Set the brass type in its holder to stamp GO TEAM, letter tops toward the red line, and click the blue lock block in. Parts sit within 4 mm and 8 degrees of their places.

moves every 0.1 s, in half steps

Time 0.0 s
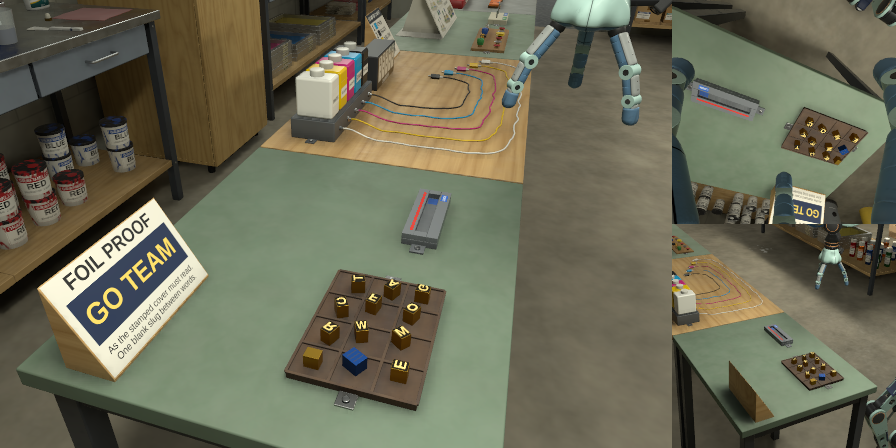C531 R577557426500600501458500409142t500418647i571541647m429541647e614465353

hold
B502497500
B509491500
B516482500
B522476500
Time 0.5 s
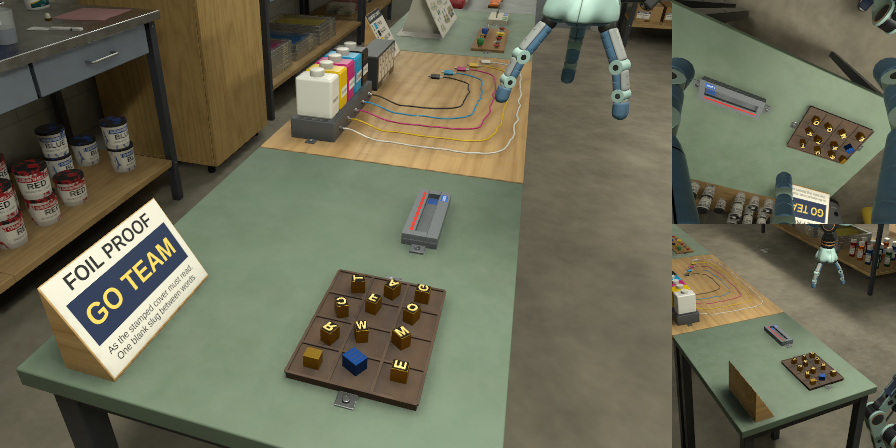C531 R575557432500600501458501409142t500418647i571541647m429541647e613465357

B525472500
B525473500
B521478501
B513486501
hold
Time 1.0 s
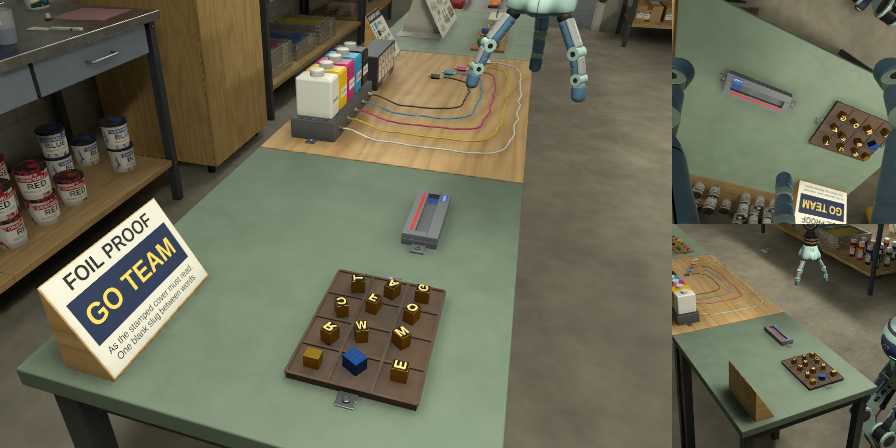C531 R569558448500600500458500409142t500418647i571541647m429541647e607465374

hold
hold
hold
hold
hold
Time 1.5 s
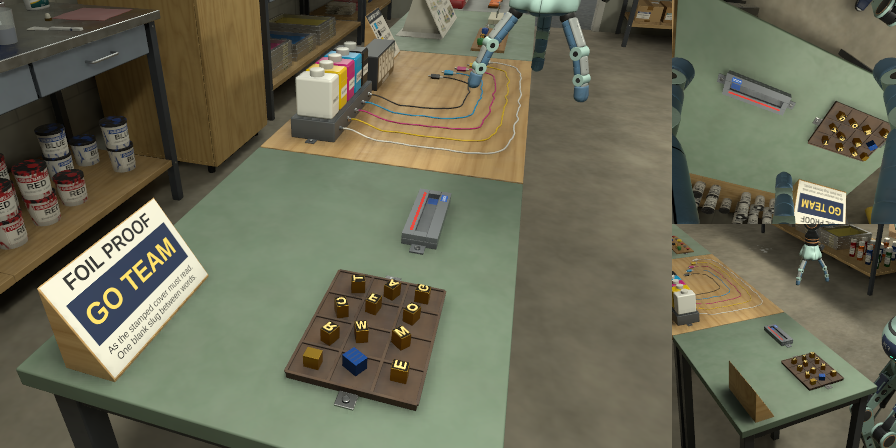C531 R570557447500600501458500409142t500418647i571541647m429541647e607465373

hold
R499500496t500501500i499500500m501500500
R489506486500508500500t500512500i490494500m510494500
R476514470500518500500
R460524450500534500500t500511500i491495500m509495500
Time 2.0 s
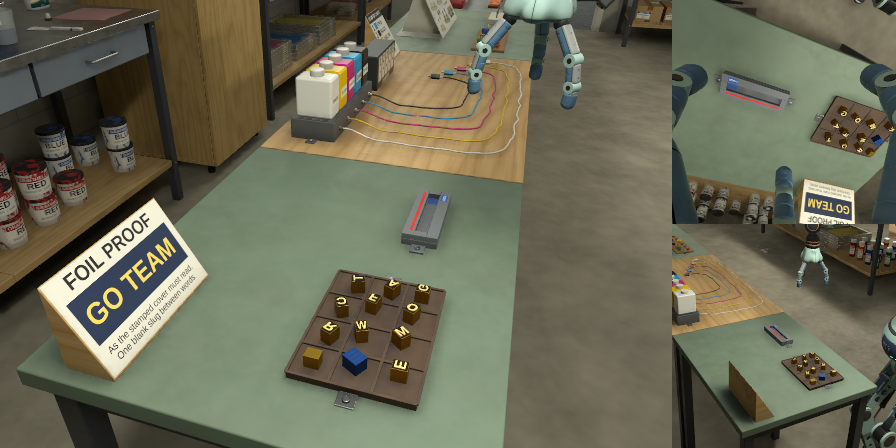C531 R566559442500600501449501414126t500429647i562535647m438535647e607465372

R450530434500548500500t500507499i491495499m509495499
R444534429500566500500t500506500i491495500m509495500
R443536427500580500500t500505500i491495500m509495500
R443538427499588501500t500506500i490494500m510494500
R444538429499592501500t500507500i490494500m510494500
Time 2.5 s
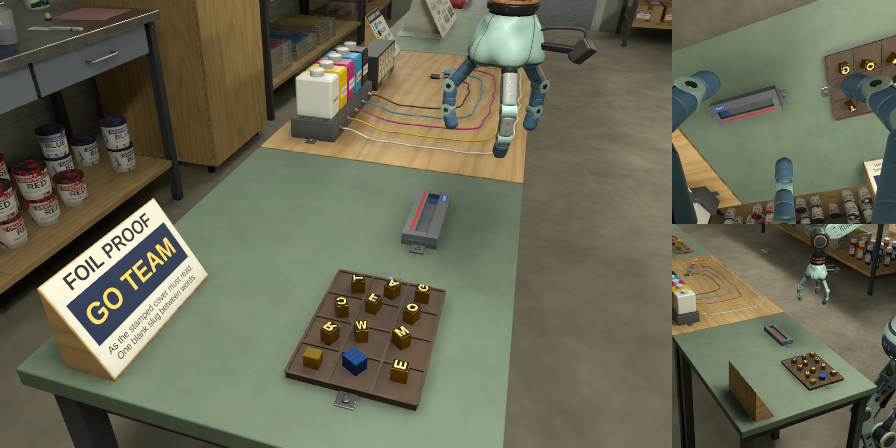C531 R551569422500600501406501466100t500438647i549528647m451528647e604464368

R444540429499594501500t500508500i490494500m510494500
R444542429499594501500t500508500i490494500m510494500
R444542429499594501500t500508500i490494500m510494500
R446544430500592500500t500508500i490494500m510494500
R447550431500594500500t500508500i489494500m511494500
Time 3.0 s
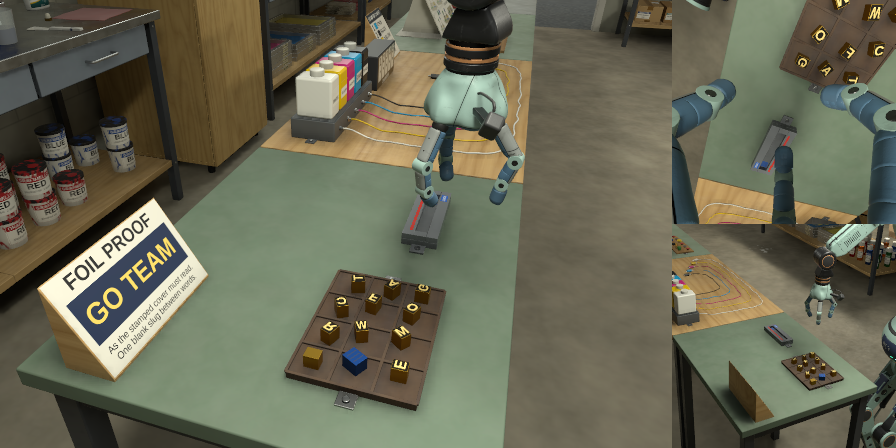C531 R536581403501600501413500550070t500450647i535520647m465520647e596467366

R449552433499594501500t500511500i489494500m511494500
R450556434500594503500t500512500i489494500m511494500
R451558439500588503500t500512500i490494500m510494500
R457564444499578501500t500512500i495497500m505497500
R462570453499566501500t500513500i496498500m504498500
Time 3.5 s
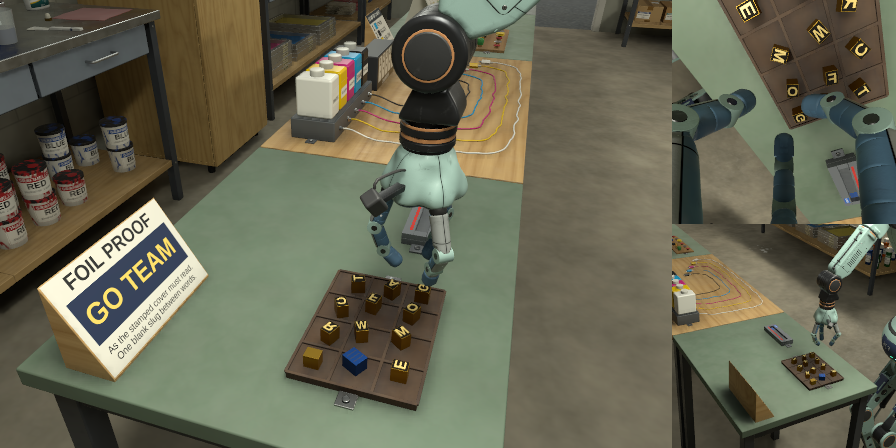C531 R523597386501600500476500597038t500468647i521512647m479512647e583473365

R472566466499548501500t500507500i498499499m502499499
R482558479500532500500t500506498i489494496m511494496
R492544491500516500500t500504500i499499500m501499500
R497528497t500507498i493496497m507496497
R501514499t500502501i504502502m496502502
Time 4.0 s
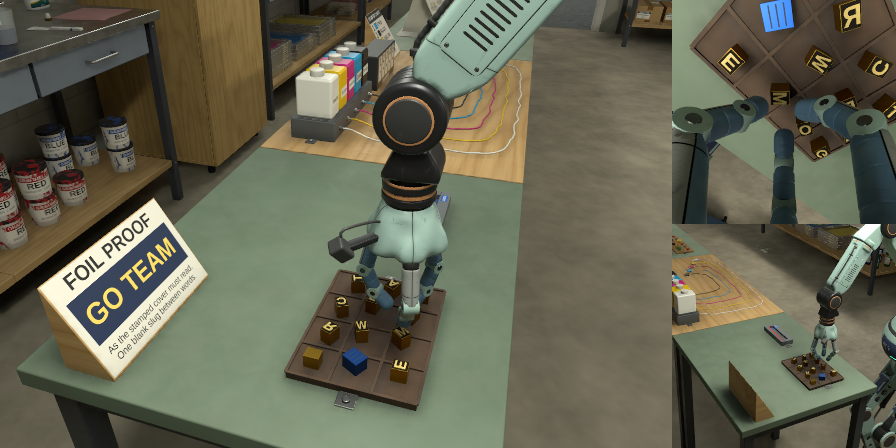C531 R520609382501600500496500600022t500478646i515509645m485509645e573480366

R500504500500500503500
hold
hold
R503504500i501501500
R506508500
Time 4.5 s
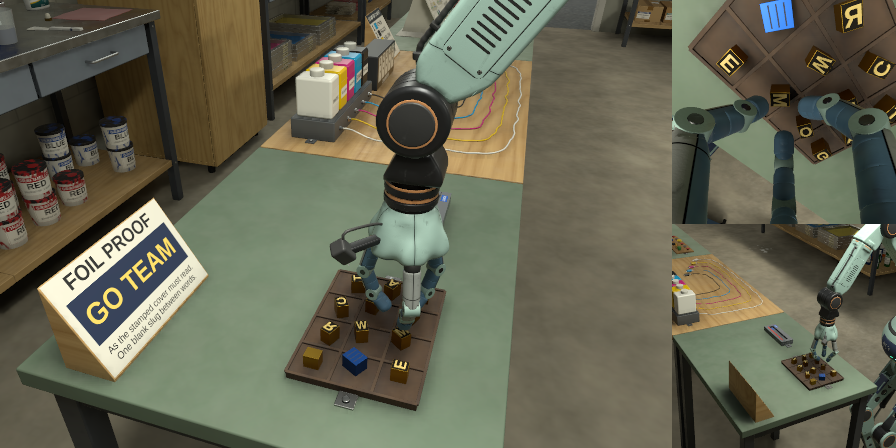C531 R520610382500600500496500600028t500477647i519511647m481511647e573480366

R507512499
R507516499
R506522500
R503528500
R500530500
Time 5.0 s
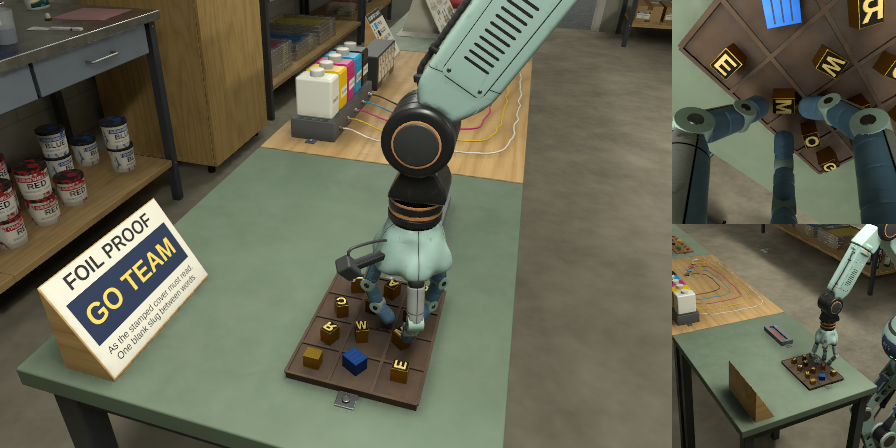C531 R521616382500600500496500600029t500477647i519511647m481511647e571483367

R500528500t500506500i496497500m505497500
R500518500
R500508500i495497500m505497500
Rt500501500i499500500m505497500
Rm505497499
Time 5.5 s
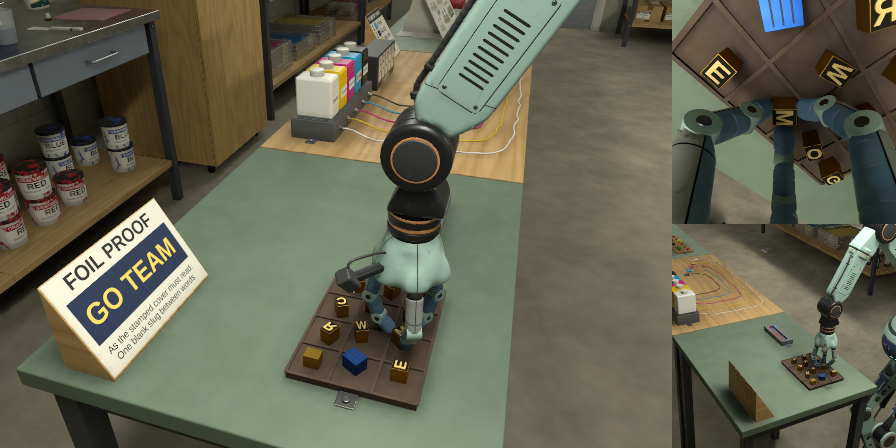C531 R521619382500600500496500600020t500481647i517510647m487508647e569485368

Rm505497499
Rm505497499
Rm504498500
Rm504498500
Rt500504498i496497498m502499498
Rt500508497i492494496m506497496
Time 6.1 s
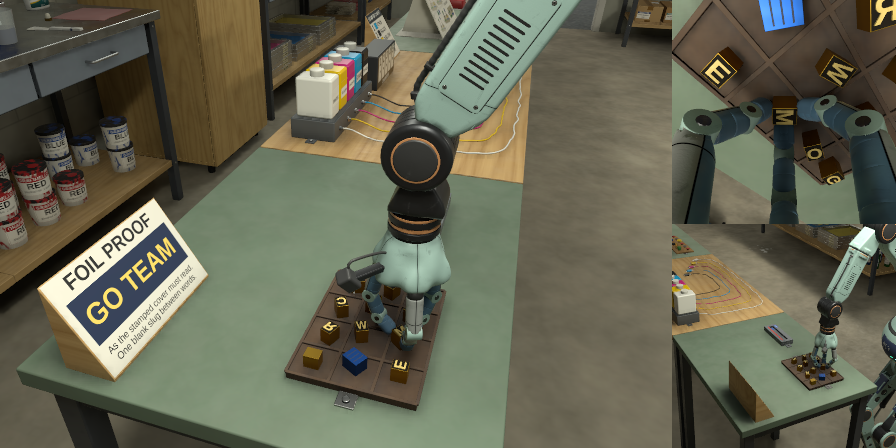C531 R521619382500600500496500600016t500481647i517511647m492505647e569485368

Rt500510496i489493494m508495494
Ri490493495
R500496500t500508497
R500480500
R501462504m507496496
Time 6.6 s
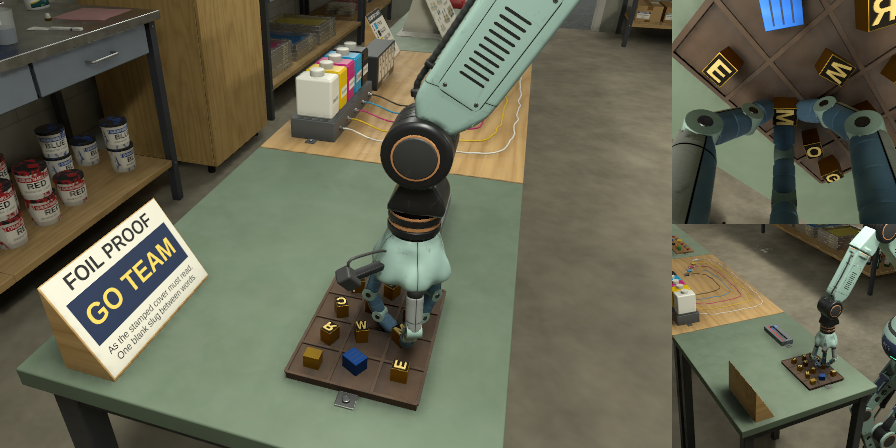C531 R521618382500600500496500600013t500483647i516510646m493504645e570484367

R505448526500496500500
R511444551500492500500
R517458578499484499500t500509496i489492494m509495495
R523478592499476499500
R523490598499470501500
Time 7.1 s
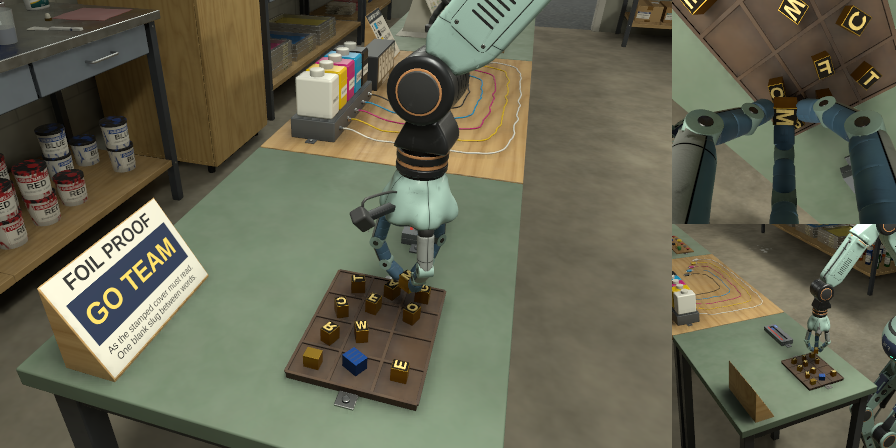C531 R525606398500600499484501599013t500483647i516510646m493504645e577479372

R523494601499468501500m508495495
R523498601499466501500
R523500601499466501500
R523502601500466500500
R521504599500466500500
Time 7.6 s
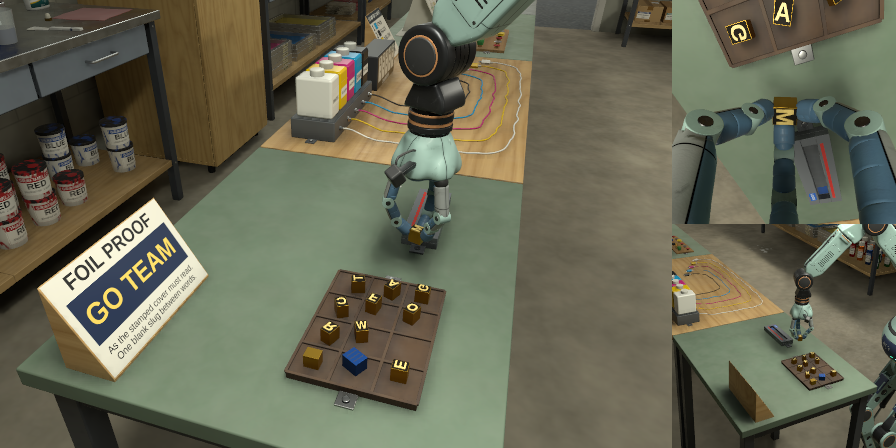C531 R531605425499600497455502589013t500483647i515510646m493504645e579484385

R521508596499466501500
R521510591499470501500
R517514575501476501500
R513518557501484501500
R508522534500492500500
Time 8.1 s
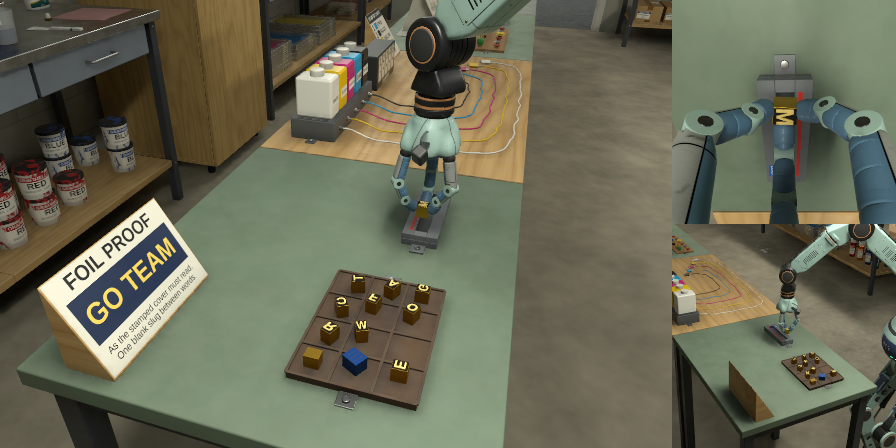C531 R536609447499600495434503575013t500483647i515510646m493504645e580492397

R504520516
R500512503i490491495
R500504500
hold
R500500500
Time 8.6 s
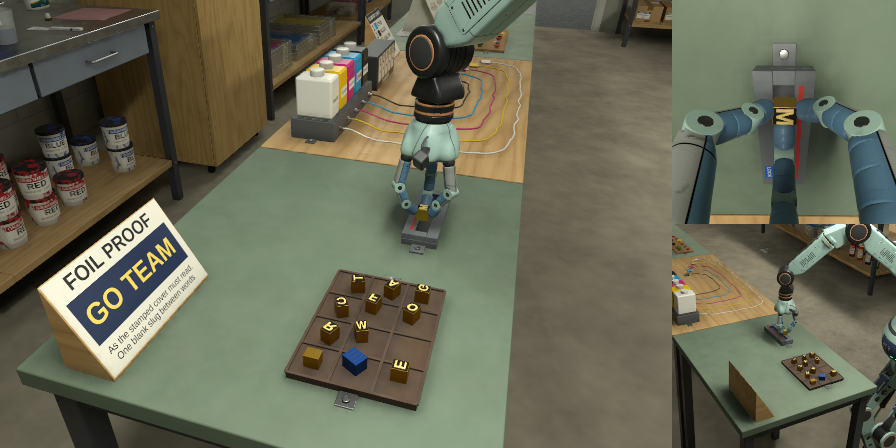C531 R537612449499600496433503575013t500483647i516510647m493504645e579494399

hold
R500506500496500501500
R500512500491498503500
R501516501493498501500
R501514501
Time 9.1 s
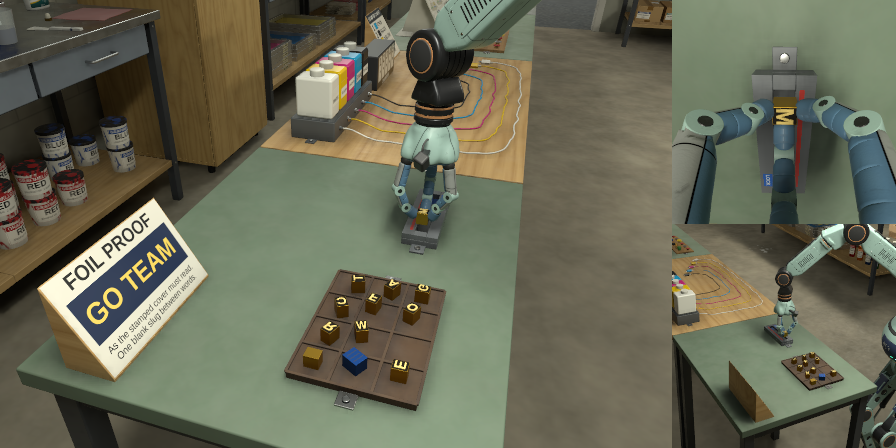C531 R537614449498600491433505574013t500483647i516510647m493504645e579496401

R501512499
R500510500
R500510500
R500510500
R500508500
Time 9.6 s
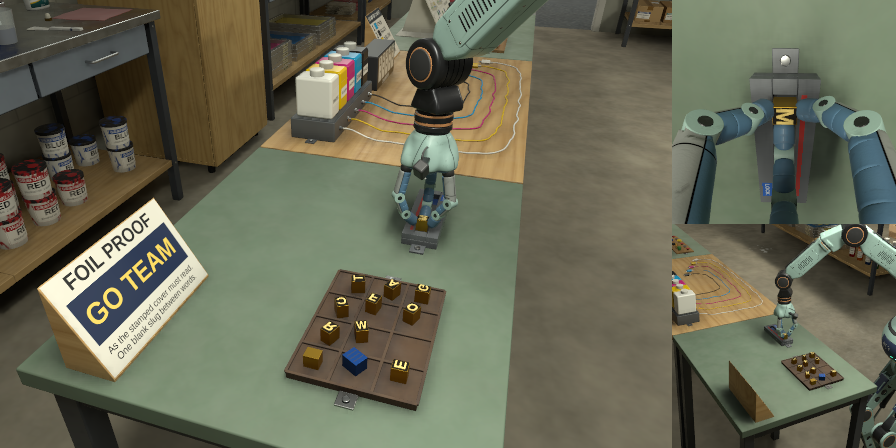C531 R537617449498600491433505574013t500483647i516510647m493504645e578498402

R499508499
hold
R500504497
R500502497
hold
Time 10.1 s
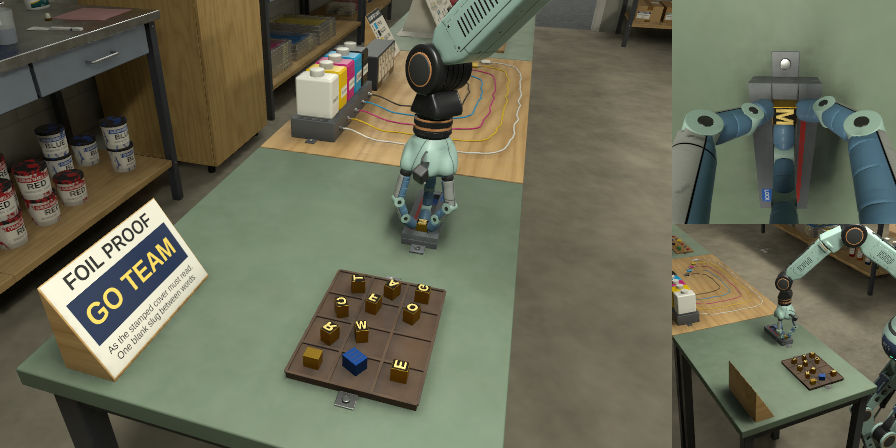C531 R537618448498600491433505574013t500483647i516510647m493504645e578499402

Rt500508496i492492495m505497497
Rt500507497i493493496m504498498
hold
Rm504498498
Rt500505497i495494497m503498498
R499500499t500502499i498498499m501499499
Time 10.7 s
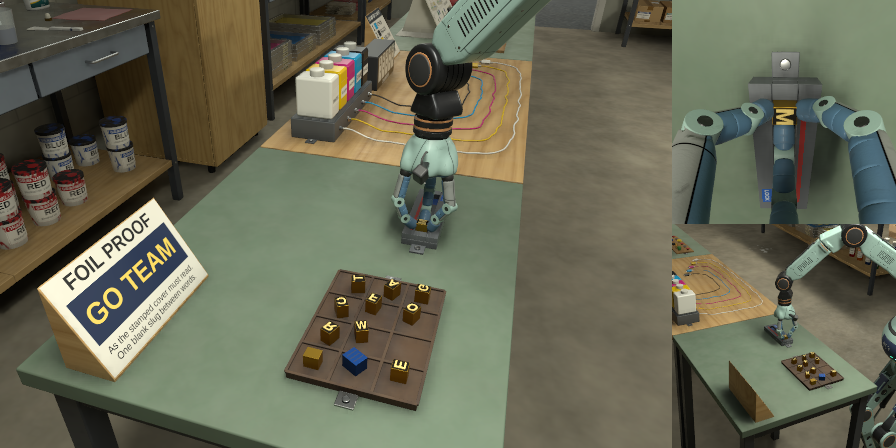C531 R537618448498600491433505574014t500483647i516510647m493504646e578499402

Rt500499500i501501500m499501500
Rt500497500i503502500m497502500
Rt500495500i505502500m496503500
Rt500494500i506502500m489506501
Rt500497500i503501500
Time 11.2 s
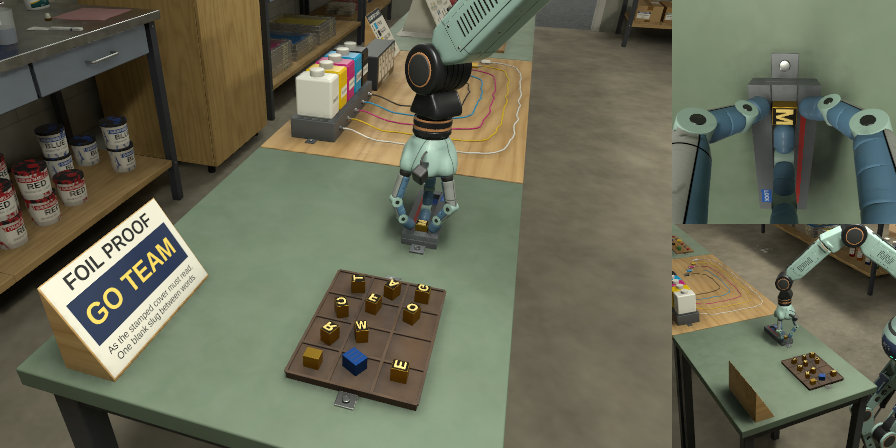C531 R536618448498600491433505574024t500477647i520512647m488507646e578499402

R500496500i500499500
R500480500t500501500
R499462496500498500500
R490442476501486501500
R479434453503470503500
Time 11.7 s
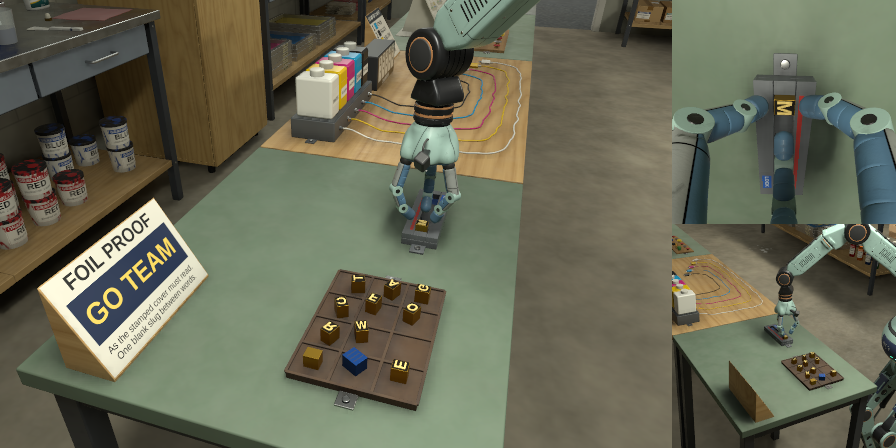C531 R536611446498600492430505571030t500477647i520511647m480511647e579494399

R470448429503448503500
R463472413504434501500
R457490405506426503500
R459500406506424503500
R460506408504424501500
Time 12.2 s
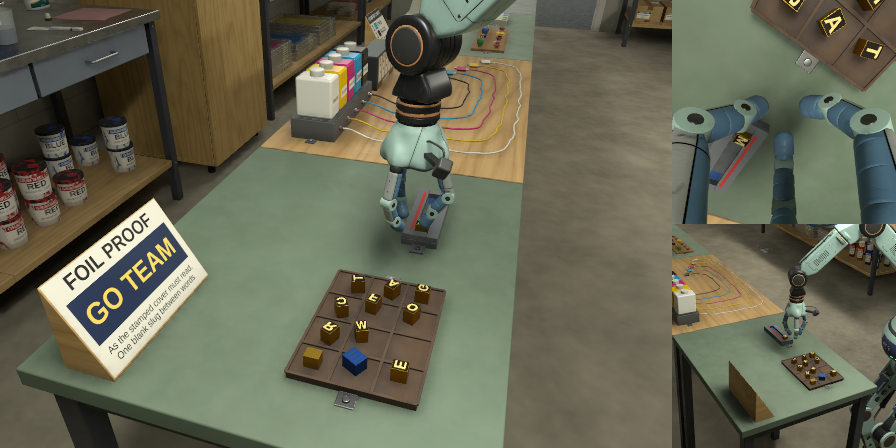C531 R526604423499600496402500519030t500477647i520511647m480511647e578485384

R463514413506428500500
R470524432504440501500
R479532450503456500500
R490530473500476500500
R496524490500492500500
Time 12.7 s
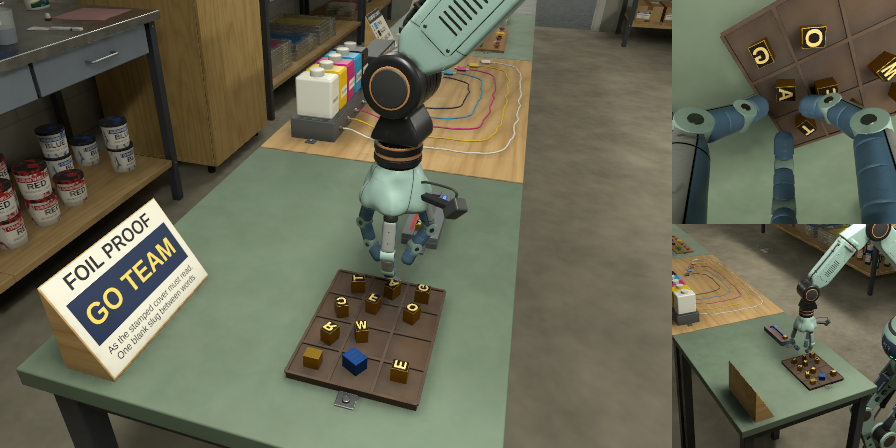C531 R519610407500600500404500471030t500477647i520511647m480511647e572486377

R499514499
hold
hold
hold
R501506501
R501514501500498500500
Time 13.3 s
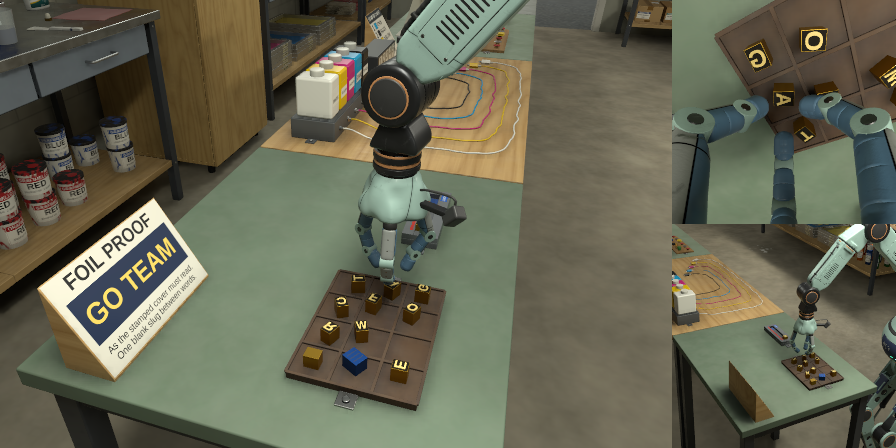C531 R519612407500600500405500470030t500477647i520511647m480511647e571487378

R500520500
R500522500
R500524500
R500522500t500506500i495498500m505498500
R500514500
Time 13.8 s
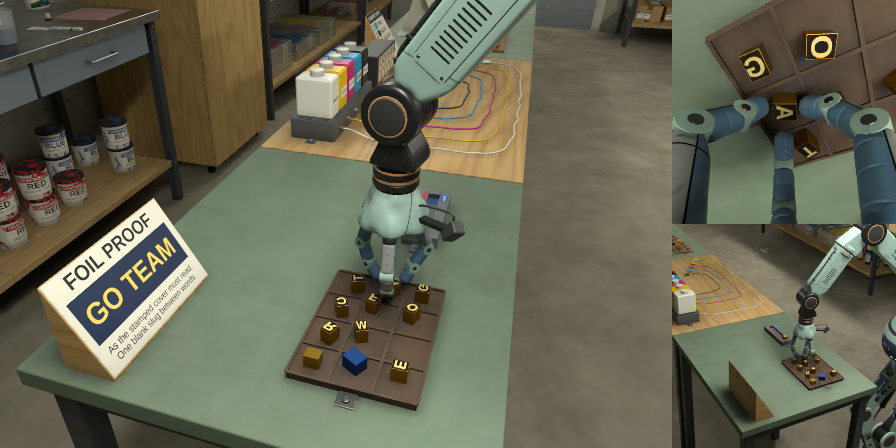C531 R519618407500600500405500469028t500478647i519511647m481511647e569490379

R500506500t500506500i495498500m505497500
Rt500501500i499499500m505497500
Rm504497500
Ri500499499m505497500
Rm505497499
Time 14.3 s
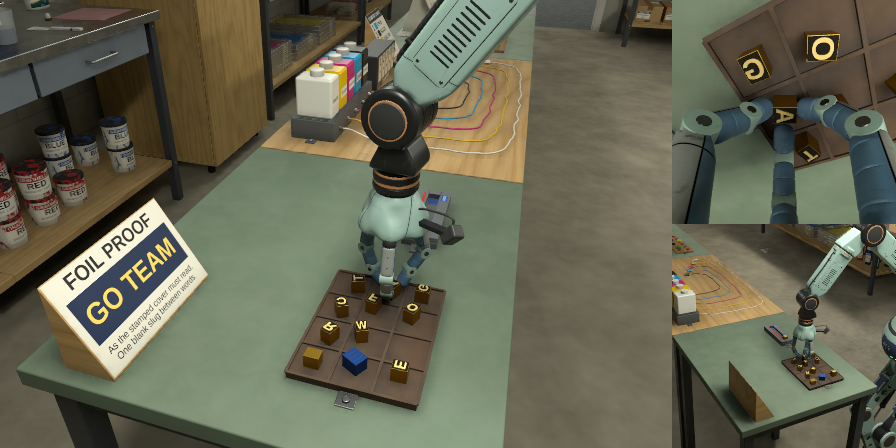C531 R519619407500600500405500469019t500481647i517511647m488507647e568490379

Rm505497499
Rm505497500
hold
Rt500503499i497498499m501499499
Rt500507497i493496497m505497496
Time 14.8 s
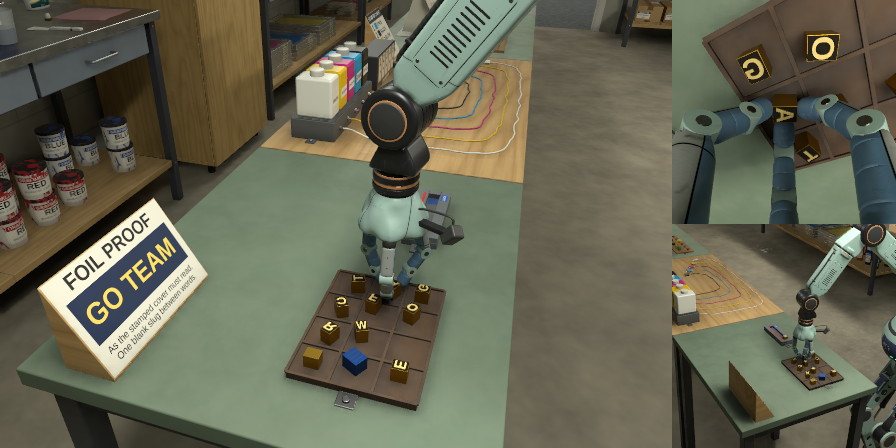C531 R519619407500600500405500469016t500481647i518510647m493504647e568491379

Rt500510496i489493495m508495494
R500496500t500510495i488493494m509495493
R500480500t500509496m509495494
R501460504500502500500i490492494
R511444526500512500500
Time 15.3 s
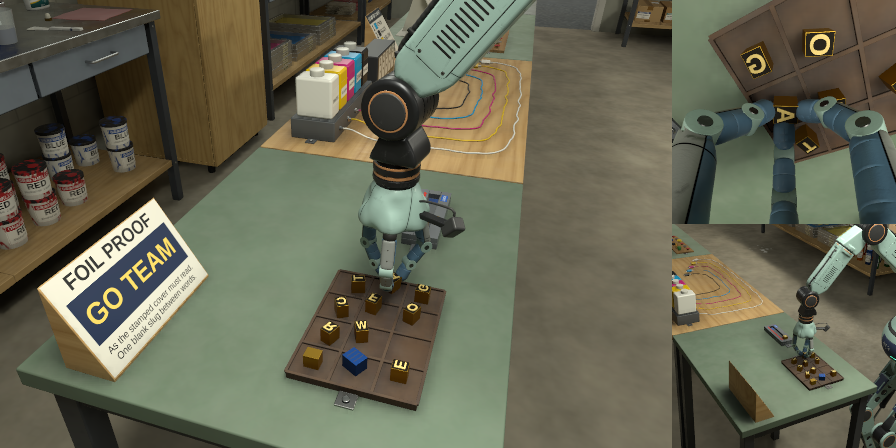C531 R519615407500600500405500470012t500484646i515511646m494504645e570488378

R522442554500526500500
R533458580499548499500
R540478595499568499500
R541492600499576499500
R543500598501578499500
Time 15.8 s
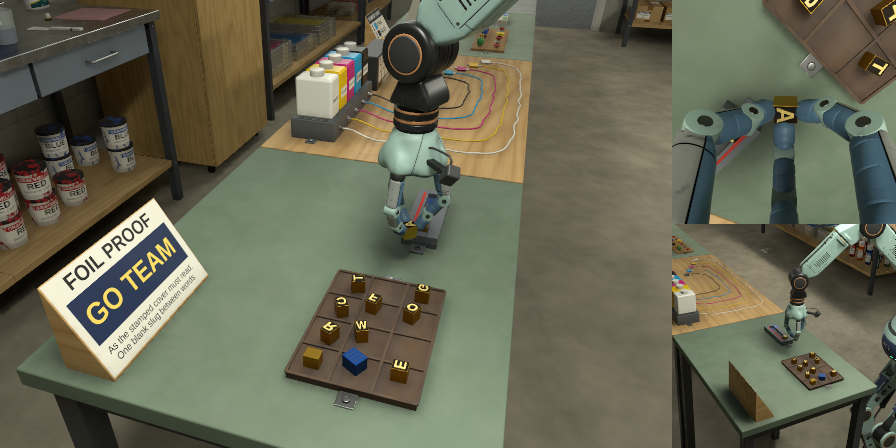C531 R528605428500600499402501518012t500483646i515510646m494504645e577486386

R541506597501578499500
R538508591500576497500
R534514578500564497500
R526520561501548499500i491491495m508496496
R515524536503528500500
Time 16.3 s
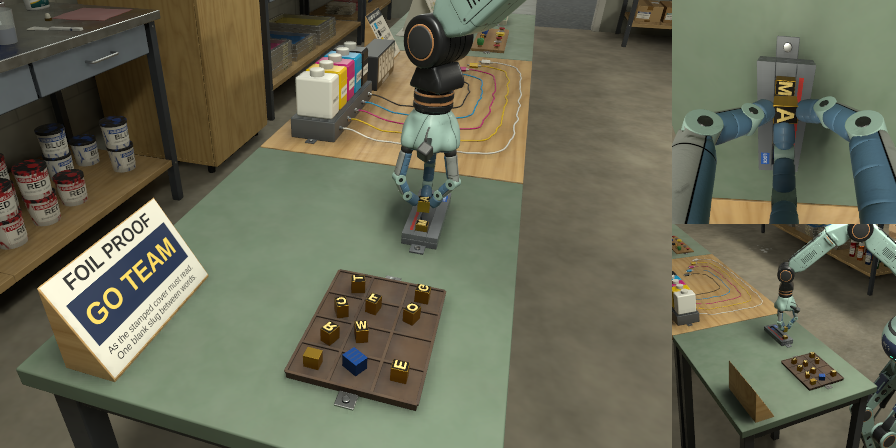C531 R537608451501600498431502572012t500483646i515510646m494504645e580493398

R505522514
R501514504
R501504501500500500500
hold
hold
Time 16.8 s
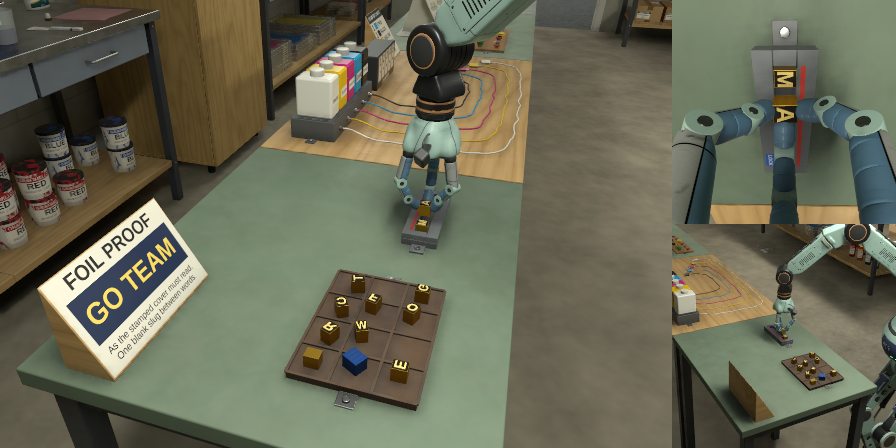C531 R538611453501600499434502575012t500483646i516510646m494504645e580495400

R500506500491500503500
R500512503486500505500
R501516504487500504500
R500516500
R500514497
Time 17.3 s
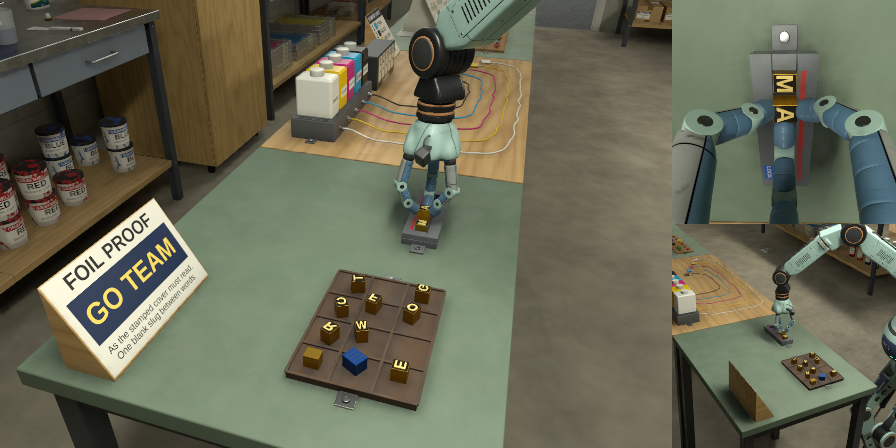C531 R538614453499600491434506575012t500483646i516510646m494504645e580498404

R500512497
R500510500
R500508500
R500508500
R500508500
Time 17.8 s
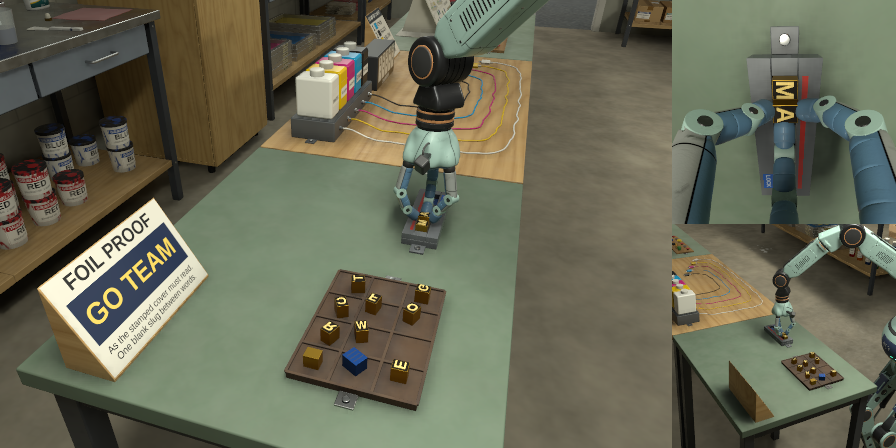C531 R538617453499600491434506575012t500483646i516510646m494504645e579500404

R500506500
R500504497i490490494m507496496
hold
R500502497
R499500499
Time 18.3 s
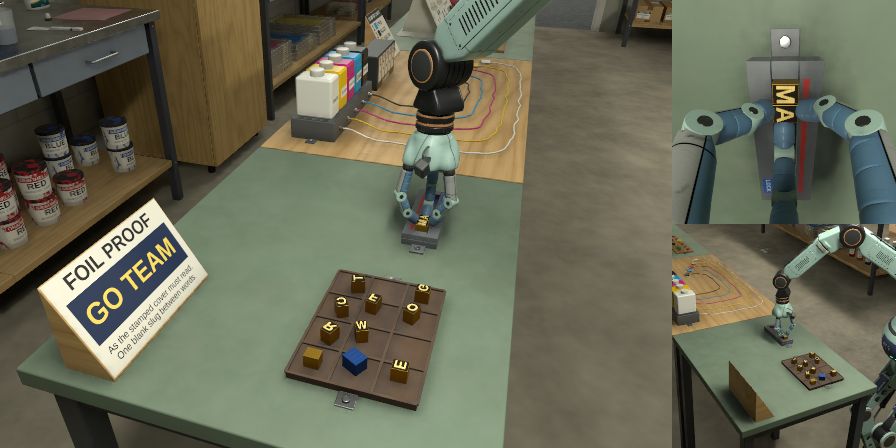C531 R538618452498600491434506575012t500483646i516510646m494504645e579500404

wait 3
Rt500504498i495495497m503498498
Rt500501500i499500500m501500500
Rt500498500i502501500m498501500
R500498497t500496500i504502500m496502500
Rt500494500i506502500m488507500
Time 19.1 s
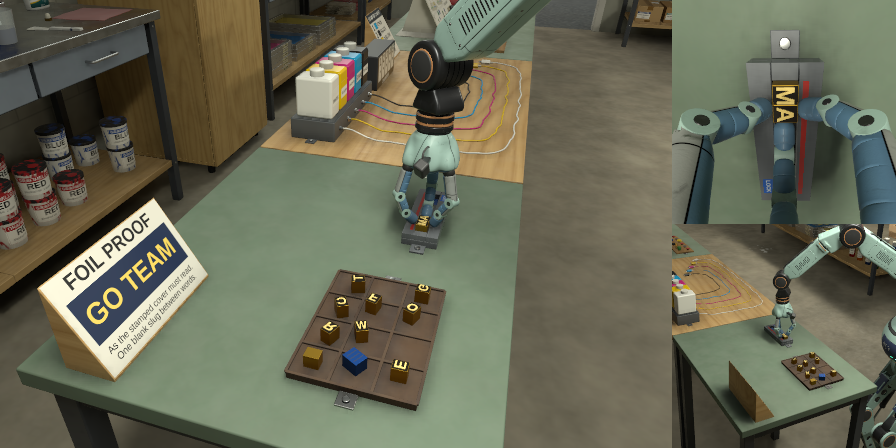C531 R538618452498600491434506575018t500480647i519511646m491505646e579500404

R500500500t500494500i506502500m486508500
Rt500498500i502501500m490506501
R500496500i498499500
R500478500m499500501
R497458494500502500500
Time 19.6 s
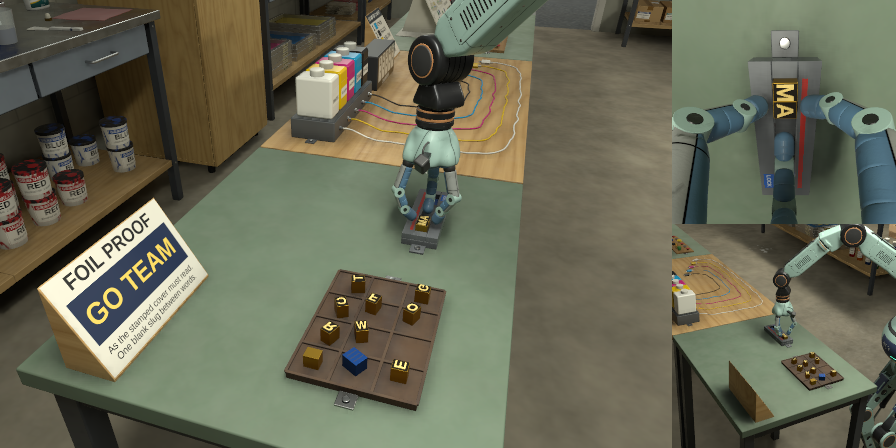C531 R538615452498600491434506575030t500477647i520512647m480512647e579499404

R492444466501506499500
R485440436501512499500
R480454411501522499500
R476472395501530496500
R476488392501536496500
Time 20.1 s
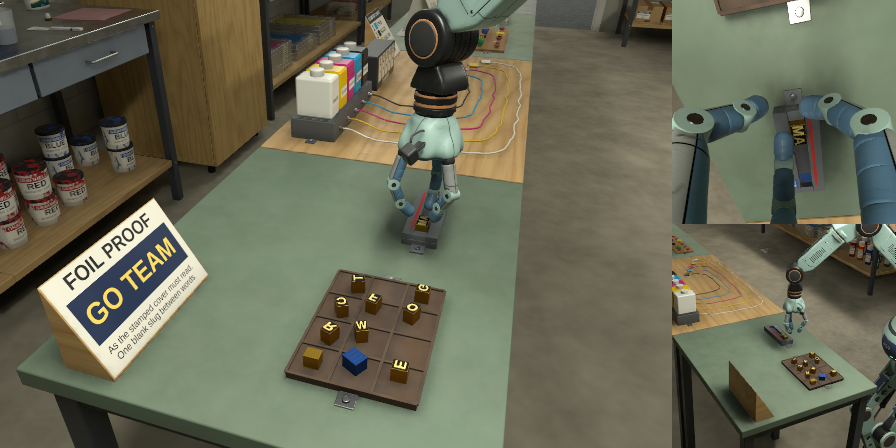C531 R533604431499600493450505586030t500477647i520511647m480511647e581486390

R473494392501542496500
R475498394501544496500
R476500392503542497500
R476500389503542497500
R475500391503544497500
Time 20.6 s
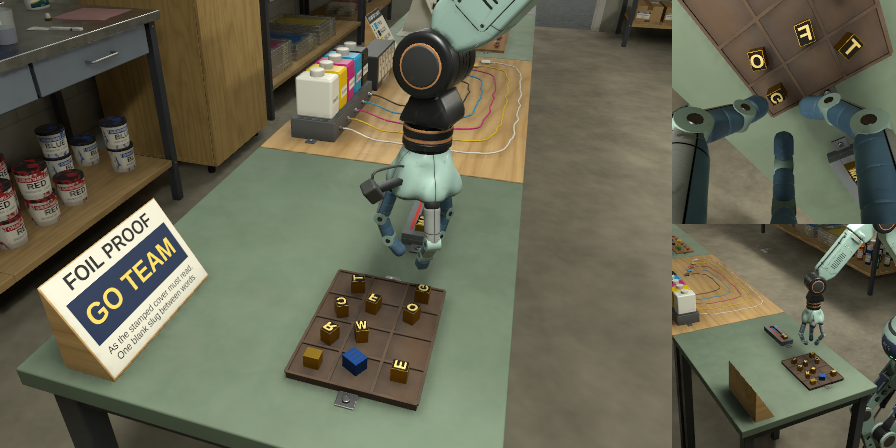C531 R526603401500600497488503599030t500477647i520511647m480511647e579479375

R475502394501544499500
R475504391501544499500
R476508392501540499500
R477512402503534500500
R481522418501528499500
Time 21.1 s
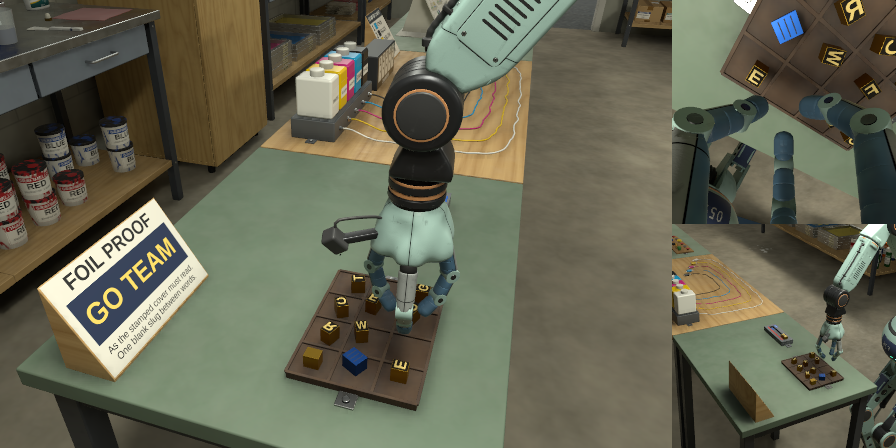C531 R520606373500600500524500597030t500477647i520511647m480511647e576477362

R485528436500520500500
R491530465
R497526486499504501500
R500516497
R500504500500500500500
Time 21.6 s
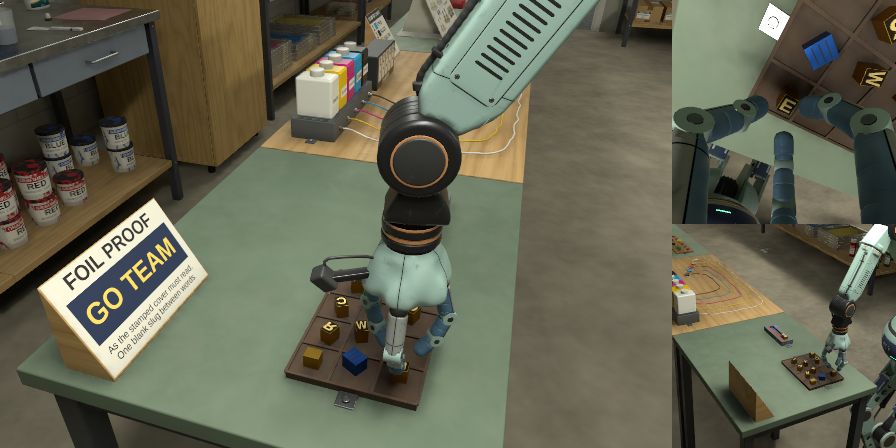C531 R518612366500600500531500595030t500477647i520511647m480511647e571481359

hold
hold
R500506500
R500514500
R500522500
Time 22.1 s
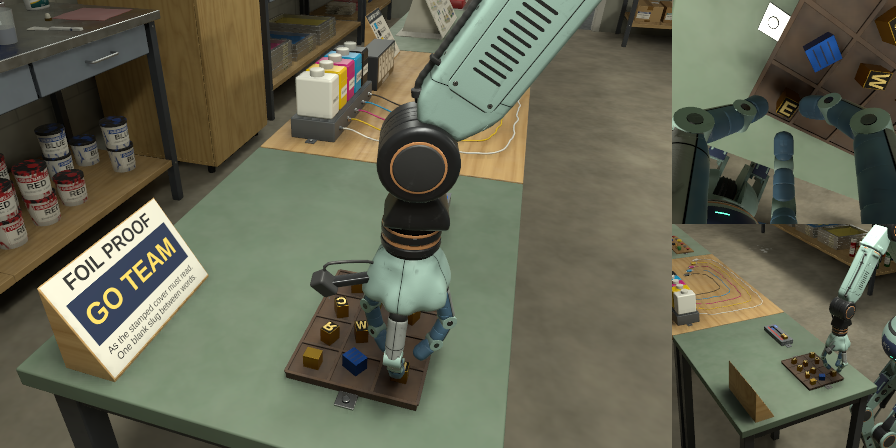C531 R518614366500600500531500595030t500477647i520511647m480511647e570481359

R500524500
R500524500
R500522500t500505500i496498500m505498500
R500514500
R500506500t500505500i496498500m505498500
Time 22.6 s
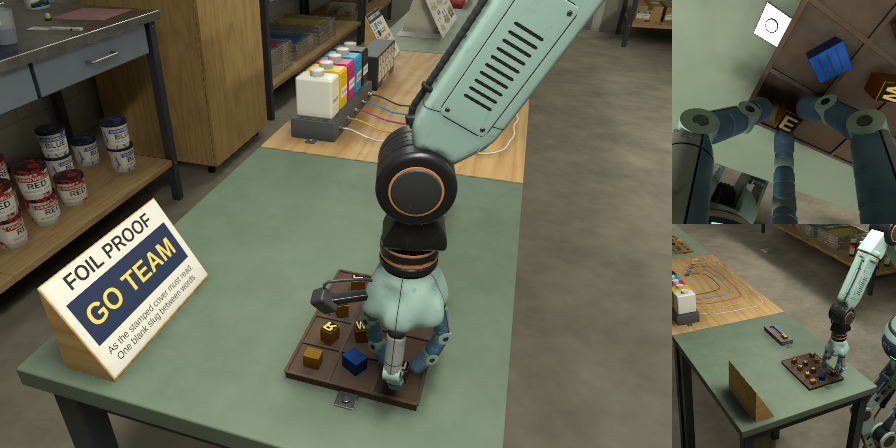C531 R518619366500600500531500595023t500481647i517510647m483510647e567485360

Rt500505500i495497500m501499500
Rt500505500i500500499
Rt500505500
Rt500505499i500501499
Rt500505500
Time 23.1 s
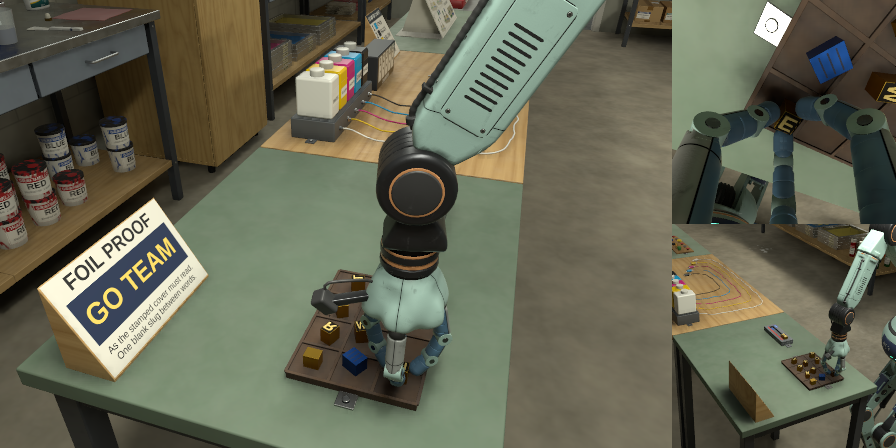C531 R518619366500600500531500595018t500488646i517510646m483509647e567485360

Rt500505500i500501500
Rt500502500
Rt500502498i496497498m506497497
Rt500504497i491494496m511495495
Rt500505496i490494495m512494494
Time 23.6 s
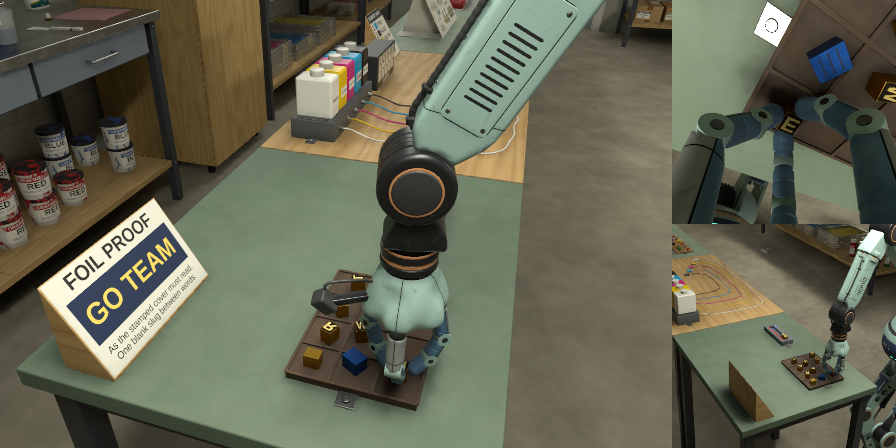C531 R518619366500600500531500595014t500491646i517509646m485508646e567485360

R500496500i490496496m510495495
R500480500t500505497
R500462503
R504450516500494500500i490497496
R509448533500486500500
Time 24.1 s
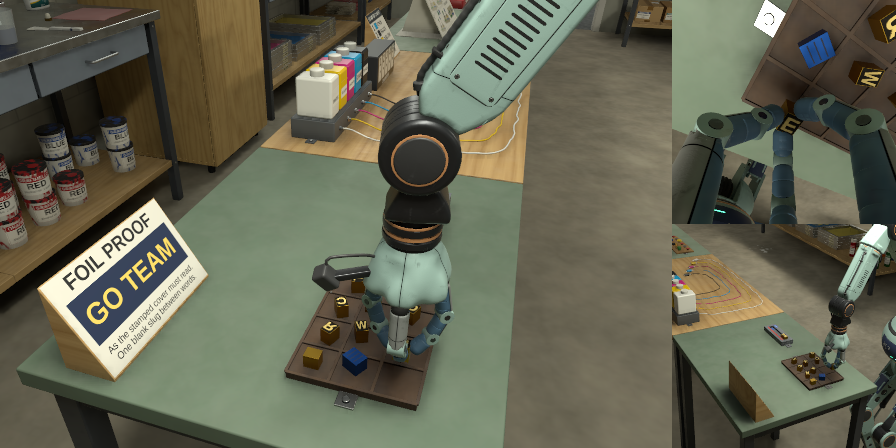C531 R519611369500600500527500596013t500491645i516509646m485507646e571481360

R513462551500474500500t500506497i489496495m511495495
R515478567500462500500
R516488571500446500500
R516492574499432499500
R516496571500422500500
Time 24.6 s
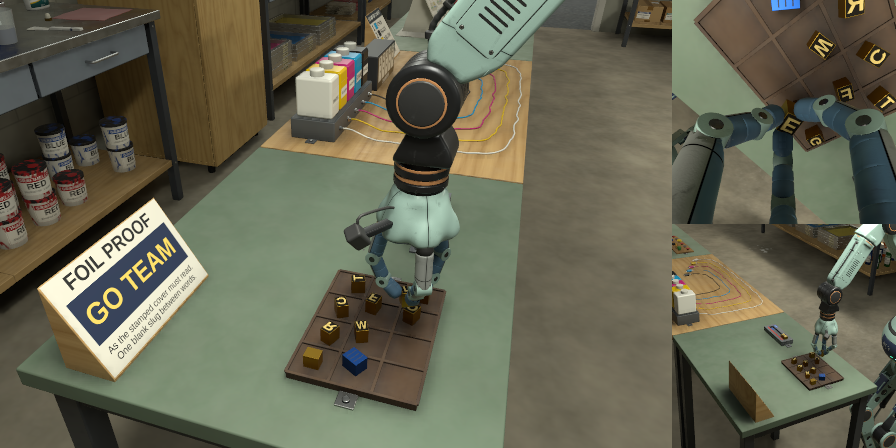C531 R523606387500600499480501598013t500492645i516509646m485507646e577478366

R516498574500412500500
R517498572500408500500
R517498572500408500500
R517500572501408501500
R517500572501408501500
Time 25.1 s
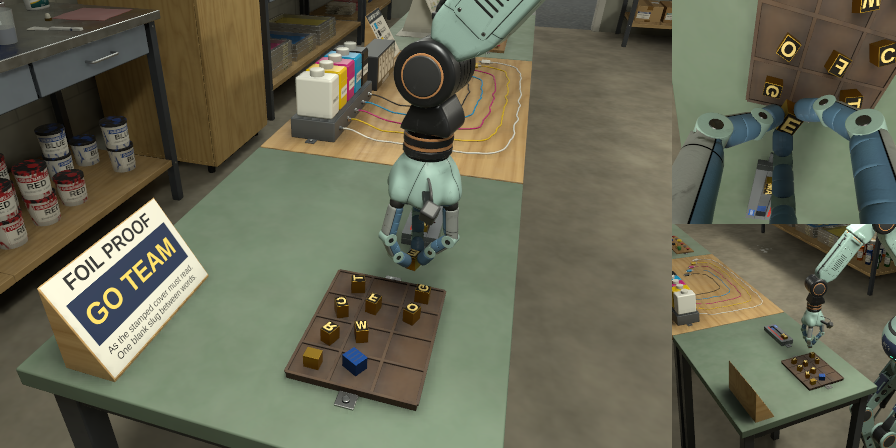C531 R528605406500600499413500550013t500492645i516509646m485507646e579479375

R515500572503410500500
R517500572501410499500
R517500572500408500500
R517500572500408500500
R517500572501408501500
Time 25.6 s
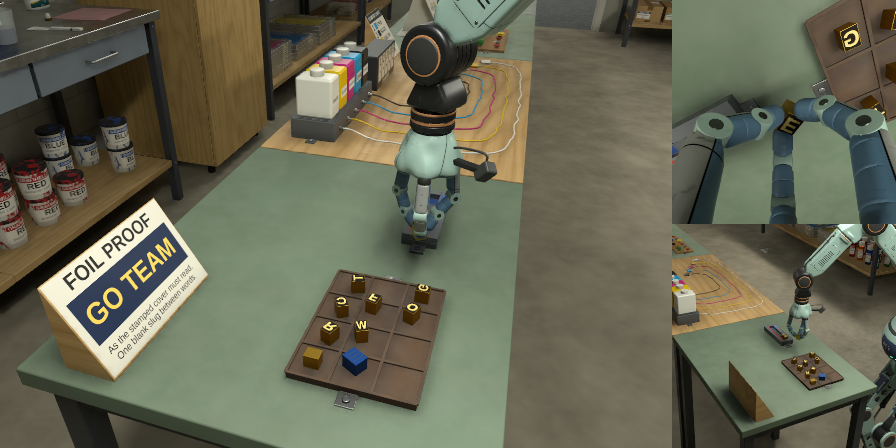C531 R532605426500600499406500467013t500492645i516509646m485507646e580483384

R516500574501410501500
R516502571500414500500
R515504572500418500500
R517506572503428500500
R517508572503444500500t500505498i488497495m512496495
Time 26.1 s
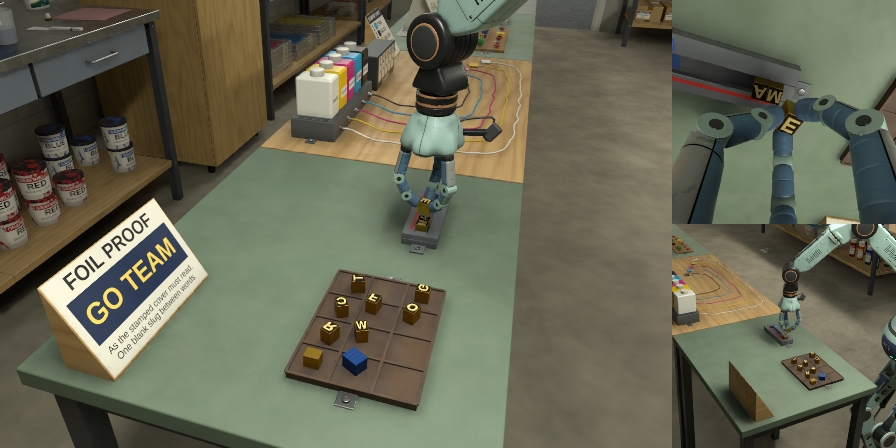C531 R537606446500600500452500412013t500492645i516509646m485507646e581489394

R516514565500460500500
R513520557500474500500
R508522537501486501500
R504520518
R501512504
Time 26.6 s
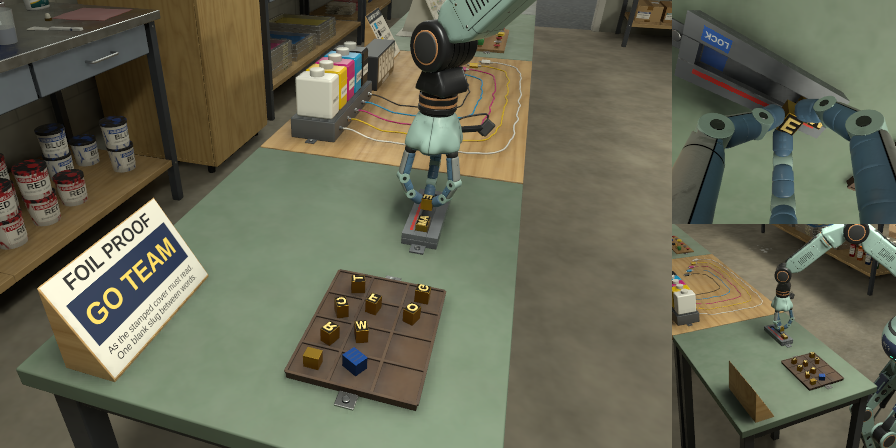C531 R539611457500600500468500405013t500492645i516510646m485508646e581495401

hold
hold
hold
R499506499497494500500
R499512499494488500500
R500514500
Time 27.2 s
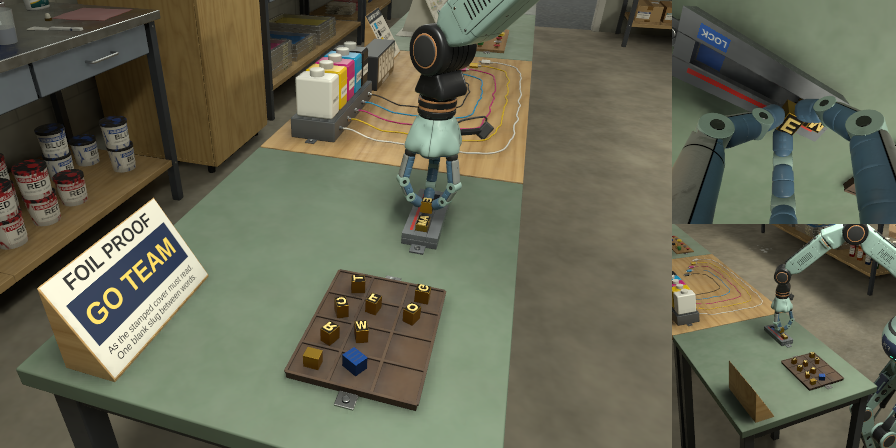C531 R539613456500600498472498404013t500492645i516510646m485508646e580497403

R500514500
R501512499
R501510499
R500510500t500504498i489495495m513497494
R500510500
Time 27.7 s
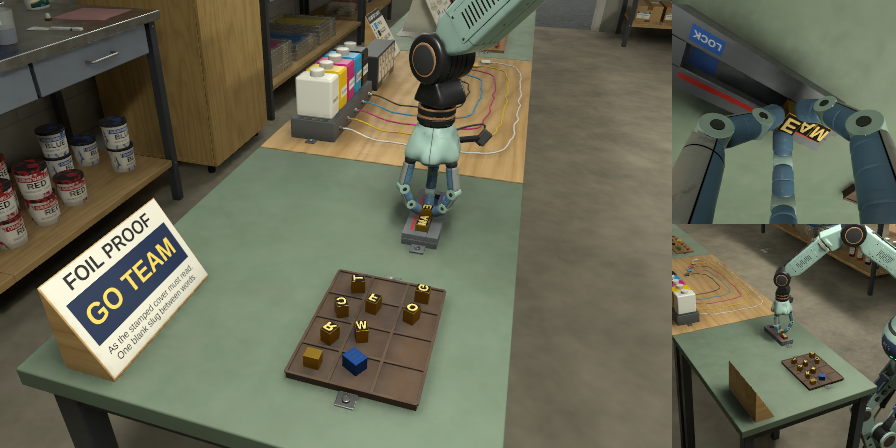C531 R539616456500600497473498404013t500492645i516510646m485508646e579499404

R500510500
R499508499
R500508497
hold
R500502497
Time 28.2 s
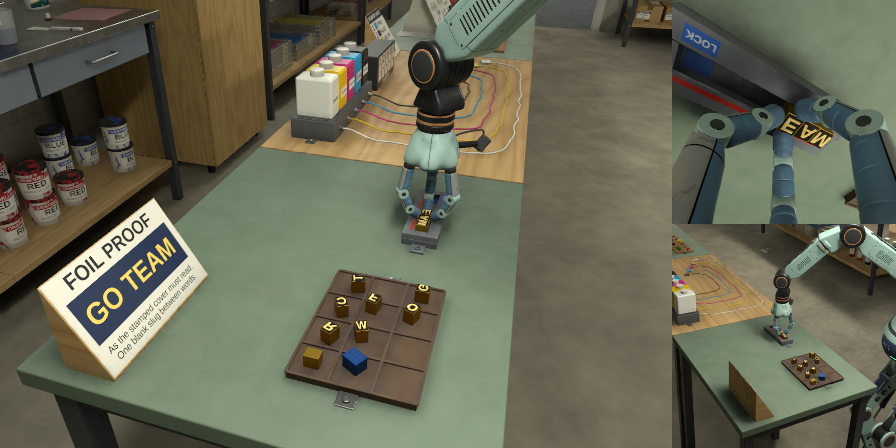C531 R539618456500600498473498404013t500492645i516509646m485508646e579500404

hold
hold
hold
Rt500502499i494498498m506499498
R500498497t500501500i499500500m501500500
Rt500498500i502501500m498501500
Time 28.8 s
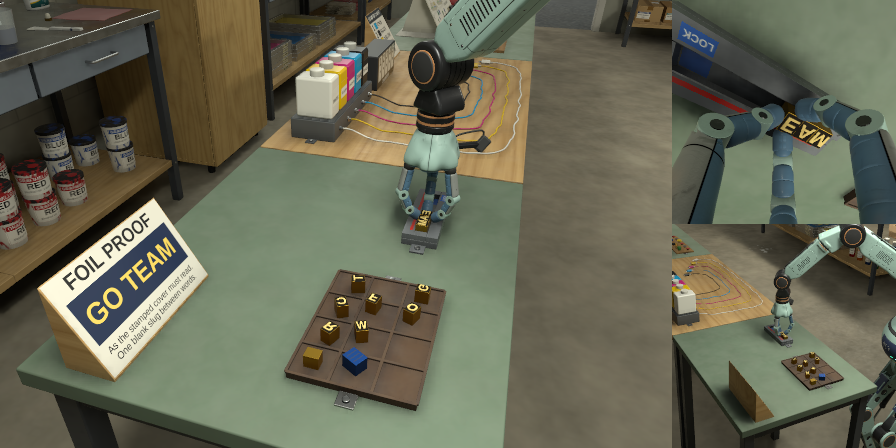C531 R539618456500600498473498404015t500491646i517510646m484508647e579500404

Rt500496500i504502500m497502500
Rt500488500i506504500m495504500
Rt500487500i506504500m495505500
Rt500491501i502501500m497503500
R499498501i498499500m501500500
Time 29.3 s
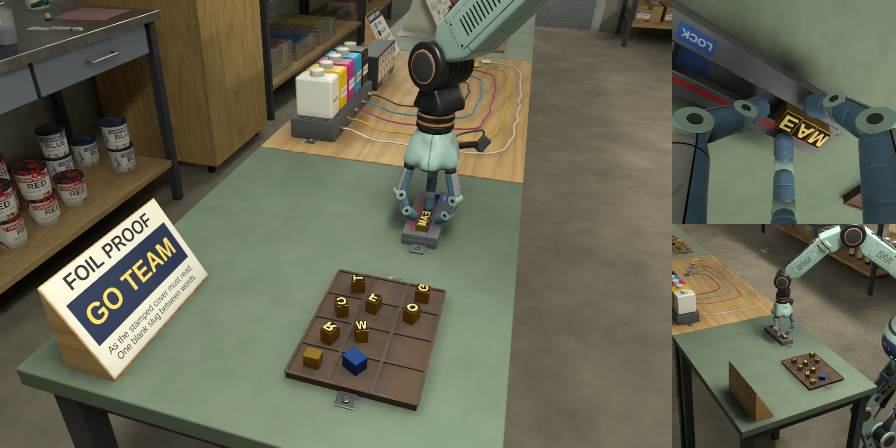C531 R539618455500600498473498404032t500478646i522513646m478512647e579499404

R499482501m502499500
R499464499500502500500
R490448484500512500500
R478444466500526500500
R465456450500548497500
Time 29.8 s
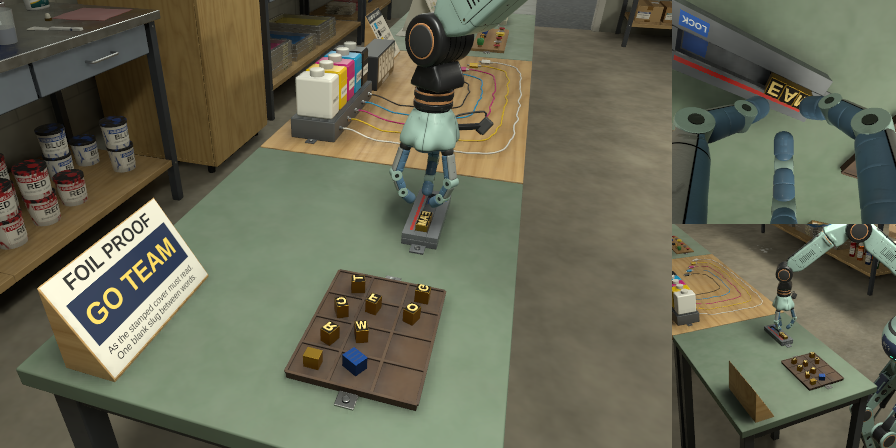C531 R536607451499600498459498409029t500478647i520512646m480511647e580493399

R457470441500566497500
R453482434500580497500
R453490431500586497500
R453496431501588499500
R454500433501588499500
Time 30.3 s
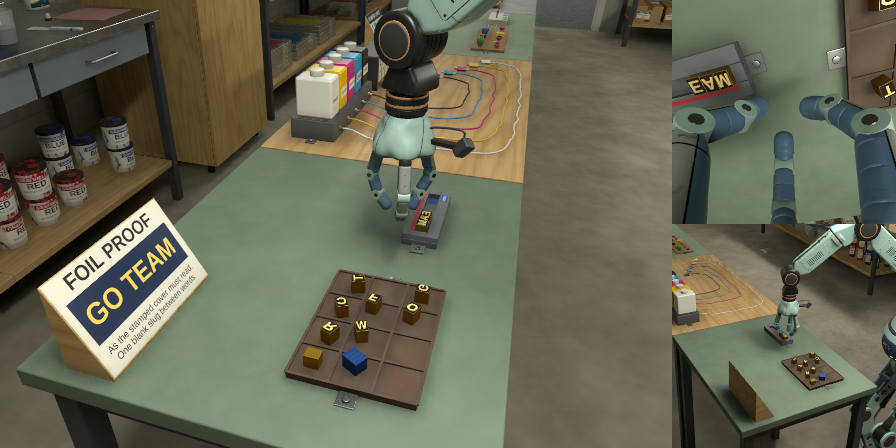C531 R523603433500600499407500463029t500478647i520512646m480511647e576489389

R451502433500590500500
R451504433500588500500
R453510434501582499500
R454516436501576499500
R463524447500560500500
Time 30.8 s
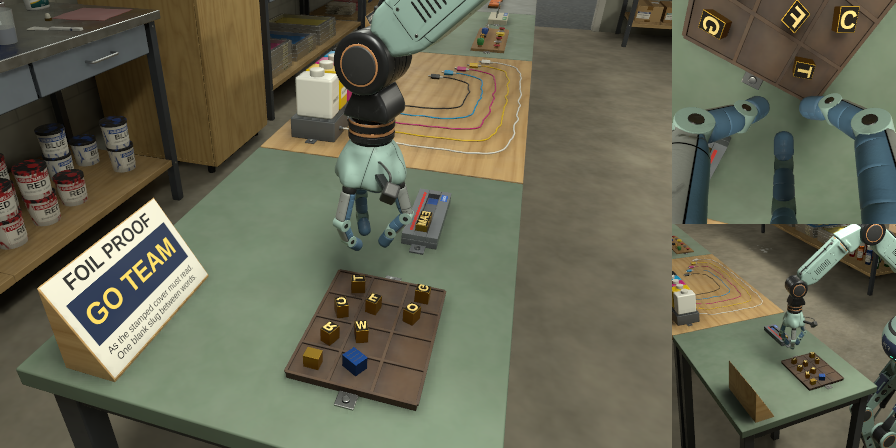C531 R510606415501600500407501536029t500478647i520512646m480511647e570490381

R474528461499540501500
R485530479499522501500
R494524491
R500514497
hold
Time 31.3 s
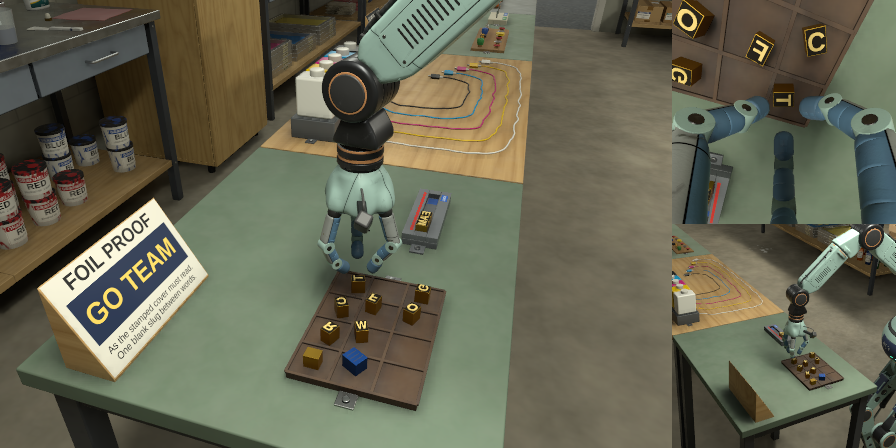C531 R507612411500600500413500549029t500478647i520512646m480511647e566493380

hold
R501506501
R501514501
R500520500
R500522500
R500524500
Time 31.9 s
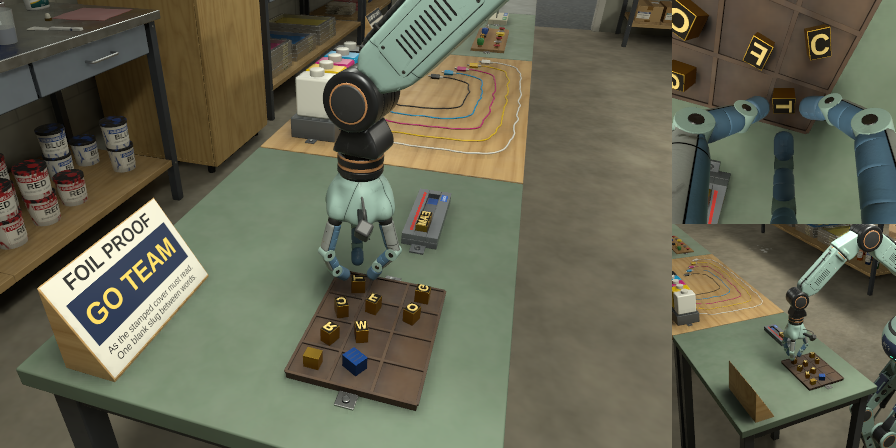C531 R507616411500600499413500549029t500478647i520512646m480511647e565495380

R500522500t500505500i497498500m504498500
R500514500
R500506500t500505500i497498500m504498500
Ri497498500m504497500
Rt500500499i501500500m504498500
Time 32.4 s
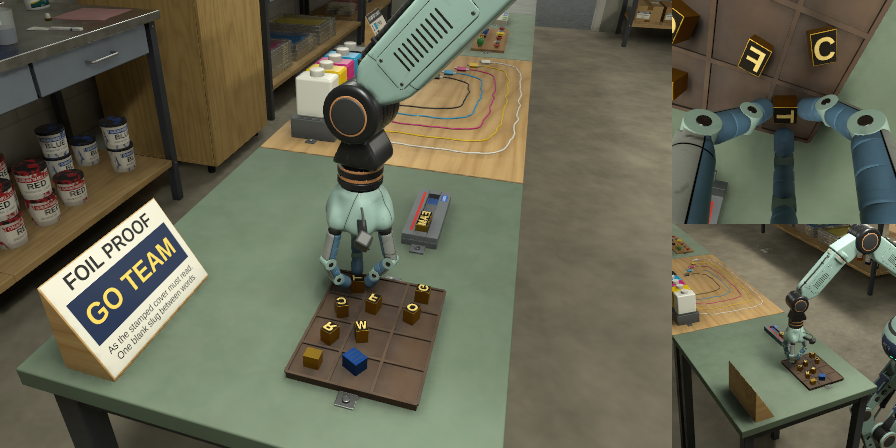C531 R507619411500600500413500549021t500482647i517511647m485509647e563497381

Rm504497500
Rm505498500
Rm505497500
Rt500499500m505497500
Rm505497500
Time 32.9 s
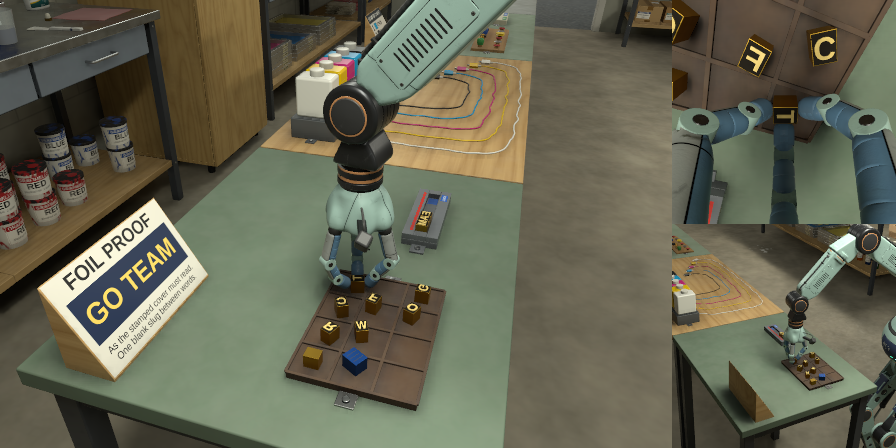C531 R507619411500600500413500549018t500481646i519511647m491505647e563497381

Rm505497499
Rt500501499i498499499m503499498
Rt500505498i494496497m506497496
Rt500504499i495497498m504498497
Ri495497498
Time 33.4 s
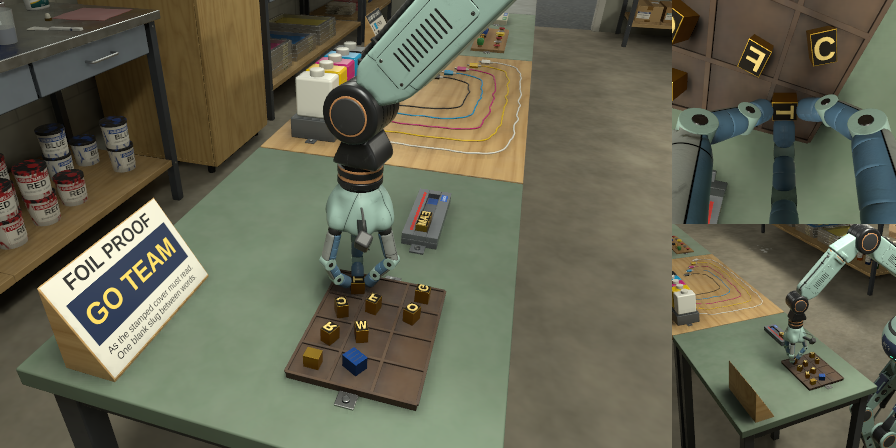C531 R507619411500600500413500549013t500482646i517510646m496503645e563497381

Rt500504499i495497498m504498498
Rt500505498i493496497m505497497
hold
hold
R500480500t500505498i494495497m505497497
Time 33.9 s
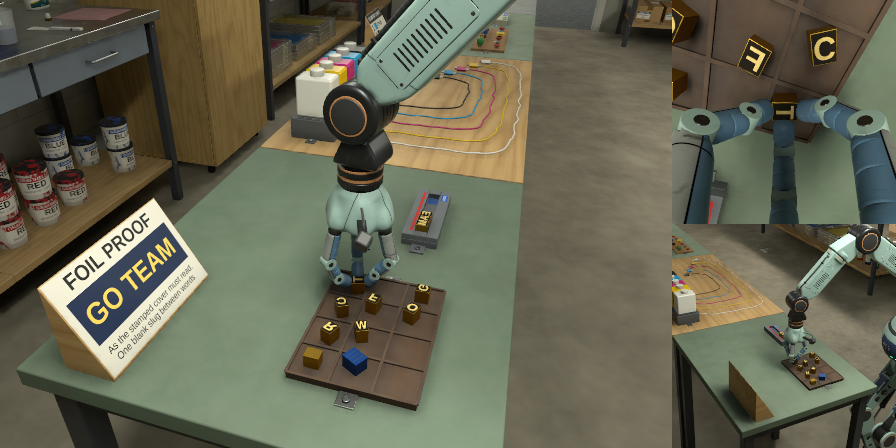C531 R507619411500600500413500549012t500482646i516510646m496502645e563497381

R503460503
R515446524500502500500
R532444550500506500500t500506497i493495496m506496496
R547458571497510500500t500507497i492494496m507496495
R557478584496514501500
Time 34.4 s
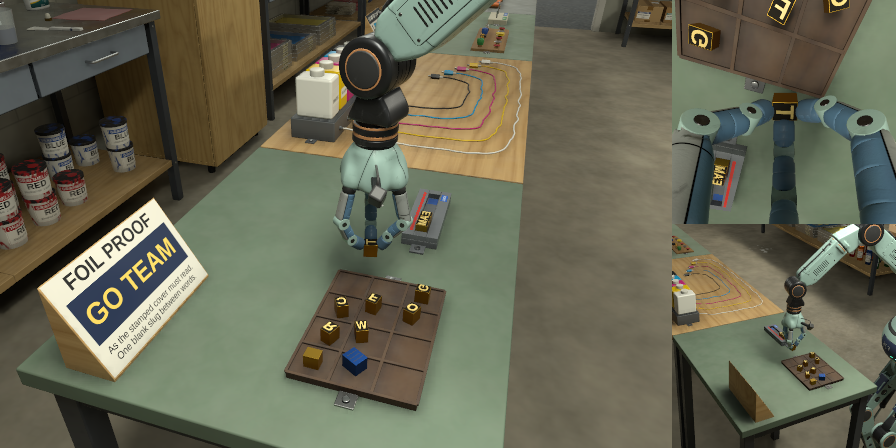C531 R514607420500600499415500552011t500483646i516510645m496502645e571490383

R555492588496518501500i492494496
R557496587496518499500
R558500588496518499500
R560502590496520499500
R558506586496518499500
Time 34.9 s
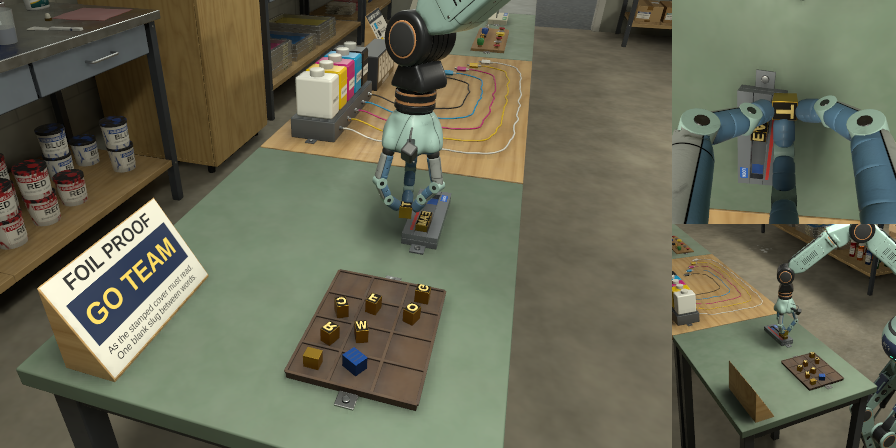C531 R530606444499600494425503566011t500483646i516510645m497502644e578493396

R554510581496516499500
R546514570497514500500t500507497i492493496m506497497
R533518551500510500500
R519522531500506500500
R510522516
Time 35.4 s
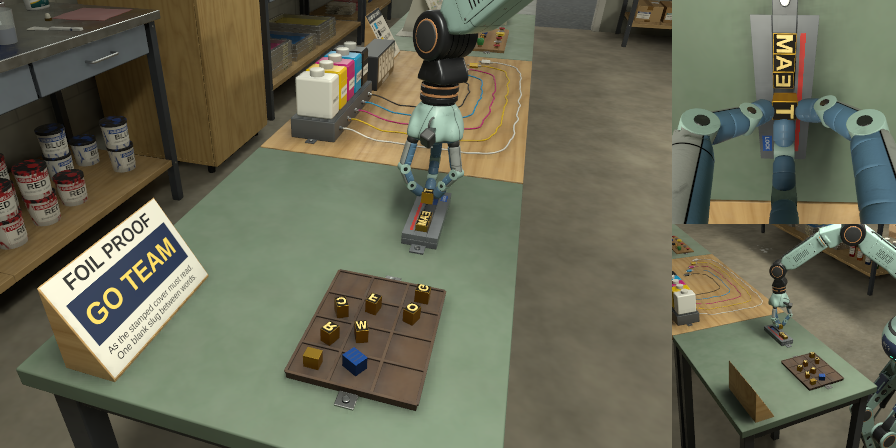C531 R541610460498600491433505574011t500483646i516510645m497502645e582499406

hold
R500504500
hold
hold
R500506500497502500500
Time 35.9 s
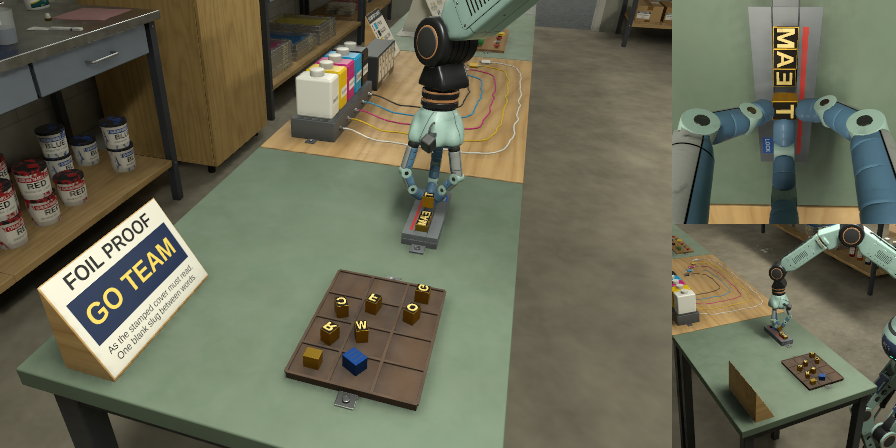C531 R541612461498600492433505574011t500483646i516510645m497502645e582500407

R501512501494502500500
R501516501
R500514500499500501500
R499512499
R500510500
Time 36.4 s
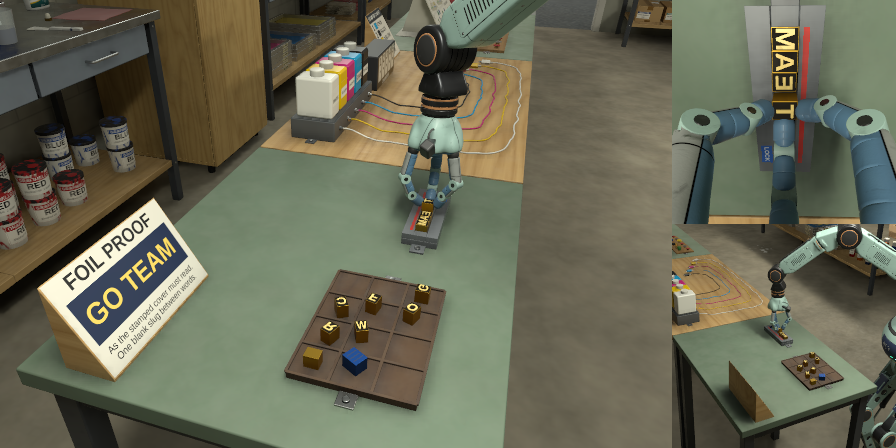C531 R541615461498599489434507575011t500483646i516510645m497502645e581503409

R500510500
R500510500
R499510499
R499508499
R500506500
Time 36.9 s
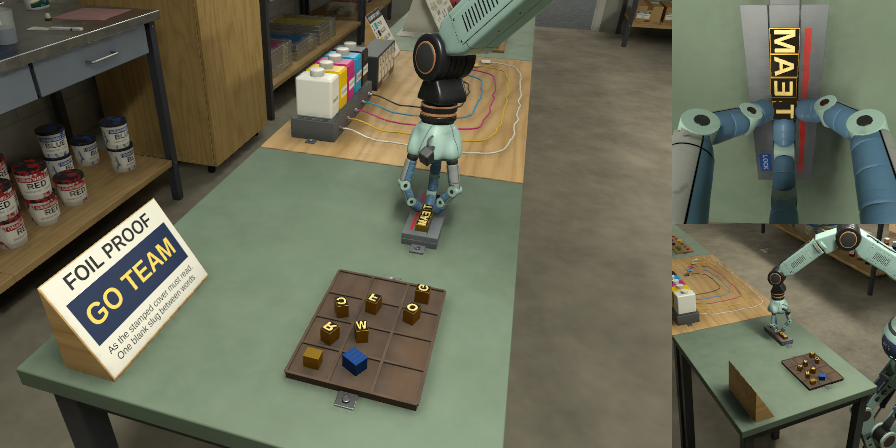C531 R541618461498599489434507575011t500483646i516510645m497502645e581504409

R500502497t500508496m505497497
R500502497
hold
R499500499
hold
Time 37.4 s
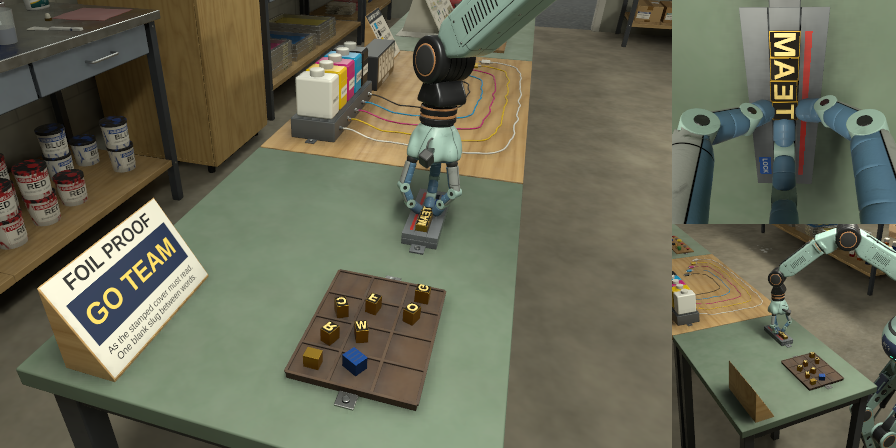C531 R541619461498599489434507575010t500483645i516510646m497502645e580505409

hold
Rt500506498i494494497m504498498
Rt500502499i498498499m501499499
Rt500499500i501501500m499501500
Rt500497500i503502500m497502500
Rt500495500i504502500m496502500
Rt500496500
Rt500498500i501500500m495503500
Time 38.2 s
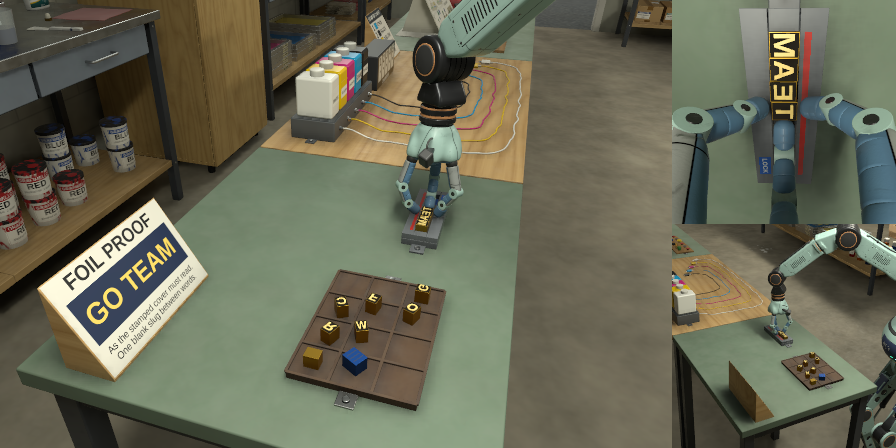C531 R541619460498599489434507574020t500478646i520512646m493504645e580504409

R501496499t500501500i499499500m489506501
R501478499t500501500m489506501
R497458494t500500501i499499501
R483444471i500500501m495503501
R468440444t500499501
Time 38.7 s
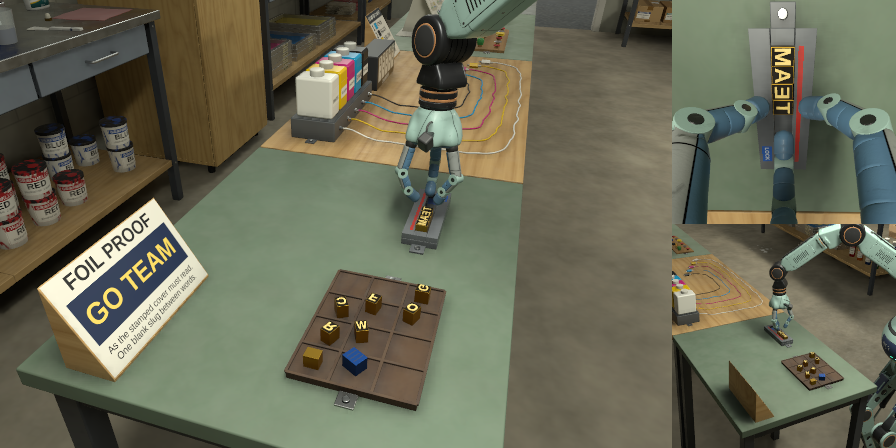C531 R538609456498599489434506575028t500478646i519511647m481511646e581499406

R456454420501500499500
R449474407
R446488405503502500500
R446494405504502499500
R446498405504500499500
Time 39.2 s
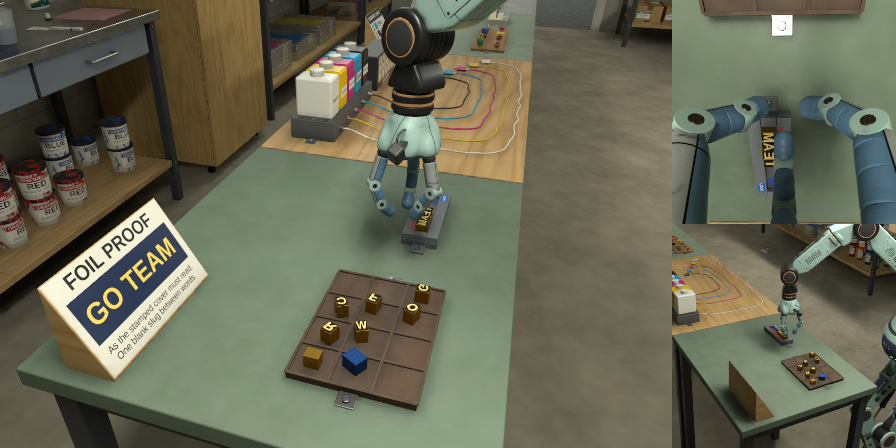C531 R525604431499600493434505575029t500477647i519511647m481511646e577489391

R446500402
R446498402503500500500
R446500402504502499500
R446500405
R445500403503500500500
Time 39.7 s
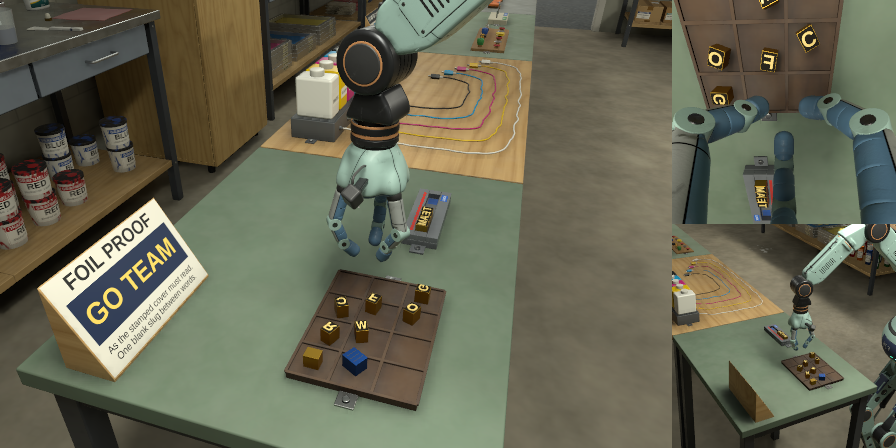C531 R510604405500600496435503576029t500477647i519511647m481511646e571487378

R445502403503500500500
R446504405503500500500
R448510406503500500500
R450514412503500500500
R460522427
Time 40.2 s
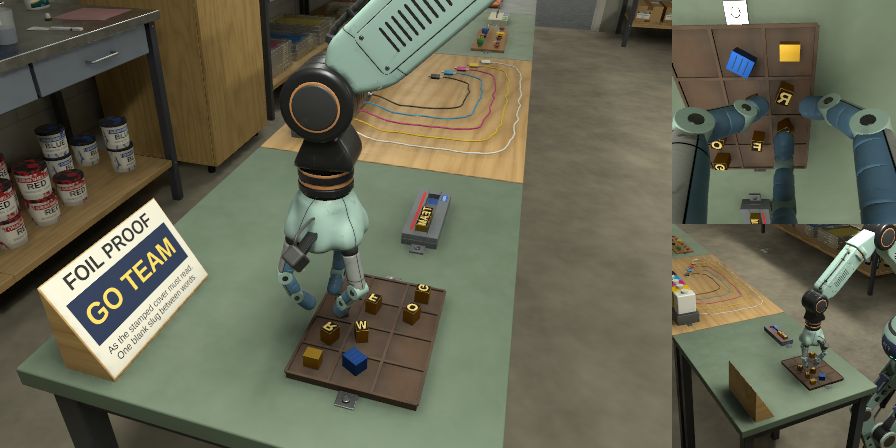C531 R496606380500600500435500576029t500477647i519511647m481511646e563490366

R471528444500500500500
R482530467
R492526486
R499514499
R501506501
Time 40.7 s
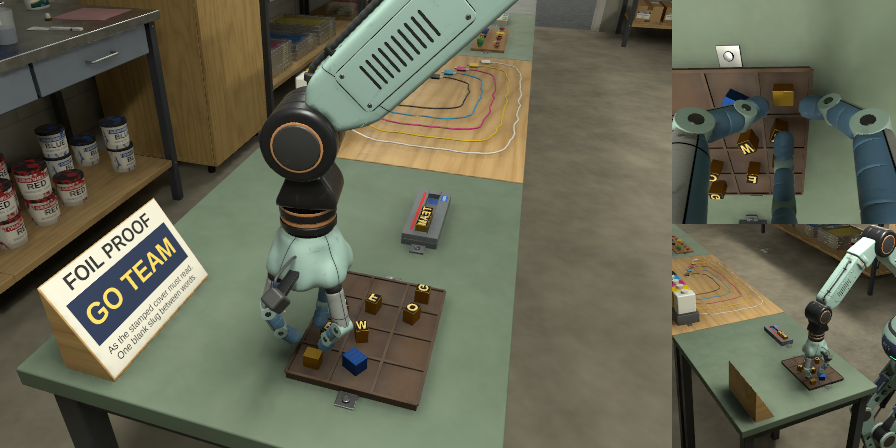C531 R492612374500600500435500576029t500477647i519511647m481511646e559495362

hold
hold
R500506500
R501514499500502500500
R501520499
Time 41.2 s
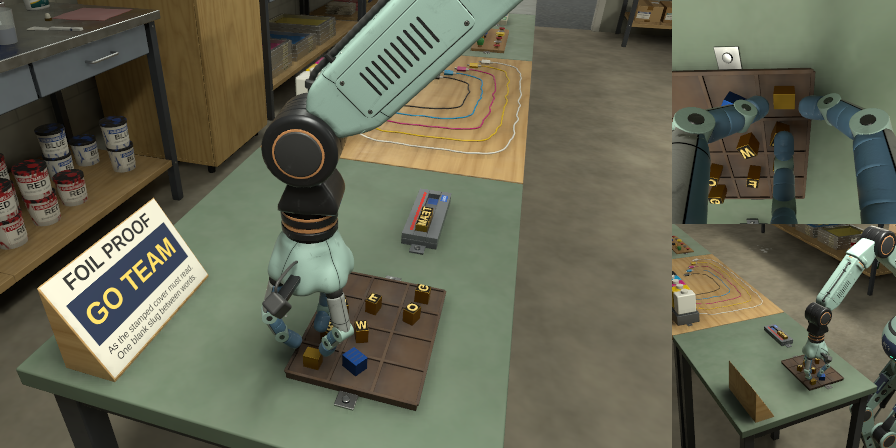C531 R493614374500600499436501576029t500477647i519511647m481511646e558495363

R500524500
R499524501
R500522500t500505500i495497500m504498500
R500514500
R500506500t500505500m504498500
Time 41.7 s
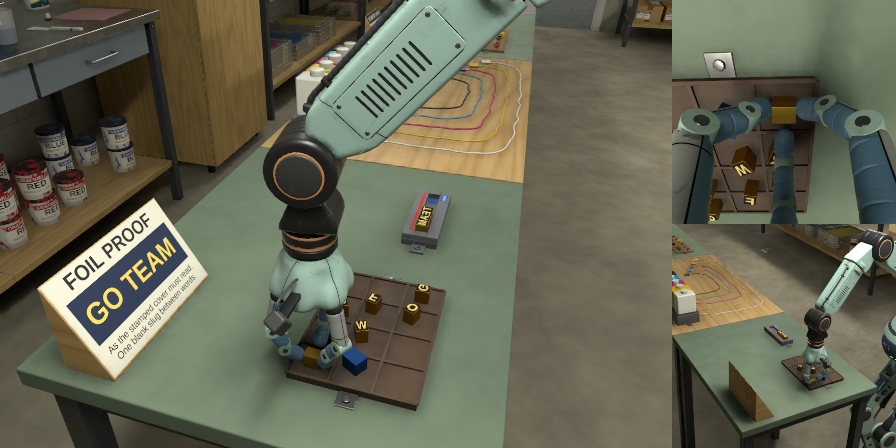C531 R493619374500600500435501576022t500481647i516510647m484510646e556498363

Rt500500499i500499499m504498500
Rt500500499m504498500
Rm504497500
Rm504497500
Rm504497500
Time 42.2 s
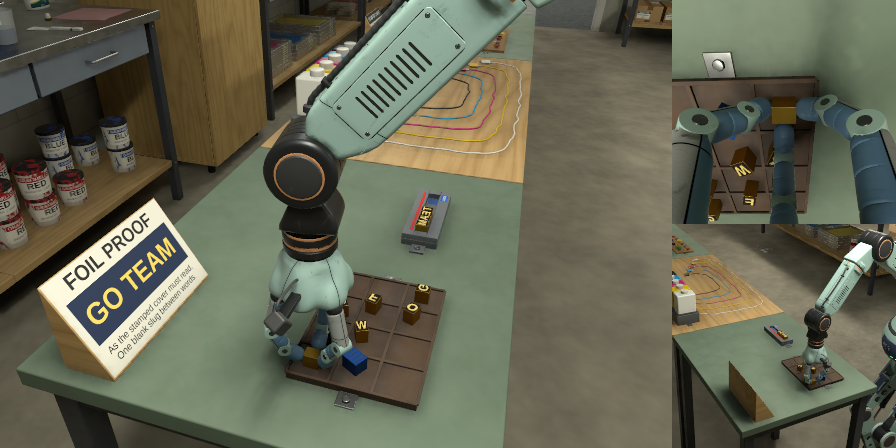C531 R493619374500600500435501576019t500480646i517510646m489506647e556498363

Ri500500501m504498500
Rm504498500
Rm504498500
Ri500500499m505497500
Rt500502499i496497498m503498498
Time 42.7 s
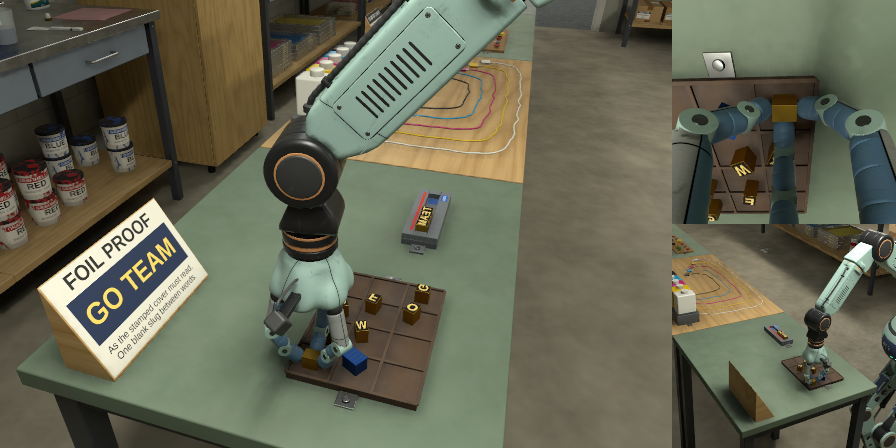C531 R493619374500600500435501576015t500480646i518510647m494504647e556498363

R500498500t500505498i491495496m506497496
R500482500t500506498i490494496m506497495
R503462503i492495496
R514446523i493495497
R526444547t500506498
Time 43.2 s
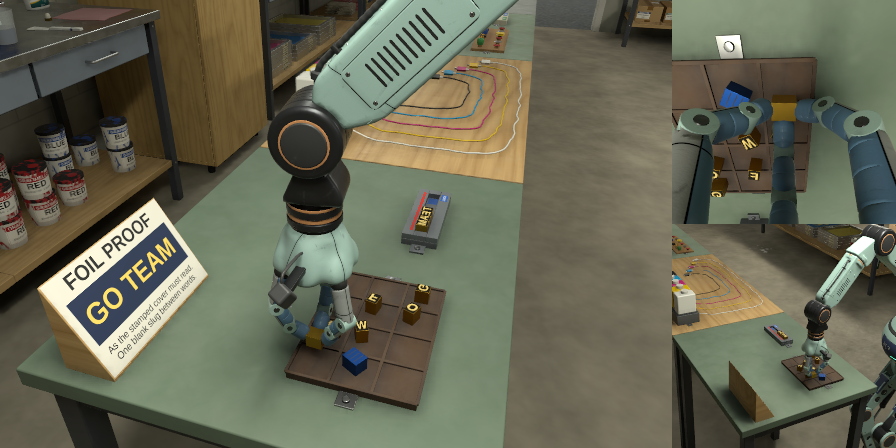C531 R495611378500600500435500576012t500481646i515510646m495503645e559494364

R536458568
R544478583t500506497i493494496m505497497
R547490588i492494496
R550494591t500506497
R551496593t500507497i492493495
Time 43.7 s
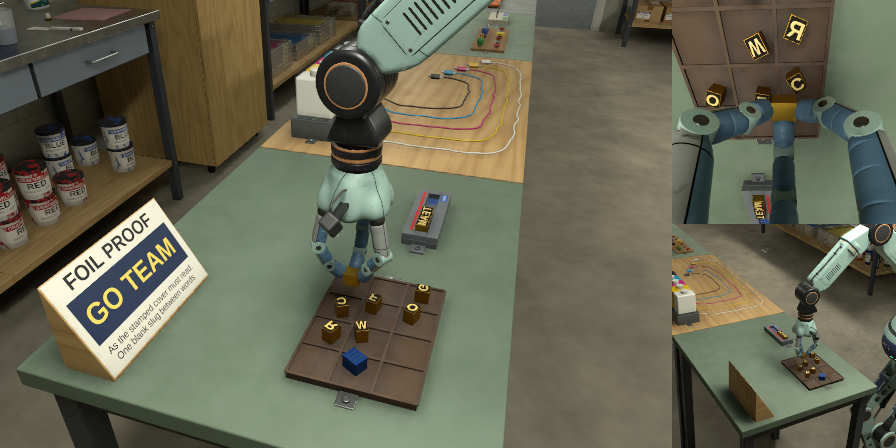C531 R507606400500600499435500576012t500482646i515510646m495503645e568488373

R550500591m506497496
R548500590499498499500i491492495m506496496
R548500590t500508497m507496496
R550500591
R550500591
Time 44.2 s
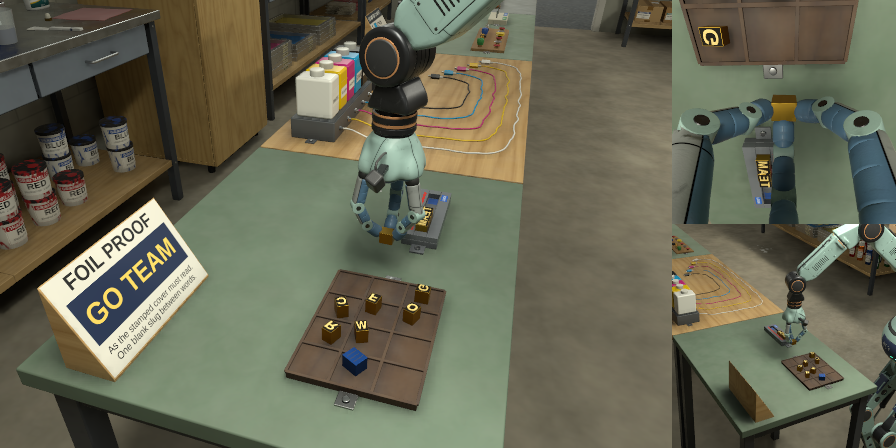C531 R520606425500600498435502576011t500482646i515509646m495502645e573488384

R550500591
R550500591500500500500
R550502591
R550504591
R547506585500498500500
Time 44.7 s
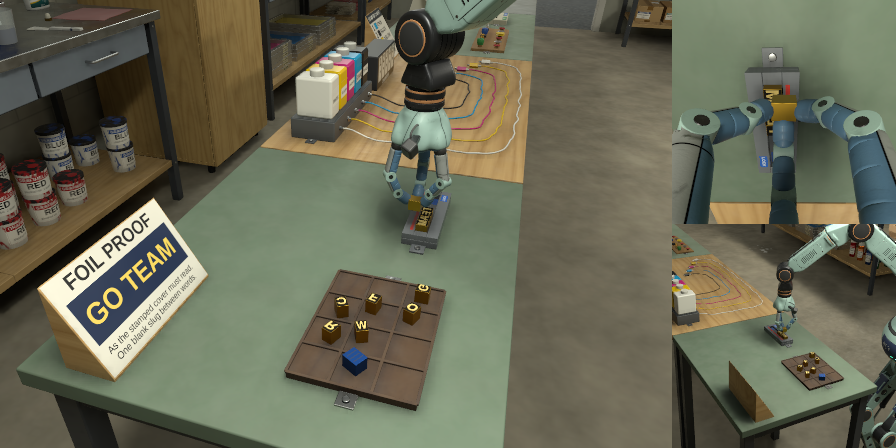C531 R534606450500600498435502576011t500482646i515509646m495502645e579492396

R543510578t500508496i491492495m506497497
R537516570
R529520553501500499500
R517522531
R507518513
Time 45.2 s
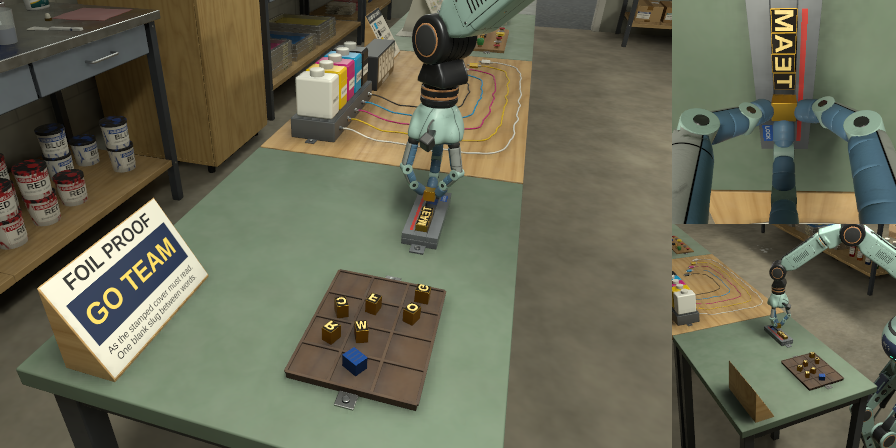C531 R542611464501600497434503575011t500482646i515509646m495503645e582499406

R503512503
R501504501
hold
hold
R500506503493498504500i491491495m505497497
R500512506484496507500
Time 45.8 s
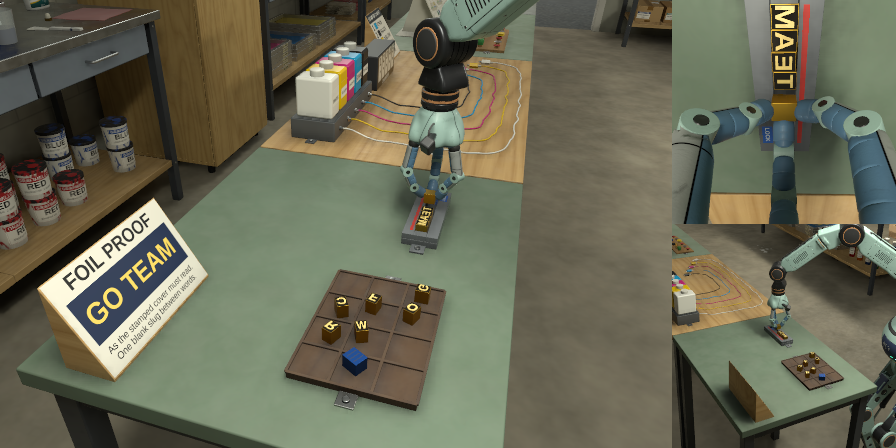C531 R542612464500600496434503575011t500482646i515509646m495502645e582501407

R500516506
R499514501
R500512497499500501500
R501510499
R501510501
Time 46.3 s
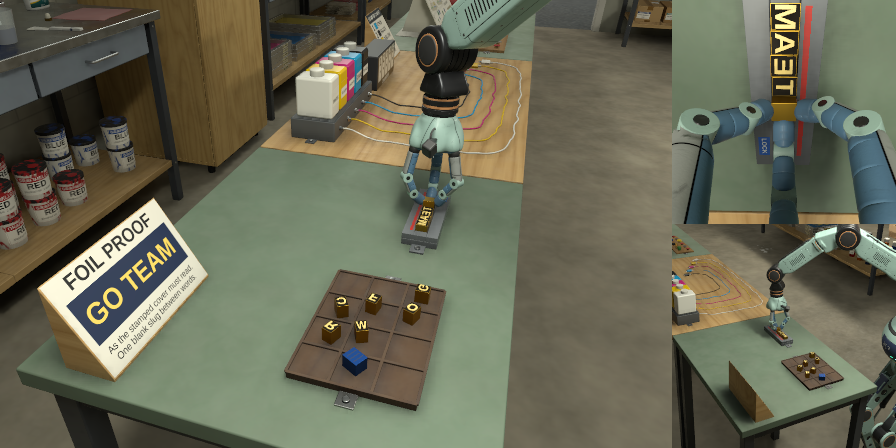C531 R542616464498599490433506574011t500482646i515509646m495502645e582505410

R500510500
R499508499
R499506499
R500506500
R500504500
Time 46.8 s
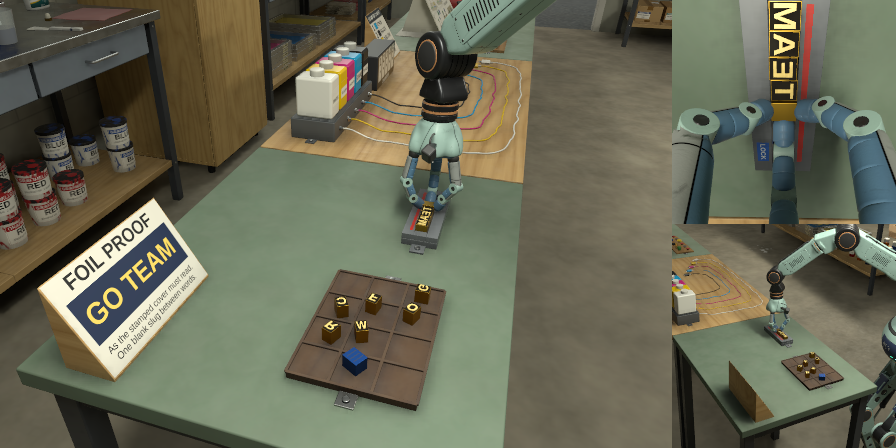C531 R542618464497599490432506574011t500482646i515509646m495502645e581506411

R500502497
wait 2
R499500499
Rt499509496i491490494
hold
Rt499507497i493493496m504498498
Rt500502499i498497499m501499499
Rt500499500i501501500m499501500
Rt500497500i503502500m497502500
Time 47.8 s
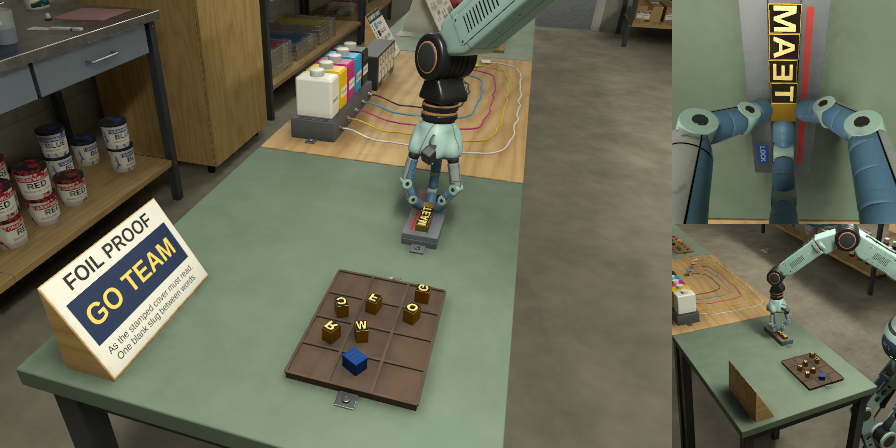C531 R542619464497599490432505574014t500481646i516510646m494503646e581506410

Rt500495500i505502500m496503500
Rt500494500i506502500m486508500
Ri503501500
R500496500t500501500m490506501
R500480500i499499500
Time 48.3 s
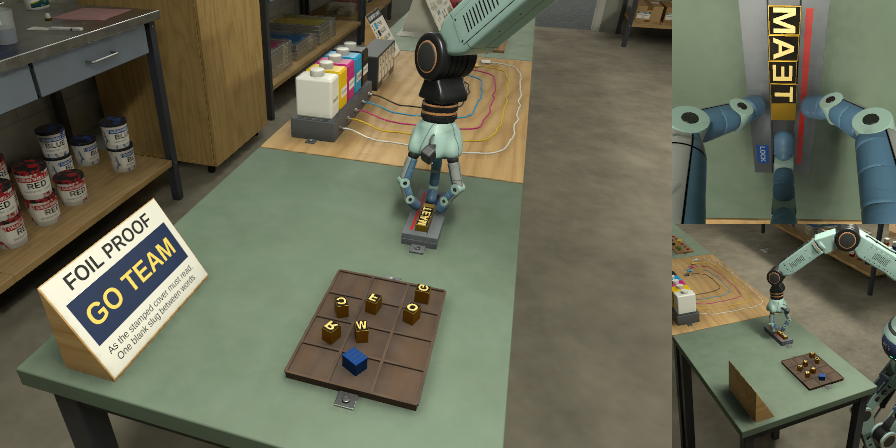C531 R542618464497599490432506574030t500476646i521512646m481511646e581505410

R500460494500498500500t500502501
R493442470500492500500
R485438442503482500500
R478452418504468501500
R477472402503456503500
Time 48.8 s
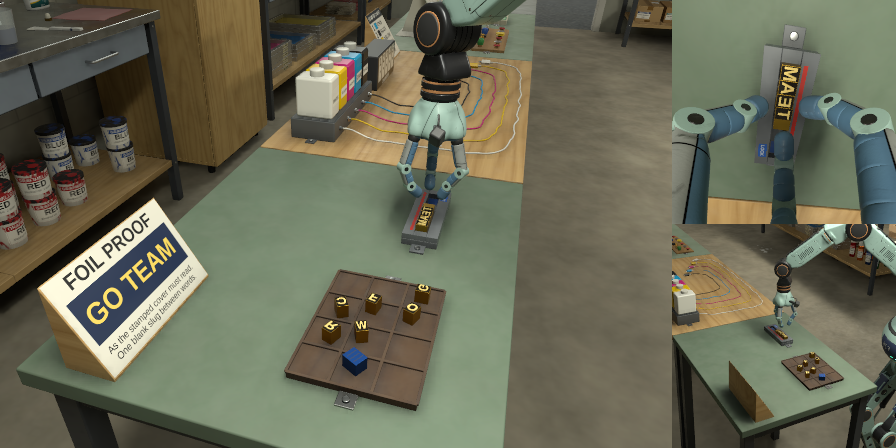C531 R538605450498600492420503560029t500477647i520511646m480511646e582493400

R476486395503448503500
R475494396504446501500
R473496395504444501500
R475498394504444501500
R475502396504444501500
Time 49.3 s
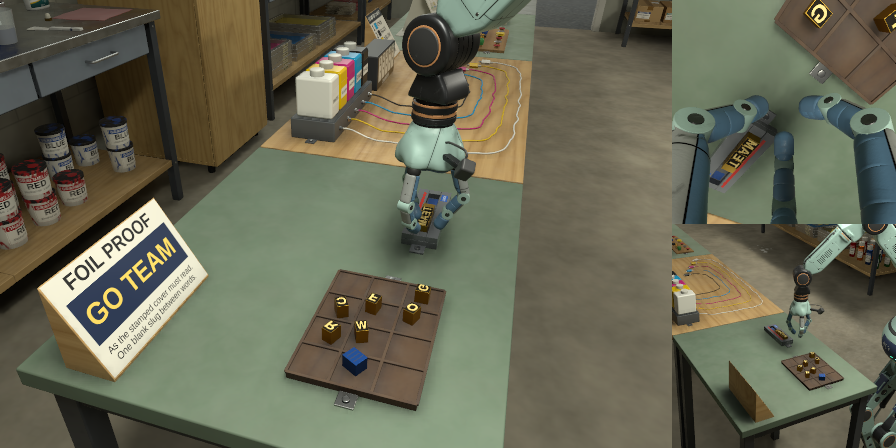C531 R531603421499600497401500513029t500477647i520511646m480511646e581482384

R473506395503444500500
R476510398503446500500
R477514405503450500500
R480522422503460500500
R484528443500474500500
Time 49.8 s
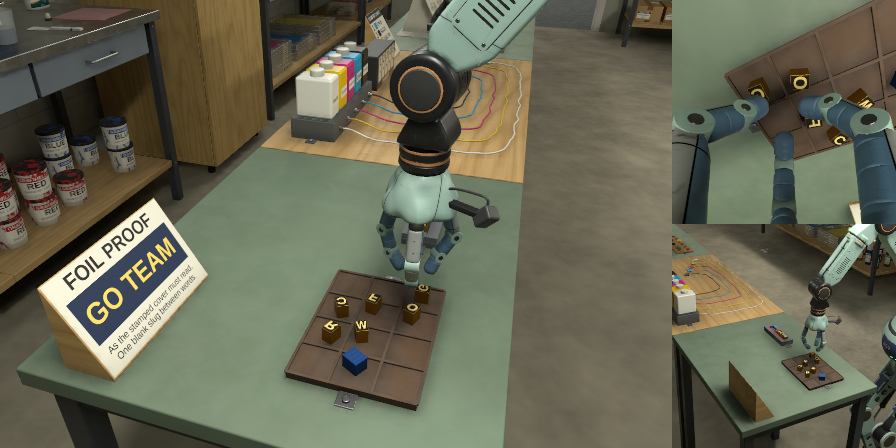C531 R525608397500600500405500469029t500477647i520511646m480511646e577479372

R493528467500488500500
R499524487500496500500
R500514497
hold
hold
hold
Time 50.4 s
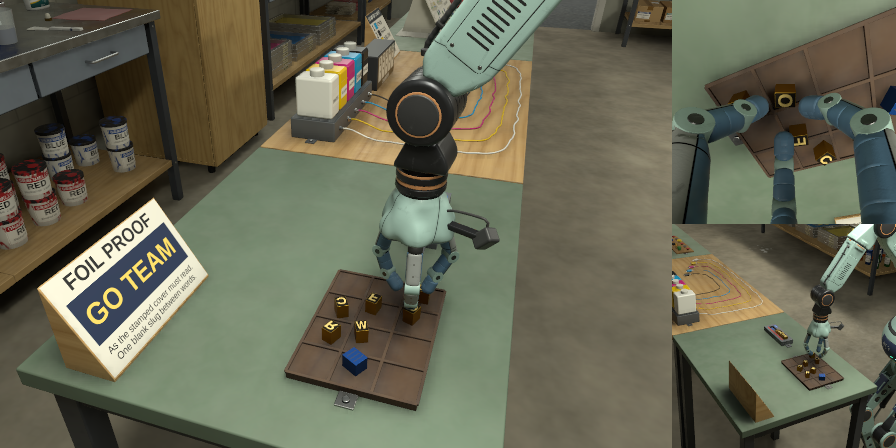C531 R524612394500600500406500465029t500477647i520511646m480511646e574482372

R499506501
R499514501
R497520500
R499522499
R500524500
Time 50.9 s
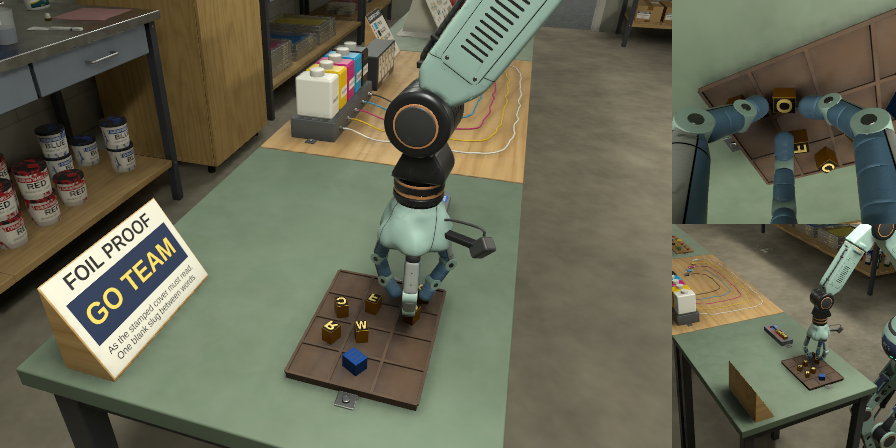C531 R524616394500600500406500465029t500477647i520511646m480511646e572484372

R500522500t500506499i496498500m504498500
R500514500
R500506500t500506500i496498500m504498500
Rt500499500i501500500m504497500
Ri501500500m504497500
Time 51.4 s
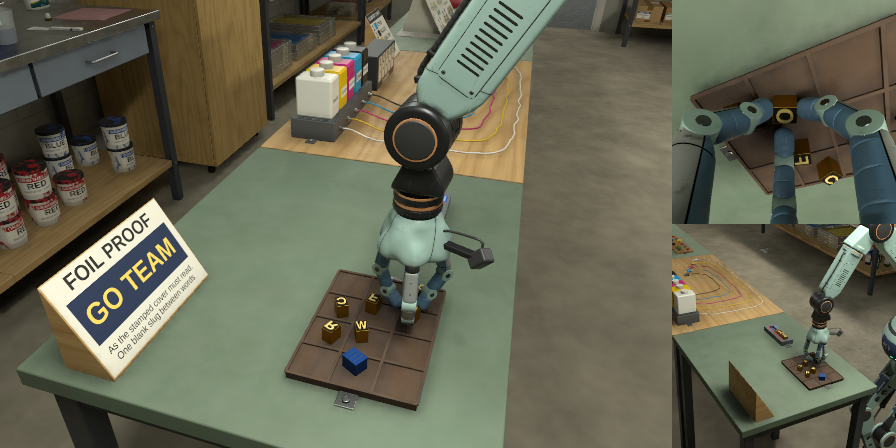C531 R524619394500600500406500465022t500481647i517510647m484509647e570486373

Rm504497500
Rm505498500
Rm505498500
Rm505498500
Rm505497500
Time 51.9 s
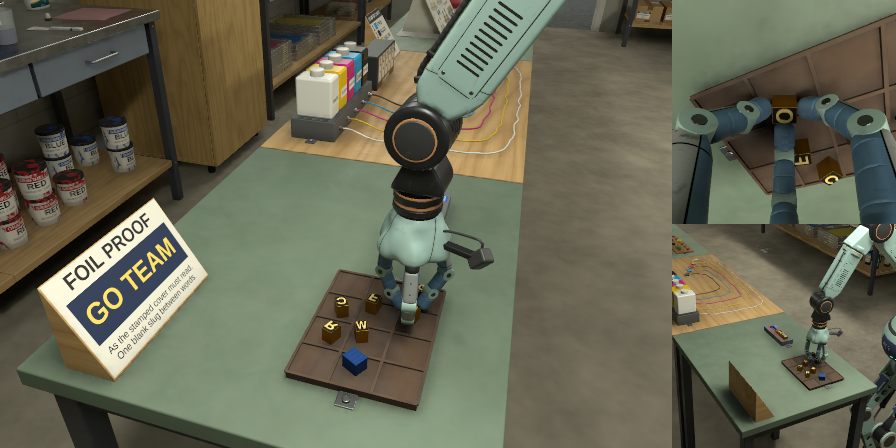C531 R524619394500600500406500465018t500480646i518511647m491506647e570486373

Rm505497500
Ri499499500m503498500
Rt500503499i495497498m504497497
Rt500504499i494497498
Rt500505499i494497498m504498497
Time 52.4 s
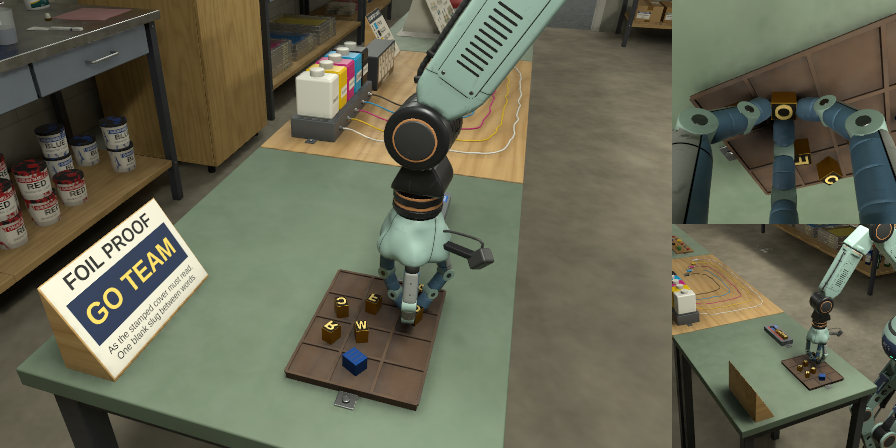C531 R524619394500600500406500465013t500481646i516510646m495503646e570486373

Rt500505498i494496497m504498497
Rt500506498i494495497m505497497
Ri493495497m506497497
hold
Rm506497497
R500496500t500506497i493494496
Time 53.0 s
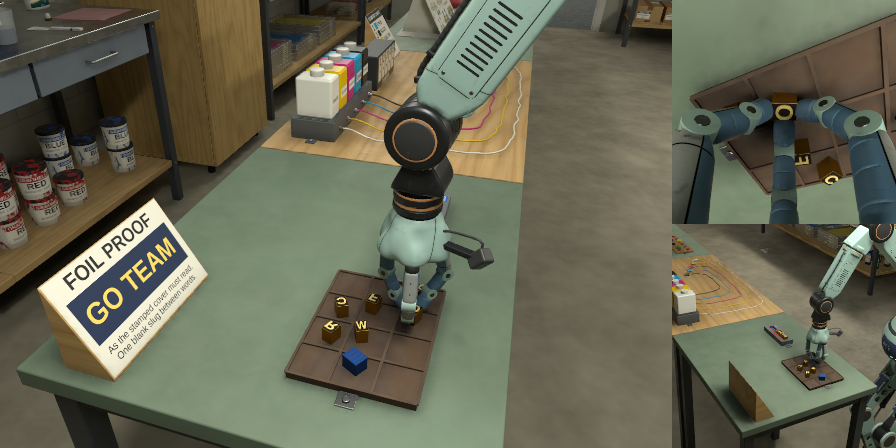C531 R524619394500600500406500465011t500482646i515510646m496503646e570486373

R500478500m506497496
R503458506500502500500i492494496
R509446533500508500500
R516446562500514500500t500507497i492493495m506496496
R520460589500528500500t500508497i490493495m507496496
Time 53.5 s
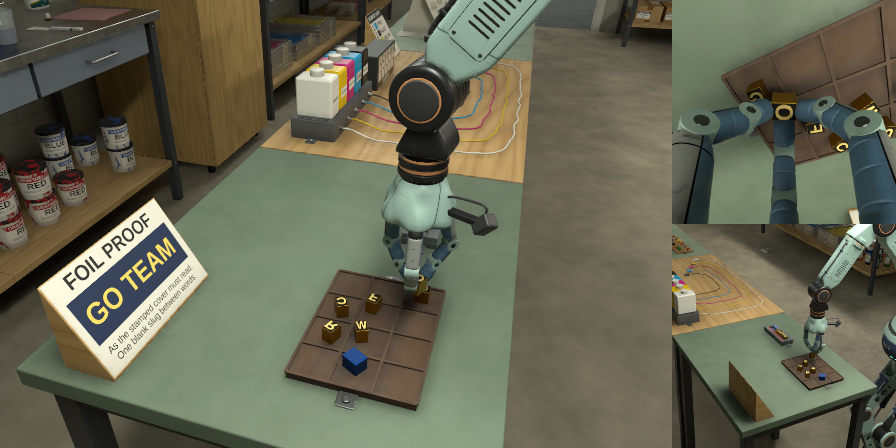C531 R526608401500600500404500471011t500482646i515509646m496502645e577480374

R524480602499542499500
R527492608499550499500i491493495
R528496609500554500500
R528500609500558500500
R528500606501558499500
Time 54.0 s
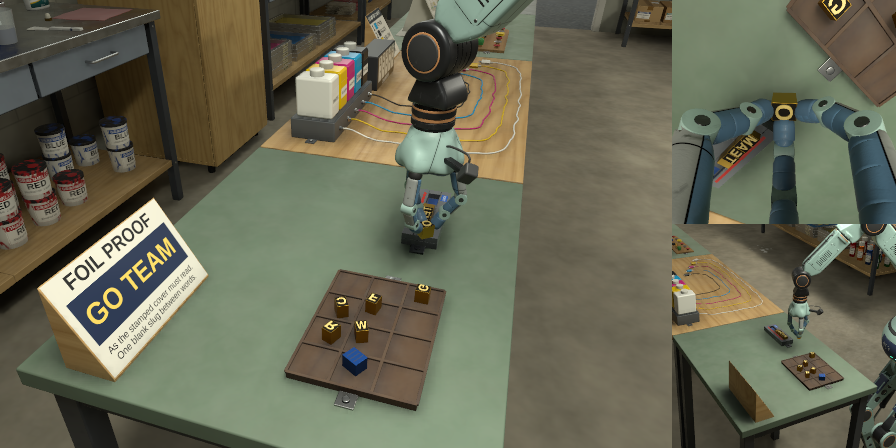C531 R533605430500600499401500517011t500482646i515510646m496502645e580484387

R528502609501558499500
R527504608501556499500
R527506605501554499500
R526510601501552499500
R521514585500540500500
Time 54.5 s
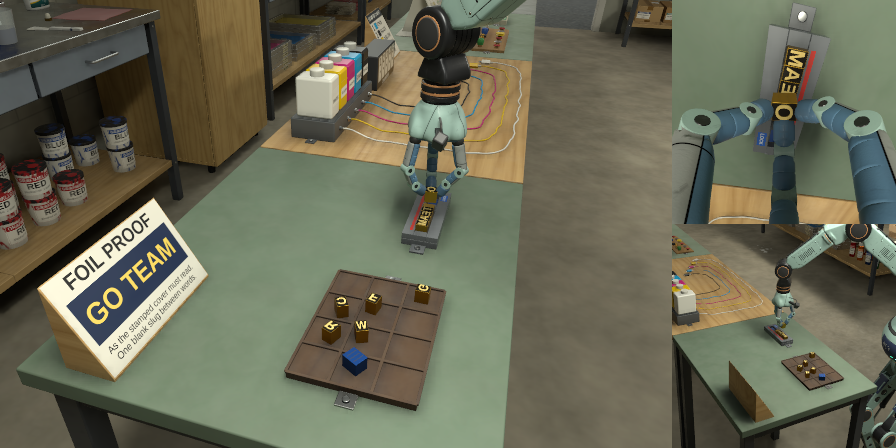C531 R541607459501600498423501564011t500482646i515510646m496502645e582494402

R517518567500528500500
R511522543
R504522518501504499500
R501514507t500508496i491492495m507497496
hold
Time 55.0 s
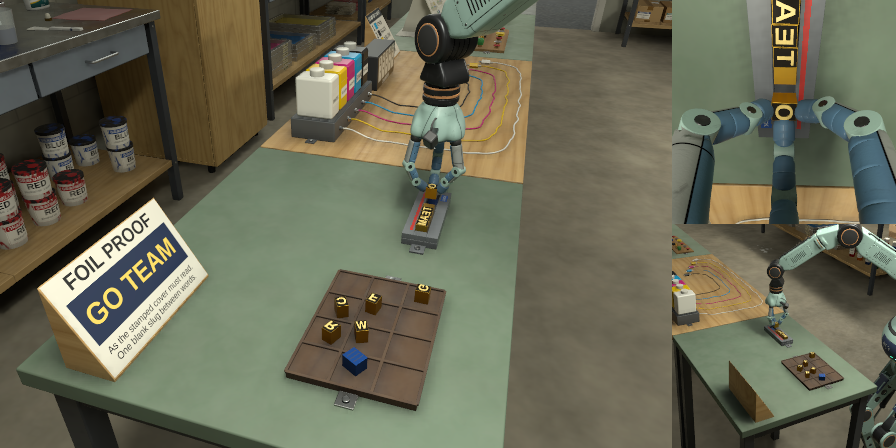C531 R543612469501600498432502574011t500482646i515509646m496502645e582502409

R500500500501500501500
hold
hold
R500504500496500501500
R500510500493502501500
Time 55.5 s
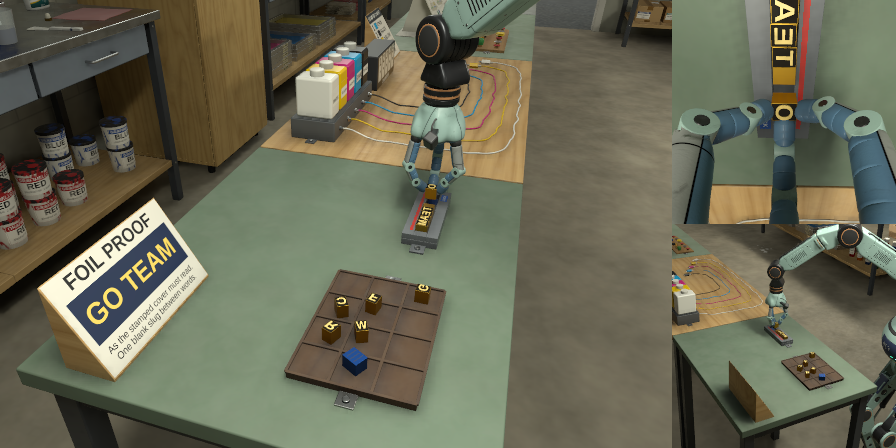C531 R543612469500600497432502574011t500482646i515509646m496503645e582502409

R501516499
R501516499499500501500
R499514499
R500510500i491491494m506497496
R500510500
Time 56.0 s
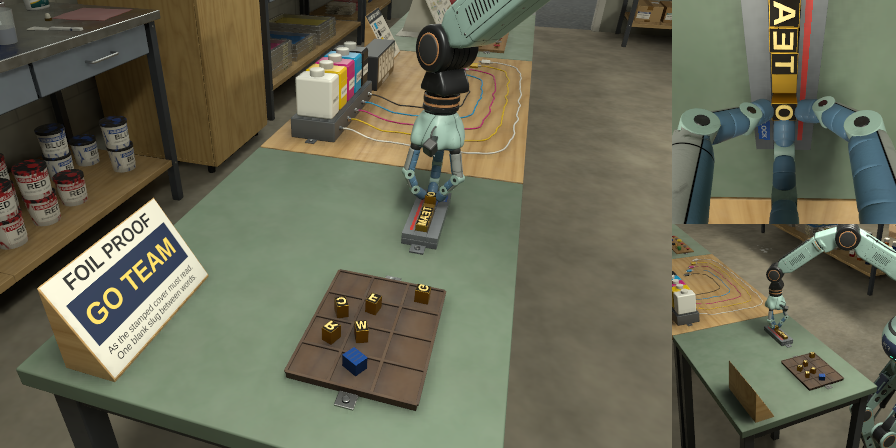C531 R543616469499600495433503574011t500482646i515509646m496503645e582505410

R500510500
R500510500
R500508500
R500506497t500509496m505497497
hold
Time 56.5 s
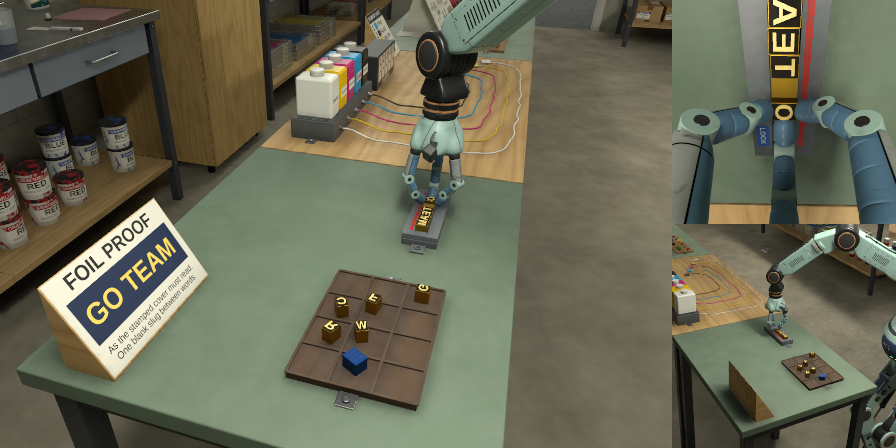C531 R543618468499600495433503574011t500482646i515509646m496503645e581506411

R499502499
R499502499
hold
hold
hold
Rt500505498i496496498m503499499
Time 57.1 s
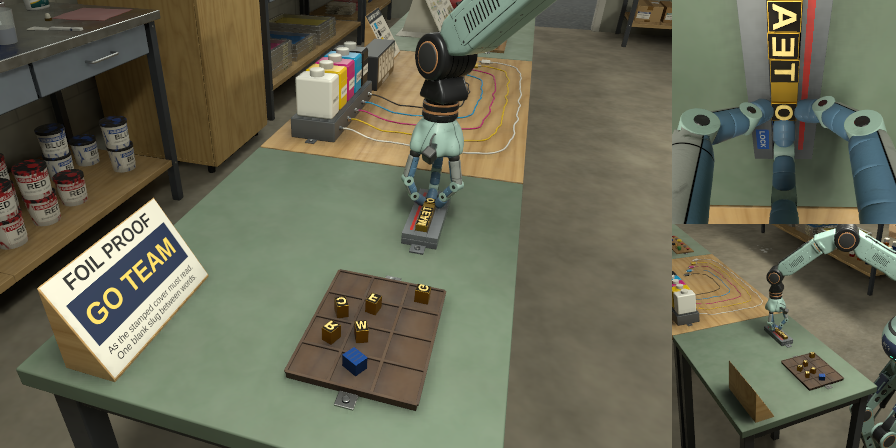C531 R543619468499600495433503574011t500482646i515509646m496502645e581506411

R500498497t500499500i499500500m501500500
Rt500498500i502501500m498501500
Rt500496500i504501500m496502500
R500500500t500494500i506502500m489506500
Ri506502500m485508500
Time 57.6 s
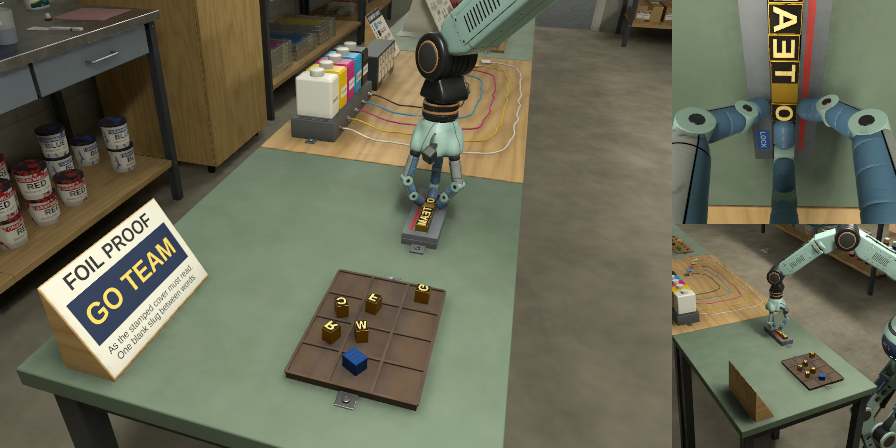C531 R543618468499600495433503574019t500478646i519511646m492505646e581506411

Rt500499500i502501500m488507500
R500496500i499499500m493504500
R500482500m498501501
R499464496500502500500
R495446474500508500500m500500501
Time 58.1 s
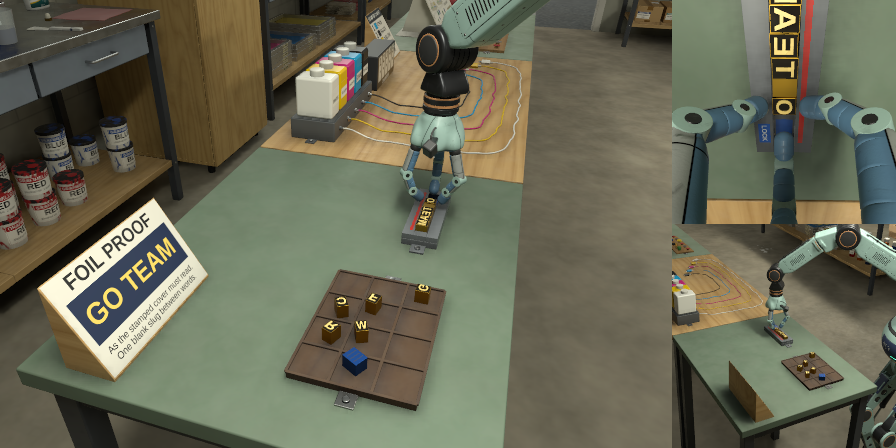C531 R543614467499600495433503574030t500477646i520511646m480511646e582503409

R489440449501514499500
R484450423500526497500
R481470406500538497500
R480484402500546497500
R480490399501550499500
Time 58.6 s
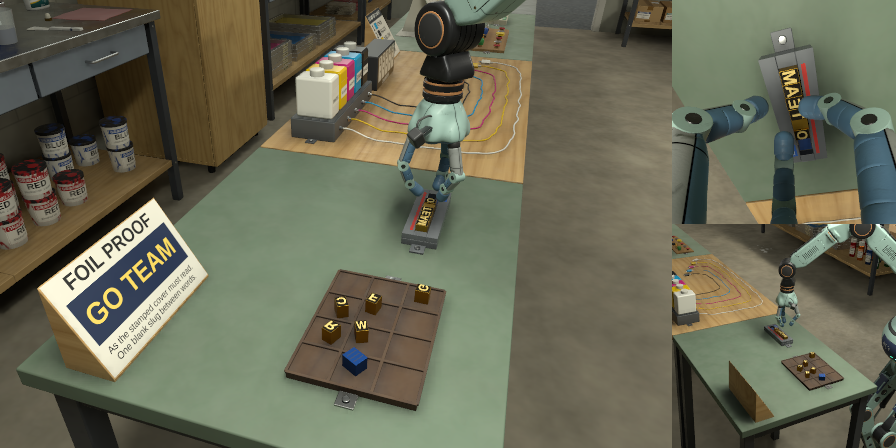C531 R539604447499600497456503590029t500477646i520511646m480511647e582488395

R480496396501552499500
R480500399500550497500
R480502402500550497500
R480506399501552499500
R483510405501548499500
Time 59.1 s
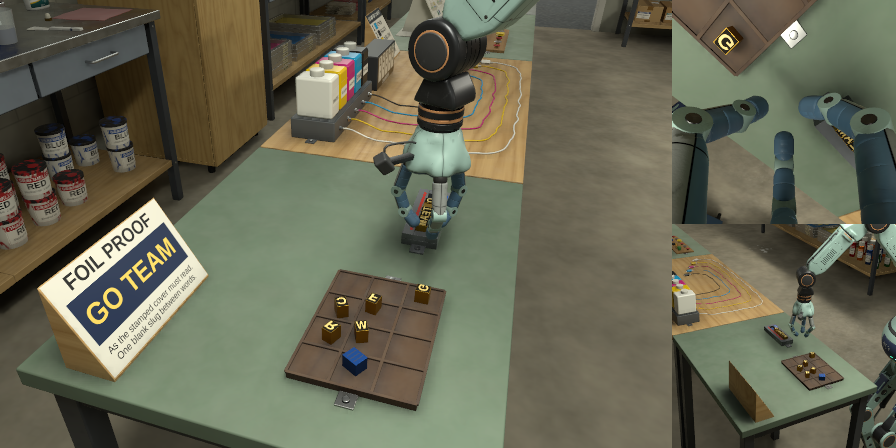C531 R533604420500600499503501600029t500477646i520511646m480511647e581480381

R483514413501544499500
R485522431500534500500
R489528449500524500500
R495528472
R497524489
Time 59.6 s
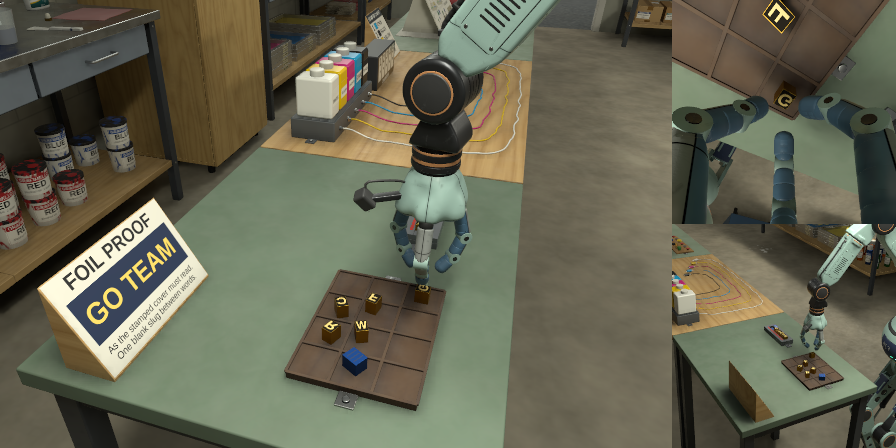C531 R530610403500600500530500595029t500477646i520511646m480511647e577480375

R500514497
hold
hold
R500506500500504500500
R500514500500508500500
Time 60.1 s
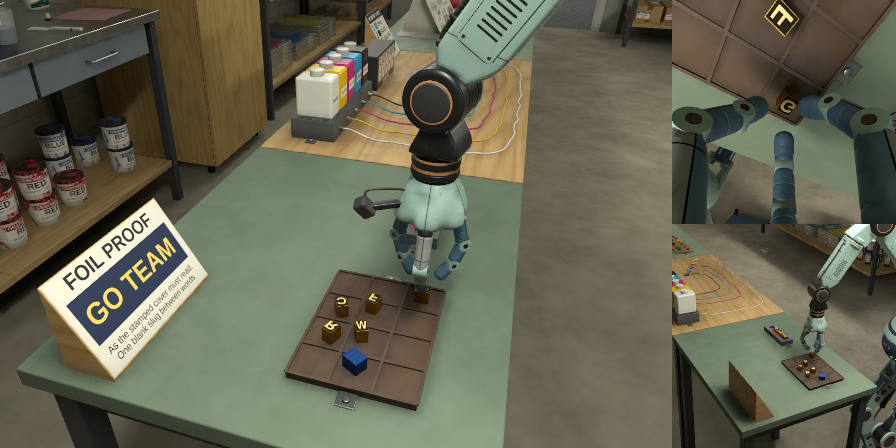C531 R530612403500600500531500595029t500477646i520511646m480511647e576481376

R500522500500506500500
R500524500500504500500
R500524500
R500522500t500504501i496498501m505497500
R500514500
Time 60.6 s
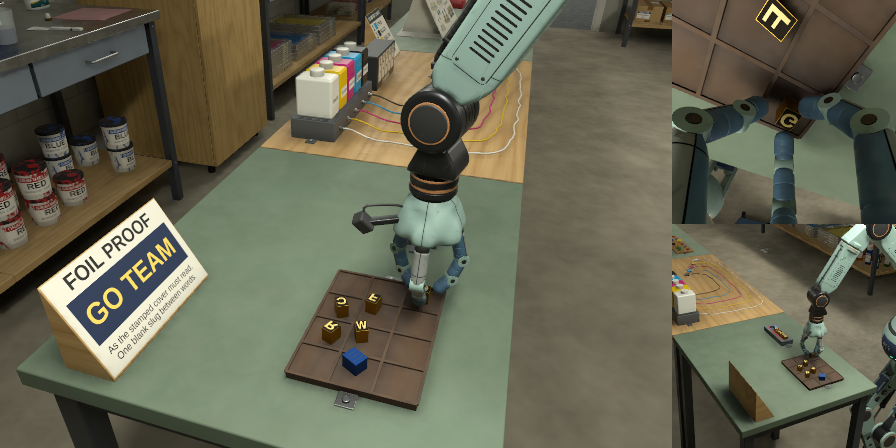C531 R530618403500600500534500594028t500478646i519511646m481511647e573485377

R500506500t500504500i496498500
Rt500506500i494497500m501500500
Ri499500499
Rt500505500
Rt500505500m501500499
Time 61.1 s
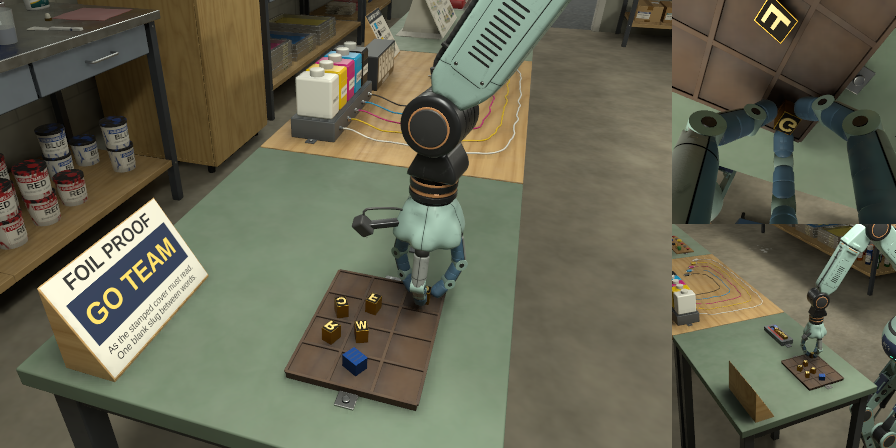C531 R530619403500600500534500594019t500485647i517509647m483509647e573485378

Rt500505499
Rt500505500
Rt500505500
Rt500501499i496498498m504498498
Rt500503497i492495496m508495496
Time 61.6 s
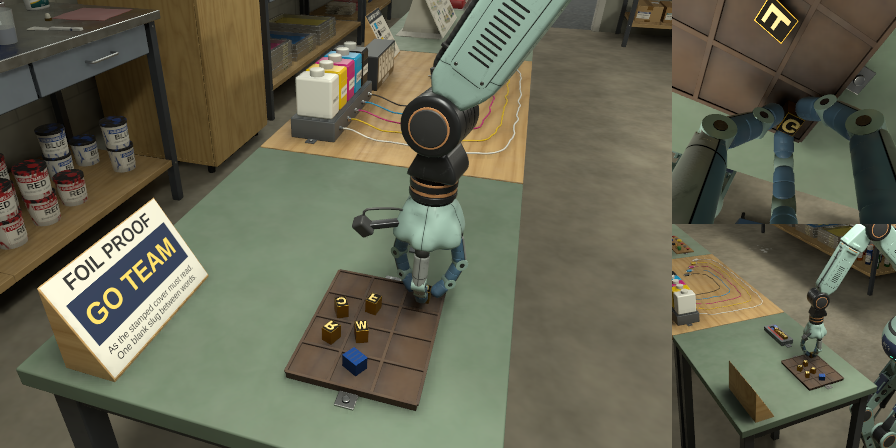C531 R530619403500600500534500594016t500491647i517510647m483510647e573485378

Rt500506496i488493494m513493494
R500496500
R500482500t500506497i489496495m511496495
R501466501
R501454507500496500500
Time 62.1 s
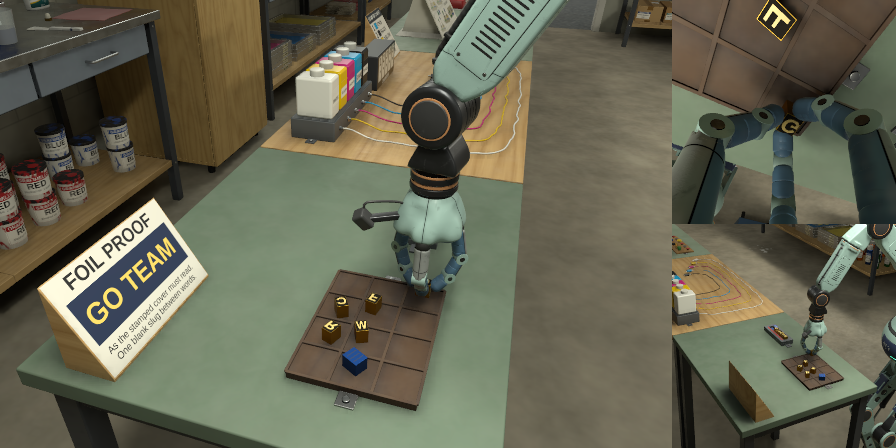C531 R530615403500600500534500594013t500492645i516508646m485508646e575483376

R503452517500490500500
R505462534500476500500m511496495
R509474547500462500500
R511484554500446500500
R512490555500434500500
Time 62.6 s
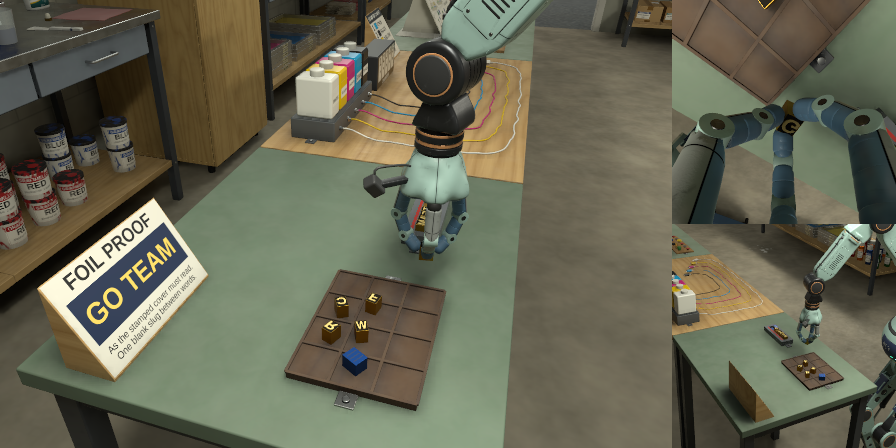C531 R532606412500600500506500600013t500492645i516508646m485508646e580480378

R512494555500422500500
R511496557500412500500
R511496557500406500500
R512498555501406501500
R512498555501408501500
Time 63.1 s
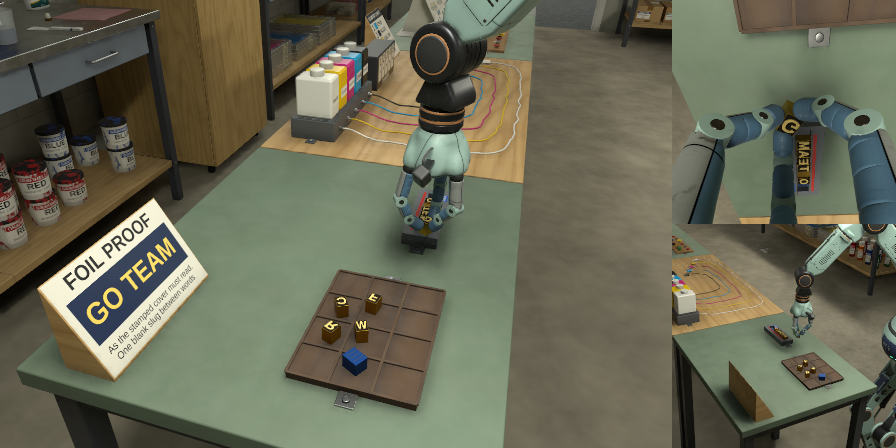C531 R535605427500600500432500573013t500492645i516508646m485508646e581482385

R511498557503406500500
R511500557501406499500
R511500557501406499500i488497495m512497495
R511500557501406499500
R512502555501406499500
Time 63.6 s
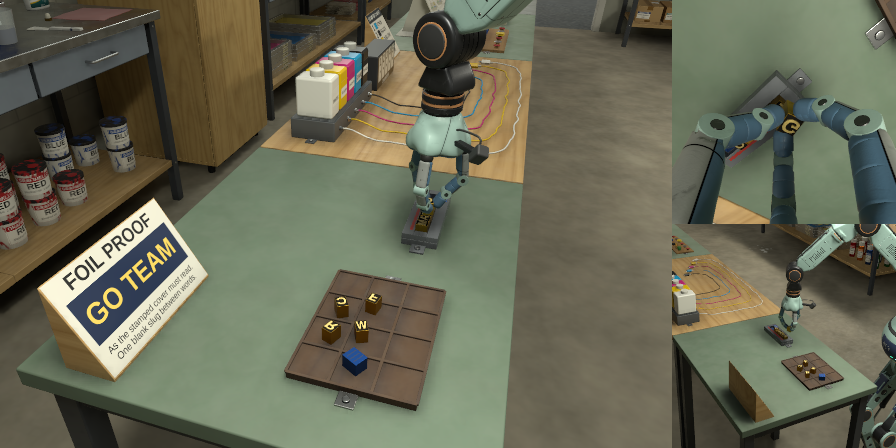C531 R538605443500600501400500495013t500492645i516508646m485508646e582487392

R512502558501406501500
R512502555501408501500
R512502555501410499500
R511504557501416499500
R511506557503428500500
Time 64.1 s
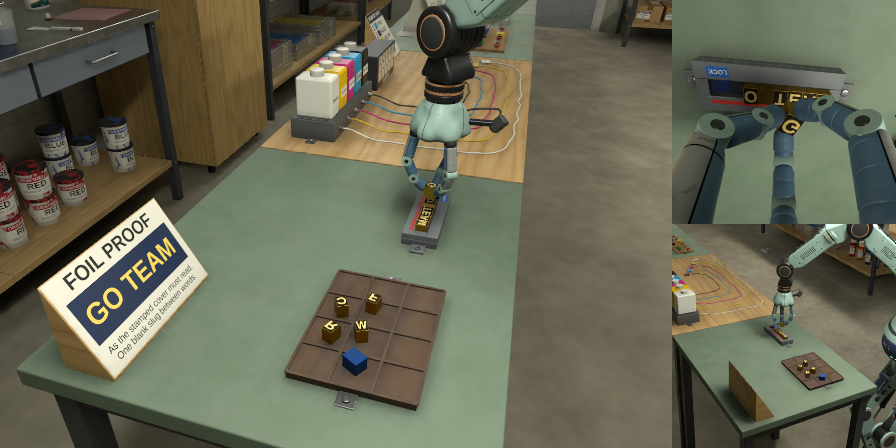C531 R541606458500600501437501422013t500492645i516509646m485508646e583493400

R512508555503442500500
R512512552500460500500
R511516548500474500500
R505520531
R501522516501496501500
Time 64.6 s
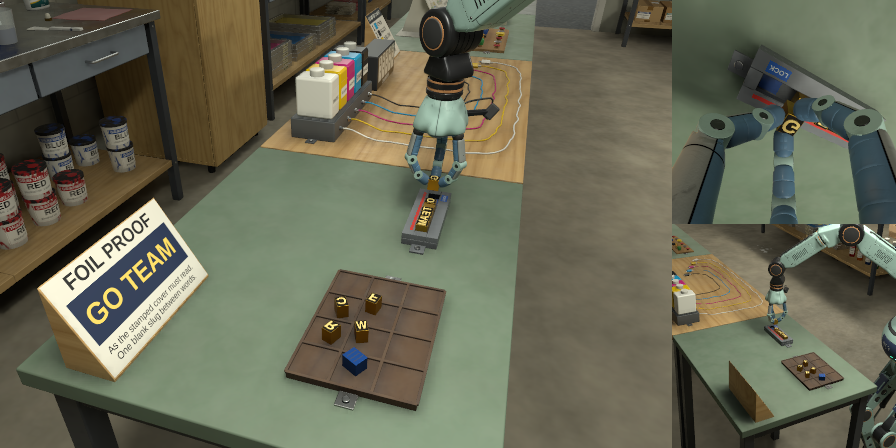C531 R544610471500600501467501405013t500492645i516509646m485508646e583500408

R500514506
hold
R501498499501500499500
hold
hold
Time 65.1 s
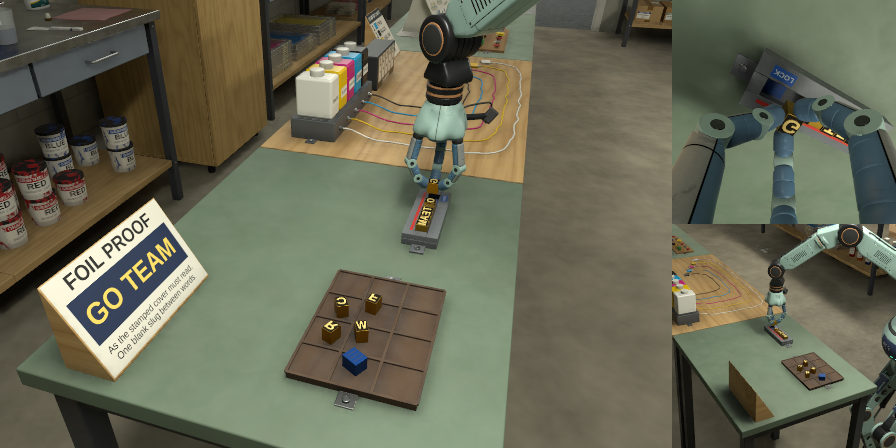C531 R544611472500600502468502405013t500492645i516509646m485508646e583501409

R500506500497500500500t500504498i487497494m513497494
R503512500493500498500
R503514500i488497495
R500514500m512497495
R499514499
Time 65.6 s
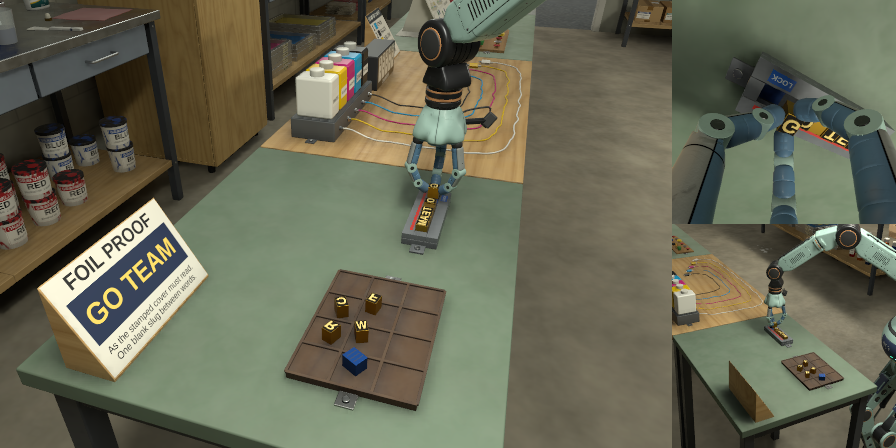C531 R545614472500600499468499405013t500492645i516509646m485509646e582504410

R499510499
R500508500i487497494m513497494
R500510500
R500510500
R500510500i488497495
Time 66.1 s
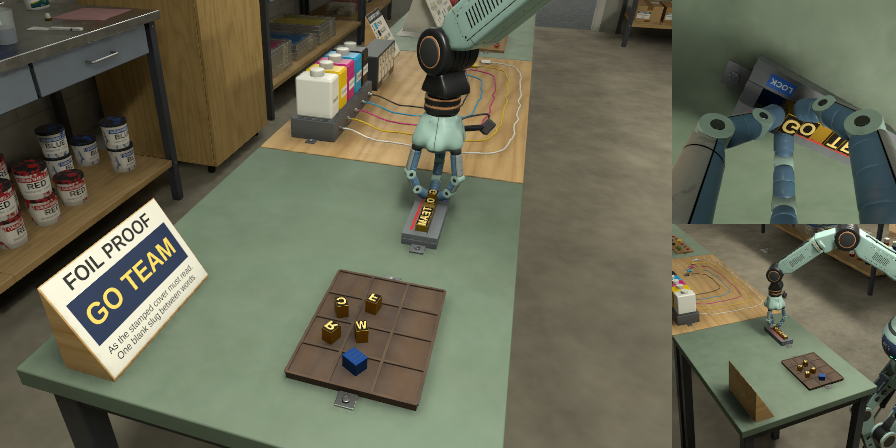C531 R544617472500600499468499405013t500492645i516509646m485509646e582505411

R500506497t500503498
R500504497
R500502497i487497494
R500502497
hold
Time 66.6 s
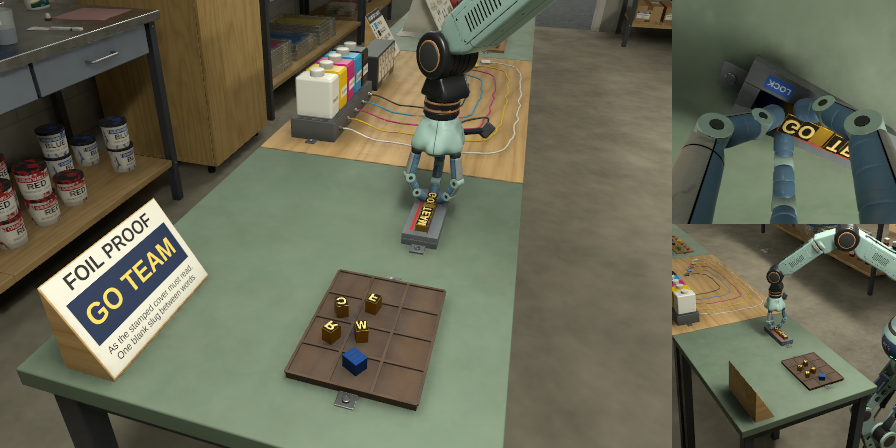C531 R544618471500600499468499405013t500492645i516509646m485509646e582506411

Rt500503499
hold
hold
Rt500502499i494498497m507498497
R500498497t500500499i499500500m501500500
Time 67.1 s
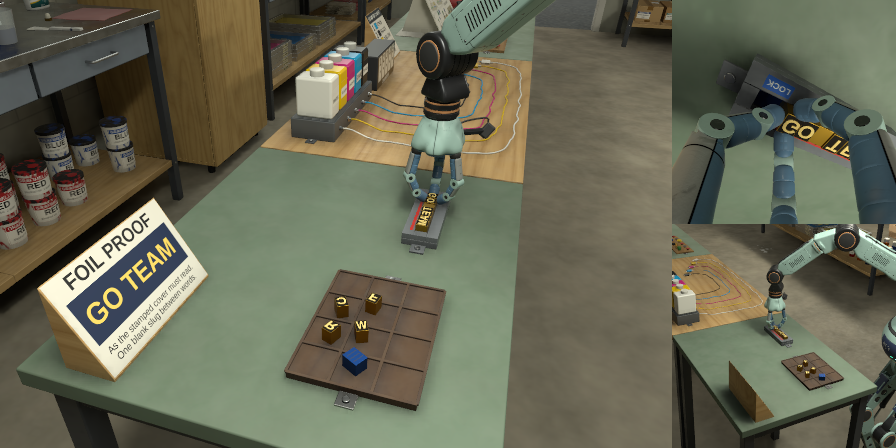C531 R544618471500600499468499405013t500492645i516509646m485509646e582506411

Rt500498500i502501500m498501500
Rt500496500i503503500m497502500
Rt500489500i506504500m495504500
Rt500488501i506504500m494505500
Rt500491501i502501500m497503500
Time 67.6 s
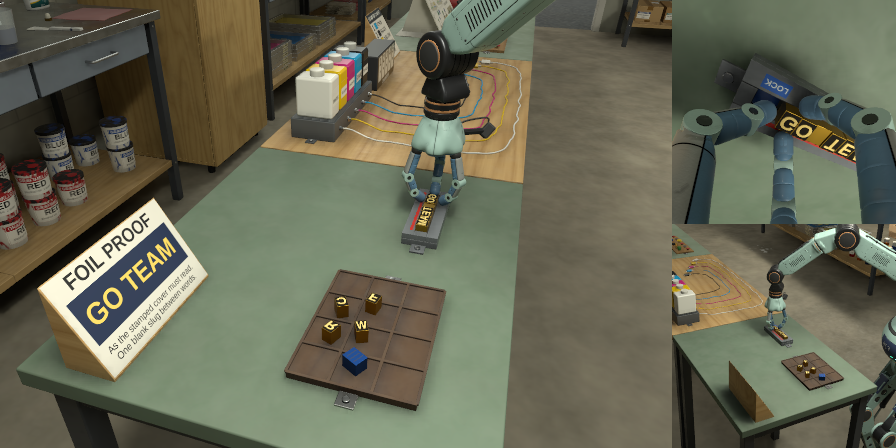C531 R544618470500600499468499405028t500482646i521512646m479511646e582505411

R500496500i499499500m501500500
R500480500
R499462496
R489448472500504500500
R477444442500508500500
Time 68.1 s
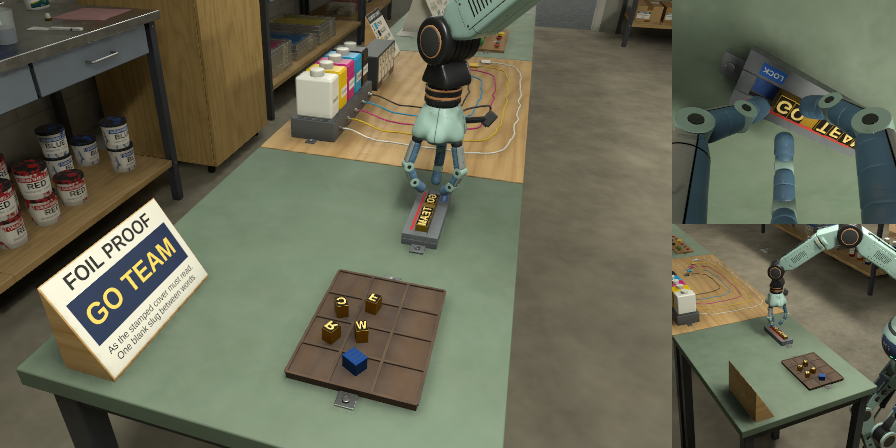C531 R543611468500600499467499406029t500478646i520511646m480512646e582500407

R467456420500514500500
R462474406499520499500
R460488402499528499500
R459494403500532500500
R460498402500534500500
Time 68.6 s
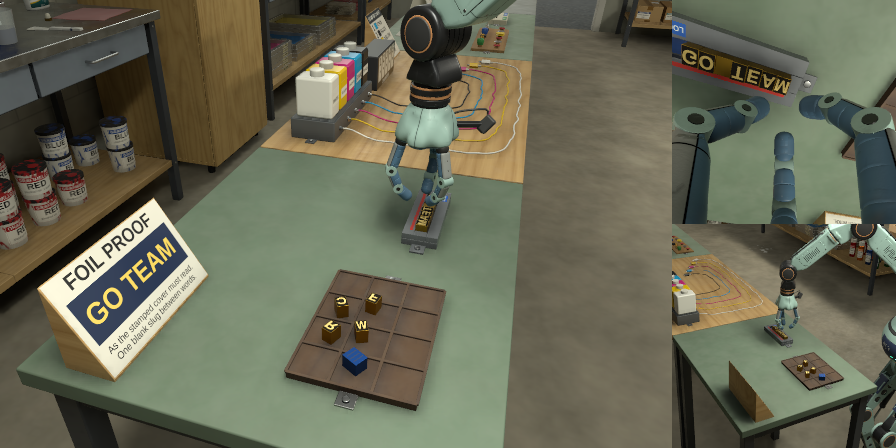C531 R533604444500600500448500415029t500478646i520511646m480512646e580489393

R460498402499534499500
R462500403499534499500
R460500402500536500500
R459500400500536500500
R460498402499536501500
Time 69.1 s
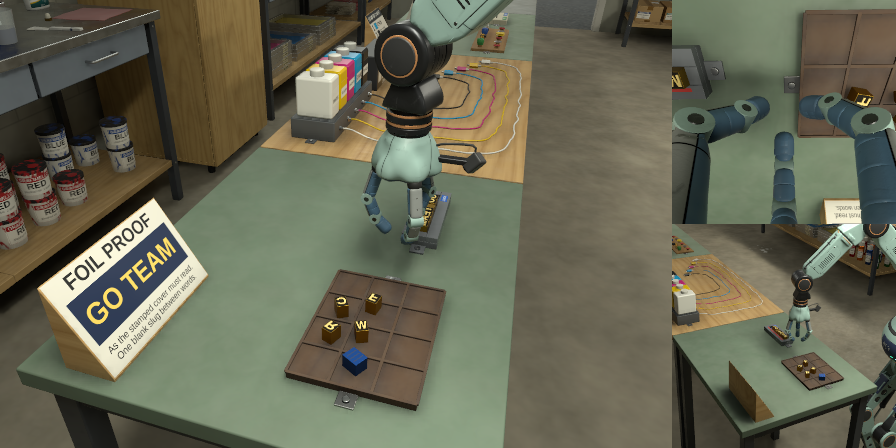C531 R522604417500600500423501437029t500478646i520511646m480512646e576484380

R463500402499536501500
R460500402500534500500
R460502402499534499500
R460506402499534501500
R462510406499530501500
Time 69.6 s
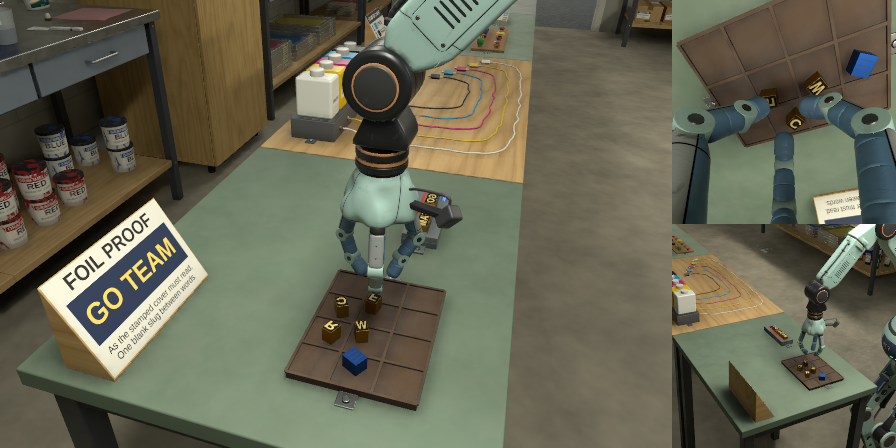C531 R511604390500600500406500465029t500478646i520511646m480512646e571483368

R464514415500524500500
R470522429500518500500
R478530446499512501500
R489528469499506501500
R496524487
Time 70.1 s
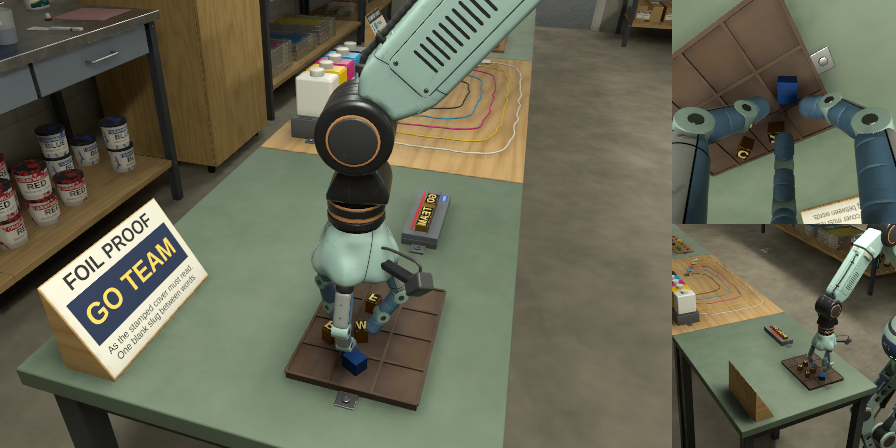C531 R504610373500600501402500479029t500478646i520511646m480512646e565487362

R499514499
hold
hold
hold
R500508500
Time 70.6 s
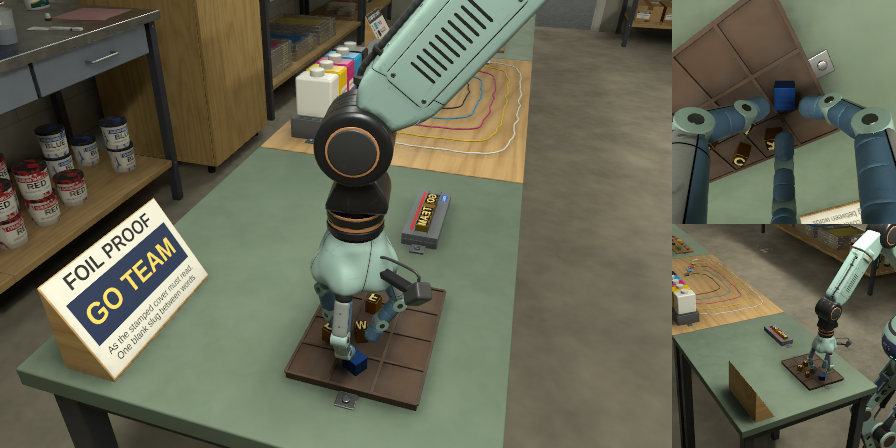C531 R504612372500600500402500479029t500478646i520511646m480512646e564488362

R500514500
R500520500500502500500
R500522500
R500522500
R500522500t500505500i497498500m504498500
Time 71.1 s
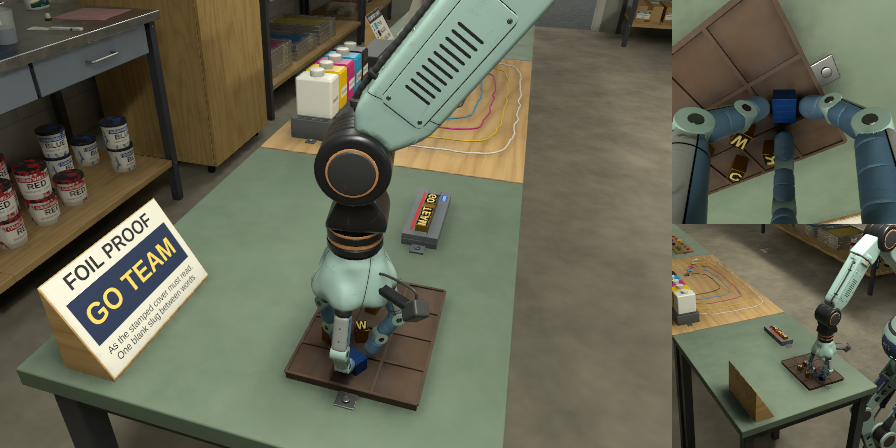C531 R504618372500600500402500480029t500478646i520511646m480512646e562490362

R500514500
R500506500i497498500m504498500
Rt500499500i499500500m504498500
Rt500499500i501501500m504498500
Rm504497500
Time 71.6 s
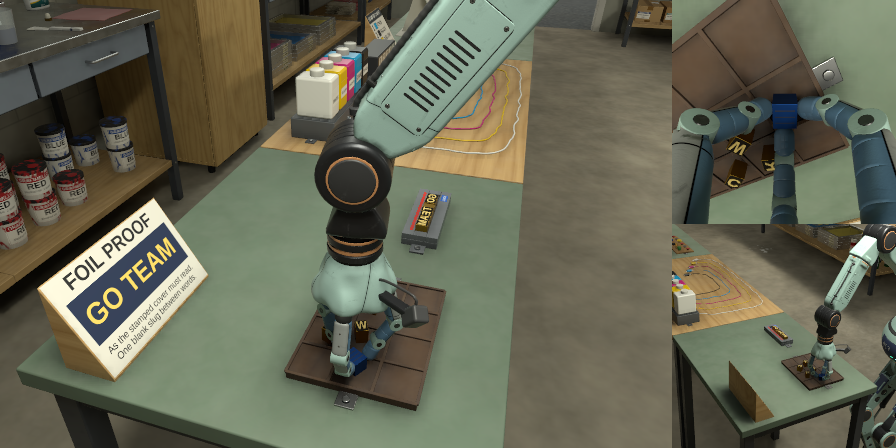C531 R504619372500600500402500480022t500480647i518511646m486508646e561491362

Rm504497500
Rm504497500
Rm504497500
Rm505497500
Rm505497500
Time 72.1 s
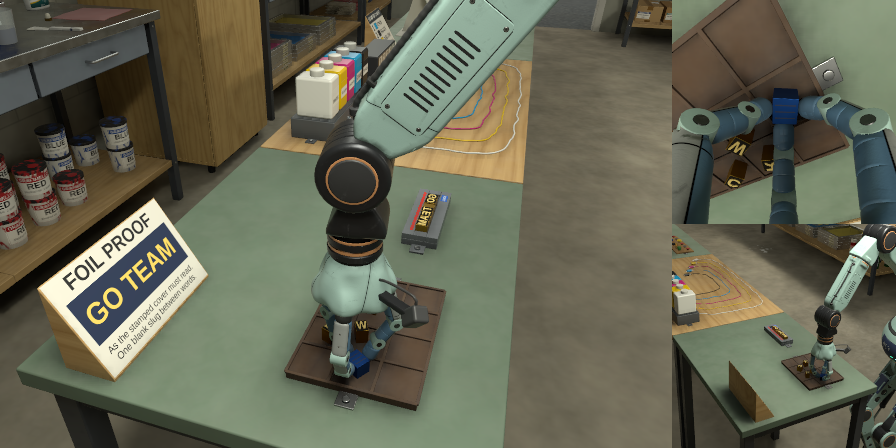C531 R504619372500600500402500480018t500480647i519511646m491505647e561491362

Rm505497500
Rt500502500i499499500m502499499
Rt500505498i495497498m505497496
Ri494497498
Rt500505498i494497498m505498497
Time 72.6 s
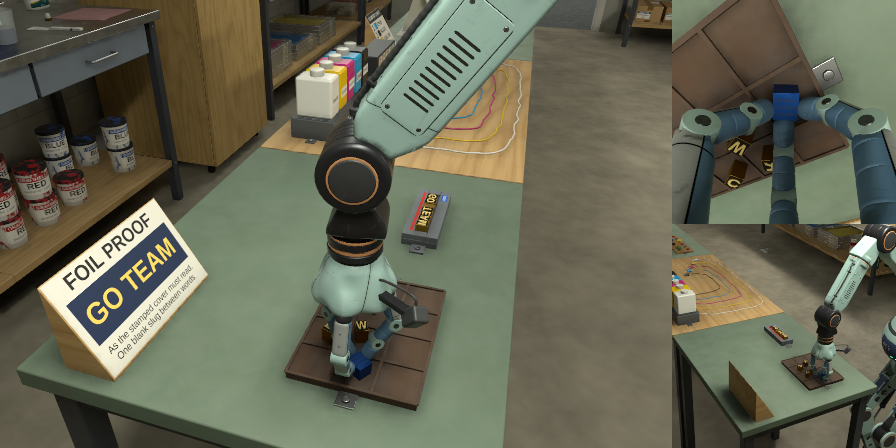C531 R504619372500600500402500480013t500483646i518510646m495502645e561491362

Ri494496498m504498498
Rt500506498i493495497m505497497
Rm506497497
hold
R500496500m506496497
R500478500i492495496
R503458506t500506497m506496496
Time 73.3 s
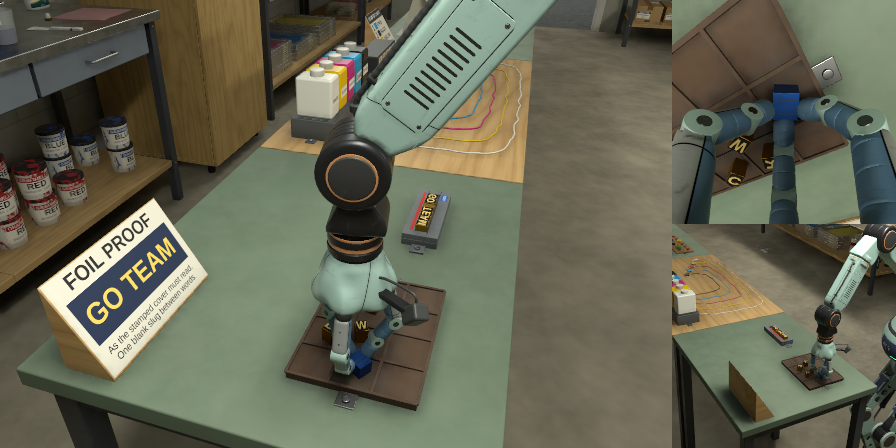C531 R504618372500600500402500480011t500483646i517510646m496502646e562490362

R512446533499502499500i492494496
R525448563499506499500t500507497
R534464587500514500500
R541482600500520500500i491494496
R540492604499524499500m507496496
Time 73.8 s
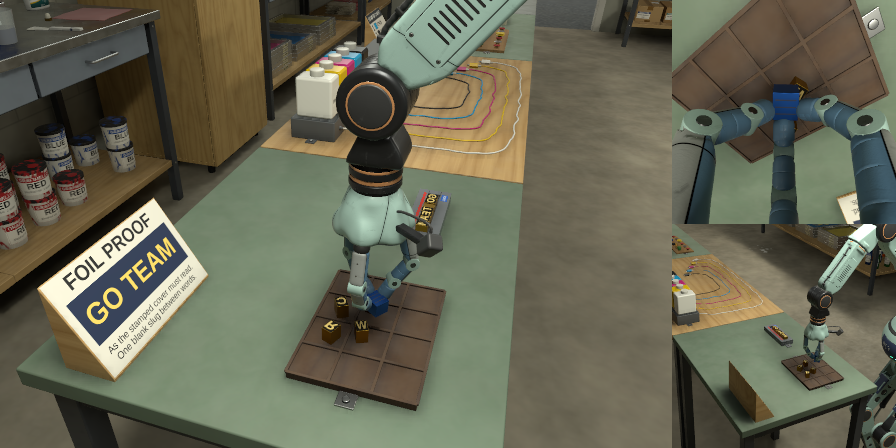C531 R511607390500600500401500489011t500483646i517510646m496502645e570484369

R541496605499530499500t500508497
R541498602500534500500i490493495
R542500604500536500500
R542500604500534497500t500508496m507496495
R541500605500534497500
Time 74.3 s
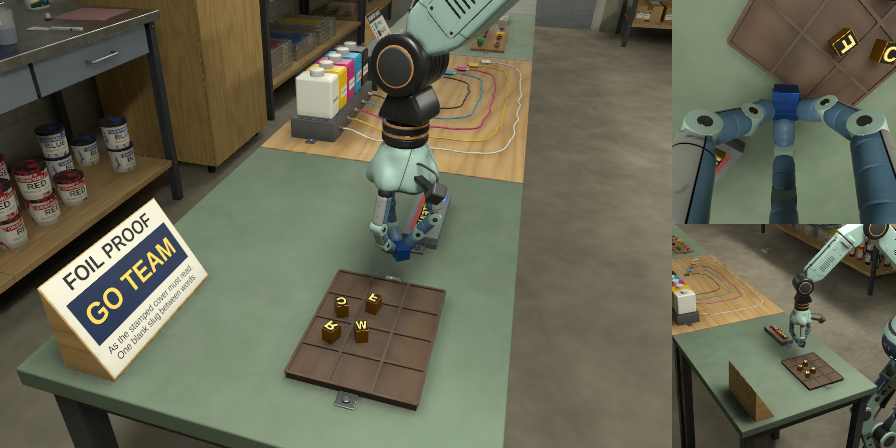C531 R523606418500600498402500520011t500483646i517510646m496502645e575485382

R540500604500536500500
R541500605500536500500
R541500605500536497500
R541502602500534497500
R541502602501534499500
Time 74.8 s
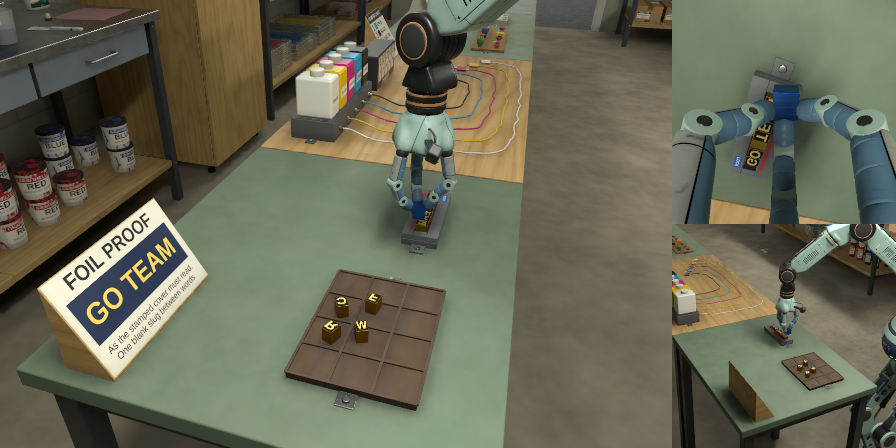C531 R534606447500600497414502551011t500484646i517510646m496502645e579492396

R541502602500532500500
R540506601500528500500
R538510597501524499500
R531514581501518499500
R526518564500514500500m506496497
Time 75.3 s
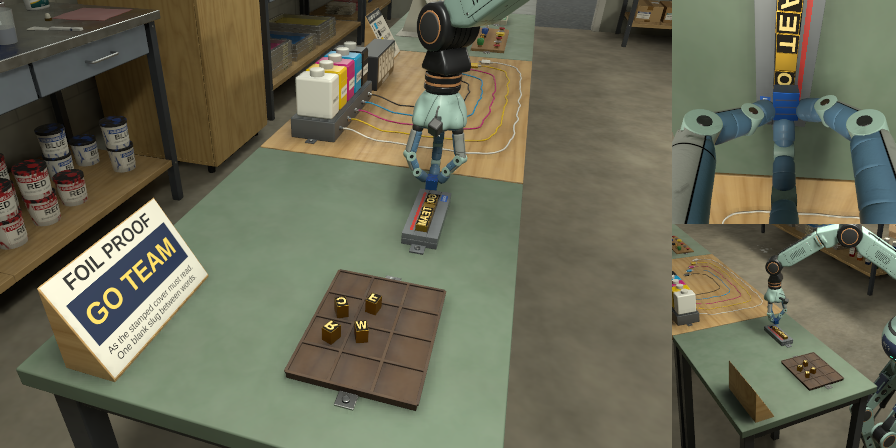C531 R545608473500600496429503571011t500484646i517510646m496502645e584503410

R515522538
R507522518
R501514507
hold
R500500500501500499500
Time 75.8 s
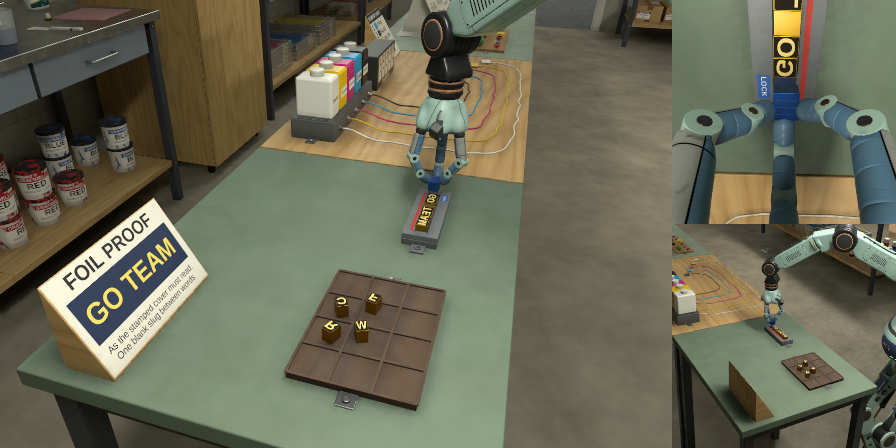C531 R547612478500600496432503573011t500484646i517510646m496502646e584508414

hold
hold
R501506499
R501510499
R500512497503502500500i490492494m506496496
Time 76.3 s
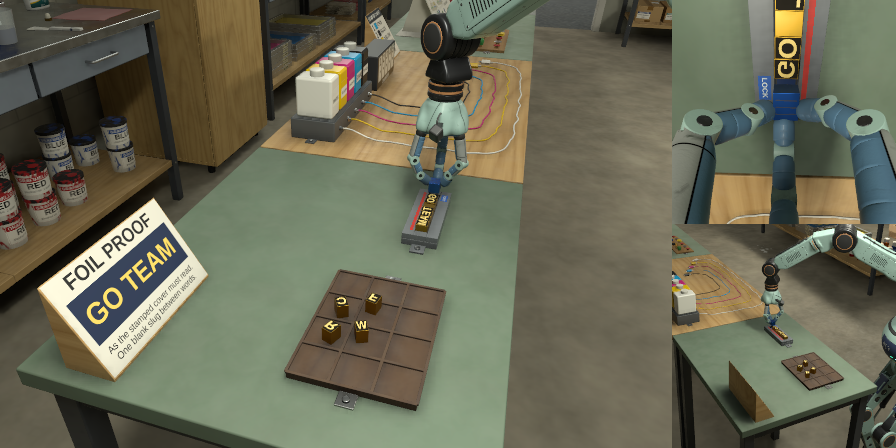C531 R547614478501600496432503573011t500484646i517510646m496502646e584509415

R500512497
R500510497500500500500
R499510499
R499508499
R500508500
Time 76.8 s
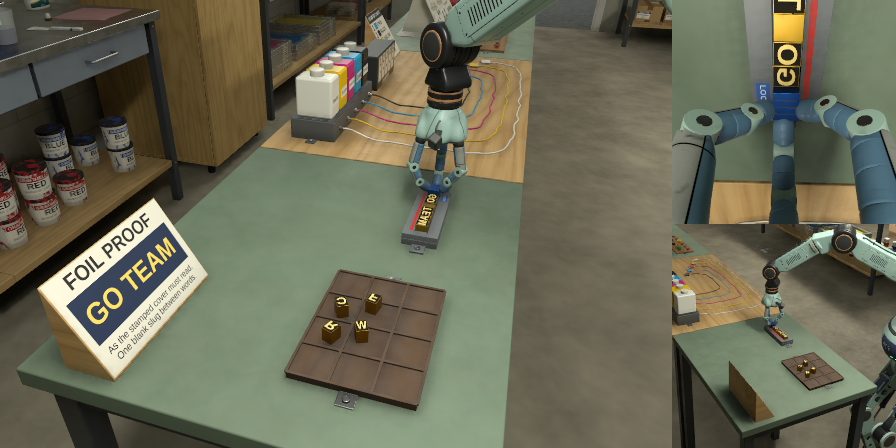C531 R547616478501600497432503573011t500483646i516510646m496502645e583509415

R500508500
R500508500
R500508500
R500506500
hold
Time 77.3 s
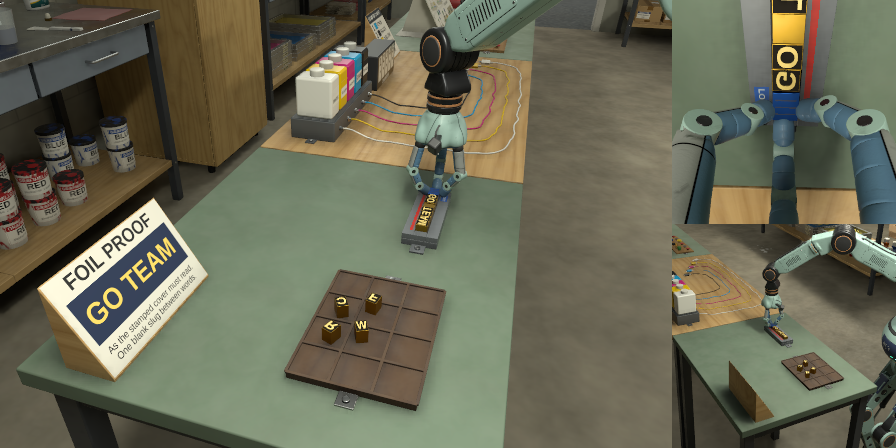C531 R547618478500600497432503573011t500483646i516510646m496502645e583510415

hold
R500500500
hold
Rt500506497i493493496m504498497
Rt500502499i498498499m501499499
Rt500499500i501501500m499501500
Rt500497500i503502500m497502500
R499500499t500495500i504502500m496503500
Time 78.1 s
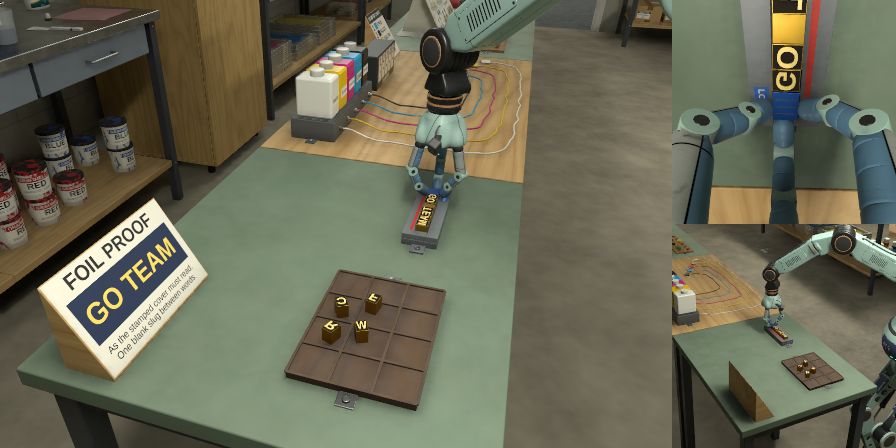C531 R547619478500600497432502573015t500481646i518511646m494503645e583511415

Rt500493500i506503500m486508500
Rt500497500m487508501
R500498500i502501501
R500494500
R500490500i498499501
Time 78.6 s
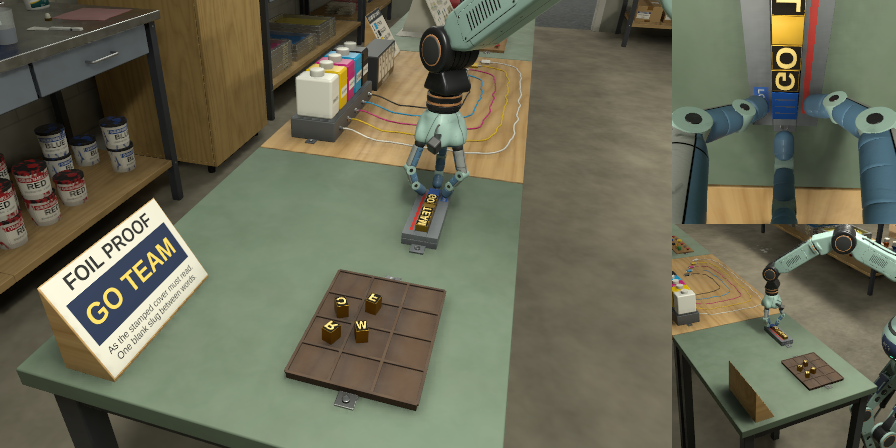C531 R547618477500600497432503573032t500477646i523513647m481511646e583510415

R500486500i497498500
R500484500t500504500i496497500m503498500
R499486496503500500500i495497499
R496490490t500504500i496497500m504498500
R495494486503500500500t500504500i496497500m504498500
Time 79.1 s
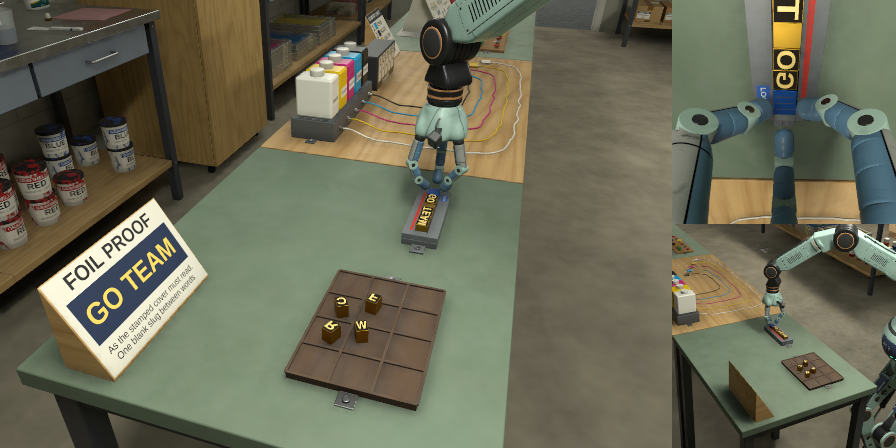C531 R546614476500600498432501573022t500481646i517510646m484509646e583507413

R494496489503500500500t500504500i496498500m504498500
R496500493t500504500i496498500m504498500
R499502499501500501500t500504500i496498500m504498500
R500504500t500504500i496498500m504498500
Rt500504500i496497500m504497500
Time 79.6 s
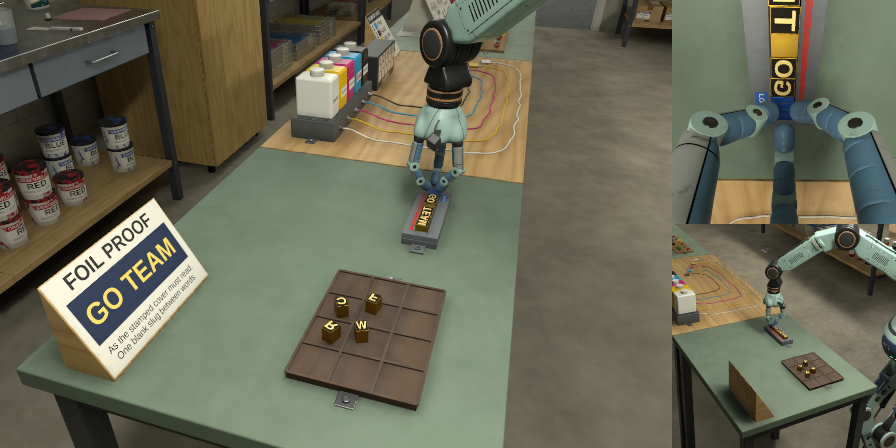C531 R545614475500600500432500573010t500487646i512507647m489507646e583505412

R500506500t500504500i496497500m504497500
R500506500t500504500i496497500m504497500
R500506500t500504500i495498500m504497500
R500506500t500504500i495498500m504498500
R500508500t500504500i495498500m504498500
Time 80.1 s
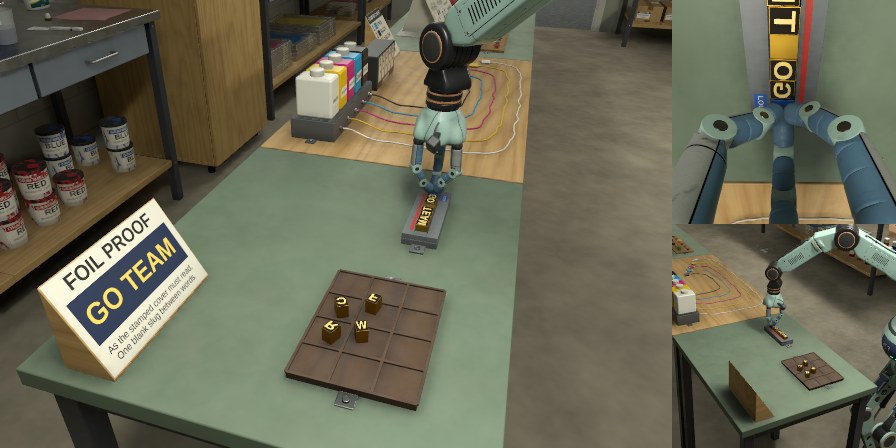C531 R545615475499600500432499573000t500492647i507504647m493504647e583506412

R501512499t500502499i496498498m504498498
R501514499t500505498i494497497m506497497
R503518500t500509495i489494493m512494493
R501520499t500513493i484491490m516491490
R501520499m516491490
hold
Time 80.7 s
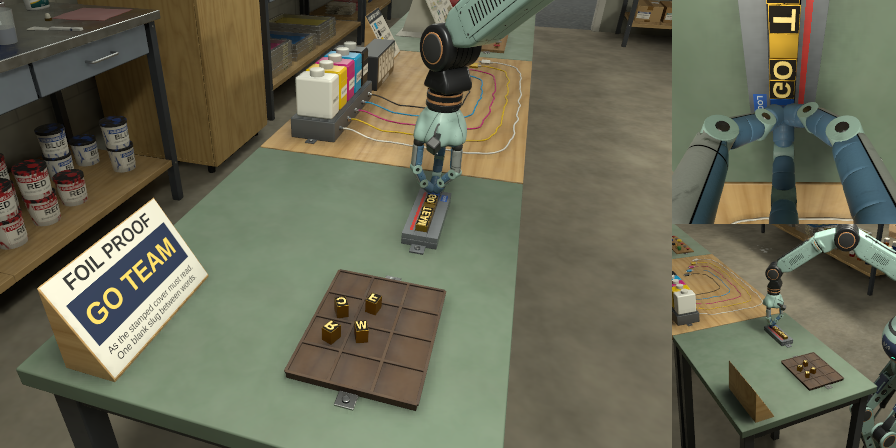C531 R545616475499600501432499573000t500493646i506503647m494503647e583506412

hold
R501512499t500510495i487493492m514492492
R501506499t500509496i488494493m513493493
R501500499t500503497i494497495m506497495
R501496499t500493500i505503499m495503499
R501494499t500485500i512508500m487507500
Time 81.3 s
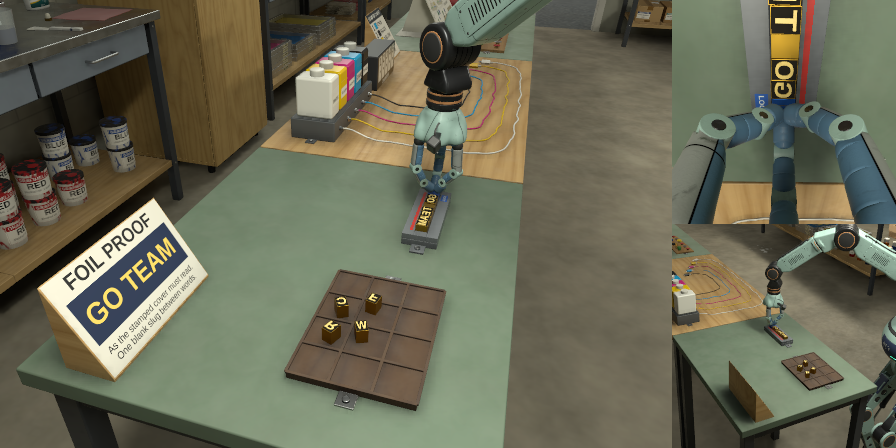C531 R545615475500600500432500573002t500490646i508504646m493504646e583506412

Rt500486501i513508501m487508501
R500500503
R500502506t500496500
R500504503i502501500
R500504500
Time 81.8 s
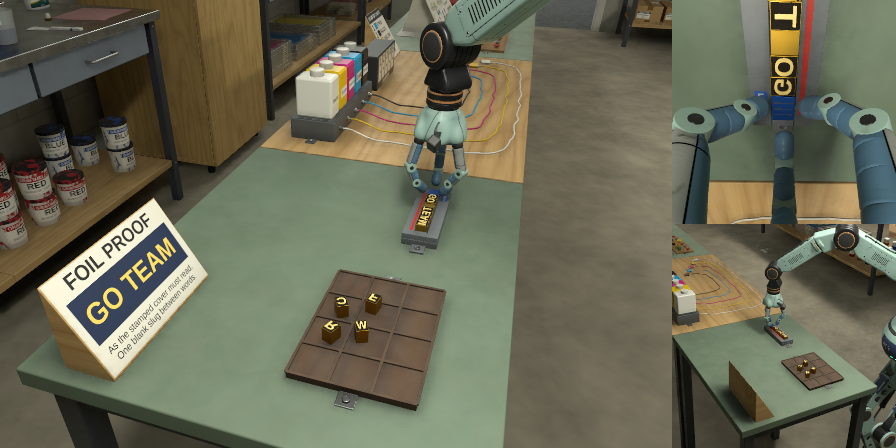C531 R546616475500600500432500573029t500477647i520511647m481511647e583506412

R500504500
R500506500
R500510500
R500510500
R500510500
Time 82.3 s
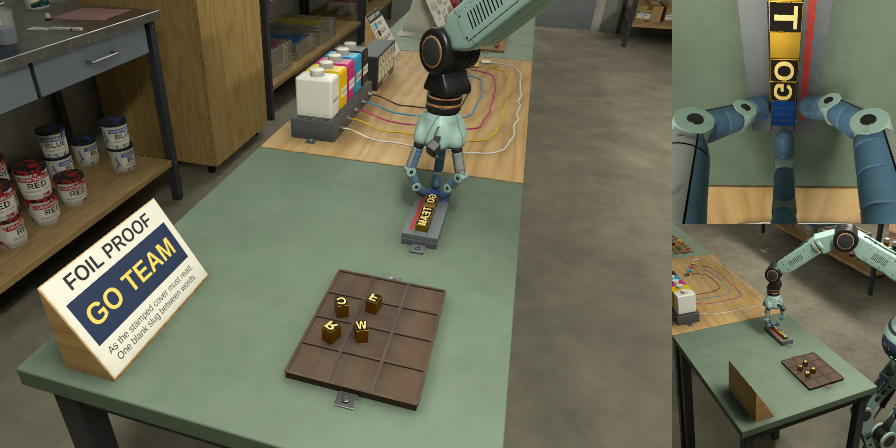C531 R546618476500600500432500573029t500477647i520511647m481511647e583507413

R500508500t500505500i495497500m505497500
hold
R500504500t500505500m505497500
Rt500500499i495497500m505497500
Ri500500499m505497500
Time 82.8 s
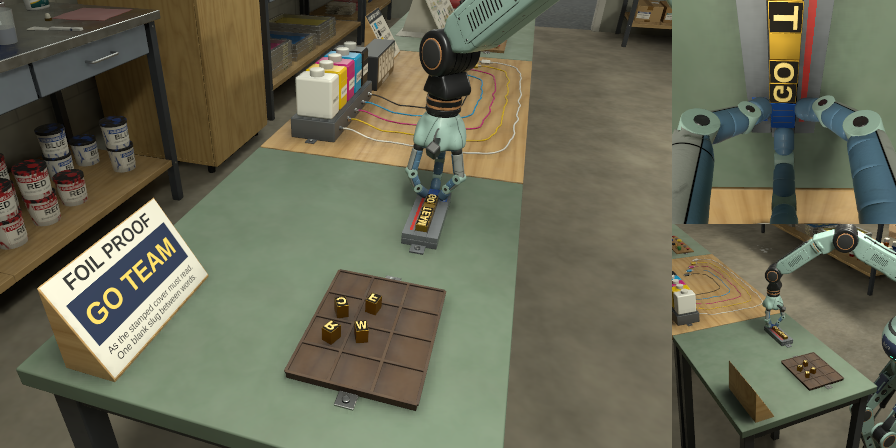C531 R545618476500600500432500573020t500480647i516509647m486508647e583508413

Rm505497499
Rt500503499i496498498m503499498
Rt500507498i491495497m506497497
Rt500507498i491494497m505497497
Rm506496497
hold
R501502499
R501500499
hold
R500498500
hold
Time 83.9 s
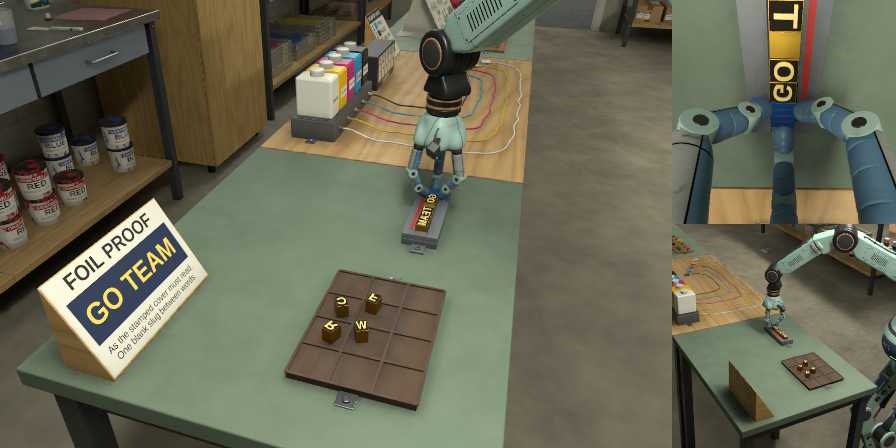C531 R546618476500600500432500573019t500480647i515510647m487507647e583508413

hold
Rt500503499i497497498m503498498
Rt500501500i499500500m500500501
Rt500498500i502501500m498501500
Rt500496500i503502500m497502500
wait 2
Rt500501500i502501500m496502500
Ri502500500m496502500
R500490500t500491500i511505500m487507500
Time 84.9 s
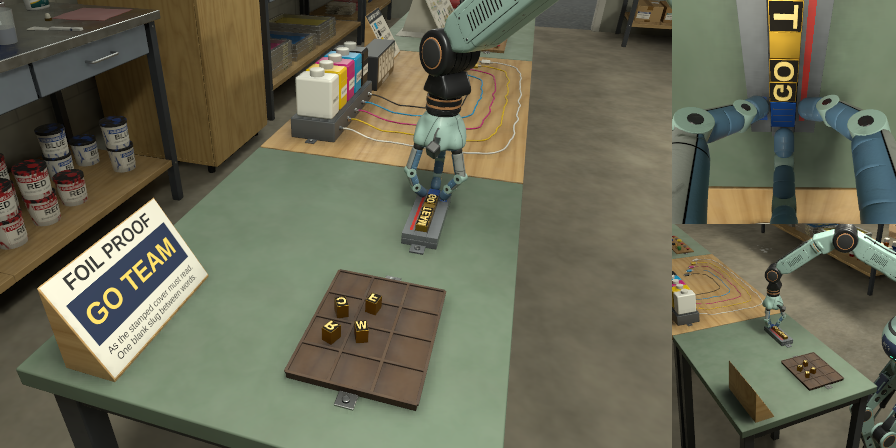C531 R546618476500600500432500573026t500478647i518512647m483510647e583508413

R500474500t500478500i520511500m478512500
R500450497t500471500i526514500m473515500
R499424493m480512500
R499412479
R495414460
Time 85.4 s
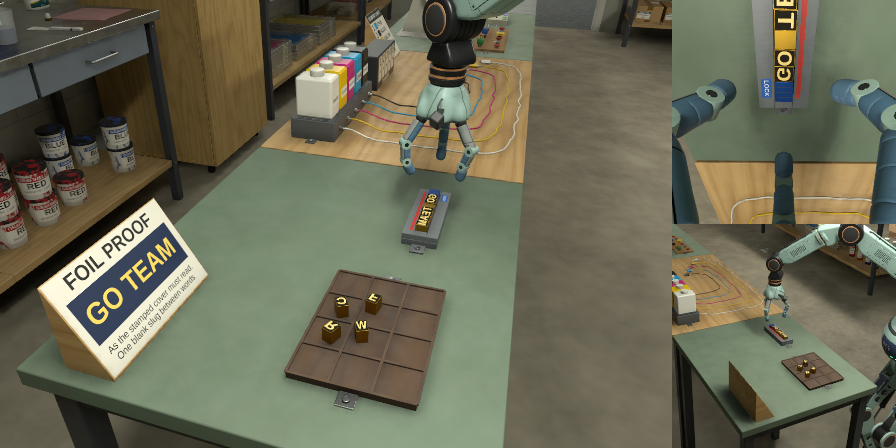C531 R545603473499600500432499573086t500449647i544525647m456525647e585498408

R491434442
R491464425499500499500t500499500
R491486422
R491496433
R494500448
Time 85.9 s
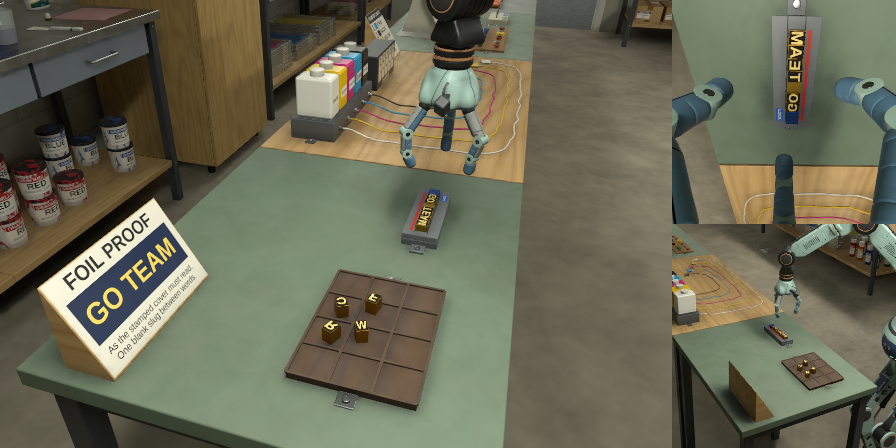C531 R543593455500600500432500573089t500447647i546526647m455526647e587485395

R495500463
R497500480
hold
hold
hold
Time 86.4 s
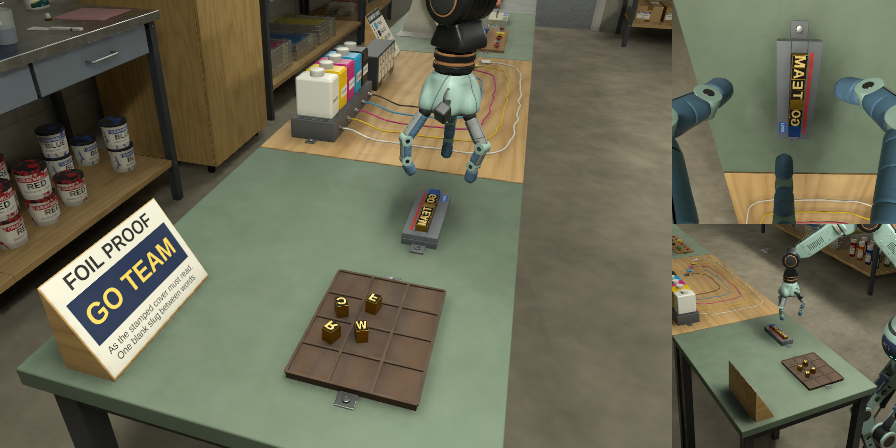C531 R542593450500600500432500573089t500447647i546526647m455526647e587483392

hold
hold
hold
hold
hold
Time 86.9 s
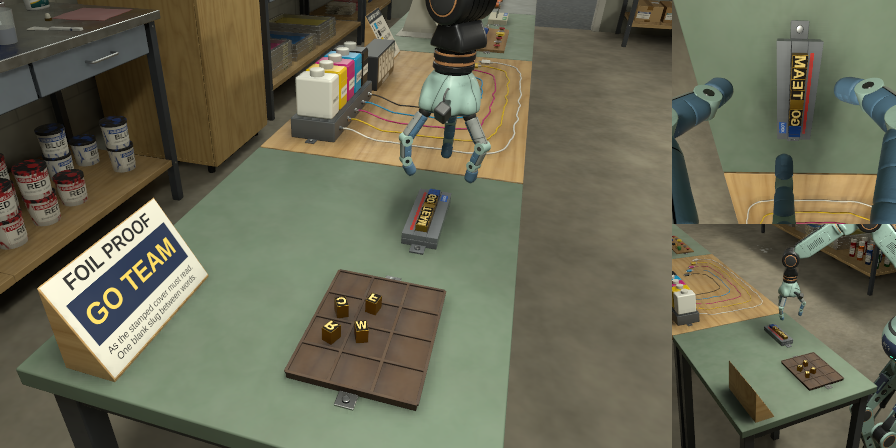C531 R542593450500600500432500573089t500447647i546526647m455526647e587483392

done
